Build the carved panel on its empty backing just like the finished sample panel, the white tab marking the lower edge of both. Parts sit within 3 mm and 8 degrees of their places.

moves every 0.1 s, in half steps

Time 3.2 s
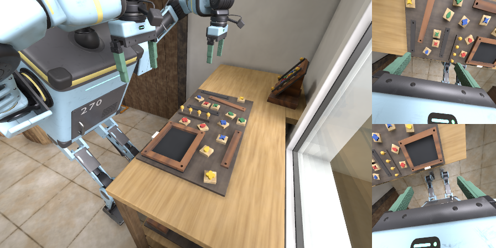C539 R468552366501600500451501413110e428520303 L533566443499600500451500413110e491522506

hold
hold
L503498504
L507498507498498498500
L510496512495496497500
L516494519495494497500e488502514
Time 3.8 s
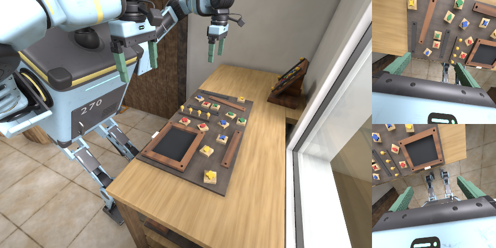C539 R468552366501600500451501413110e428520303 L535565445501600498452498412110e491523508

L519492525495492495500e486500515
L523492528493492493500e485504519
L527492534491490494500e484508523
L530492539491488494500e482510524
L531492545490488492500e482514526
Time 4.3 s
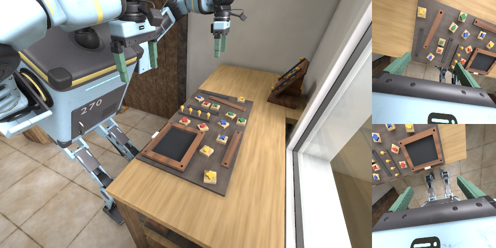C539 R468552366501600501451501413110e428520303 L542563454507599491461494408110e486524513

L534492551490488492500e481518530
L534494555488488492500e479518530
L537498558486486490500e479524532
L538502564486486490500e479528532
L539506566486486490500e481532532
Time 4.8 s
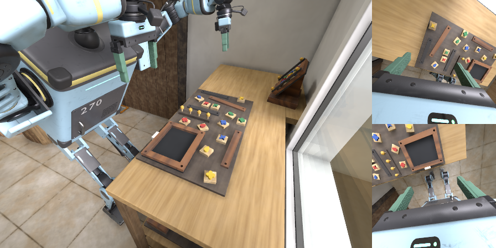C539 R468552366501600501451501413110e428520303 L551563470517596480471485405110e481530522

L539510566486486490500e483536530
L538514564486488490500e485538527
L538522564486488490500e487544527
L538526562486488490500e490546524
L537532558488488492500e495546519
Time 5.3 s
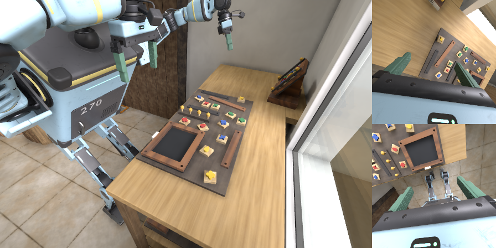C539 R468552366501600501451501413110e428520303 L562568487529591469481474405110e477542529

L540538552488490492500e499548514
L540542543488492492500e502550512
L541546535490494492500e507548507
L542546529492496491500e513544502
L542548521493498493500e518544497
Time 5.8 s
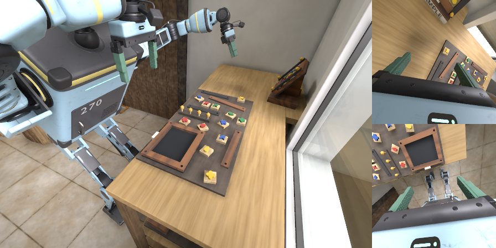C539 R468552366501600501451501413110e428520303 L573580498537585462484466407110e479555532

L543546510495498493500e519540494
L543546502497500492500e523536492
L546540494499502492500e526534485
L547536489501502492500e529530482
Re500500502 L546532483502504491500e529522480
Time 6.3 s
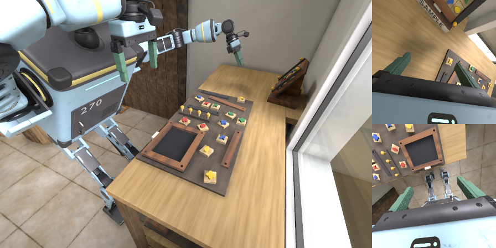C539 R468551366501600500451501413110e428520303 L584591497542581460481465408110e486565528

L545526480504504489500
L550518473506506487500
L548514473508506488500e534508473
L542506476508506490500e528498477
L540498474508506490500e528494475
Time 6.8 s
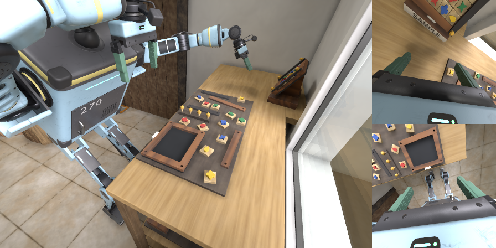C539 R468552366501600500451501413110e428519303 L597595490548579462472473408110e495567521

L538494475510506488500e526492477
L536488477510506488500e522488478
L533484482510504490500e524490475
L532482484512504490500e518488478
L528482485512504490500e517488481
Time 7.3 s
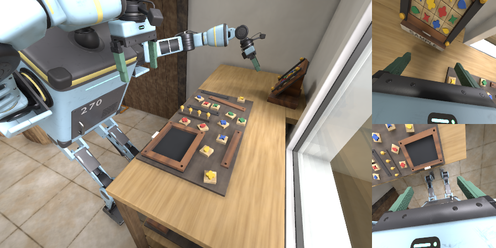C539 R468552366501600500451501413110e428520303 L606591485554578468465486407110e501565515

L526478487510504490500e513486483
L523478490508504490500e512486486
L519478490508502490500e508488490
L515482495509502492500e508490490
L513484496507502495500e508490490
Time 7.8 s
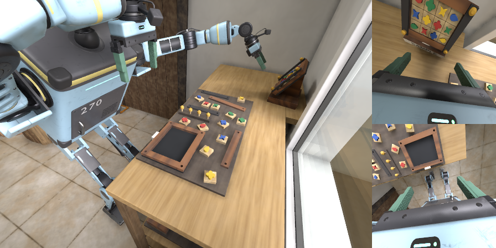C539 R468551366501600500451501413110e428520303 L612586483559576472461497408110e505561511

Re498498498 L511486496505500495500e505488493
L508490497503500495500
L504494499
hold
hold
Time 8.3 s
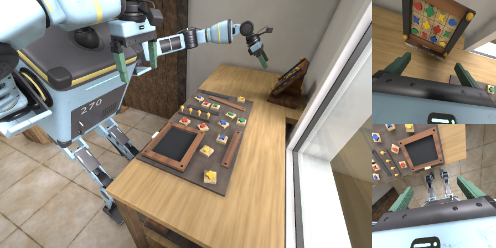C539 R468552366501600500451501413110e428519303 L613584482561575474461500408110e505560509

R499500494 L495500495500504502500
R497500486 L487500486500508502500
R495500462500502500500 L468504467503522506500
R490500437500504500500 L448512449506536509490
R486500411500506500500 L428520430508550513500
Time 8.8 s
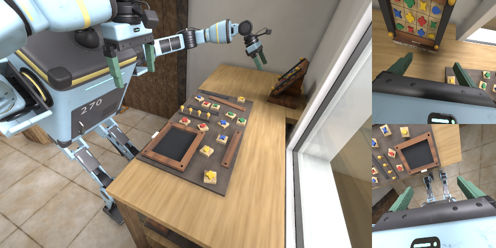C539 R466551356501600500450501414110e424521298 L605586473551579465443500418100e504560511

R483502395500508500500 L413526416513560514485
R483502385500508502500e440528440 L407530411515564514500e498500502
R483500385500506502500e437526446 L405532412517566513486e503498495
R481500386498506500500e438528452 L403532412517566513500e510500488
R483500385498508500500e441530458 L403532414518566511486e513500481
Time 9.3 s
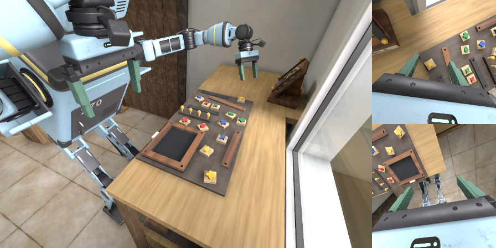C539 R462552325501600501444501417110e409529282 L579594450516589457407500465066e504561511

R483500383500508500500e444528463 L405530416520568507500
R483500383500508500500e442516472 L407530415521566504487
R483502385498508500500e440504481 L408532417521566502500
R482500391498506500500e447498487 L408532419520566498487
R485500407498506500500e458496493 L410530421518566497500
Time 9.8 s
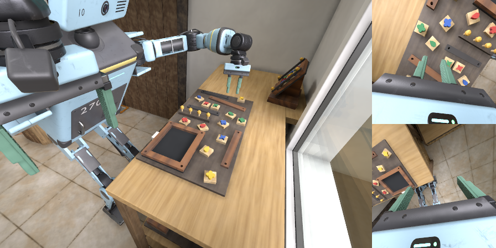C539 R457552294501600501438501421110e393533275 L554602427492596472404500526033e510560503

R489500427e471496497 L412530421517566495500
R494500454500502500500e484496499 L415530422519564492500
R498500478500502500500 L417528422516564489500
R499500492 L417528422514564487500
R500500498 L420530421514564485500
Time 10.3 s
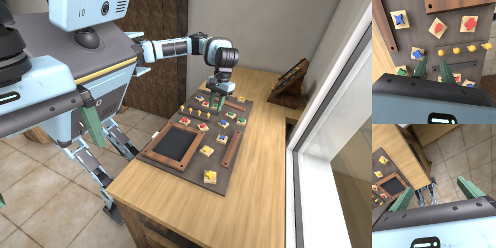C539 R456552285500600501437501423110e388533274 L533609408490599492432499573033e517560486

L430528427510558486500e520494421
L440528440508548488500
L460526461504532491500
L478524478501518496500
L490516490
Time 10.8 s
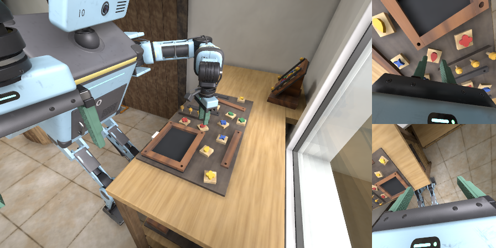C539 R456552285500600501437501423110e389533274 L520617393499600501465499594033e521561471

L497510496
hold
hold
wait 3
L500506502500500498500
L500512502
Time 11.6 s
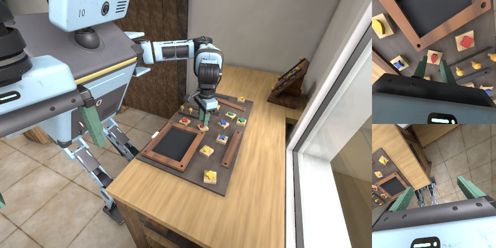C539 R456552285501600501437501423110e389533274 L519618393499600500465499594033e521561470

L502518502
L502524500
L500522500
L500514500
L500506500
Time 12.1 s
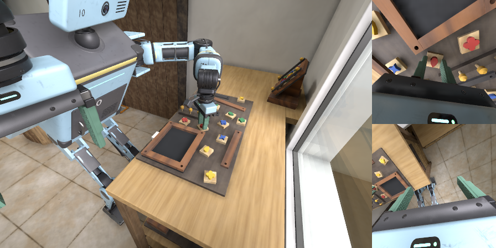C539 R456552285500600501437501423110e389533274 L520623393499600500465499594033e521564471

hold
hold
L500500500500500500476
hold
hold
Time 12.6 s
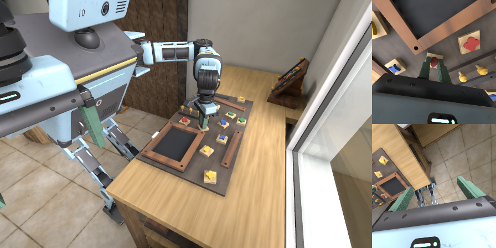C539 R456552285501600501437501423110e389533274 L520624393499600500465499594018e521564471

hold
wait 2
L500494500
L500488500
L497474496500496500500
L495462493500488500500
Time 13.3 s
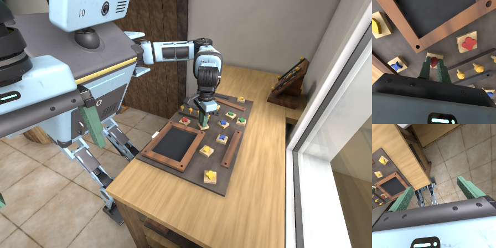C539 R456552285500600501437501423110e389533274 L519621393500600500464499593018e521563470

L484462481500474500500
L474472468500460500500e501478463
L463484456500446500500e502480453
L458494449500436500500e500486447
L460500450500436500500
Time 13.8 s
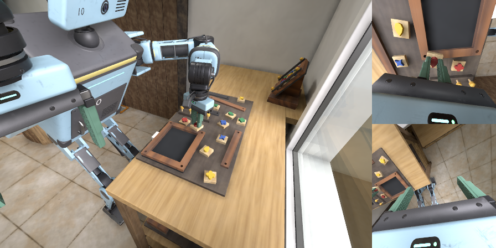C539 R456552285500600501437501423110e388532274 L512614384500600501429499571018e522558460

L465502456500444500500
L474506470500460500500
L485508482498476500500
L495512493
L498514498
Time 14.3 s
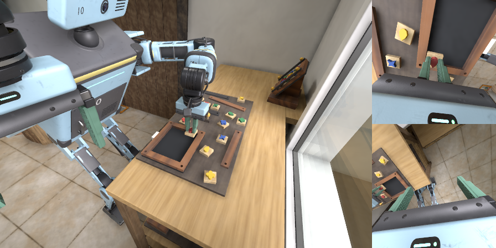C539 R456552285500600501437501423110e388532274 L506616377500600500411500545018e521559452

L500508500500500500500
L500502500
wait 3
L500502500
L502504500500498500500
L502506500
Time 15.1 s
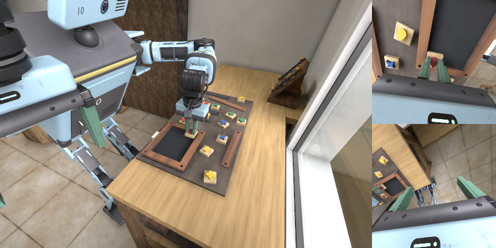C539 R456552285501600501437501423110e388532274 L506617377500600500410500544018e521560452

L500508500
L500510500
L502510500
L502510500
L502510502
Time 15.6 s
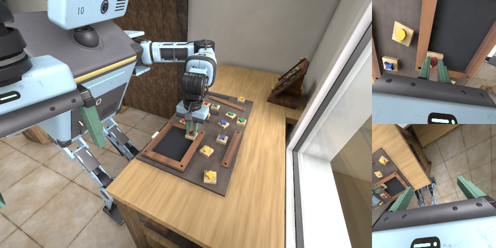C539 R456552285501600501437501423110e388532274 L506620376500600500410500544018e521561452

L502508502
L502508502
L502506500
hold
hold
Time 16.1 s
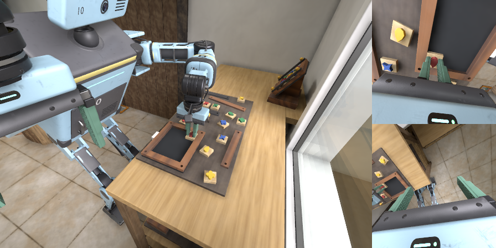C539 R456552286501600501437501423110e388532274 L507622377499600501410499544018e522562452

L502502500500500500510
L502502500500500500506
L500500500
hold
hold
hold
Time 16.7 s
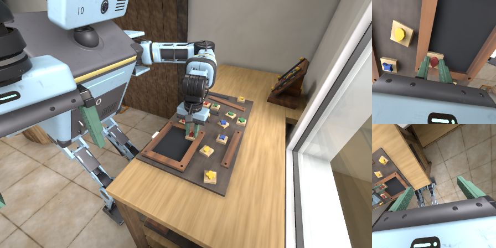C539 R456552285501600501437501423110e388532274 L507622377499600501410499544024e522562452

L500494500
L502484502
L513474506500504500500
L527470513500510500503
L551478525500520500500
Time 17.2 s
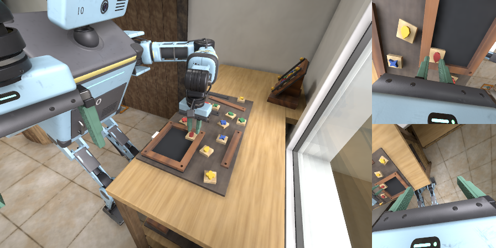C539 R456552285501600501437501423110e388532274 L510617378499600500412499547027e522560454

L576490535500528500504
L593498544500534500500e500498547
L604502546500538500504e499498541
L608500547500540500500
L607500550500540500500
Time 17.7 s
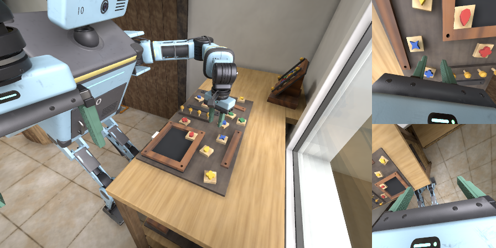C539 R456552285501600501437501423110e388532274 L532616388499600500429499570035e522560466

L607500550500540498500
L604500548500540498500
L598500545500538500500
L586500539500532500503e499496496
L562502527500524498500
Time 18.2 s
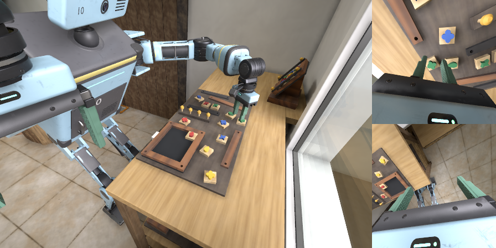C539 R456552285501600501437501423110e388532274 L560616402498600500458499591035e521561468

L537504516502516498500
L517508505
L504512501
L500510500500500498500
hold
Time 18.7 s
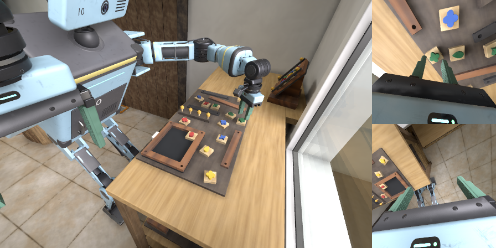C539 R456552285501600501437501423110e388533274 L567618405499600501467499594038e522562467

hold
hold
hold
L500506500
L498512500500498500500
L498520500
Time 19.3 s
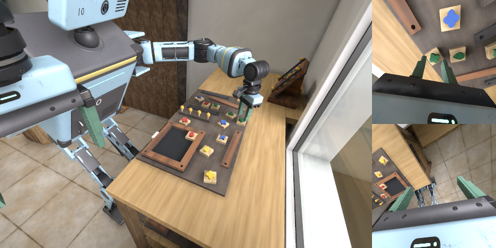C539 R456552285500600501437501423110e388533274 L567620405500600500466500594038e522563467

L498526500
L498524500
L500516500
L500506500
L500502500
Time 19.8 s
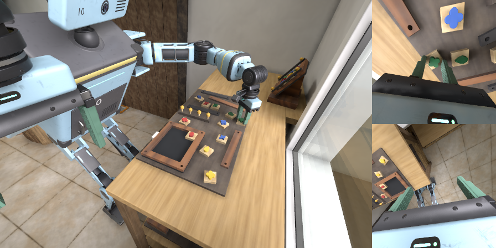C539 R456552285501600501437501423110e388533274 L566624405499600500466499594038e522565467

hold
L500500500500500500476
hold
hold
hold
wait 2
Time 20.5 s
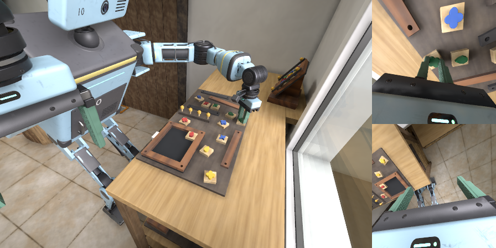C539 R456552285501600501437501423110e388533274 L566624405499600500466499594024e522565467

L500494500
L495484497
L479464488
L459450477
L432454464e500474498
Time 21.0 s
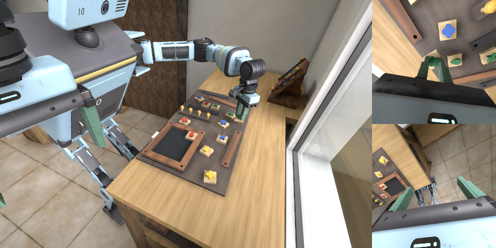C539 R456552285500600501437501423110e388533274 L560616401500600500466500594024e522562468

L412468451e499478494
L400484443e501484482
L393494440500502502500
L391498439
L391500439
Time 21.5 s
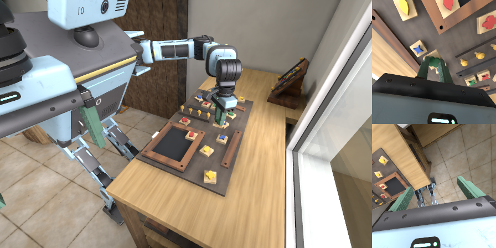C539 R456552285500600501437501423110e388532274 L532612385500600501467499594024e522559463

L393500440
L393500440e496492446
L398500443e495488438
L411502449
L434512463
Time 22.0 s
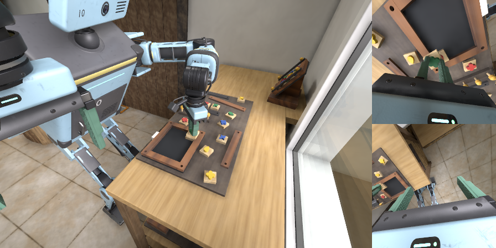C539 R456552285501600501437501423110e389533274 L506613370499600501467499594024e521558447

L459514475498502500500
L480524489
L493520497
L500512500
hold
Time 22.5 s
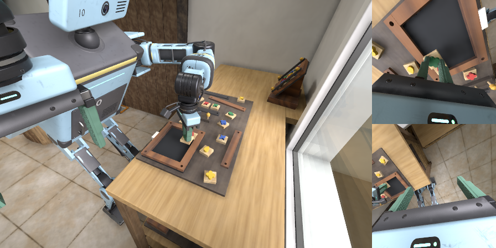C539 R456552285501600501437501423110e388533274 L502617368499600500468500595024e520560443

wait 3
L500502500
L500506500
L500508500
L500510500
L500510500
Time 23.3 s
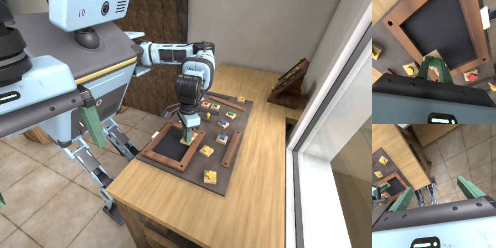C539 R456552285500600501437501423110e388533274 L502618368499600500468500595024e520561443

L500510500
L502508500500498500500
L504508499
L504508499
L502510502
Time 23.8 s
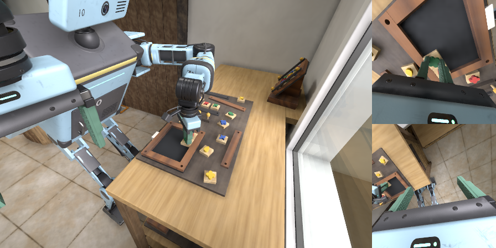C539 R456552285501600501437501423110e388533274 L502621368499600500467499594024e520563443

hold
hold
hold
L500502500500500500510
L500502500500500500506
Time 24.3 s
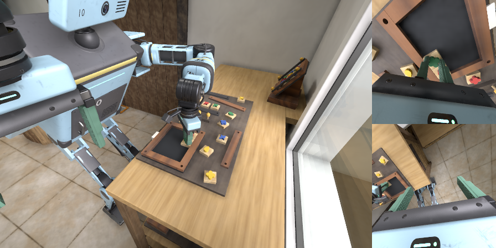C539 R456552285501600501437501423110e388533274 L502622368499600500467499594032e520563443

hold
hold
L500500500
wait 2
L500494500
L500484502
L502468512500492500500
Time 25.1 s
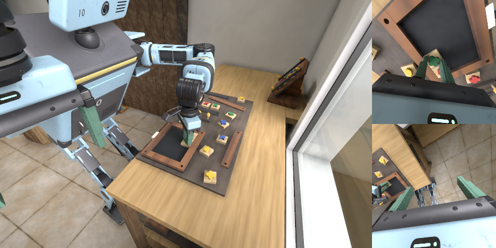C539 R456552285500600501437501423110e388533274 L502620368499600500467499594030e520562443

L507456527500482500500
L512460557500466500500
L517470582502452500500e507476582
L520486600502440500500
L522496610500434500500
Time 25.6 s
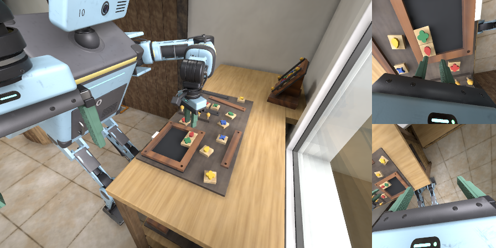C539 R456552285501600501437501423110e388533274 L506612382500600501441499580030e522557461

L523500616500432500500
R500500500 L523500616500430502503e478500624
L523500616502430502500
L523500616502432500500
L523502616502430500500
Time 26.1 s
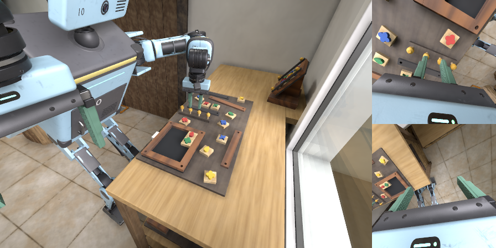C539 R456552285501600501437501423110e388533274 L512612414499600500404499528033e514559494

L525500613500430500500
L525500613500432500500
L523500614502432502500
L521502606502438502500
L519504590500446500500
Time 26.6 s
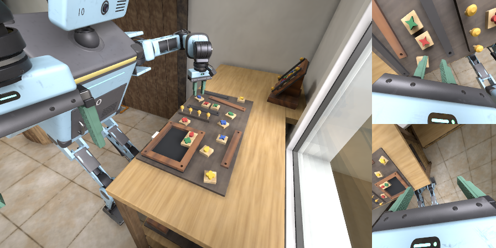C539 R456552285501600501437501423110e388533274 L518612447499600500409499459033e495563521

L512516565500460500500
L507528539502476500500
L505528517502490500500
L503520506
L500510500
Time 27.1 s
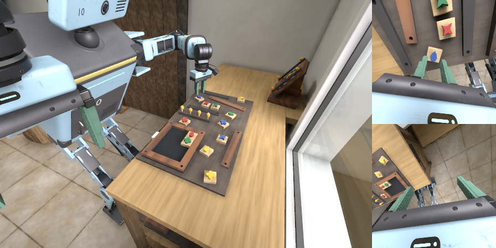C539 R456552285501600501437501423110e388533274 L520617458499600500420499440033e488565527

L500504500500500500500
hold
hold
hold
L500504498
L500510498
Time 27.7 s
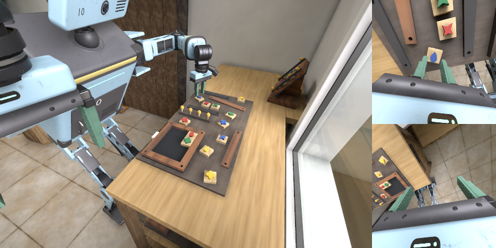C539 R456552285501600501437501423110e388533274 L520618457499600500420499440033e488565527

L500518500
L500524500
L500522502
L500514500
L500506500
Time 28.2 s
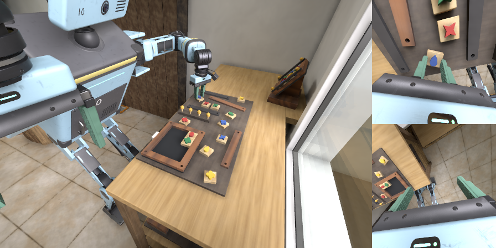C539 R456552285501600501437501423110e388533274 L520623458499600500420499440033e488566527

hold
hold
L500500500500500500477
hold
hold
hold
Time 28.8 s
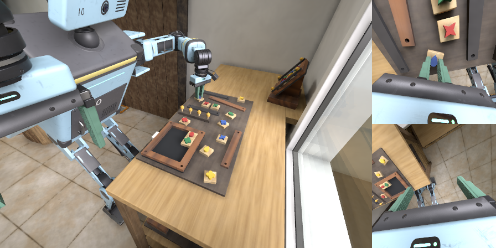C539 R456552285501600501437501423110e388533274 L520623458499600500420499440018e488566527

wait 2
L502494498
L499486492500502500500
L493468473500508500500
L487452450500516500500
Re500502500 L480444422502524500500e559478446
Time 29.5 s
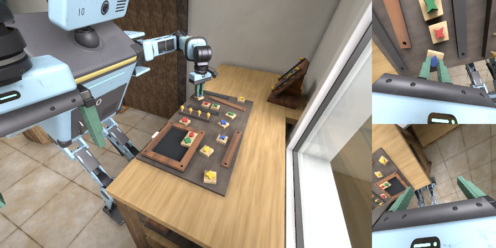C539 R456552286500600501437501423110e388533274 L519617452499600500416499446018e492565524

L474446401500528500500e571470424
L472462389500532500500e575468411
L471480385500534500500e573476399
L471492385500534500500e564476395
L471498385498534500500
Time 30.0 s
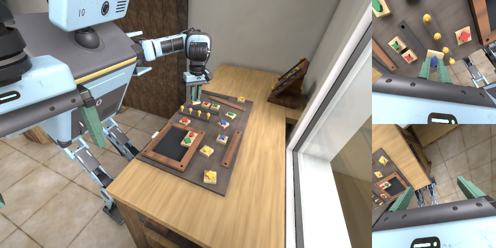C539 R456552285500600501437501423110e388533274 L512608422500600502404500473018e512557499

L471500385498532500500
L471500385498532500500
L469502386498534500500e525488380
L469500386500534500500
L471498387500534500500
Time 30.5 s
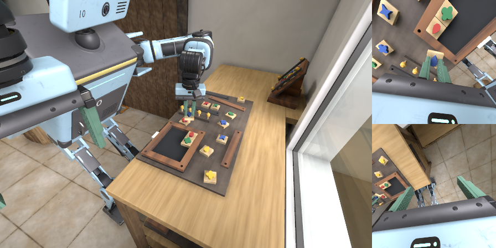C539 R456552285500600501437501423110e389533274 L504608394499600501400499501018e521554465

L471500387498534500500
L471502385498534500500e487496384
L471502387498532500500
L475506395498530498500
L477514409498526498500
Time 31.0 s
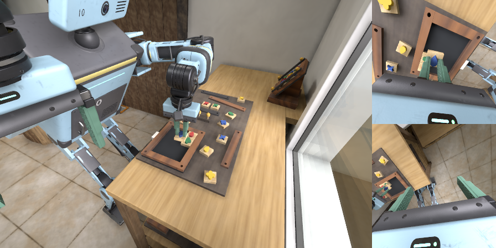C539 R456552285500600501437501423110e389533274 L496608363499600501405498532018e517555434

L484528434498520500500
L493540461500512500500
L499536484
L501522496
L500510500
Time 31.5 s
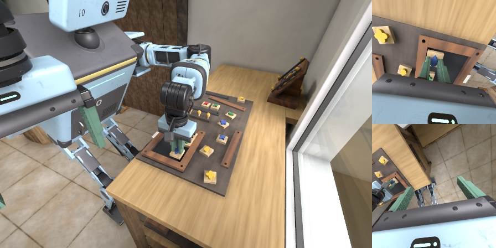C539 R456552285500600501437501423110e389533274 L493616350499600501410499544018e514560424

hold
hold
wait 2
L500502500500502500500
L502506502
L502508502
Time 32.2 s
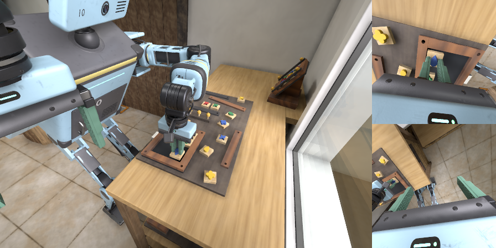C539 R456552285501600501437501423110e388533274 L493617350499600501410499545018e514560424

L500508500
L500508498e500500502
L500508498e500500502
L500508498
L502510498
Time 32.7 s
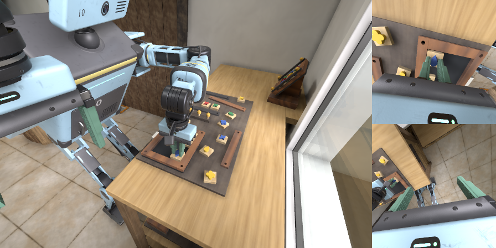C539 R456552285501600501437501423110e388533274 L493620350499600501410499545018e514561424

L502510498
L500510498
hold
L500502500498500500500
hold
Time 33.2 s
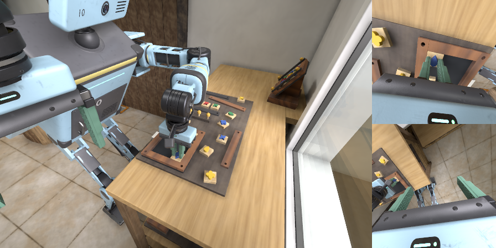C539 R456552285501600501437501423110e388533274 L494622350499600501410499545018e514562424

hold
hold
L500502500500500500510
L500502500500500500506
hold
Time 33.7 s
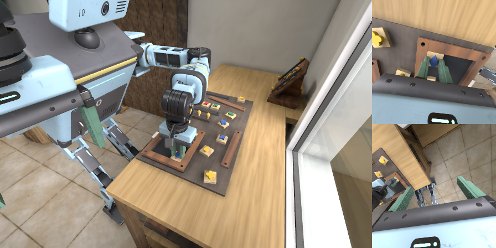C539 R456552285501600501437501423110e388533274 L494622350499600500410499544024e514562424

hold
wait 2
L502492500
L505482503
L513468518
L527460534
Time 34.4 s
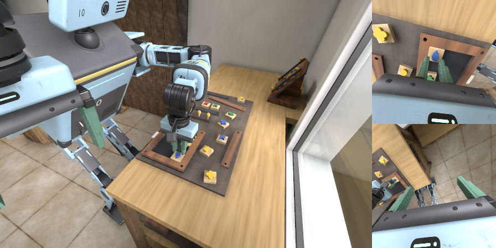C539 R456552285501600501437501423110e388533274 L496617352499600500410499545024e515560426

L547468556500498500500e521476559
L563482576502498500503
L573494586
L576500592500498500500
L576500594e515500603
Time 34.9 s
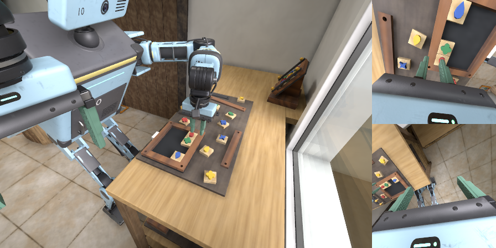C539 R456552285500600501437501423110e388533274 L514613374499600500410499543027e521558448

L576500594500498500503
L576500592
L576498592
L576500592502498500500e492504579
L578500591502498500504e487498576
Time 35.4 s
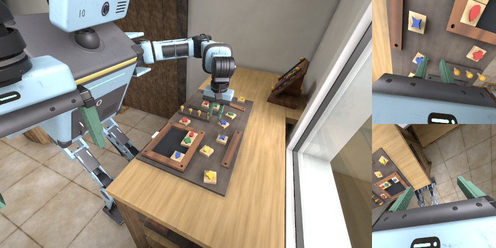C539 R456552285501600501437501423110e389533274 L534613399499600500409499542034e521560473

L576500592500498500500e485504572
L578500593500498500500e483502564
L576502594
L578500591502498500500
L576502592
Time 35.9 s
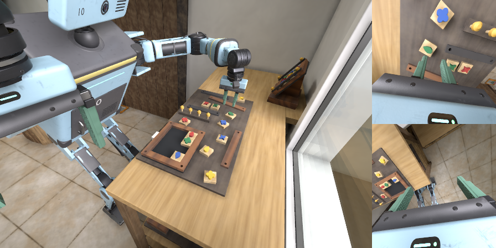C539 R456552285500600501437501423110e388533274 L555614425499600501409499540034e516561490

L576498592500498500500
L576500594
L576500592500498498500e493498518
L570500585e499494506
L562500574502498500500
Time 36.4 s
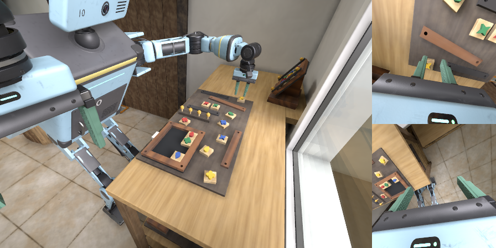C539 R456552285501600501437501423110e388533274 L575613449499600500408499539034e514561496

L547510555
L528520531
L515520514
L505518503
L500510500500500498500
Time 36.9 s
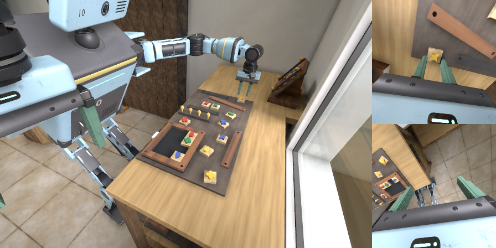C539 R456552285501600501437501423110e389533274 L580618456498600501408498539034e514563494

L500504500
hold
L500500498
hold
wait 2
L498504500500498500500
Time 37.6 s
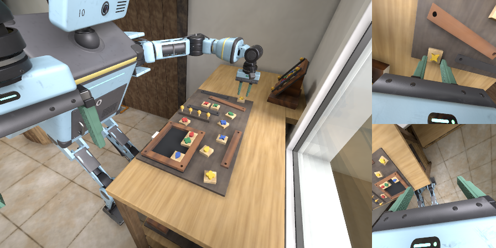C539 R456552285500600501437501423110e389533274 L580618456499600500408499539034e514563495

L498512498
L498520498500498500500
L500524498
L500522500
L500514500
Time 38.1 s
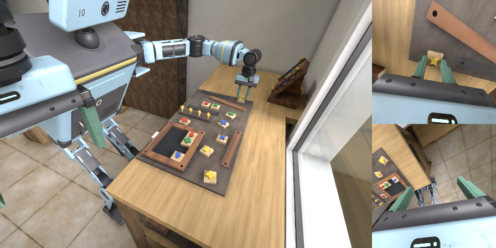C539 R456552285500600501437501423110e389533274 L580623456499600500407499537034e514565495

L500508500
hold
L500500500
L500498500500500500477
hold
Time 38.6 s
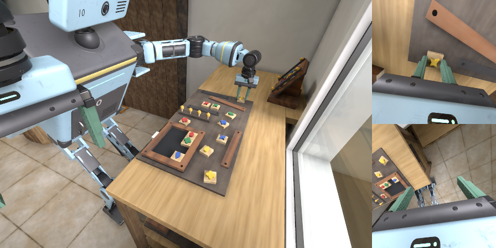C539 R456552285501600501437501423110e389533274 L580624456499600500407499537034e514566495

L500500500
hold
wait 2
L500494498
L495484495
L485464482
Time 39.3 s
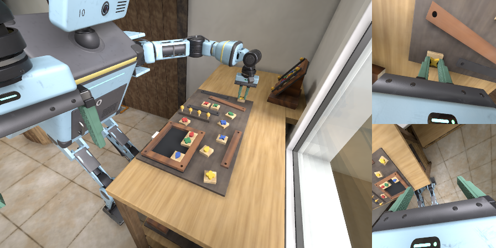C539 R456552285500600501437501423110e389533274 L580622455499600500407499537021e514565495

L470448467e495476507
L451442444e498472502
L435446424500502502500
L427464414
L422484409
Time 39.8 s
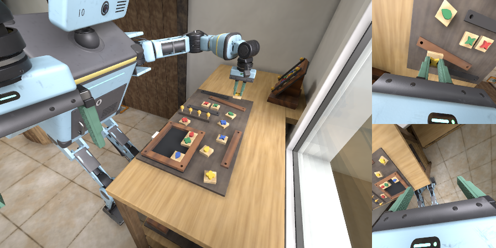C539 R456552285500600501437501423110e388533274 L568609441499600501408499538021e514560495

L420496407500502500500e510492478
L418500407e512490467
L420498407498502502500e515490461
L420500405498504502500
L420500407
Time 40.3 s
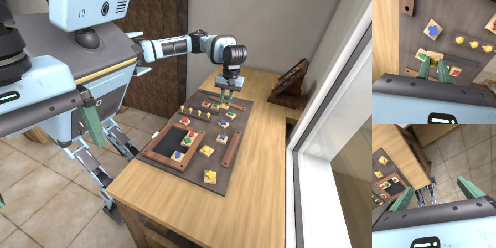C539 R456552285500600501437501423110e389533274 L544608413499600501408499540021e518558485

L420500407500502500500
L420500407500502500500e515492426
L420500407e512486419
L422500407498502500500e507490413
L420500407e504492410
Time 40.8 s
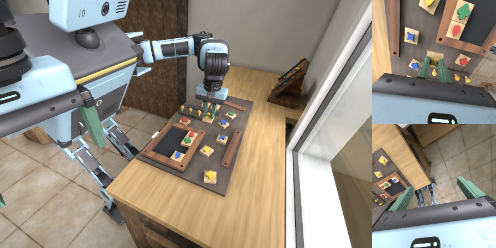C539 R456552285500600501437501423110e389533274 L522608387500600501409499542021e521556464

L420500409500502500500e497492405
L422502409500504500500e490496402
L427504412e484496403
L433512423
L451528444
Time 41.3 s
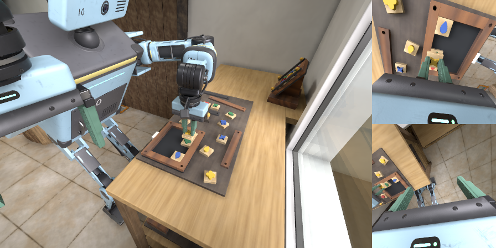C539 R456552285501600501437501423110e388533274 L502609363500600501410499543021e518555438

L469542465
L487536484
L497522496
L500510500
L500504500500502500500
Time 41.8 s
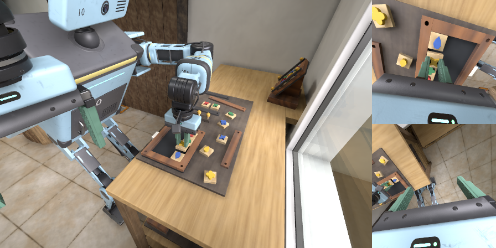C539 R456552285500600501437501423110e388533274 L498617359499600501410499543021e517559433

hold
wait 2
L500500500
L498502500
L498506500
L500508500
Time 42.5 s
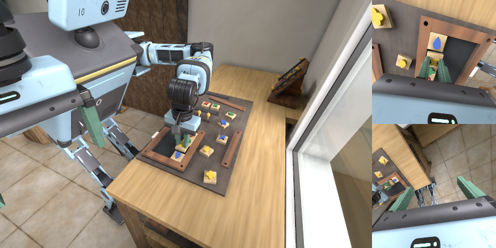C539 R456552285501600501437501423110e388533274 L497618359499600501410499544021e517559433

L500508500
L502508500
L502510500
L502510500
L502510500
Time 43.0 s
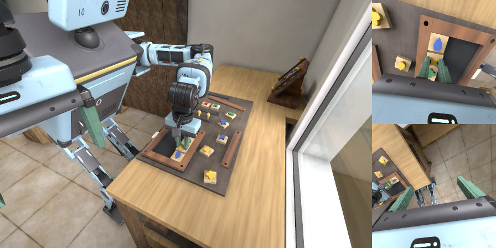C539 R456552285501600501437501423110e388533274 L498620358499600501410499544021e517561433

L502508500
L500506500
hold
hold
hold
L500500500500500500510
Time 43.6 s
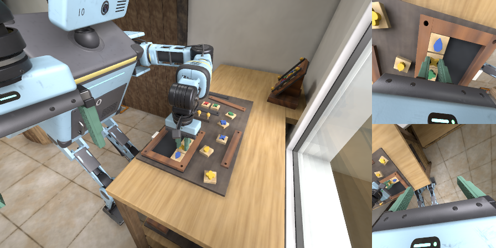C539 R456552285501600501437501423110e388533274 L498621358499600501410499544021e517562433

L500500500500500500506
hold
hold
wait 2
L502492500
L505484503500496500500
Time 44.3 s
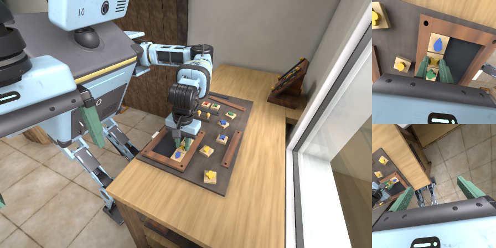C539 R456552285500600501437501423110e388533274 L498621358499600501410499544027e517561433

L515476516500490500500
L528472531500482500500e508478533
L550480550500470500500e515484558
L567492567500458500503e518496574
L578502579500452502500e516504587
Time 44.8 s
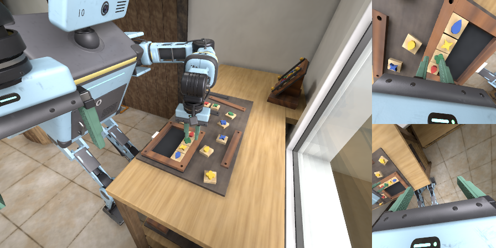C539 R456552285500600501437501423110e389534274 L508616369499600501403499522030e520558445

L582496583500450500500e510500588
L585500584500448500500e504496589
L583504586500448500500
L585500584500448500500
L583500584502448500503
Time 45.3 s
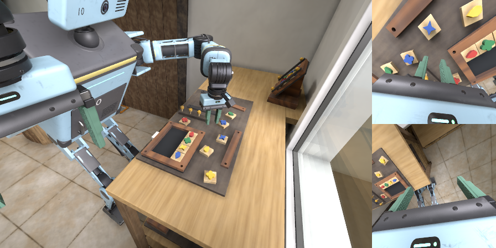C539 R456552285501600501437501423110e388533274 L531616392499600500403499474030e521559469

L585498584502448500500
L582500583500450500500e490498555
L577502577500454500500
L570500569502458500500
L547502548502470500500
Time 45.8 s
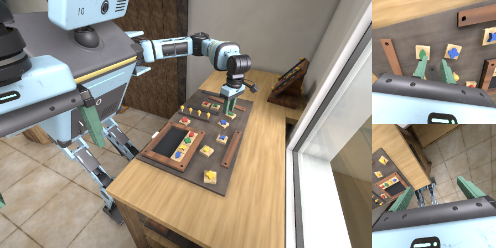C539 R456552285501600501437501423110e388533274 L552616414498600501425499434033e519560483

L530504529500482498500
L515510514500492498500
L505512505
L500510500
hold
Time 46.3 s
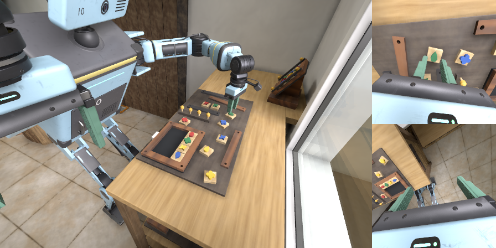C539 R456552285501600501437501423110e388533274 L556618418499600500431500428033e518561485

hold
hold
hold
L500504500
L500510500500498502500
L500520500
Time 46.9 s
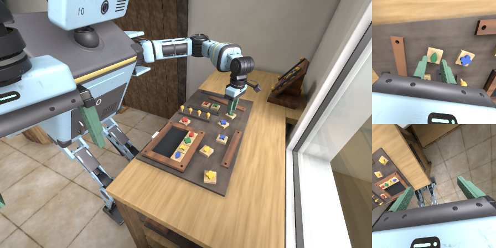C539 R456552285501600501437501423110e388533274 L556619418498600501431499428033e518561484

L500526498500500500500
L500522498
L500514500
hold
hold
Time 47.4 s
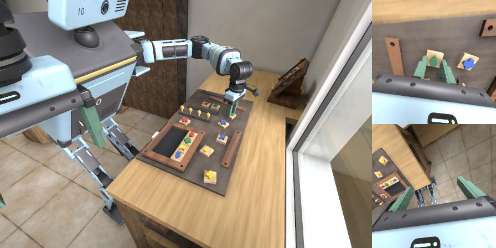C539 R456552285501600501437501423110e388533274 L556624418498600501431499428033e518563484

L500500500500500500476
hold
hold
hold
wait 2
L500494500
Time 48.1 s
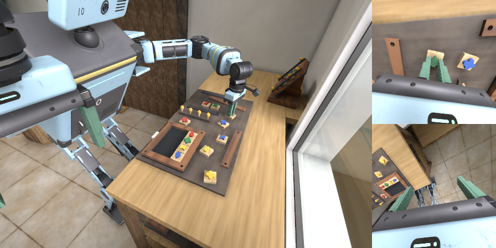C539 R456552285501600501437501423110e388533274 L556624418498600501431499428018e518563484

L495484497500502500500
L478464490500512500500e498476502
L458446481500522500500e497472505
L431440468500536500500e498476500
L407446458500550500500e502480491
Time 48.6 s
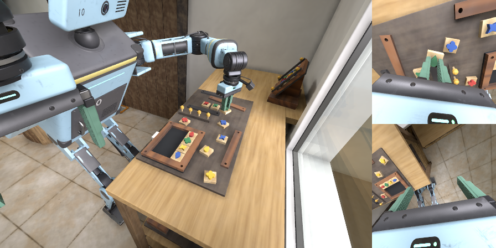C539 R456552285501600501437501423110e388533274 L547614413499600501420499440018e518559484

L393464450500558500500e503482481
L389484449500560502500e506488475
L389494447500560502500e509492460
L389500447500560502500e510494453
L387502448500560502500e510492443
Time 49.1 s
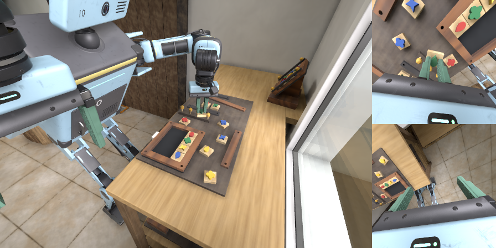C539 R456552285500600501437501423110e389533274 L514608398499600501400499498018e520555476

L389502449500558502500e509492435
L395504450498556500500
L407512456498550500500
L431528468500536502500
L456542480500524502500
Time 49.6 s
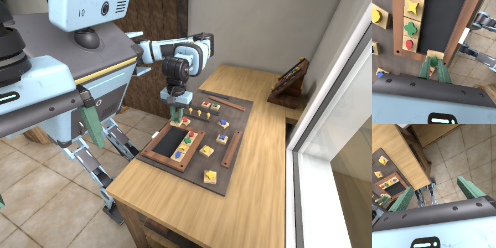C539 R456552285500600501437501423110e389533274 L490613387499600501409499541018e521555458

L480536489
L493522497498504500500
L500510500
L500504502
hold
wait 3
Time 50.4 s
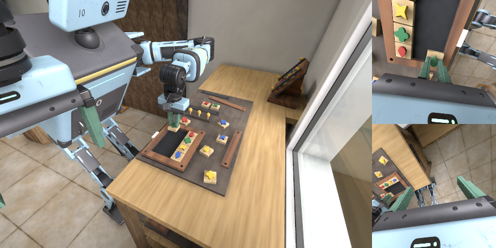C539 R456552285501600501437501423110e389533274 L489617386499600500410499544018e522559456

L500504500
L500508500
L500510502
L500510502
L500510502
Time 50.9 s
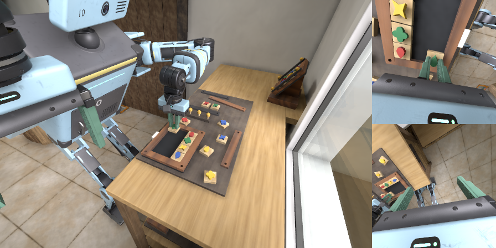C539 R456552285501600501437501423110e389533274 L489619386499600500410499544018e522560456

L498508502
L498508502
L498510502
L500510502
Le500496500
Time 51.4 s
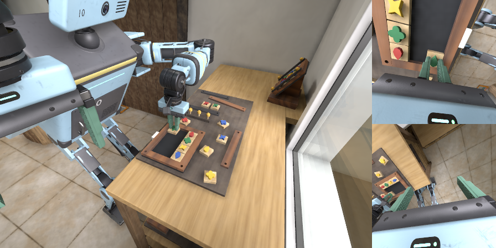C539 R456552285501600501437501423110e388533274 L489622387499600500410499544018e522561457

L500502500502498500500
hold
hold
hold
L500500502500500500510
L500500502500500500506
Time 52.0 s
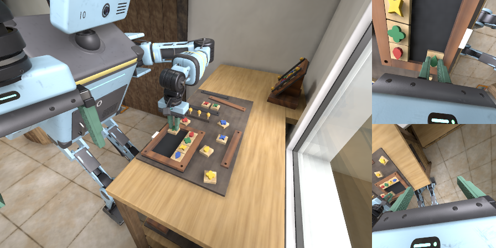C539 R456552285501600501437501423110e389534274 L488622387499600501410499543018e522560456

hold
hold
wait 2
L502494500
L505486503
L511470516
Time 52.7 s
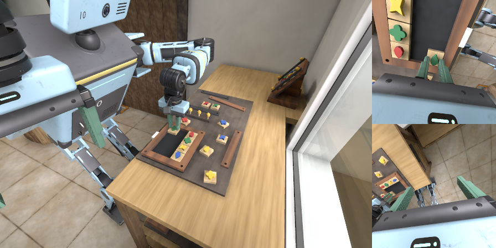C539 R456552285500600501437501423110e389534274 L489621387499600501410499543024e522560457

L522458531500502500503
L540460552
L554470573500502500503
L563486586e482500611
L568496591500500500504e476508612
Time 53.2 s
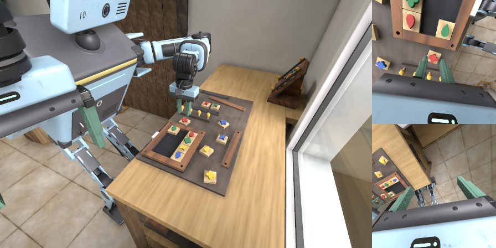C539 R456552285501600501437501423110e389534274 L501612403499600500411499545030e520557478

L570500591e469514607
L570502591502502500500e463512598
L570502593
L568500591500502500500
L562500584
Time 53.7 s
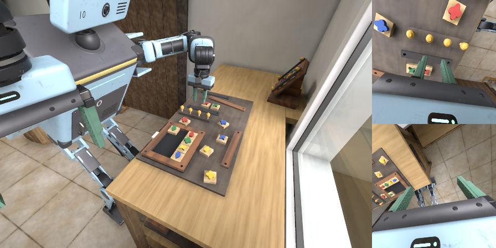C539 R456552285501600501437501423110e389533274 L519612428499600500411499546034e509561504

L556504573
L540518552
L524530530
L511528514
L503518504
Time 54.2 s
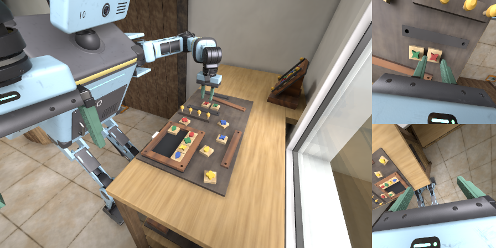C539 R456552285501600501437501423110e389533274 L529617441499600500411499546034e503565513

L500508500
L500504500500502500500
hold
hold
hold
L500504498
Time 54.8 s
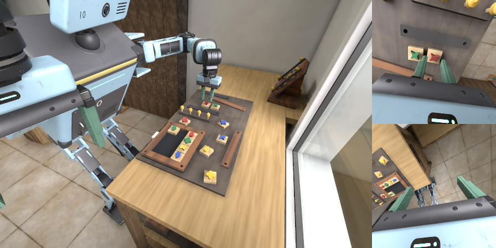C539 R456552285500600501437501423110e389533274 L529618441499600500412499547034e503565513

L500510498
L500520500
L500526500
L500522500500500498500
L500514500
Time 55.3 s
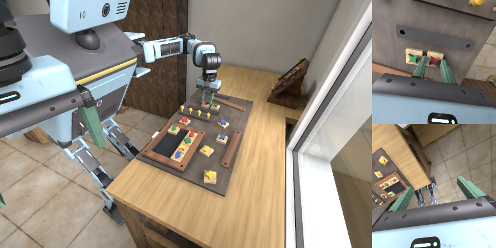C539 R456552285500600501437501423110e389533274 L529623441499600500412499547034e503566513

hold
hold
L500500500500500500477
hold
hold
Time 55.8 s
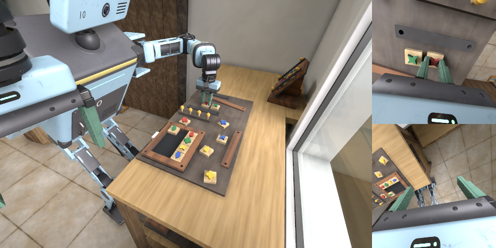C539 R456552285500600501437501423110e389533274 L529624441500600500412499547024e503566513

hold
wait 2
L500494498
L497486496
L489470486e508484490
L478454469
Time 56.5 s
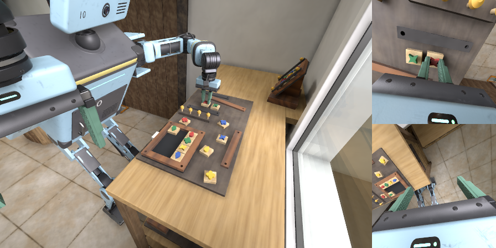C539 R456552285500600501437501423110e389534274 L528620440500600500412499547021e503565513

L464444446
L450446428
L440462415500498502500
L436478408e543476415
L434490404e542476405
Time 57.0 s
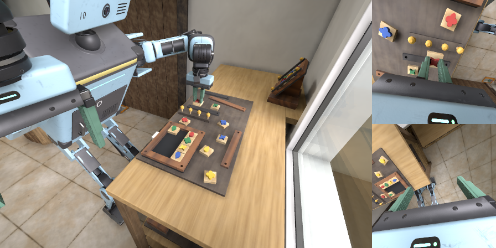C539 R456552285500600501437501423110e389534274 L514609420499600501411499546021e513559496

L434496404500498500500e537476400
L434500406
L436500406
L434500406
L434502408e506488387
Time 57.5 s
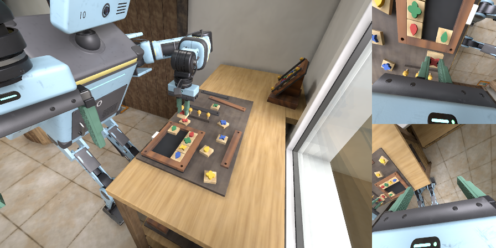C539 R456552285500600501437501423110e389534274 L498608396499600501411499545021e521554466

L442508415e497488395
Re496492503 L450516426498498500500
L464528450
L478540469
L490536488
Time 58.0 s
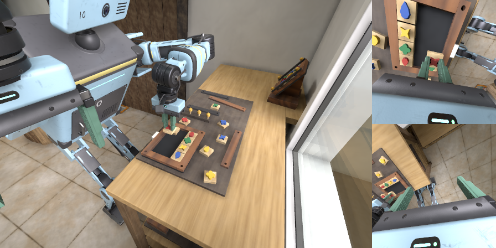C539 R456552285501600501437501423110e388533275 L485613377499600501410499544021e520555445

L499520496
L500508500
hold
hold
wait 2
L500502500
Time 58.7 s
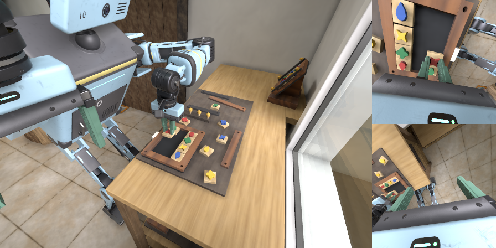C539 R456552285501600501437501423110e388533275 L484617376499600501410499544021e520557444

L500504502
L500506502
L500508502
L500508500
L500508500
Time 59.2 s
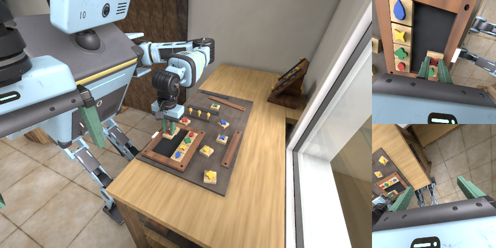C539 R456552285501600501437501423110e388533275 L484619376499600501410499544021e520558444

L498510502
L498510502
L498508502
L500508502
L500508500
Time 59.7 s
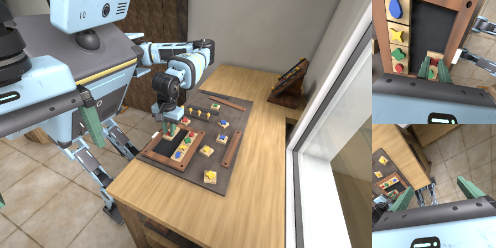C539 R456552285501600501437501423110e388533275 L484621377499600501410499544021e520559445

L500504500
hold
hold
L500500500500500500510
L500500500500500500506
hold
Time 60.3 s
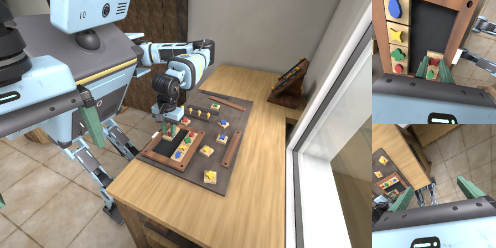C539 R456552285501600501437501423110e388533275 L484622377499600501410499544027e520559445

hold
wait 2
L500492500
L502484500
L513474494500502500500
L528470485500504500503
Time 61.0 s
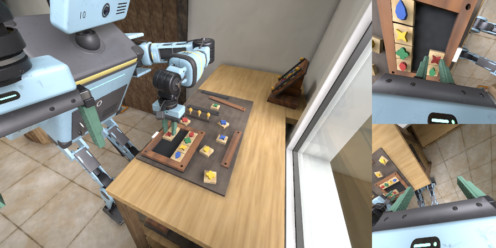C539 R456552285501600501437501423110e388533275 L486617376499600501411499545027e520558445

L552478472500510500500
L576492460500514500500
L593498452500518500500e496504480
L600500447500520500500e495504474
L598500449500520498500e493502471
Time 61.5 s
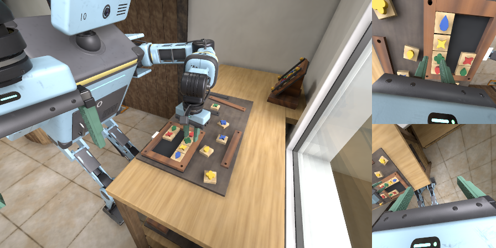C539 R456552285500600501437501423110e388533275 L508616364498600501419498558030e520558441

L585502456500518498503
L563502466500512498500
L537510481500506500500
L519508490
L506512497500502498500
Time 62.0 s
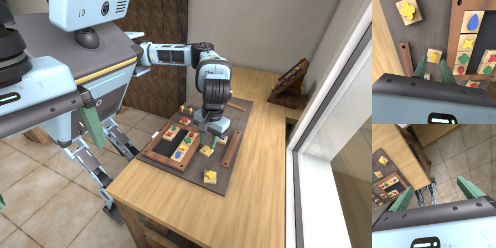C539 R456552285500600501437501423110e388532274 L521617358499600501423498564033e518560435

L500510498
hold
L500500500
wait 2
L500506500
L500512500
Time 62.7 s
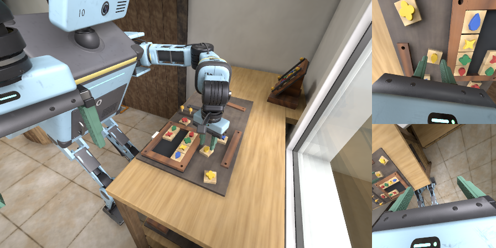C539 R456552285501600501437501423110e388532274 L520618358499600501424499565033e518561435

L500520500
L500524500
L498522500
L498514500498500500500
L500506500
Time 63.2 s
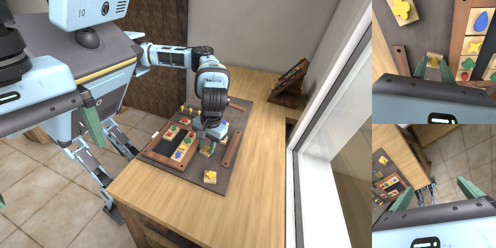C539 R456552285500600501437501423110e388532274 L520624358499600501424499565033e518564435

hold
hold
L500500500500500500476
hold
hold
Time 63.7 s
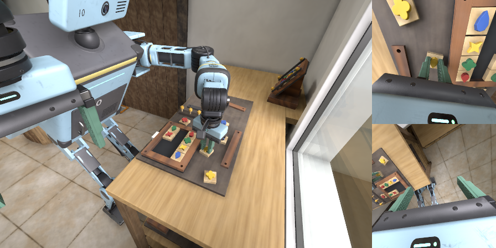C539 R456552285500600501437501423110e388532274 L520624358499600500424499565018e518564435

hold
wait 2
L500496500
L500488500
L494470499500498500500
L484456501
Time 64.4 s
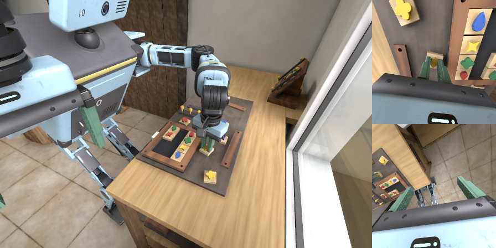C539 R456552285500600501437501423110e388532274 L520621358499600500423499564018e518562435

L462454501502494500500
L437462499500490500500e497474494
L414476499500486500500e494474489
L399490502500484502500
L392496499500484502500
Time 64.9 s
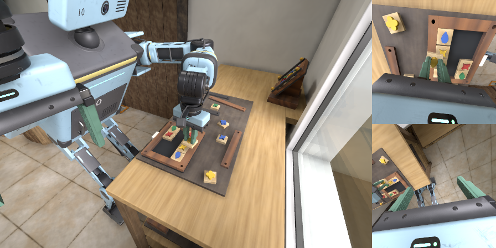C539 R456551285501600500437501423110e388531274 L502612358500600500417500556018e517556434

L391504502502484502500
L400500500500484500500e486490466
L415502501500486500500e486490470
L441512501500490502500e489500476
L467520498
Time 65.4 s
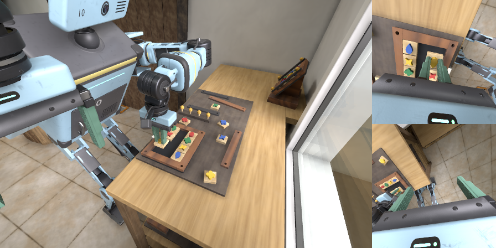C539 R456552285501600501437501423110e388532274 L477613358500600501411499545018e514555426

L486522501
L496518501
hold
hold
L500500500
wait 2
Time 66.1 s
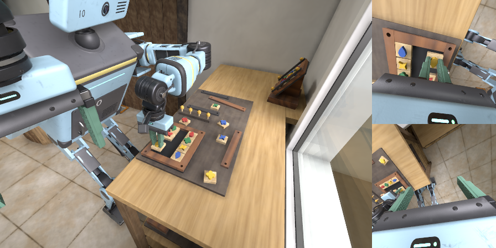C539 R456552285501600501437501423110e388532274 L475617358499600501410499544018e514557425

L500502500500498500500
hold
L500504498
L500508498
L498510500
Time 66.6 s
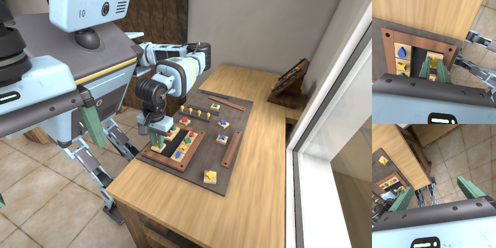C539 R456552285500600501437501423110e388532274 L475618358499600501410499544018e514558425

L498508500
L498508500
L498510498
L498510498
L498508500
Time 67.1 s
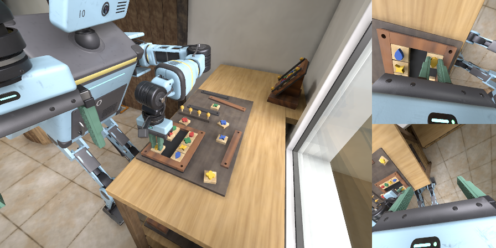C539 R456552285500600501437501423110e388532274 L474621358499600501410499544018e514559424

L500506500
hold
hold
hold
L498500500500500500510
L500500500500500500506
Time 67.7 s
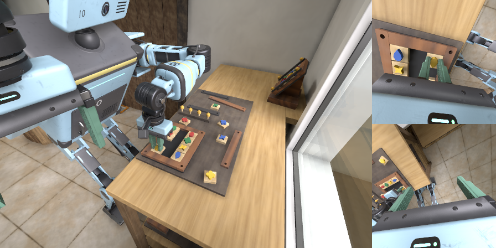C539 R456552285501600501437501423110e388532274 L474621358499600501410499544025e514560424

L500500500
hold
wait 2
L500492500
L505484503
L518476511500496500500
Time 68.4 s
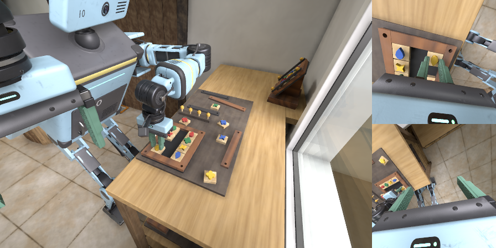C539 R456552285501600501437501423110e388532274 L475620358499600501410499544024e514559424

L534472520500494500503
L559480536500490500500
L580492548500488500503e526494575
L594498556500484500500e523496581
L598500557500484500503e520500586
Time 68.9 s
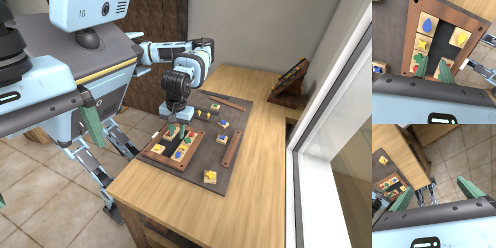C539 R456551285501600501437501423110e388532274 L495615370499600500405499532033e519557441

L600500559500484500500
L601504561502484500504
L601500561502482498500
L601500561500482500500e501500571
L601500561500484500500
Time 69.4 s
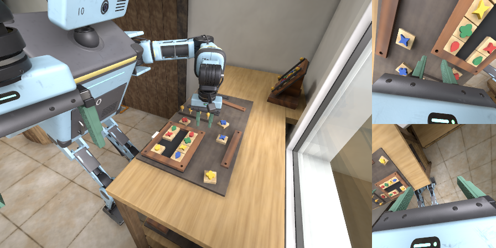C539 R456551285501600501437501423110e388532274 L522616387499600500401499517037e522558462

L598500559500484500500
L591502554500484500500
L580500546500486498500
L557502534502492498500
L534504520502494500500
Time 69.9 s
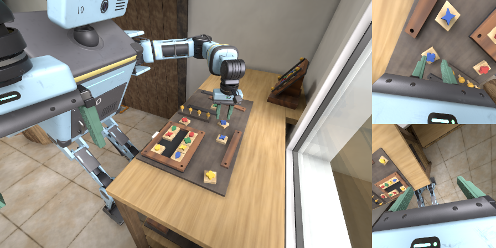C539 R456552285500600501437501423110e388531274 L542616399499600500400499506037e521560473

L516508509
L505512503
L500510500500500498500
hold
L500500500
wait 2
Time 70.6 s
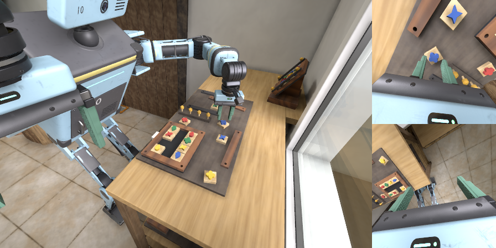C539 R456552285501600501437501423110e388531274 L544618400499600501400499505037e521561473

L500504500
L500510498
L500520498
L502526500
L502522500
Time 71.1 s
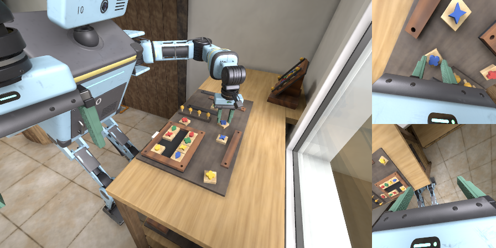C539 R456552285501600501437501423110e388531274 L544622400499600501400499505037e521563473

L500514500
hold
L500502500
L500500500500500500477
hold
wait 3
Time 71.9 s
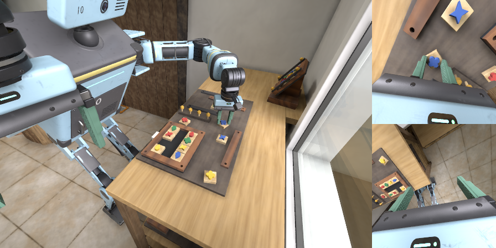C539 R456552285500600501437501423110e388531274 L544624400499600501400499505029e521564473

hold
hold
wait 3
L500494498
L495484497
L480466489500498500500
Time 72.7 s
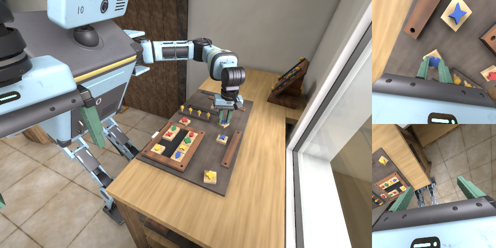C539 R456552285500600501437501423110e388531274 L544622400499600501400499505024e521563473

L460452481500494500500
L433454468500488500500
L411466457500484500500e502478469
L400482451500484502500e503480459
L395494448500484502500e503490449
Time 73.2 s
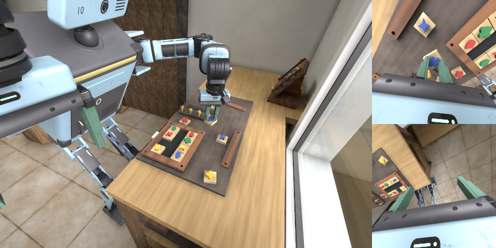C539 R456552285500600501437501423110e388531274 L525613390500600501400500494024e521558467

L393500446500482500500e501492441
L390500445500482500500e498490431
Re500498500 L390498445498482502500e495492428
L393500446498482502500e492494424
L400504453500482502500e488498423
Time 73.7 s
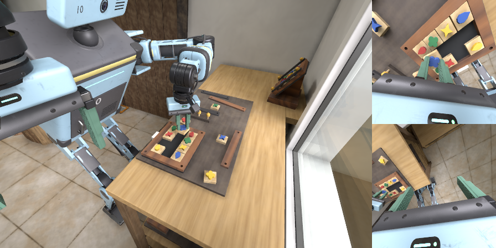C539 R456552285500600501437501423110e388532274 L495613375499600501403499477024e521556448

L412498455500484500500e485494428
L433512469500490500500e486498444
L460520481500494500500e492508467
L482522491e497514484
L495520497e502512498
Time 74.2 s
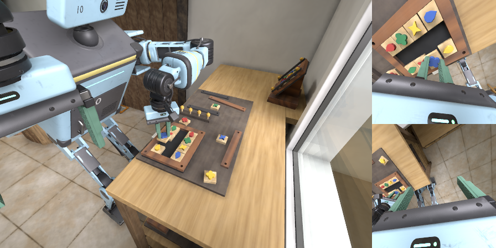C539 R456552285500600501437501423110e388531274 L480616368499600501405500468024e518556435

hold
L500502500
hold
hold
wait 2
L502502498498498500500
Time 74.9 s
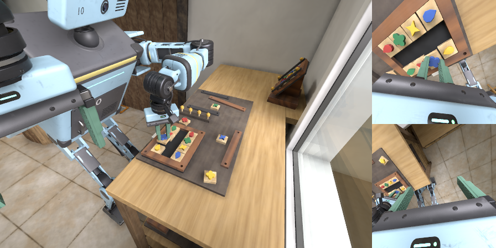C539 R456552285501600501437501423110e388531274 L480617368499600501405500468024e518557435

L502506498
L500508500
L500508500
L498510500
L498510502
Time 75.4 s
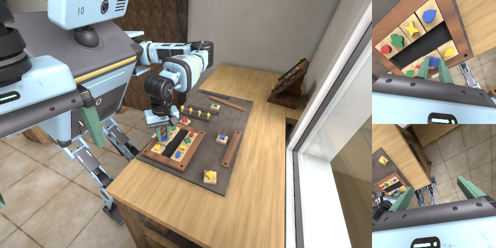C539 R456552285500600501437501423110e388531274 L479619367499600500405499467024e518558435

L498510502
L498508500
L498508500
L500506500
hold
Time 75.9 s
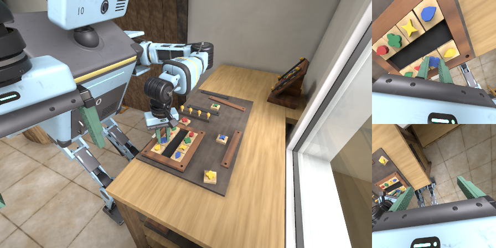C539 R456552285500600501437501423110e388532274 L479621368499600500405499467024e518560435

hold
hold
L500500500500500500510
L500500500500500500506
hold
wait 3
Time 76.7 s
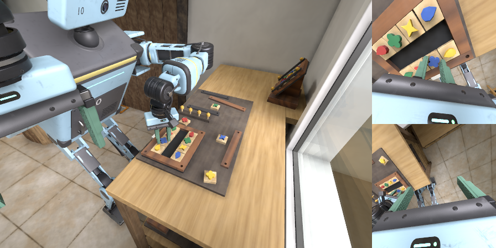C539 R456552285500600501437501423110e388531274 L479621368499600500405499467030e518560435

L502492500
L506482501500498500500
L523474504500492500500
L546472506500484500503
L575480509500472500500
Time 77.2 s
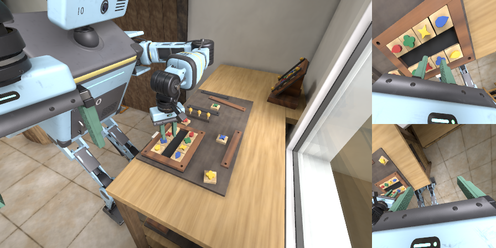C539 R456552285501600501437501423110e388531274 L484616368499600500408499462032e519558438

L599492510500462500500e511494547
L612500514502458500500e508494543
L619502515502456500500
L621502515500454500500
L621502515500454500503
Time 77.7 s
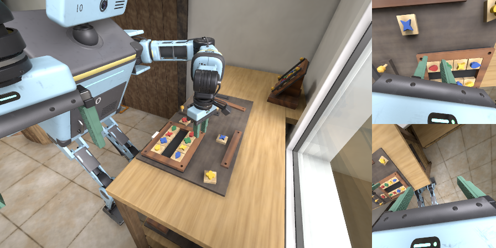C539 R456552285501600501437501423110e387531274 L518616373498600501433499426033e521558449

L614500512500458498500
L599500510500464498500
L573500509500472498500
L546504506500482498500e501496494
L520510500
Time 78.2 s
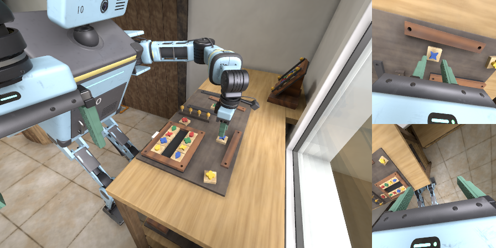C539 R456552285500600501437501423110e388531274 L538617375499600501455500411036e521559450

L506512499500498500500
hold
L500504500
hold
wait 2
L500506500
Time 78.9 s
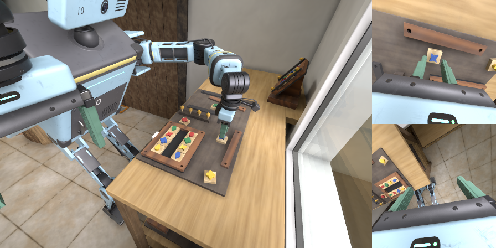C539 R456552285500600501437501423110e388531274 L539618375499600501455500411036e521559450

L500512500
L500520500
L500524500
L500522500
L500514500
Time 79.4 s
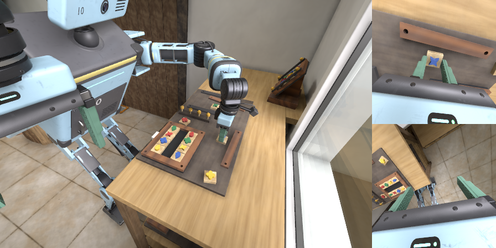C539 R456552285500600501437501423110e388531274 L539624375499600501455500411036e521562450

L500506500
hold
L500500500500500500475
hold
hold
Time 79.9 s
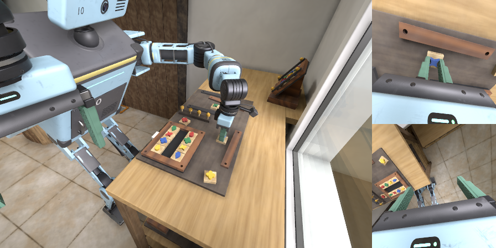C539 R456552285500600501437501423110e388531274 L539624375499600501455500411021e521563450

hold
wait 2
L498494500
L492486501
L476470504
L455458508
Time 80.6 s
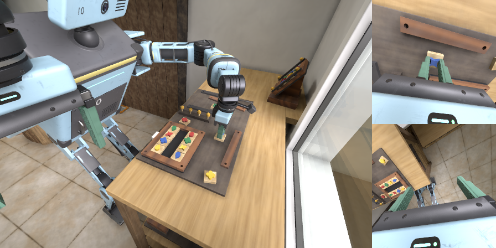C539 R456552285500600501437501423110e388531274 L535619375499600500455500411021e521561451

L429456511e500470520
L407462513e499472518
L395476515500498500500e499478516
L391492518
L401498516
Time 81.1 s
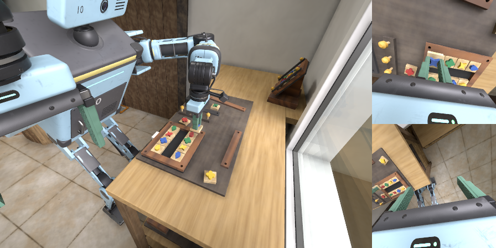C539 R456552285501600501437501423110e388531274 L509612379500600500456500410021e521555456

L415504514
L441512509
L464522505
L484524501
L496518501
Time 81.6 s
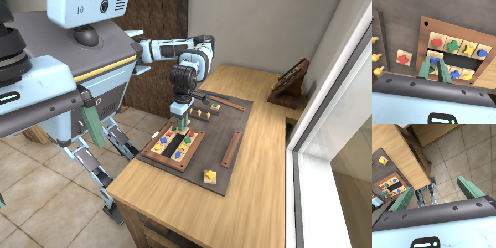C539 R456552285500600501437501423110e388531274 L497616381499600501456500410021e521557454

L500510500
hold
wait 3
L500502500
L500504500
L502506500
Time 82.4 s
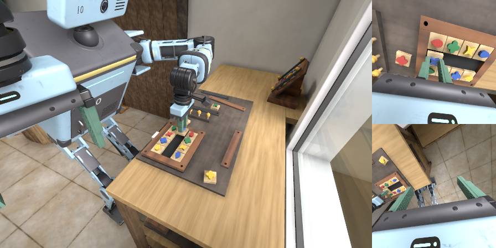C539 R456552285501600501437501423110e388531274 L497618381499600500456500410021e521558454

L502508500
L500510502
L500510502
L500508502
L500508502
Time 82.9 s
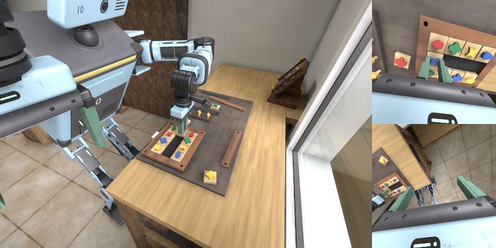C539 R456552285501600501437501423110e388531274 L498620381499600500456500410021e521559455

L500506502
hold
hold
L500502500500500500510
L500502500500500500506
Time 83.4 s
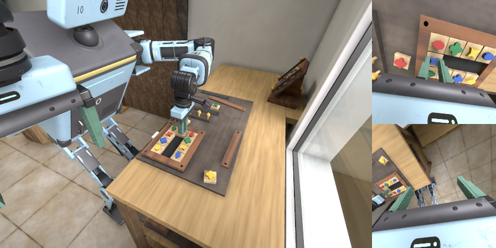C539 R456552285501600501437501423110e388531274 L498621382499600500456500410022e522559455

hold
hold
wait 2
L502492498500502500500e500490498
L504484491e499486494
L511478474500506500500e496484478
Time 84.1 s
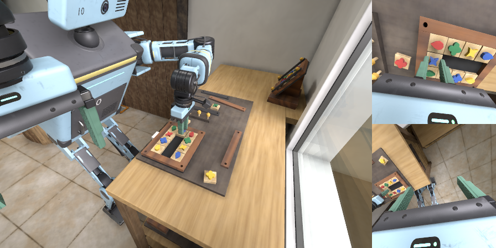C539 R456552285500600501437501423110e388532274 L498620381499600500455500411027e521558454

L520474454500512500504e495488464
L530484431500520500500e491494441
L539496412500526500508
L544496398500528498500
L544502396500530500500
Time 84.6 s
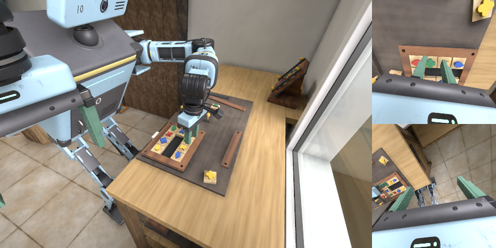C539 R456552285500600501437501423110e388531274 L507616361499600501439500421035e518557437

L544500396500530500500
L544500398498528498500
L538500410498524498500
L534502421500522498503
L527502438500518498500
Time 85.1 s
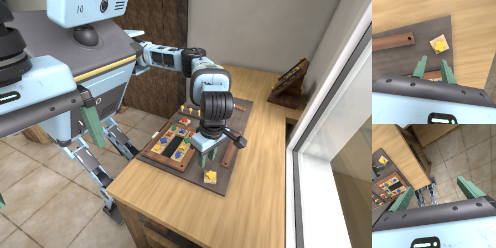C539 R456552285500600500437501423110e388531274 L518616336498600501421499438038e506560411

L519504458498512498500
L512508477498506498500
L504512491
L502512498
hold
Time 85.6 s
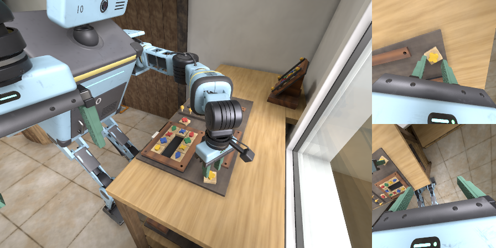C539 R456552285500600501437501423110e388531274 L520618330499600501418499443038e500562404

hold
hold
hold
Re504508501 L500504500
L500510502
L500520502
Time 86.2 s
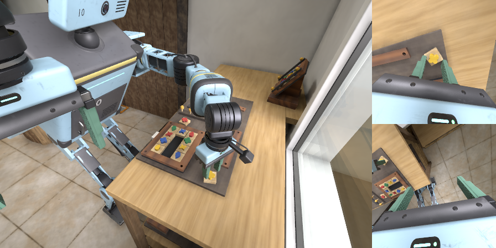C539 R456552285500600501437501423110e388532274 L521619330499600500418499443038e501564404

L500522500
L500524500
L500514500
L500506500
hold
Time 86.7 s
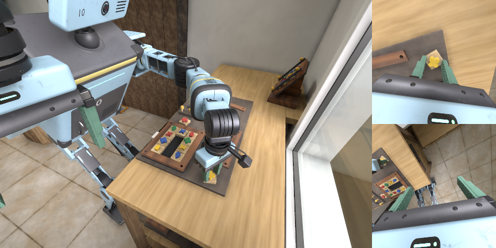C539 R456552285501600501437501423110e388532274 L521624330499600500418500443038e501566404

L500502500500500500476
hold
hold
hold
hold
hold
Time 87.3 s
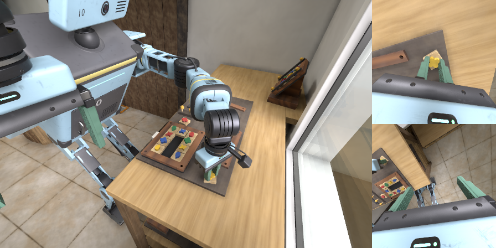C539 R456552285500600501437501423110e388532274 L521624330499600500418500443024e501566404

L499492504
L494482509
L483464528500504500500
L470452548500510500500
L459456566500512502500e549468576
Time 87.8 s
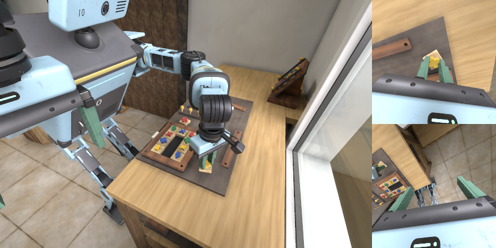C539 R456552285501600501437501423110e388532274 L516616337500600500415500447024e507563412

L451468576500514502500e545474577
L444482585502516502500
L436494597502518502500
L435498599500520502500
L438500595500518502500e524496573
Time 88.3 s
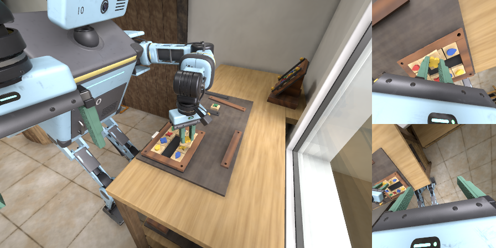C539 R456552285501600501437501423110e388532274 L500612362500600499408499462024e518559435

L449506578502514502500
L465516553502510502500
L479520530
L492522514502502500500
L498516502500502500500
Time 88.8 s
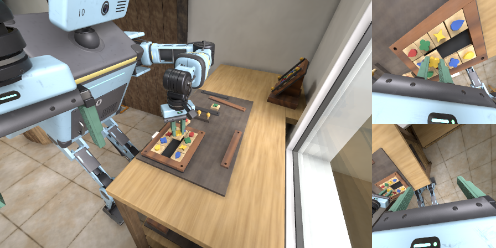C539 R456552285501600501437501423110e388532274 L493616372499600501405500467024e520561444

hold
L500502500
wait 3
L500502500
L500504500
L500508498
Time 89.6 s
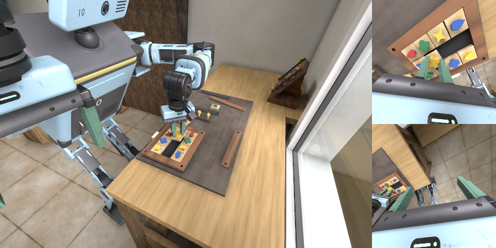C539 R456552285500600501437501423110e388532274 L493617372499600500405499468024e520562444

L500508498
L500508500
L500508502
L500510502
L500510502
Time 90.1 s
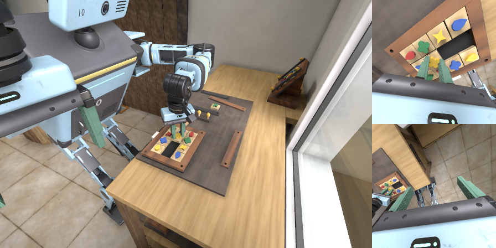C539 R456552285500600501437501423110e388532274 L493620372499600500405499468024e521563444

L500508502
L500508500
L500506500
hold
hold
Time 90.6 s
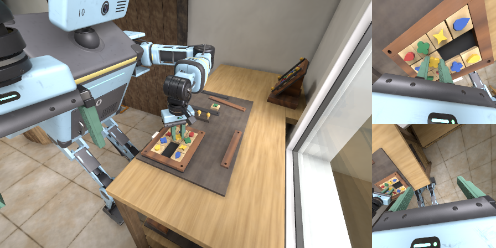C539 R456552285500600501437501423110e388532274 L493622372499600500405499468024e521564444

L502500500500500500510
L502500500500500500506
hold
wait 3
L500494500
L500486502500502500500
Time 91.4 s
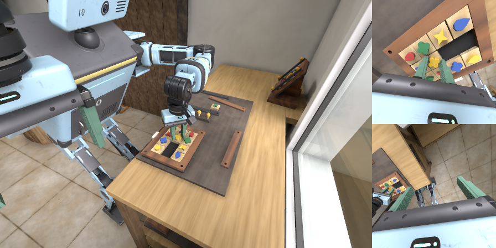C539 R456552285500600501437501423110e388532274 L493621372499600500405499468030e521564445

L508468511500504500500
L519456525500508500500
L535460546500516500500e506478556
L549474568502524500503e506484578
L562486584502530500500e504498597
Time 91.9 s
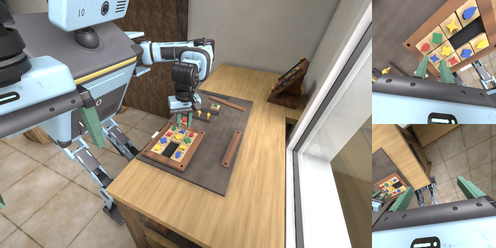C539 R456552285501600501437501423110e388532274 L501612382499600501402500479030e522559456

L570496591500532500500e497504606
L570500595500534500500
L570500595500534500500
L570500595502534500500
L572500595502534500500
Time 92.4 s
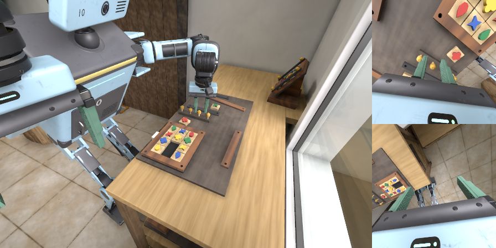C539 R456552285501600501437501423110e388532274 L519612408499600500401499511033e518562485

L570500593500534500503e470504579
L570500593500532500500e468500571
L565502586502530500500e469502563
L557504577502528500500
L541516556500520500500
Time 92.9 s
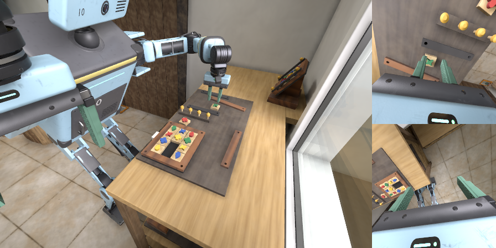C539 R456552286501600501437501423110e388532274 L536612430499600500407499537036e510563503

L524530532500512500500
L513528514
L505520503
L500510500
hold
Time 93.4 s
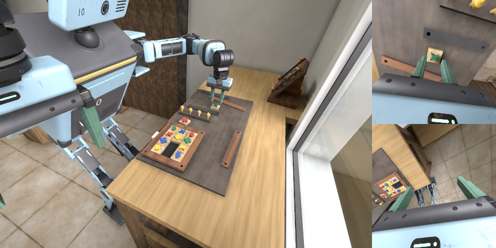C539 R456552285500600501437501423110e388532274 L541618436499600500410499544036e508565506

hold
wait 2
L500506500
L498512500
L498520498
L500524498500502500500
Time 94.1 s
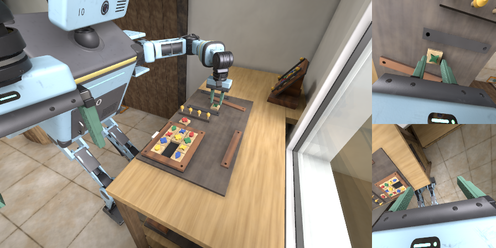C539 R456552285501600501437501423110e388532274 L540620436499600501410499544036e508566506

L500520500
L500514500
hold
L500502500
L500500500500500498475
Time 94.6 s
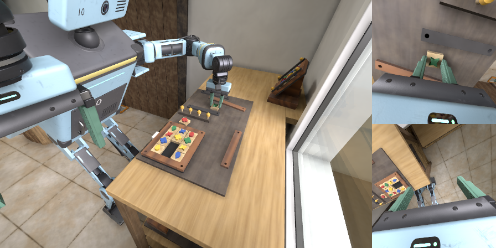C539 R456552285500600501437501423110e388532274 L540624436499600501411499545036e508567506

hold
hold
hold
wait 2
L500494498
L495484493
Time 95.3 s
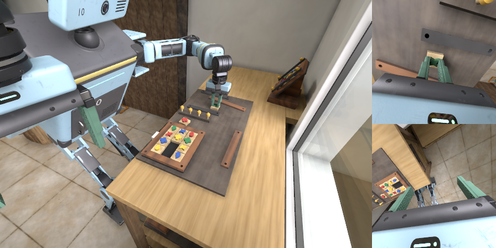C539 R456552285500600501437501423110e388532274 L540624436500600500411499545021e508567506

L483466475
L469450455e517480472
L453444433e525474457
L442446415e532476439
L436464406500500502500e535478422
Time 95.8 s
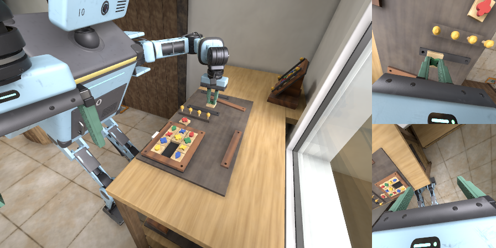C539 R456552285501600501437501423110e388532274 L531611422500600500411500545021e513562496

L433484402
L433494402
L431498403
L431500401e518490401
L433500400
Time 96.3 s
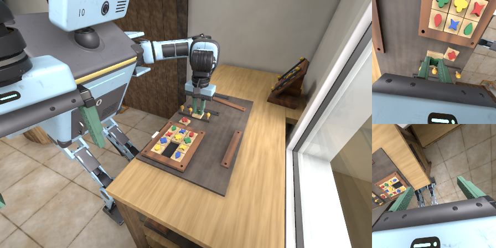C539 R456552285500600501437501423110e388532274 L514608397499600501411499545021e521559471

L433500400
L431500403
L431500403e488492390
L433502402e480492392
L439506410e473494399
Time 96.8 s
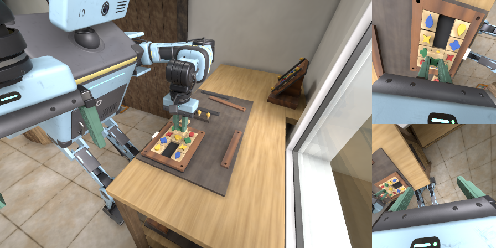C539 R456552285500600501437501423110e388532274 L494609368499600501411499545021e519558440

L445512421
L461528444
L475544466
L489536484498498500500
L497522496
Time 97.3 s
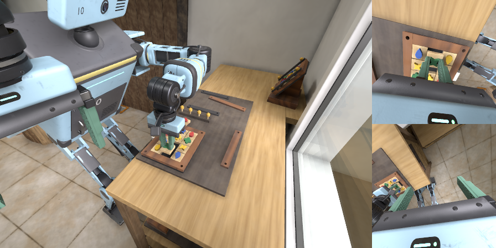C539 R456552285500600501437501423110e388532274 L484615354499600501411499545021e514561425

L500508500
L500502500
hold
hold
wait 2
L500504500500502500500
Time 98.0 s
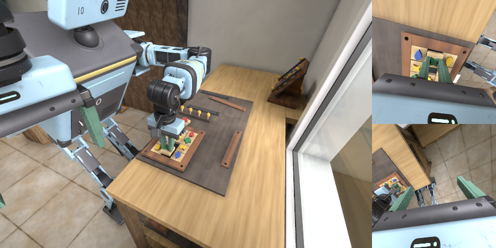C539 R456552285501600501437501423110e388532274 L484617354499600500410499544021e514562425

L500506500
L500508500
L500510500
L500510500
L500508498
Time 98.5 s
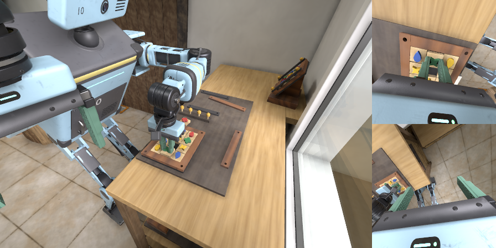C539 R456552285500600501437501423110e388532274 L484620354499600500411499545021e514563425

L498508498
L498510498
L500508498
L502506500
hold
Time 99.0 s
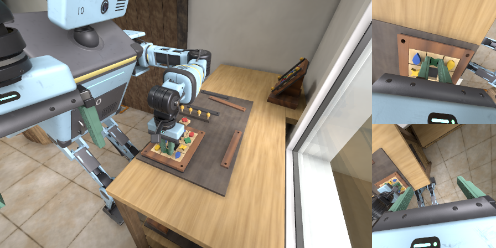C539 R456552285501600501437501423110e388532274 L484622354499600500411499545021e514564425

hold
L500502500500500500510
L500502500500500500506
hold
hold
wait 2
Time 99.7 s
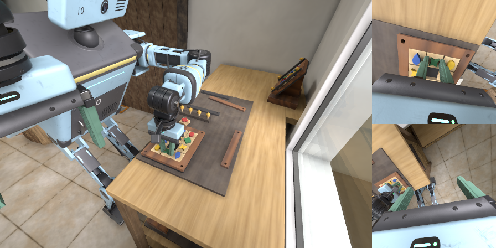C539 R456552285500600501437501423110e388532274 L484622354499600500411499545027e514564425

L500492502
L501484504500498500500
L505474517500494500500
L512470534502488500503e514476534
L521478561500478500500
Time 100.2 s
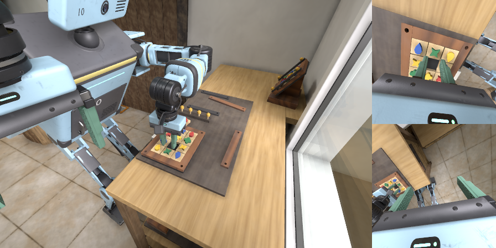C539 R456552285500600501437501423110e388532274 L486616359499600501408499538030e516561428

L527490582500470500504
L532496598500464500500
L534500608502460500503e523498612
L534500610502460500500e513494614
L534500606500462500500e505500617
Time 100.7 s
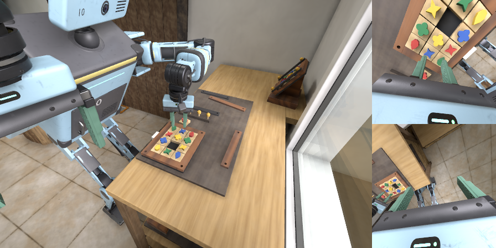C539 R456552285500600501437501423110e388532274 L494615384500600500400500508037e522560456

L532500596500464502500e498504610
L528502584502468502500e491502593
L521500559502478500500
L510506535502488500500
L503512516
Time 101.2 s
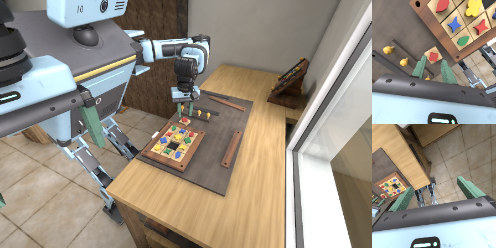C539 R456552285500600501437501423110e388531274 L500616404499600501401499483037e520561478

L503512504500498500500
hold
L500502500
hold
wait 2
L500504500
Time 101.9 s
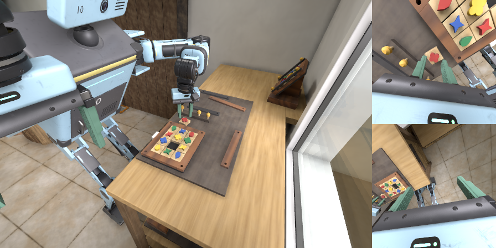C539 R456552285501600501437501423110e388531274 L500618404499600501402499482037e520562478

L500510500
L500520500
L500526500
L500522500
L500514500
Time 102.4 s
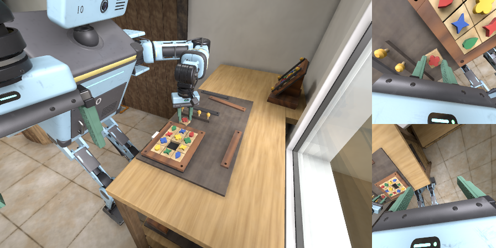C539 R456552285500600501437501423110e388531274 L500623404499600501402499482037e520564478

hold
hold
L500500500500500500477
hold
hold
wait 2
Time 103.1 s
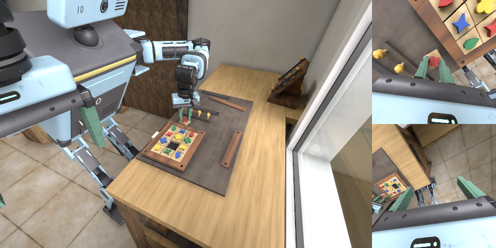C539 R456552285500600501437501423110e388531274 L500623404499600501402499482027e520565478

hold
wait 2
L500494498
L499484496
L496466487
L490452469500496500500
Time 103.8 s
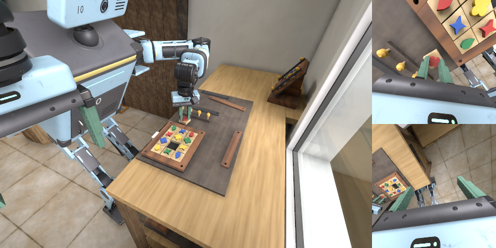C539 R456552285500600501437501423110e388531274 L500620403499600500402499482024e520563477

L483454442500494500500
L476466415500492500500
L471482398500488500500e501482384
L468496390500488500500e494486381
L468502394500488500500
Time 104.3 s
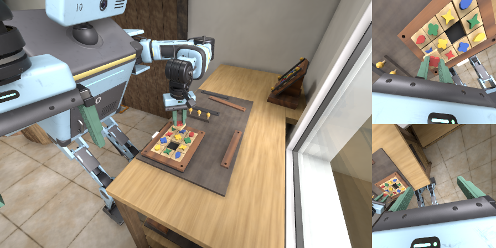C539 R456551285501600500437501423110e387531274 L494612383499600501403499475024e521558451

L472504405500490500500
L481508430498494498500
L488520459498496498500
L495524483
L499520494
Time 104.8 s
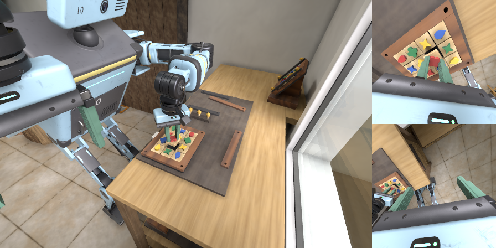C539 R456552285500600501437501423110e388531274 L488616363500600501405500468024e518560434

L500512500
hold
hold
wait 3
L500504500
L500508500498498502500
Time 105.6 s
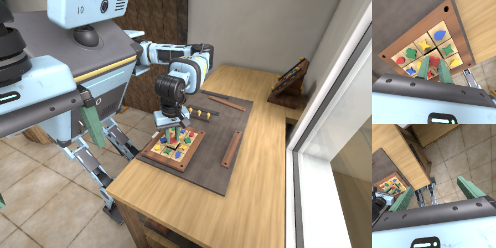C539 R456552285500600501437501423110e388531274 L488617363500600501405500468024e518561434

L500510500
L500508500500500500500
L500508500
L500510500
L500510500
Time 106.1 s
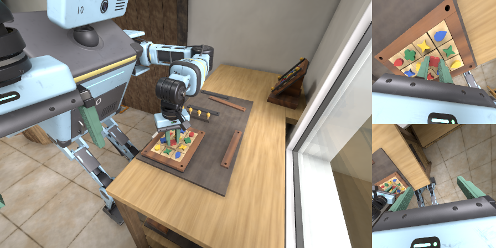C539 R456552285501600501437501423110e388531274 L488620363499600500405499468024e518563435

L500508500
L500508500
L500506500
hold
hold
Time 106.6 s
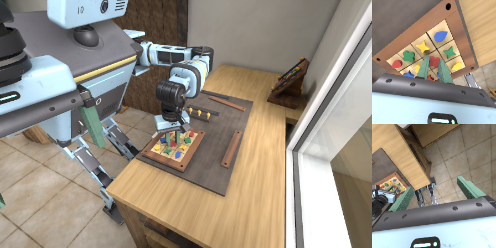C539 R456552285501600501437501423110e388531274 L488621363499600500405499468024e518564435

L500502500500500500510
L500502500500500500506
hold
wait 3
L500492500
L504484499e500486502
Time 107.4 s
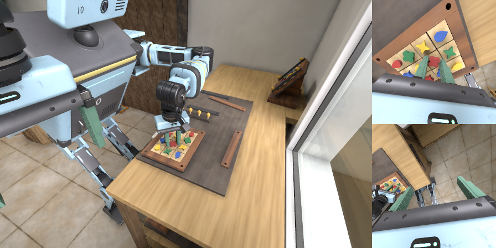C539 R456552285500600501437501423110e388531274 L488621363499600501405499468030e518564435

L513474496500506500500e500482502
L526470489500514500503e498480498
L551478478500526500500
L576490470500536500504
L593502465500544500500
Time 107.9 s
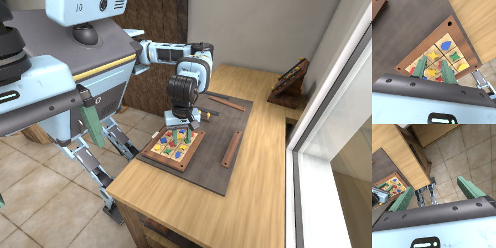C539 R456552285501600501437501423110e387531274 L499616359499600501401499485037e518560434

L602500459500550500504
L606500456500554500500
L606500456500552498500
L599502462500548498500e478498447
L585504466498542498500e476498447
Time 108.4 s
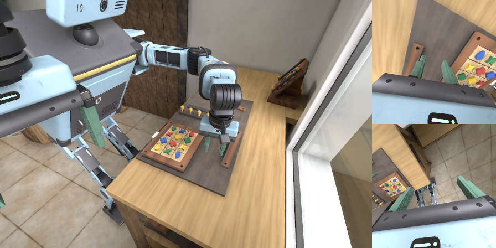C539 R456552285501600501437501423110e388531274 L527616348498600501405498532041e513562423

L560510475498530498500e478504457
L536520483500518498500
L517526493500510498500
L506520497
hold
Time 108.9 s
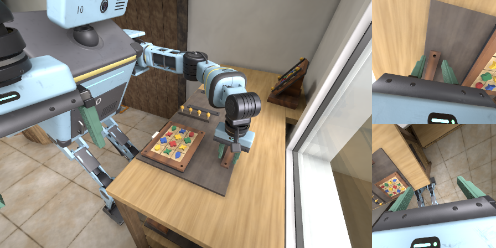C539 R456552285500600501437501423110e388531274 L537621345498600501412498547041e510564416

hold
hold
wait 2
L500506500
L500512500
L500522500
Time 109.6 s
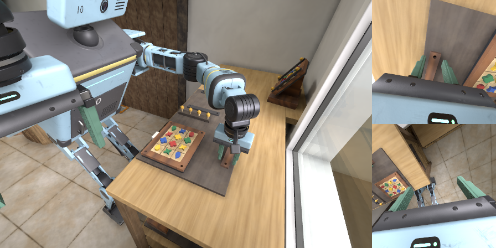C539 R456552285501600501437501423110e388531274 L537622344499600500412499547041e510565416

L500526498
L498522498
L498514500
L500508502
hold
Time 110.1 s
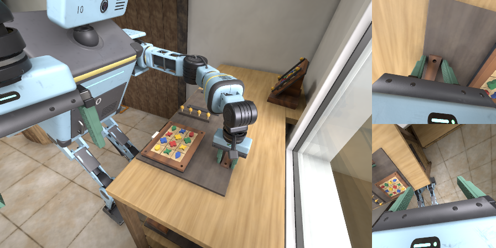C539 R456552285501600501437501423110e388531274 L536627344499600501412499547041e510568416

hold
L500500500500500500478
hold
hold
hold
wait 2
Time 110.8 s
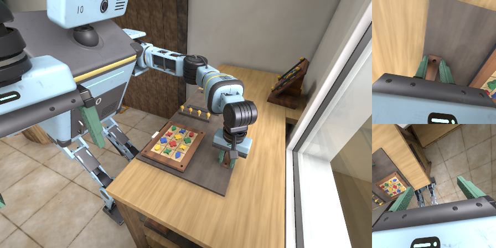C539 R456552285501600501437501423110e388531274 L536627344499600500412499547029e510568416

L498494498
L491484498
L473468497
L452460495500498500500
L425464491
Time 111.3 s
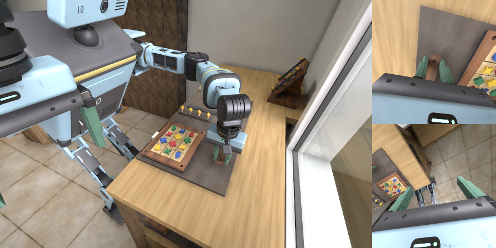C539 R456552285500600501437501423110e388531274 L529620343499600500411499546029e511565418

L404476489502498500500
L394488489
L392494487500498502500
L406500489e494498489
L428502493500498500500
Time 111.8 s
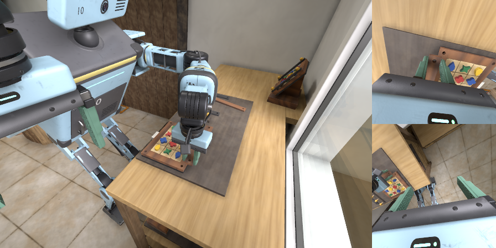C539 R456552285500600501437501423110e388532274 L502618340499600501411499545029e510564417

L455506496
L479506496
L494506499
hold
L500500500
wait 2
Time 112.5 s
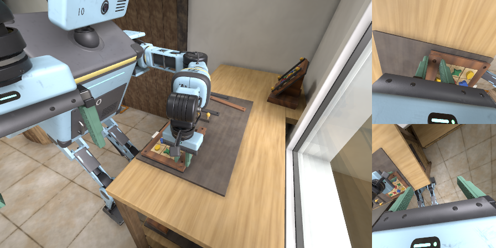C539 R456552285500600501437501423110e388532274 L498619340499600501410499544029e510564416

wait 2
L500502500
L500506500
L500510500
L500510500
L500510500
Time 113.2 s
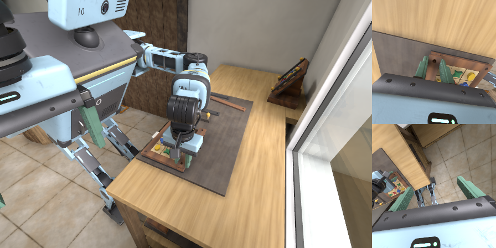C539 R456552285500600501437501423110e388532274 L498621340499600501410499544029e510565416

L500508500
L500506500
hold
hold
hold
L500500500500500500511
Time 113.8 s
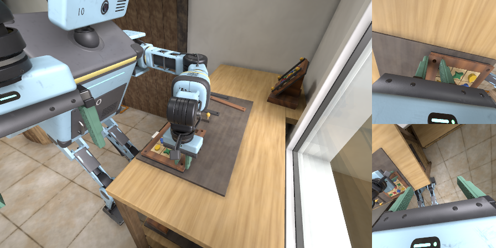C539 R456552285501600501437501423110e388532274 L498622340499600501410499544029e509566416

hold
hold
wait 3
L500494502
L503484506500498500500
L513474516500492500500
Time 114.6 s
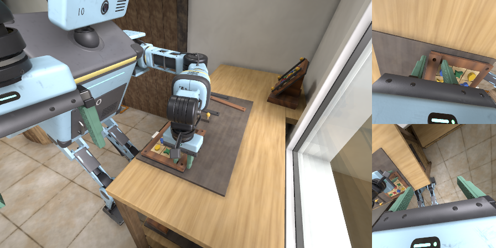C539 R456552285500600501437501423110e388532274 L498621340499600501410499544040e510565416

L526470532500486502500
L546478553500478502500e528482554
L562490572500470500500
L570498585500464500500
L573500590500462500500
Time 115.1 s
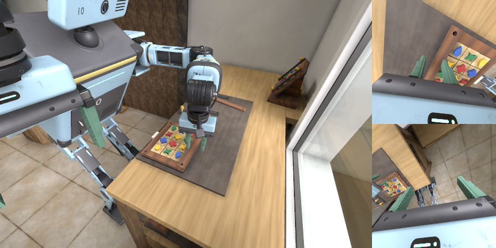C539 R456552285501600501437501423110e388532274 L511616356499600500402499522040e517563433

L575500590502462500500
L575500590502462500500e519498590
L576502592500462500500e514496587
L576500592500460500500e508498586
L575498590500462500500e502500579
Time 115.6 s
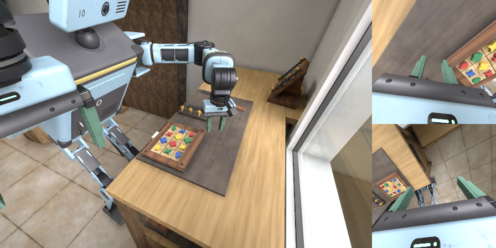C539 R456552285501600501437501423110e388532274 L532616381499600500401499485040e522563457

L575500590500462500500e499504573
L576502592502462502500e496500566
L576500592502462500500
L575500590500462500500
L575502590500462500500
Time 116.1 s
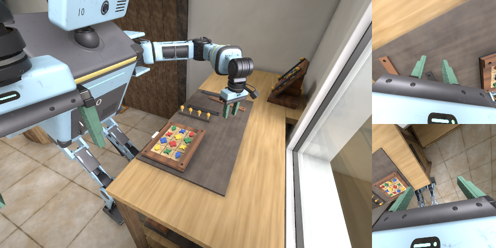C539 R456552285501600501437501423110e388532274 L552616406499600500413499451040e520564476

L575500590500462500500
L575500590502462500500e490496536
L570502585502464500500e493494526
L562502572502468498500
L544512551500478498500
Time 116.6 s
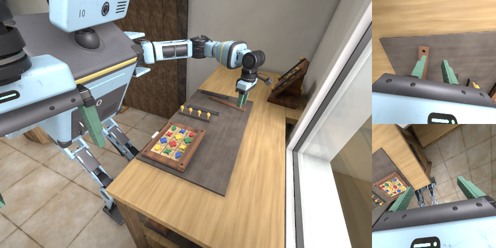C539 R456552285501600501437501423110e388532274 L570616427498600500432499426040e518564484

L526524532500486500500
L513522516
L503518504
L500510500
hold
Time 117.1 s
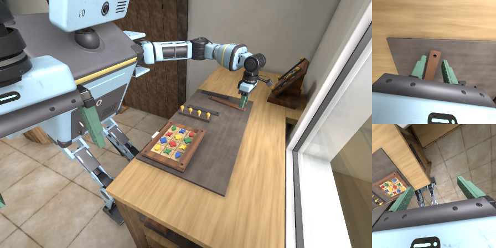C539 R456552285500600501437501423110e388532274 L575621433499600500439499421040e518566485

hold
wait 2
L500506500
L500512498
L502520498
L502524498
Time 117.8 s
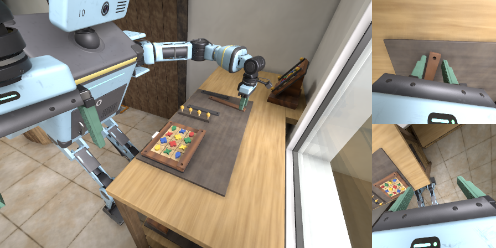C539 R456552285501600501437501423110e388532274 L575624433499600500439499421040e518567484

L500522500
L500514500
L500506500
hold
L500500500500500500479
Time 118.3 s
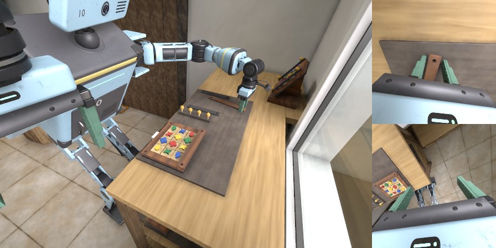C539 R456552285501600501437501423110e388532274 L575627433499600500439499421038e518568484

hold
hold
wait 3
L498494498502502500500
L493486495
L477468484500508500500
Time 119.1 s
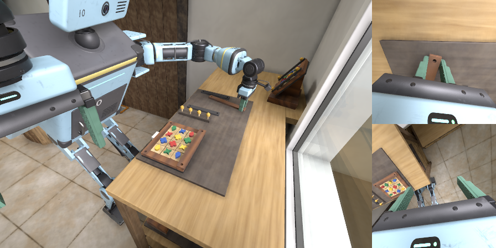C539 R456552285500600501437501423110e388532274 L574626432499600501438500421029e518568484

L458450473500516500500
L435442457500524500500e496474511
L416446442500528500500e498472502
L407464436500532502500e500484498
L405480434498534502500e504488487
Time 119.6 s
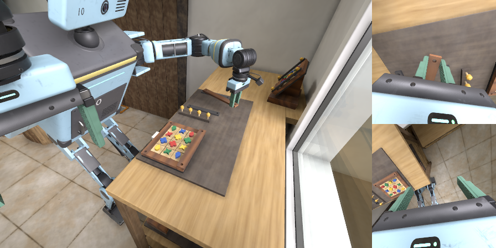C539 R456552285501600501437501423110e388532274 L556612420500600501422501437029e518562486

L403494434500534502500
L402494431500534500500
L400502433500534502500
L402500433500534502500
L404502432500534502500e511492447
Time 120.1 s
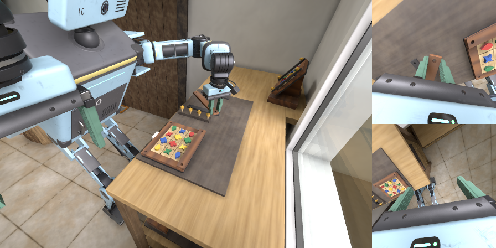C539 R456552285500600501437501423110e388532274 L530612401500600501406500465029e520562477

L404502432500534502500
L403500434500534502500
L403500434498536500500
L405500434498534500500
L404500432500534500500e496490409
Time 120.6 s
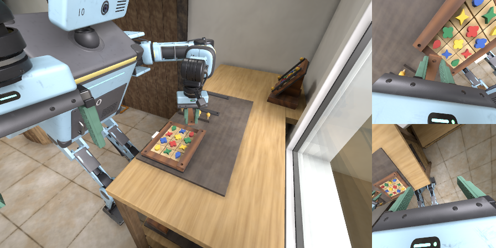C539 R456552285500600501437501423110e388532274 L504612383500600501400500497029e522561458

L404500432500534502500
L405498434500534502500
L405500434500534500500
L405500434498534500500
L412502439498532500500e465498409
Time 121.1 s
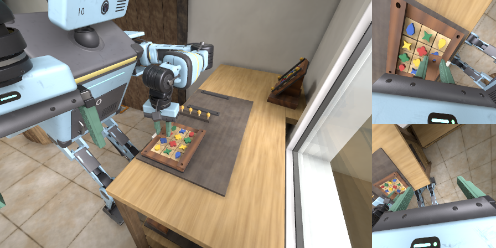C539 R456552285500600501437501423110e388532274 L480612366500600501403499526029e517560431

L426508449500526500500e466496423
L446522463500518500500
L467532478498512500500
L486532490
L495522497
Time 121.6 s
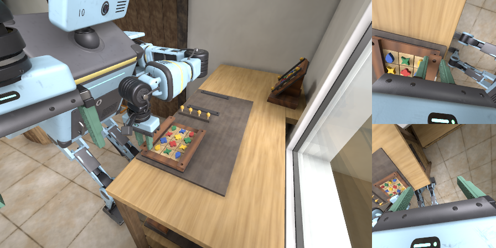C539 R456552285501600501437501423110e388532274 L464618356500600500410500544029e511562418

hold
L500502500
hold
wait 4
L500502502
L500504502502500502500
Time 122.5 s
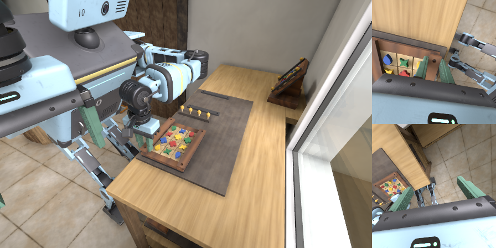C539 R456552285500600501437501423110e388532274 L464619356500600500410500544029e511563418

L500508500
L500510500
L500510500
L500508500
L500504500
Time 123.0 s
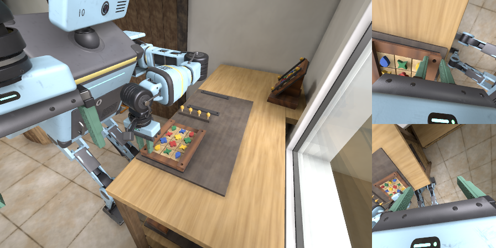C539 R456552285500600501437501423110e388532274 L464621356499600501410498544029e511565418

L500502500
hold
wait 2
L500500500500500500511
hold
hold
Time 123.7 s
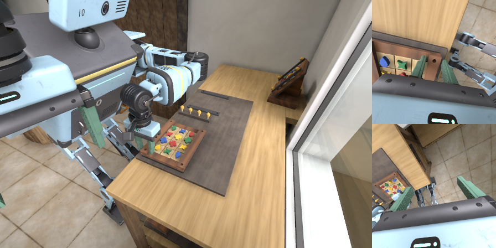C539 R456552285500600501437501423110e388532274 L464621356499600501410498544040e511565418

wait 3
L500492500
L503484504
L510468512500506500500
L521456525500516500500
L539460546500530500500
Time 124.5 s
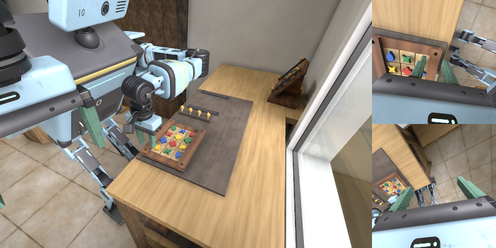C539 R456552285501600501437501423110e388532274 L467615358499600501413499549040e512562421

L555474567500542500500e535486579
L568488583500550500500e539496603
L573496590500556500497e535506616
L574500594500558500500e526508621
L574500592502556500500
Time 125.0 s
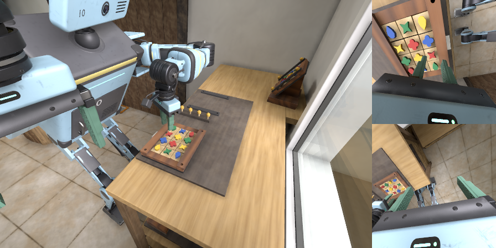C539 R456552285501600501437501423110e388532274 L483611378499600500440499580036e521561449

L576502592502556500500
L576502592502558500500
L576500594500558500500
L576500594500558500500e477504618
L576500592502558500500e471500609
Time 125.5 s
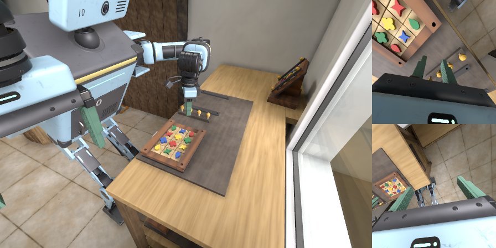C539 R456552285501600501437501423110e388532274 L503612404499600500490500599037e519564482

L575500590502558500500e467502596
L570506585500554500500e463506586
L560514574500548500500
L545530555500534498500
L527542534500522500500
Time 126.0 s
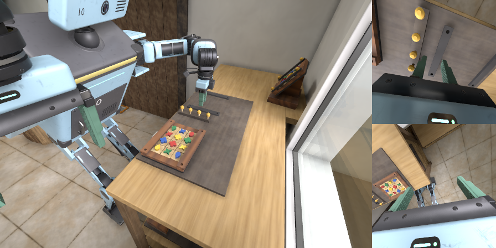C539 R456552286501600501437501423110e388532274 L522615427499600500539500592037e510566503

L513536516502512500500
L505522503
L500510500
hold
L500500500
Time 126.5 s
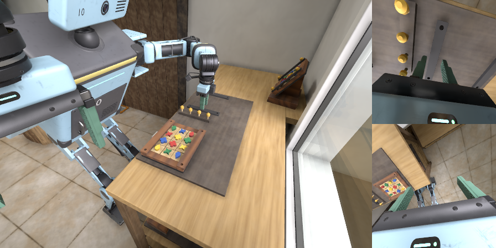C539 R456552285501600501437501423110e388532274 L524621430499600501544500590037e509568505

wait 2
L500504500
L500510500
L500520500
L500526498
L500522498498500500500
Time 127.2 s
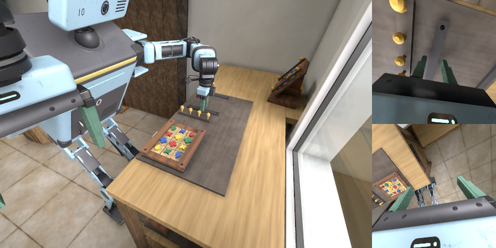C539 R456552285501600501437501423110e388532274 L524625429499600501544500590037e509570505

L500514500
L500508502
hold
hold
L500500500500500500477
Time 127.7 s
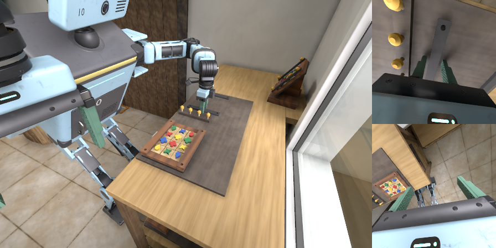C539 R456552285501600501437501423110e388532274 L524627429499600500544500590037e508570505

hold
hold
hold
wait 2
L500494500
L500486498
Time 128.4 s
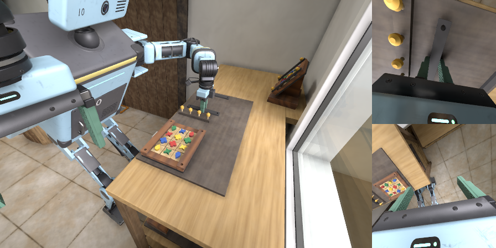C539 R456552285500600501437501423110e388532274 L524626429499600500544500590023e508570505

L498468498
L497452494
L490444479
L478446459e523476459
L465462433
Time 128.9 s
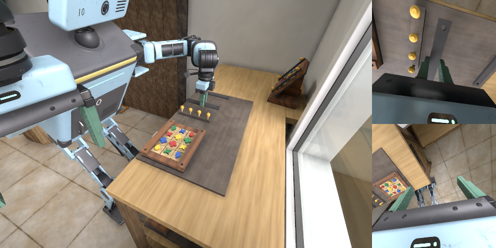C539 R456552286500600501437501423110e388532274 L521614425499600500544500590023e511566501

L456480415
L450492403
L447496400e533494392
L447500398e526494389
L447500398e518494389
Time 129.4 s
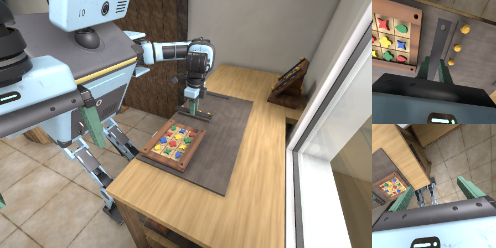C539 R456552285500600501437501423110e388532274 L508611399499600501544500590023e521564474

L447500398e510496388
L447500398e499492384
L447500398
L447500398
L445502400
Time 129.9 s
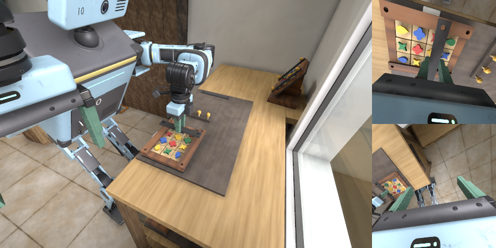C539 R456552285500600501437501423110e388532274 L495611374499600501544500590023e520563443

L447500400
L452500407e464492405
L459502420
L471510444
L482520467
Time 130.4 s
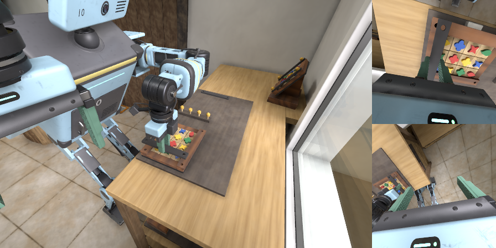C539 R456552285500600501437501423110e388532274 L482612349499600501544500590023e512563419

L493524485
L499518496
L500510500
hold
hold
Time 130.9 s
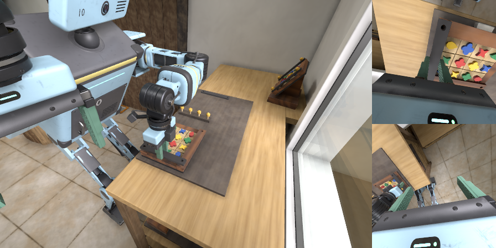C539 R456552285501600501437501423110e388532274 L481616346499600500544500590023e511565417

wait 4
L500502500
L500506502
L499510504502500500500
L498510502
L500510500
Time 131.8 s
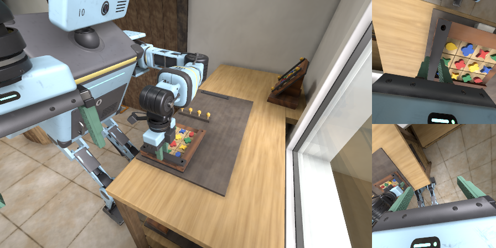C539 R456552285500600501437501423110e388532274 L481618347499600501544499590023e511566417

L500510500
L500508500
hold
hold
L500502500500500500512
hold
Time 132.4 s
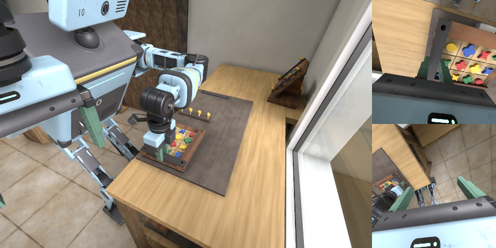C539 R456552285501600501437501423110e388532274 L480619347499600501544500590024e511567418

hold
hold
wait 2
L500492500
L502482502500498498500
L509468515500488498500
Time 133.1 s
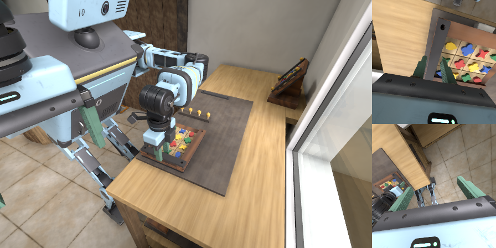C539 R456552285500600501437501423110e388532274 L481617347500600501543499590035e511566418

L516462532500476500500
L531470557500458502500e529480558
L545484581500442500500e538488585
L553496600500430500500e540496607
L556498608500424500500e533498614
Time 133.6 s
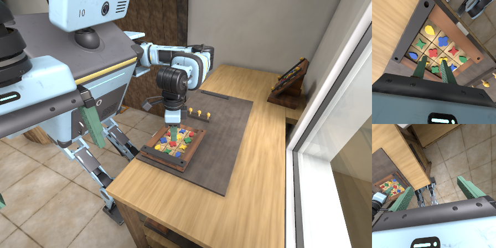C539 R456552285501600501437501423110e388532274 L492612367500600500494500600035e519562436

L557500610500420500500e524498618
L557500610500420500500
L557500610502420502500
L557500610502420502500
L559500609502420500500
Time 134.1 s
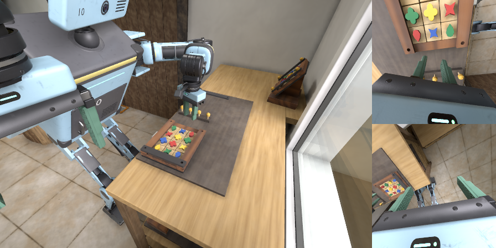C539 R456552285500600501437501423110e388532274 L507611397499600500427499568035e521563470

L559502609500422500500e475496618
L557502610500420500500
L557500610500420500500
L559498609502422500500
L559500609502422500500
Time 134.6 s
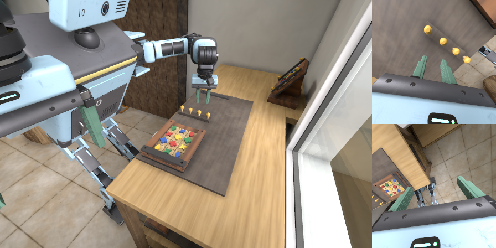C539 R456552285501600501437501423110e388532274 L523611427500600500400500499035e511564501

L556500608500422500500
L556500608500422500500
L559500609502420500500
L556500608502422500500
L553506600500428500500
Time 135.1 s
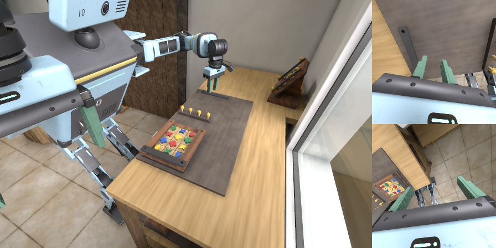C539 R456552285501600501437501423110e388532274 L537611454499600501423500437035e497565519

L549514591500434500500
L537528566502452500500
L522540543502470500500
L510536519500486498500
L503524506500494498500
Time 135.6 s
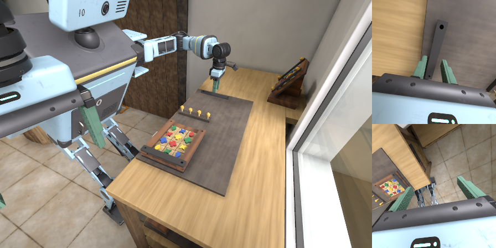C539 R456552285500600501437501423110e388532274 L545620470499600500454500411035e491567525

L500512500
hold
hold
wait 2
L500504500500502500500
L502512500
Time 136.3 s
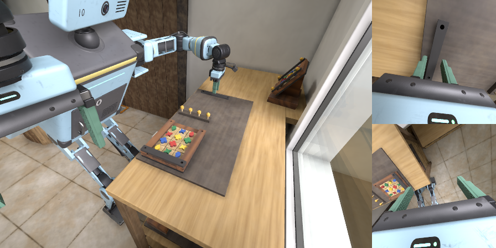C539 R456552285501600501437501423110e388532274 L545621470500600500454500411035e491567525

L502522500
L502526498
L500522498
L500514500
L500506500
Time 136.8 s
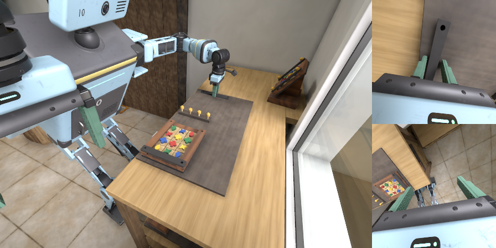C539 R456552285500600501437501423110e388532274 L545626470499600501453500412035e491568525

L500502500
L500500500500502502479
hold
L500500500500500500500
hold
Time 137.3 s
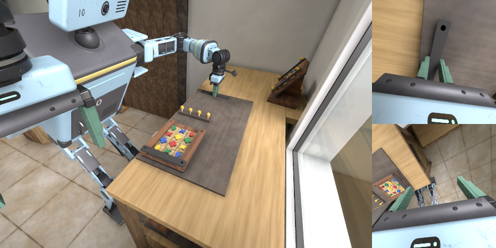C539 R456552285500600501437501423110e388532274 L545626470499600501453500412023e491568524

hold
hold
L500494498
L497486494
L491468483
L482452467
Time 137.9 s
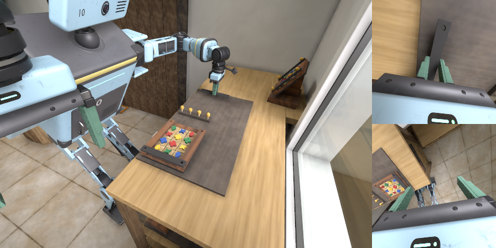C539 R456552285500600501437501423110e388532274 L544621467499600500453500412023e491567524

Re500500500 L469444443500498500500e519486484
L457446420
L449460408
L444480403
L445492400500498500500
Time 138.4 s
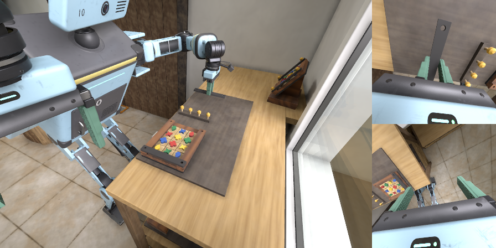C539 R456552285500600501437501423110e388532274 L533611447500600501454501411023e500565516

L445498400e550492438
L443500399e550490430
L445500398e549490422
L445500398
L445500398498498500500
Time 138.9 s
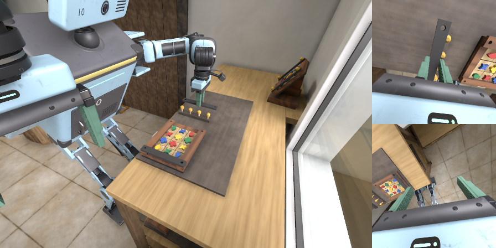C539 R456552285500600501437501423110e388532274 L516611416500600501455501411023e514562495

L443502399
L445500400e530490399
L451500409
L457502420
L469512443
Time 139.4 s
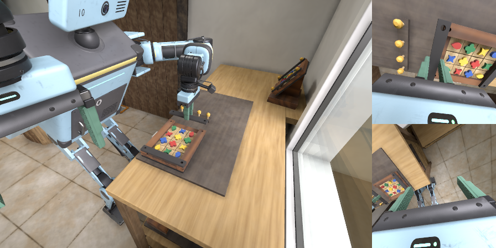C539 R456552285500600501437501423110e388532274 L503612392500600501455501411023e521561468

L482522467
L491522485498498500500
L497518496
hold
hold
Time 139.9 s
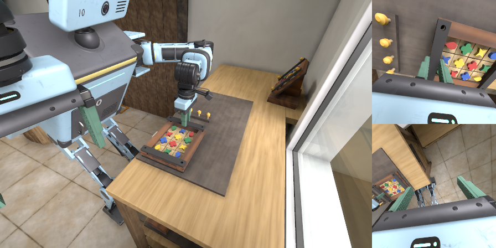C539 R456552285501600501437501423110e388532274 L501616389499600500456500410023e522564463

hold
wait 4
L500504500
L502508498500502500500
L502510498
L500510500
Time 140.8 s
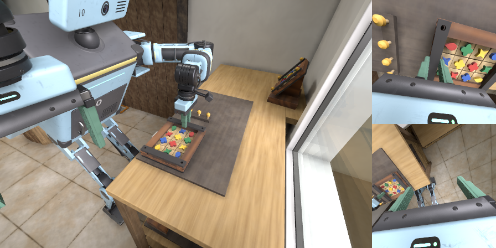C539 R456552285500600501437501423110e388532274 L501617389499600500455500411023e522565463

L500510500
L500508500
L500506500
hold
hold
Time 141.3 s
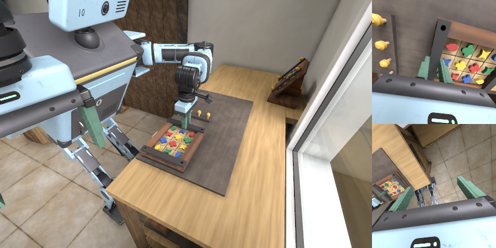C539 R456552285501600501437501423110e388532274 L501619389499600500455500411023e522566463

L500502500500500500512
hold
hold
hold
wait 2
L502494502
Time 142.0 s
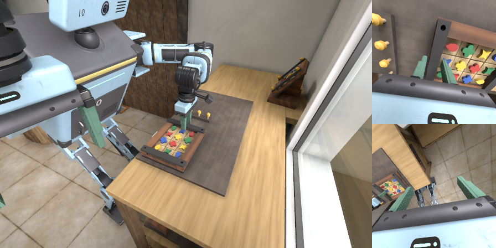C539 R456552285500600501437501423110e388532274 L501619389499600500455500411035e522566463

L505486503
L512474510
L526464518500500500497
L547470534e495482540
L564482547502500500497e494486554
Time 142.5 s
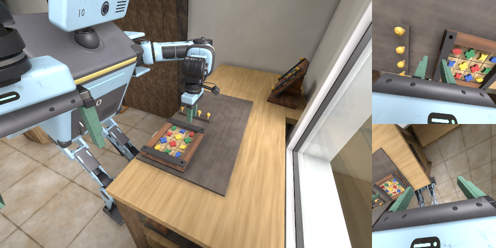C539 R456552285501600501437501423110e388532274 L509612395499600500455500411029e521562469

L573492556e491496561
L578498559e488506565
L568500551e487500553
L552502539e490502536
L531506523
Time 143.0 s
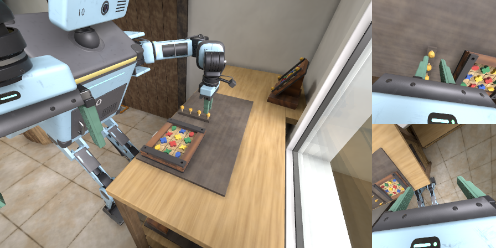C539 R456552285500600501437501423110e388532274 L526612408499600501455500411029e518562483

L514508510
L507506503
L502502502
hold
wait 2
L500504500
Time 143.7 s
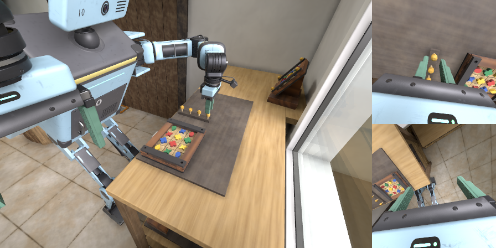C539 R456552285501600501437501423110e388532274 L527613409499600501455501411029e518563485

L500512500
L500520500
L500526500
L500524500
L500516500
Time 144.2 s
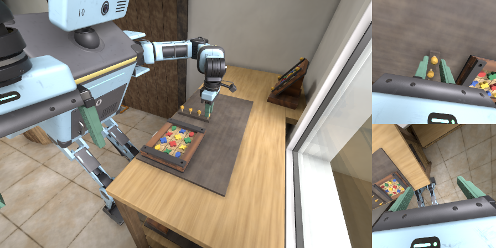C539 R456552285501600501437501423110e388532274 L527618409499600501455501411029e518565485

hold
hold
L500500500500500500480
hold
hold
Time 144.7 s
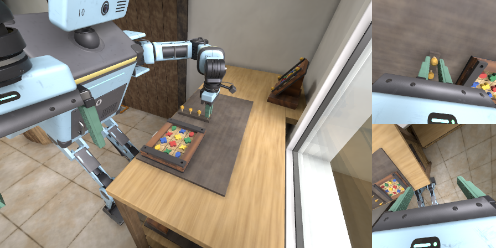C539 R456552285501600501437501423110e388532274 L527619409499600501455501411018e518566485

hold
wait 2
L500498500
L500492500
L500480498
L497468494
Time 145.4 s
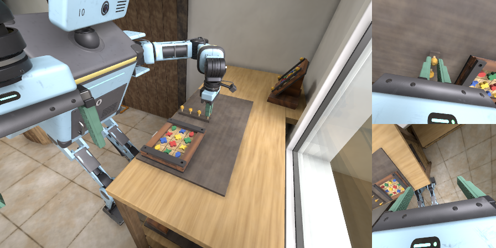C539 R456552285500600501437501423110e388532274 L527617408499600501455501411017e518565485

L491460475
L485456452e510472457
L474462425
L467470408
L467484408
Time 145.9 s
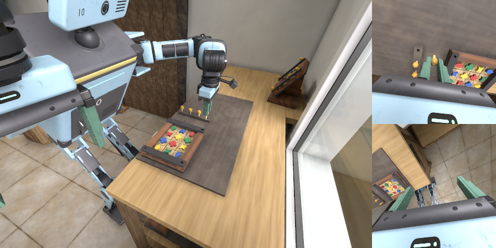C539 R456552285500600501437501423110e388532274 L523608396499600501455501411017e521559469

L473496422
L482506448498500500500
L489512474
L496508491
hold
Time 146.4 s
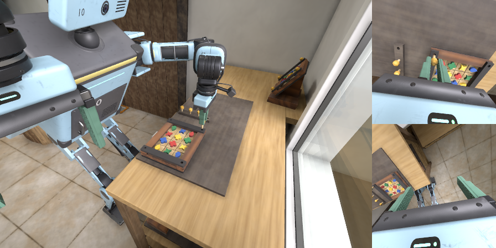C539 R456552285500600501437501423110e388532274 L518608381499600501455500411017e522560457

hold
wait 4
L500502500
L500506500
L500510500
L500512500
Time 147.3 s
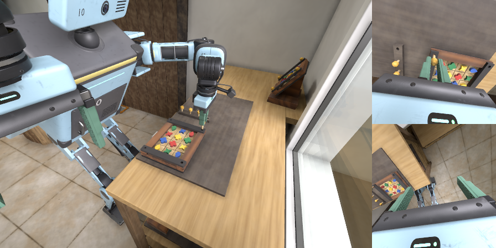C539 R456552285501600501437501423110e388532274 L518609381499600501455500411017e522561457

L500512502
L500512502
L500510500
L500510500e500498500
L500510500
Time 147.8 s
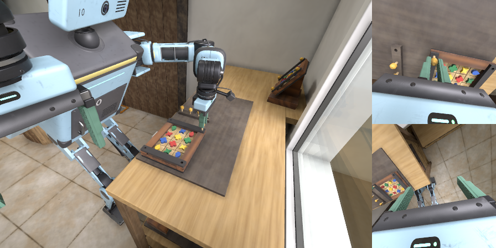C539 R456552285500600501437501423110e388532274 L518612381499600501455500411017e522562458

L500510500
L500512500
L500512500
L500510500
L500510500
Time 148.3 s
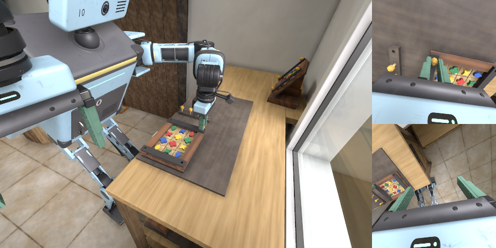C539 R456552285501600501437501423110e388532274 L518615381499600501455500411017e522563458

L500510500
L500512500
hold
L500504502
hold
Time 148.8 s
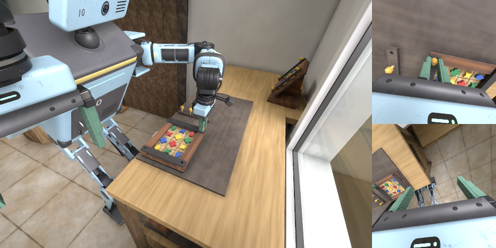C539 R456552285500600501437501423110e388532274 L518617381499600501455500411017e522564458

hold
L500500500500500500512
hold
hold
hold
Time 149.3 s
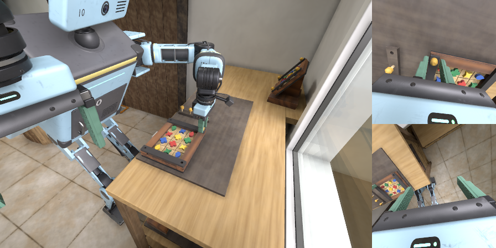C539 R456552285500600501437501423110e388532274 L518617381499600500455500411029e522564458

hold
hold
L500492500
L500482502
L499470516
L499464539
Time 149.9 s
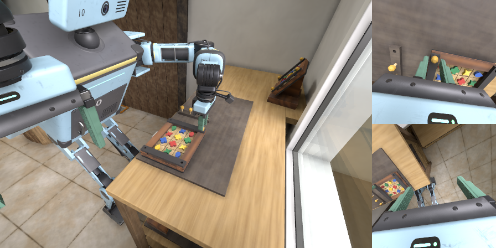C539 R456552285500600501437501423110e388532274 L518614382499600501455500411029e522563459

L500474569
L499488594e491490593
L497498606
L496500602
L498506580
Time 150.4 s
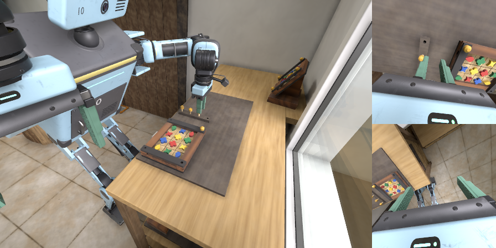C539 R456552286500600501437501423110e388532274 L517610406500600500455500411029e518561483

L499508551
L500514524
L501516508
L500512500
hold
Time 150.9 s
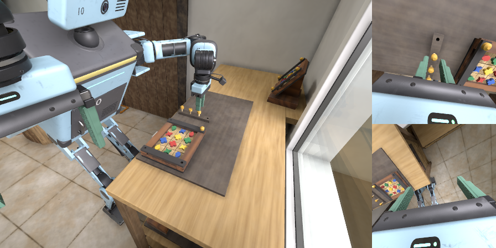C539 R456552285500600501437501423110e388532274 L517613413499600500455500411029e516563490

hold
hold
hold
L500506500
L500512500
L500520500
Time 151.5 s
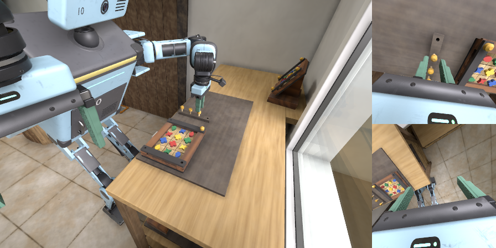C539 R456552285501600501437501423110e388532274 L517614413499600501455500411029e516564490

L500526500
L500522500
L500514500
L500508500
hold
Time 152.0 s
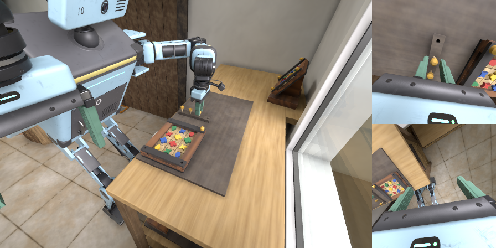C539 R456552285500600501437501423110e388532274 L517619413499600501455500411029e516566490

hold
L500498498500500502480
hold
hold
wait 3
L500498500
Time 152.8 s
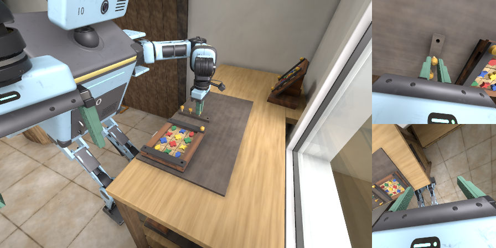C539 R456552285500600501437501423110e388532274 L517619413498600501455500411017e516566490

L500494500
L500484500
L500472498
L496462489
L493458475e509472472
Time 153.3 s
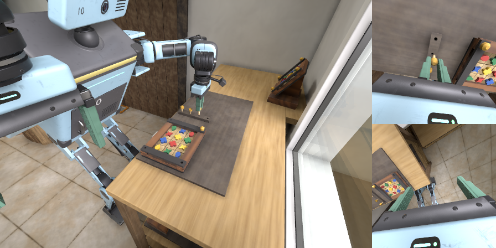C539 R456552285500600501437501423110e388532274 L516612411498600500455500411017e517564489

L487458450e516474444
L480464424e520480421
L476478403e520482397
L472490391500500498500
L469498388
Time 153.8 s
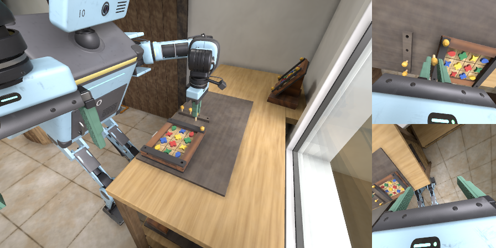C539 R456552285500600501437501423110e388532274 L511606391499600501455501411017e521558466

L469498386
L469500388e489494386
L469500388e480488390
L471500387
L471500387
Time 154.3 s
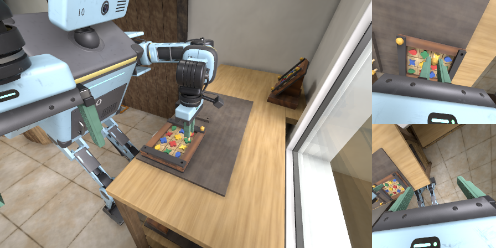C539 R456551285501600500437501423110e388532274 L503605360499600501455501411017e518556435

L473504397
L478502411
L484502436
L491504461
L497510482
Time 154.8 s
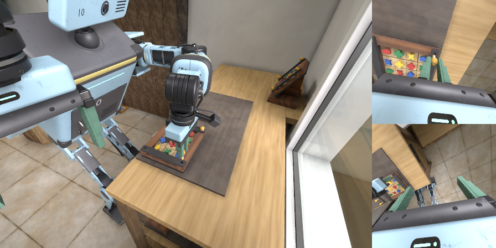C539 R456552285500600501437501423110e388532274 L497606338499600501455500411017e508557415

L499514496
L502510500
hold
hold
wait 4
L498502502
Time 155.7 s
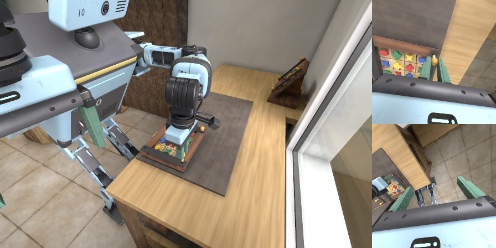C539 R456552285501600501437501423110e388532274 L497608338499600501455500411017e508558414

L496506503
L496510503
L498512500e500496500
L500510500e500496498
L500510500
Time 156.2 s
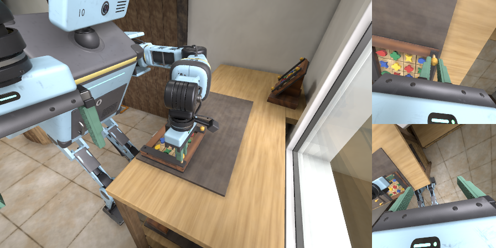C539 R456552285500600501437501423110e388532274 L497610339499600501455500411017e508558415

L500512500
L500510500
L500510500
L500512500
L500514500
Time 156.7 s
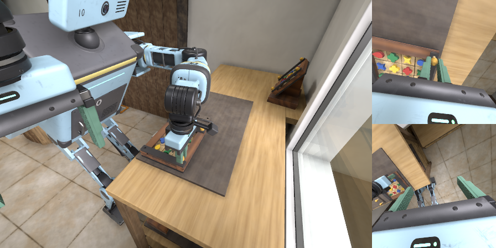C539 R456552285501600501437501423110e388532274 L497614339499600501455500411017e509560415

L500512500
L498510500
L498510500
L500512502
L500512502
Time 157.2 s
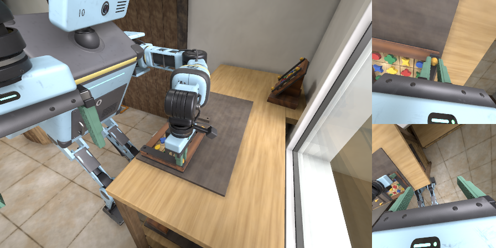C539 R456552285500600501437501423110e388532274 L497616339499600500455500411017e509562415

L500508500
L500504500
hold
hold
L500500500500500500512
hold
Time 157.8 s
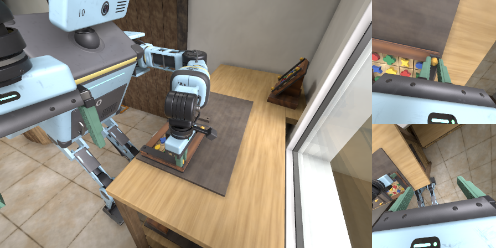C539 R456552285500600501437501423110e388532274 L497617339499600501455500411025e509563415

hold
hold
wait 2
L500494502
L501484506
L504472520
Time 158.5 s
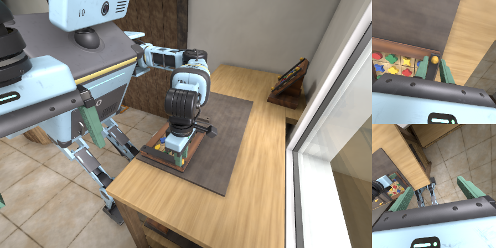C539 R456552285500600501437501423110e388532274 L497615340499600501455500411029e509562415

L505464540
L510472565
L513484591e540488584
L514494607e538490599
L515498613
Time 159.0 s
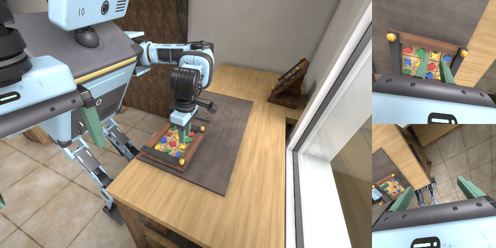C539 R456551285501600501437501423110e388532274 L500609362500600500455500411029e518558434

L515500615
L515506617
L515500615
L513500618e503502617
L513500618e492498621
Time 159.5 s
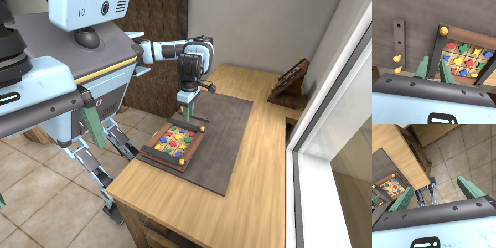C539 R456552285500600501437501423110e388532274 L504610393500600500455500411029e522560465

L515500615
L515498605
L511506592
L508506566
L505510540
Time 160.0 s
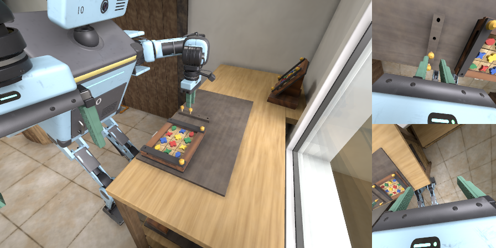C539 R456552286500600501437501423110e388531274 L506610416499600500455500411029e515562493

L503514518
L501514506
L500510500
hold
hold
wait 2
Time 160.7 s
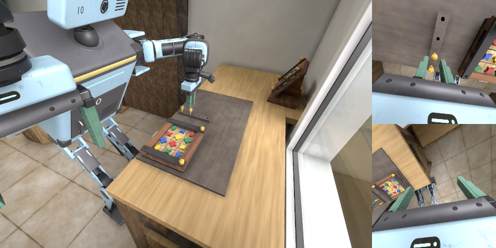C539 R456552285501600501437501423110e388531274 L507613419499600501455500411029e514563495

L500504500
L502512498
L502522498
L500526498
L500522500
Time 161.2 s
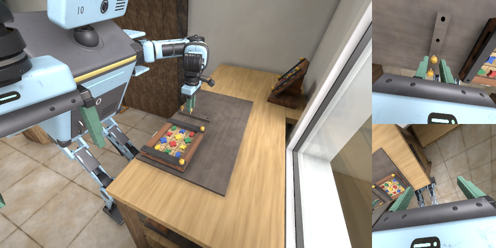C539 R456552285500600501437501423110e388531274 L507617418499600501455500411029e514565495

L500516500
hold
hold
L500500500500500500480
hold
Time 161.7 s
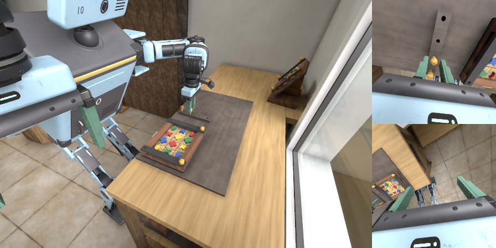C539 R456552285501600501437501423110e388531274 L507619418499600501455500411022e514566495

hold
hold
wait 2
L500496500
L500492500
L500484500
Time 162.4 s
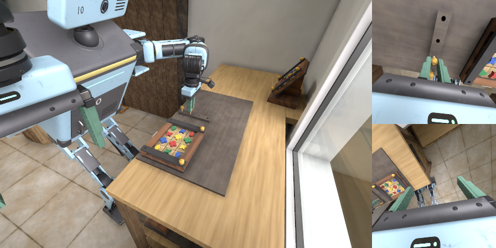C539 R456552285500600501437501423110e388531274 L507618418499600501455500411017e514565495

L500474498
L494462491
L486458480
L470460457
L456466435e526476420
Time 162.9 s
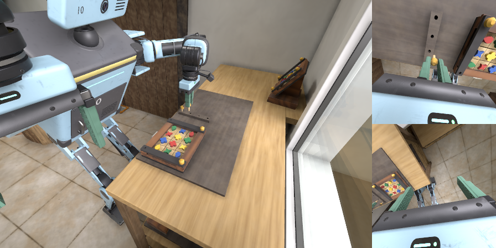C539 R456552286500600501437501423110e388531274 L504609413499600501455500411018e517562489

L444476417e526472400
L439488410
L436496406
L434500404
L433500402
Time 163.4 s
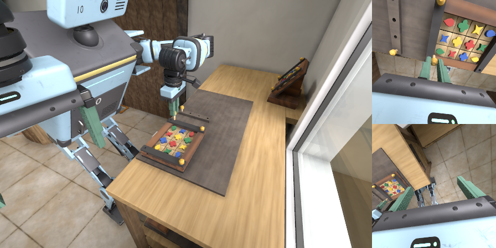C539 R456552285500600501437501423110e388531274 L487605389499600501455501411017e521557457

L435500402e485488383
L436500404e476486389
L436500406e466488390
L441498413498500500500
L447500424
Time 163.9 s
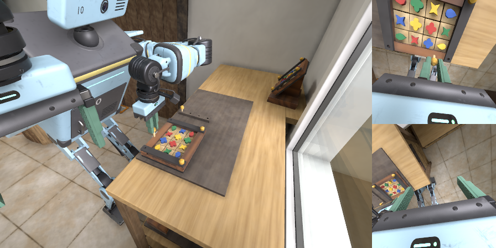C539 R456552285501600501437501423110e388531274 L471605365499600501455501411017e514554426

L464502446
L480504467
L491510485
L497514496
hold
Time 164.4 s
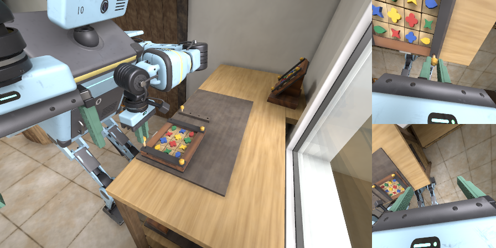C539 R456552285500600501437501423110e388531274 L464607354499600501455500410017e509555417

hold
hold
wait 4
L500504500
L498508502
L498510502
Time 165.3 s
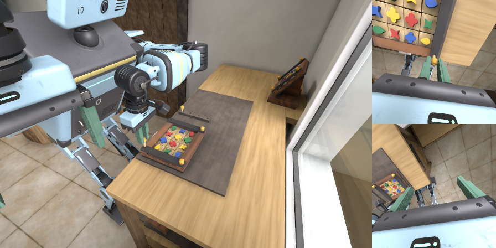C539 R456552285501600501437501423110e388531274 L464608354499600501455500410017e510556417

L500510500
L500512500
L500512500
L500512500
L500510500
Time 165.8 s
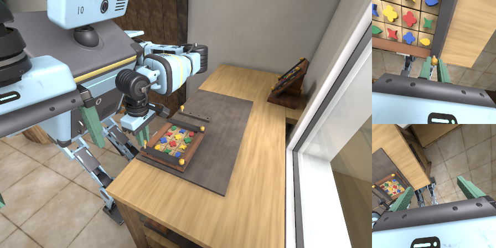C539 R456552285501600501437501423110e388531274 L464611355499600501455500411017e510558417

L500510500
L500510500
L500512500
L500512500
L500510498
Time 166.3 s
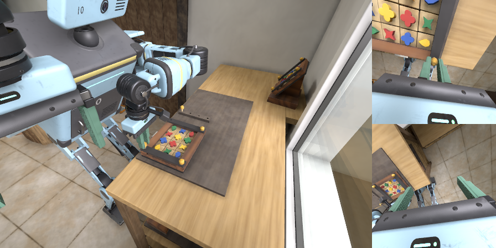C539 R456552285501600501437501423110e388531274 L464614355499600501455500411017e510559417

L500510500
L500512500
L500512500
L500508500
hold
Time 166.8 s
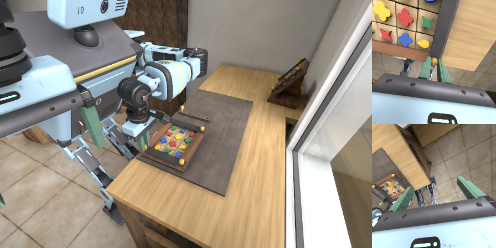C539 R456552285500600501437501423110e388531274 L464617355499600501455500410017e510561417

hold
L500500500500500500512
hold
hold
hold
hold
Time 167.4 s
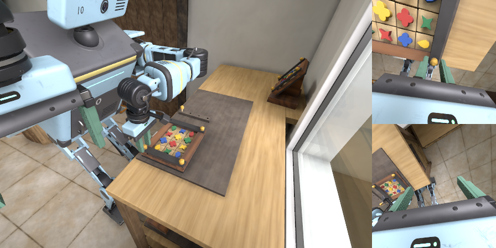C539 R456552285501600501437501423110e388531274 L464617355499600501455500410029e510561417

hold
L500494500
L502486502
L506472511
L511464524e513474526
L523472549
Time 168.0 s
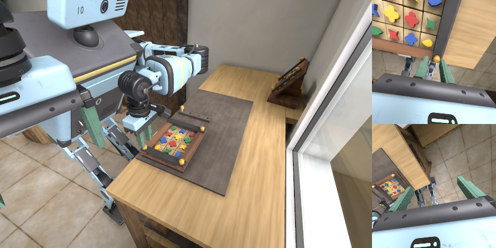C539 R456552285501600501437501423110e388531274 L465612357499600500455500411029e511558420

L536486573
L545494589
L549498599
L549500603e529500615
L550502605
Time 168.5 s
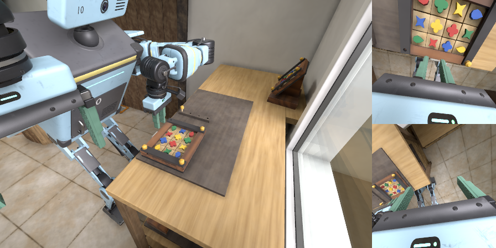C539 R456552285501600501437501423110e388532274 L477610381499600500455500410029e520557445

L550500605
L550500605
L550500605
L549500603e476502633
L545500591e469504620
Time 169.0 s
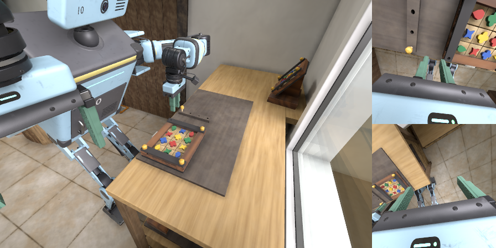C539 R456552285501600501437501423110e388531274 L490609410499600500455500411029e519559482

L539502580e465510598
L527508558e472512568
L518508533e481506540
L507514515e491504516
L503516504
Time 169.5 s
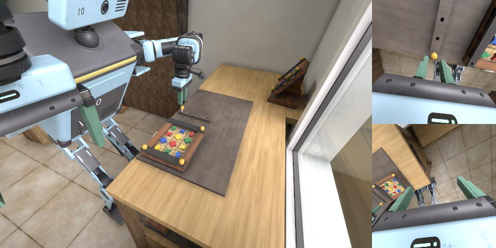C539 R456552286501600501437501423110e388531274 L497611423499600500455500411029e512562499

L500510500
hold
hold
L500500500
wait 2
L500506500
L500512498
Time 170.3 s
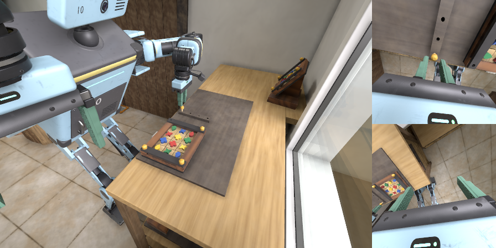C539 R456552285501600501437501423110e388531274 L497613423499600501455500411029e512562499

L500520498
L502524500
L500522500
L500514500
L500508500
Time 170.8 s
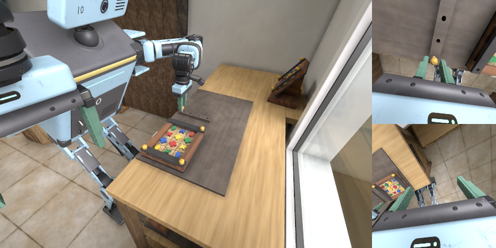C539 R456552285501600501437501423110e388531274 L497618423499600501455500411029e512565499

hold
hold
L500500500500500500480
hold
hold
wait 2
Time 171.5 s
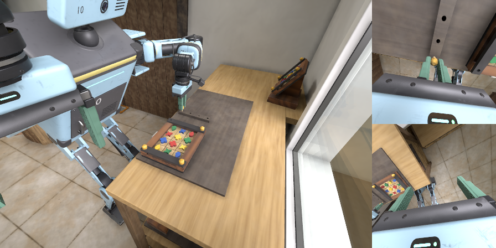C539 R456552285500600501437501423110e388531274 L497619423499600501455500411017e512565499

hold
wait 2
L500496500
L500492500
L500480498
L497470494
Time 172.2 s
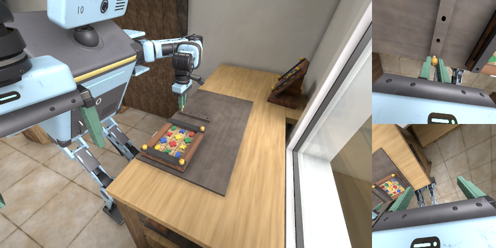C539 R456552285500600501437501423110e388531274 L497617423499600501455500411017e512564499

L490460477
L480456455
L467462429e534472408
L457472412e534472388
L458484414e525478390
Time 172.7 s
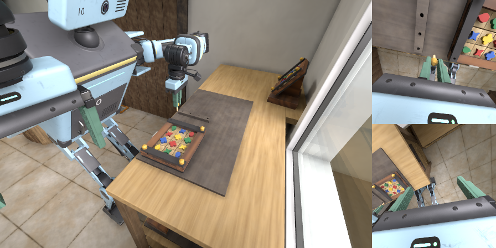C539 R456552285500600501437501423110e388532274 L490607409499600501455501411017e519558480

L464494425
L477506451
L487512476
L496508491
hold
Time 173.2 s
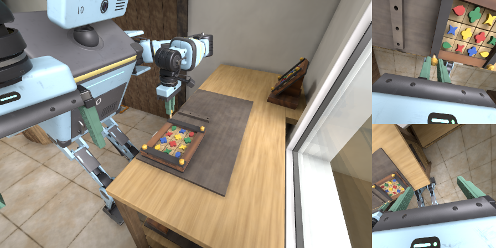C539 R456552285500600501437501423110e388531274 L484608397499600501455500410017e521557465

hold
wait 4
L500502500
L500506500
L500510500
L500512500
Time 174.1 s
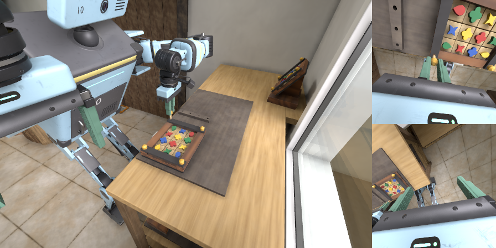C539 R456552285501600501437501423110e388531274 L484609397499600501455500411017e521558465

L500512500
L500510500
L500510500
L500512500
L500512500
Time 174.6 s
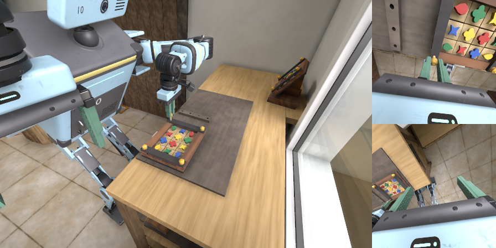C539 R456552285501600501437501423110e388531274 L484611397499600501455500411017e522560465

L500510500
L500510500
L500510500
L500512500
L500512500500500498500
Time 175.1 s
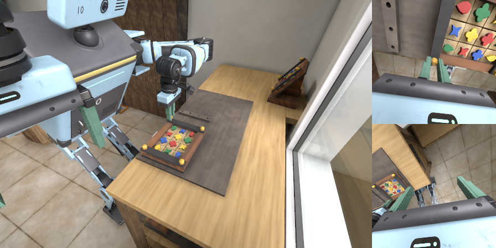C539 R456552285501600501437501423110e388531274 L484615397499600501455500411017e522561465

L500510500
L500510500
L500508500
hold
hold
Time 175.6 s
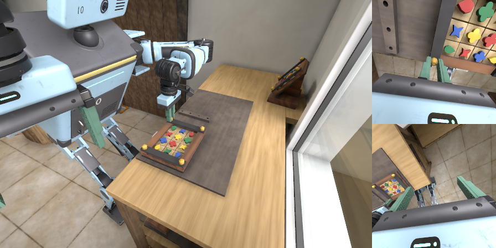C539 R456552285501600501437501423110e388531274 L484617397500600501455500411017e522563464

L500500500500500500512
hold
hold
hold
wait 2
L500494500
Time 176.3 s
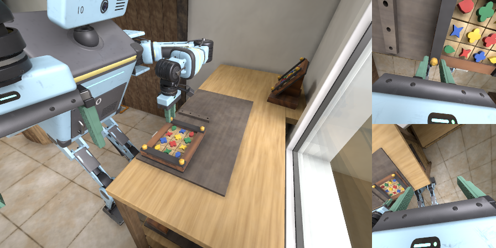C539 R456552285501600501437501423110e388531274 L484617397500600501455500411029e522563464

L500486500
L501468496
L500450490500500500519
L498438480
L499436474500500500539e497458474
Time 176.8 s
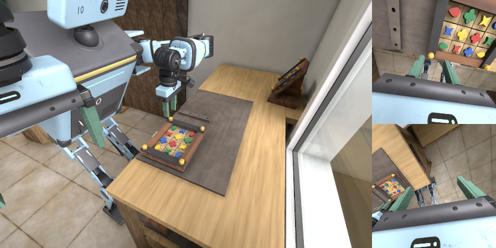C539 R456552285500600501437501423110e388531274 L484607395500600500455500411048e521557462

L500434467e495456470
L500434465500500500529e492458465
L498434466
L498434466
L500436469
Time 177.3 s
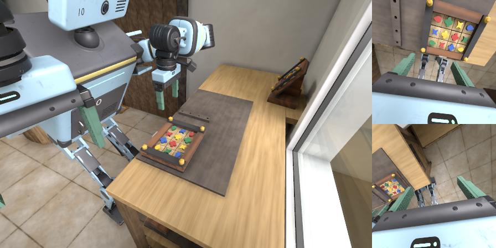C539 R456552285501600501437501423110e388532274 L484587385500600500455500411091e519546453

L500444476
L499462486
L501480494
L502492498
hold
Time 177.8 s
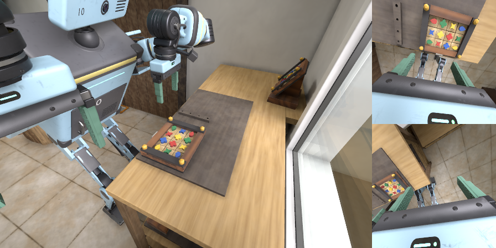C539 R456552285500600501437501423110e388532274 L485579382500600500455500411091e518541449

hold
hold
hold
hold
hold
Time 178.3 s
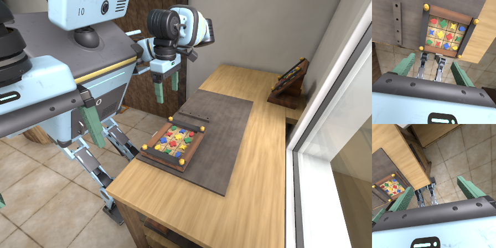C539 R456552285500600501437501423110e388532274 L485579382500600500455500411091e518541449

hold
hold
hold
hold
hold
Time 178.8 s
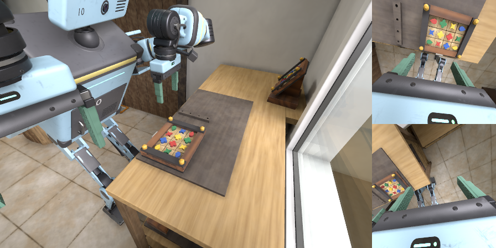C539 R456552285500600501437501423110e388532274 L485579382500600500455500411091e518541449

done
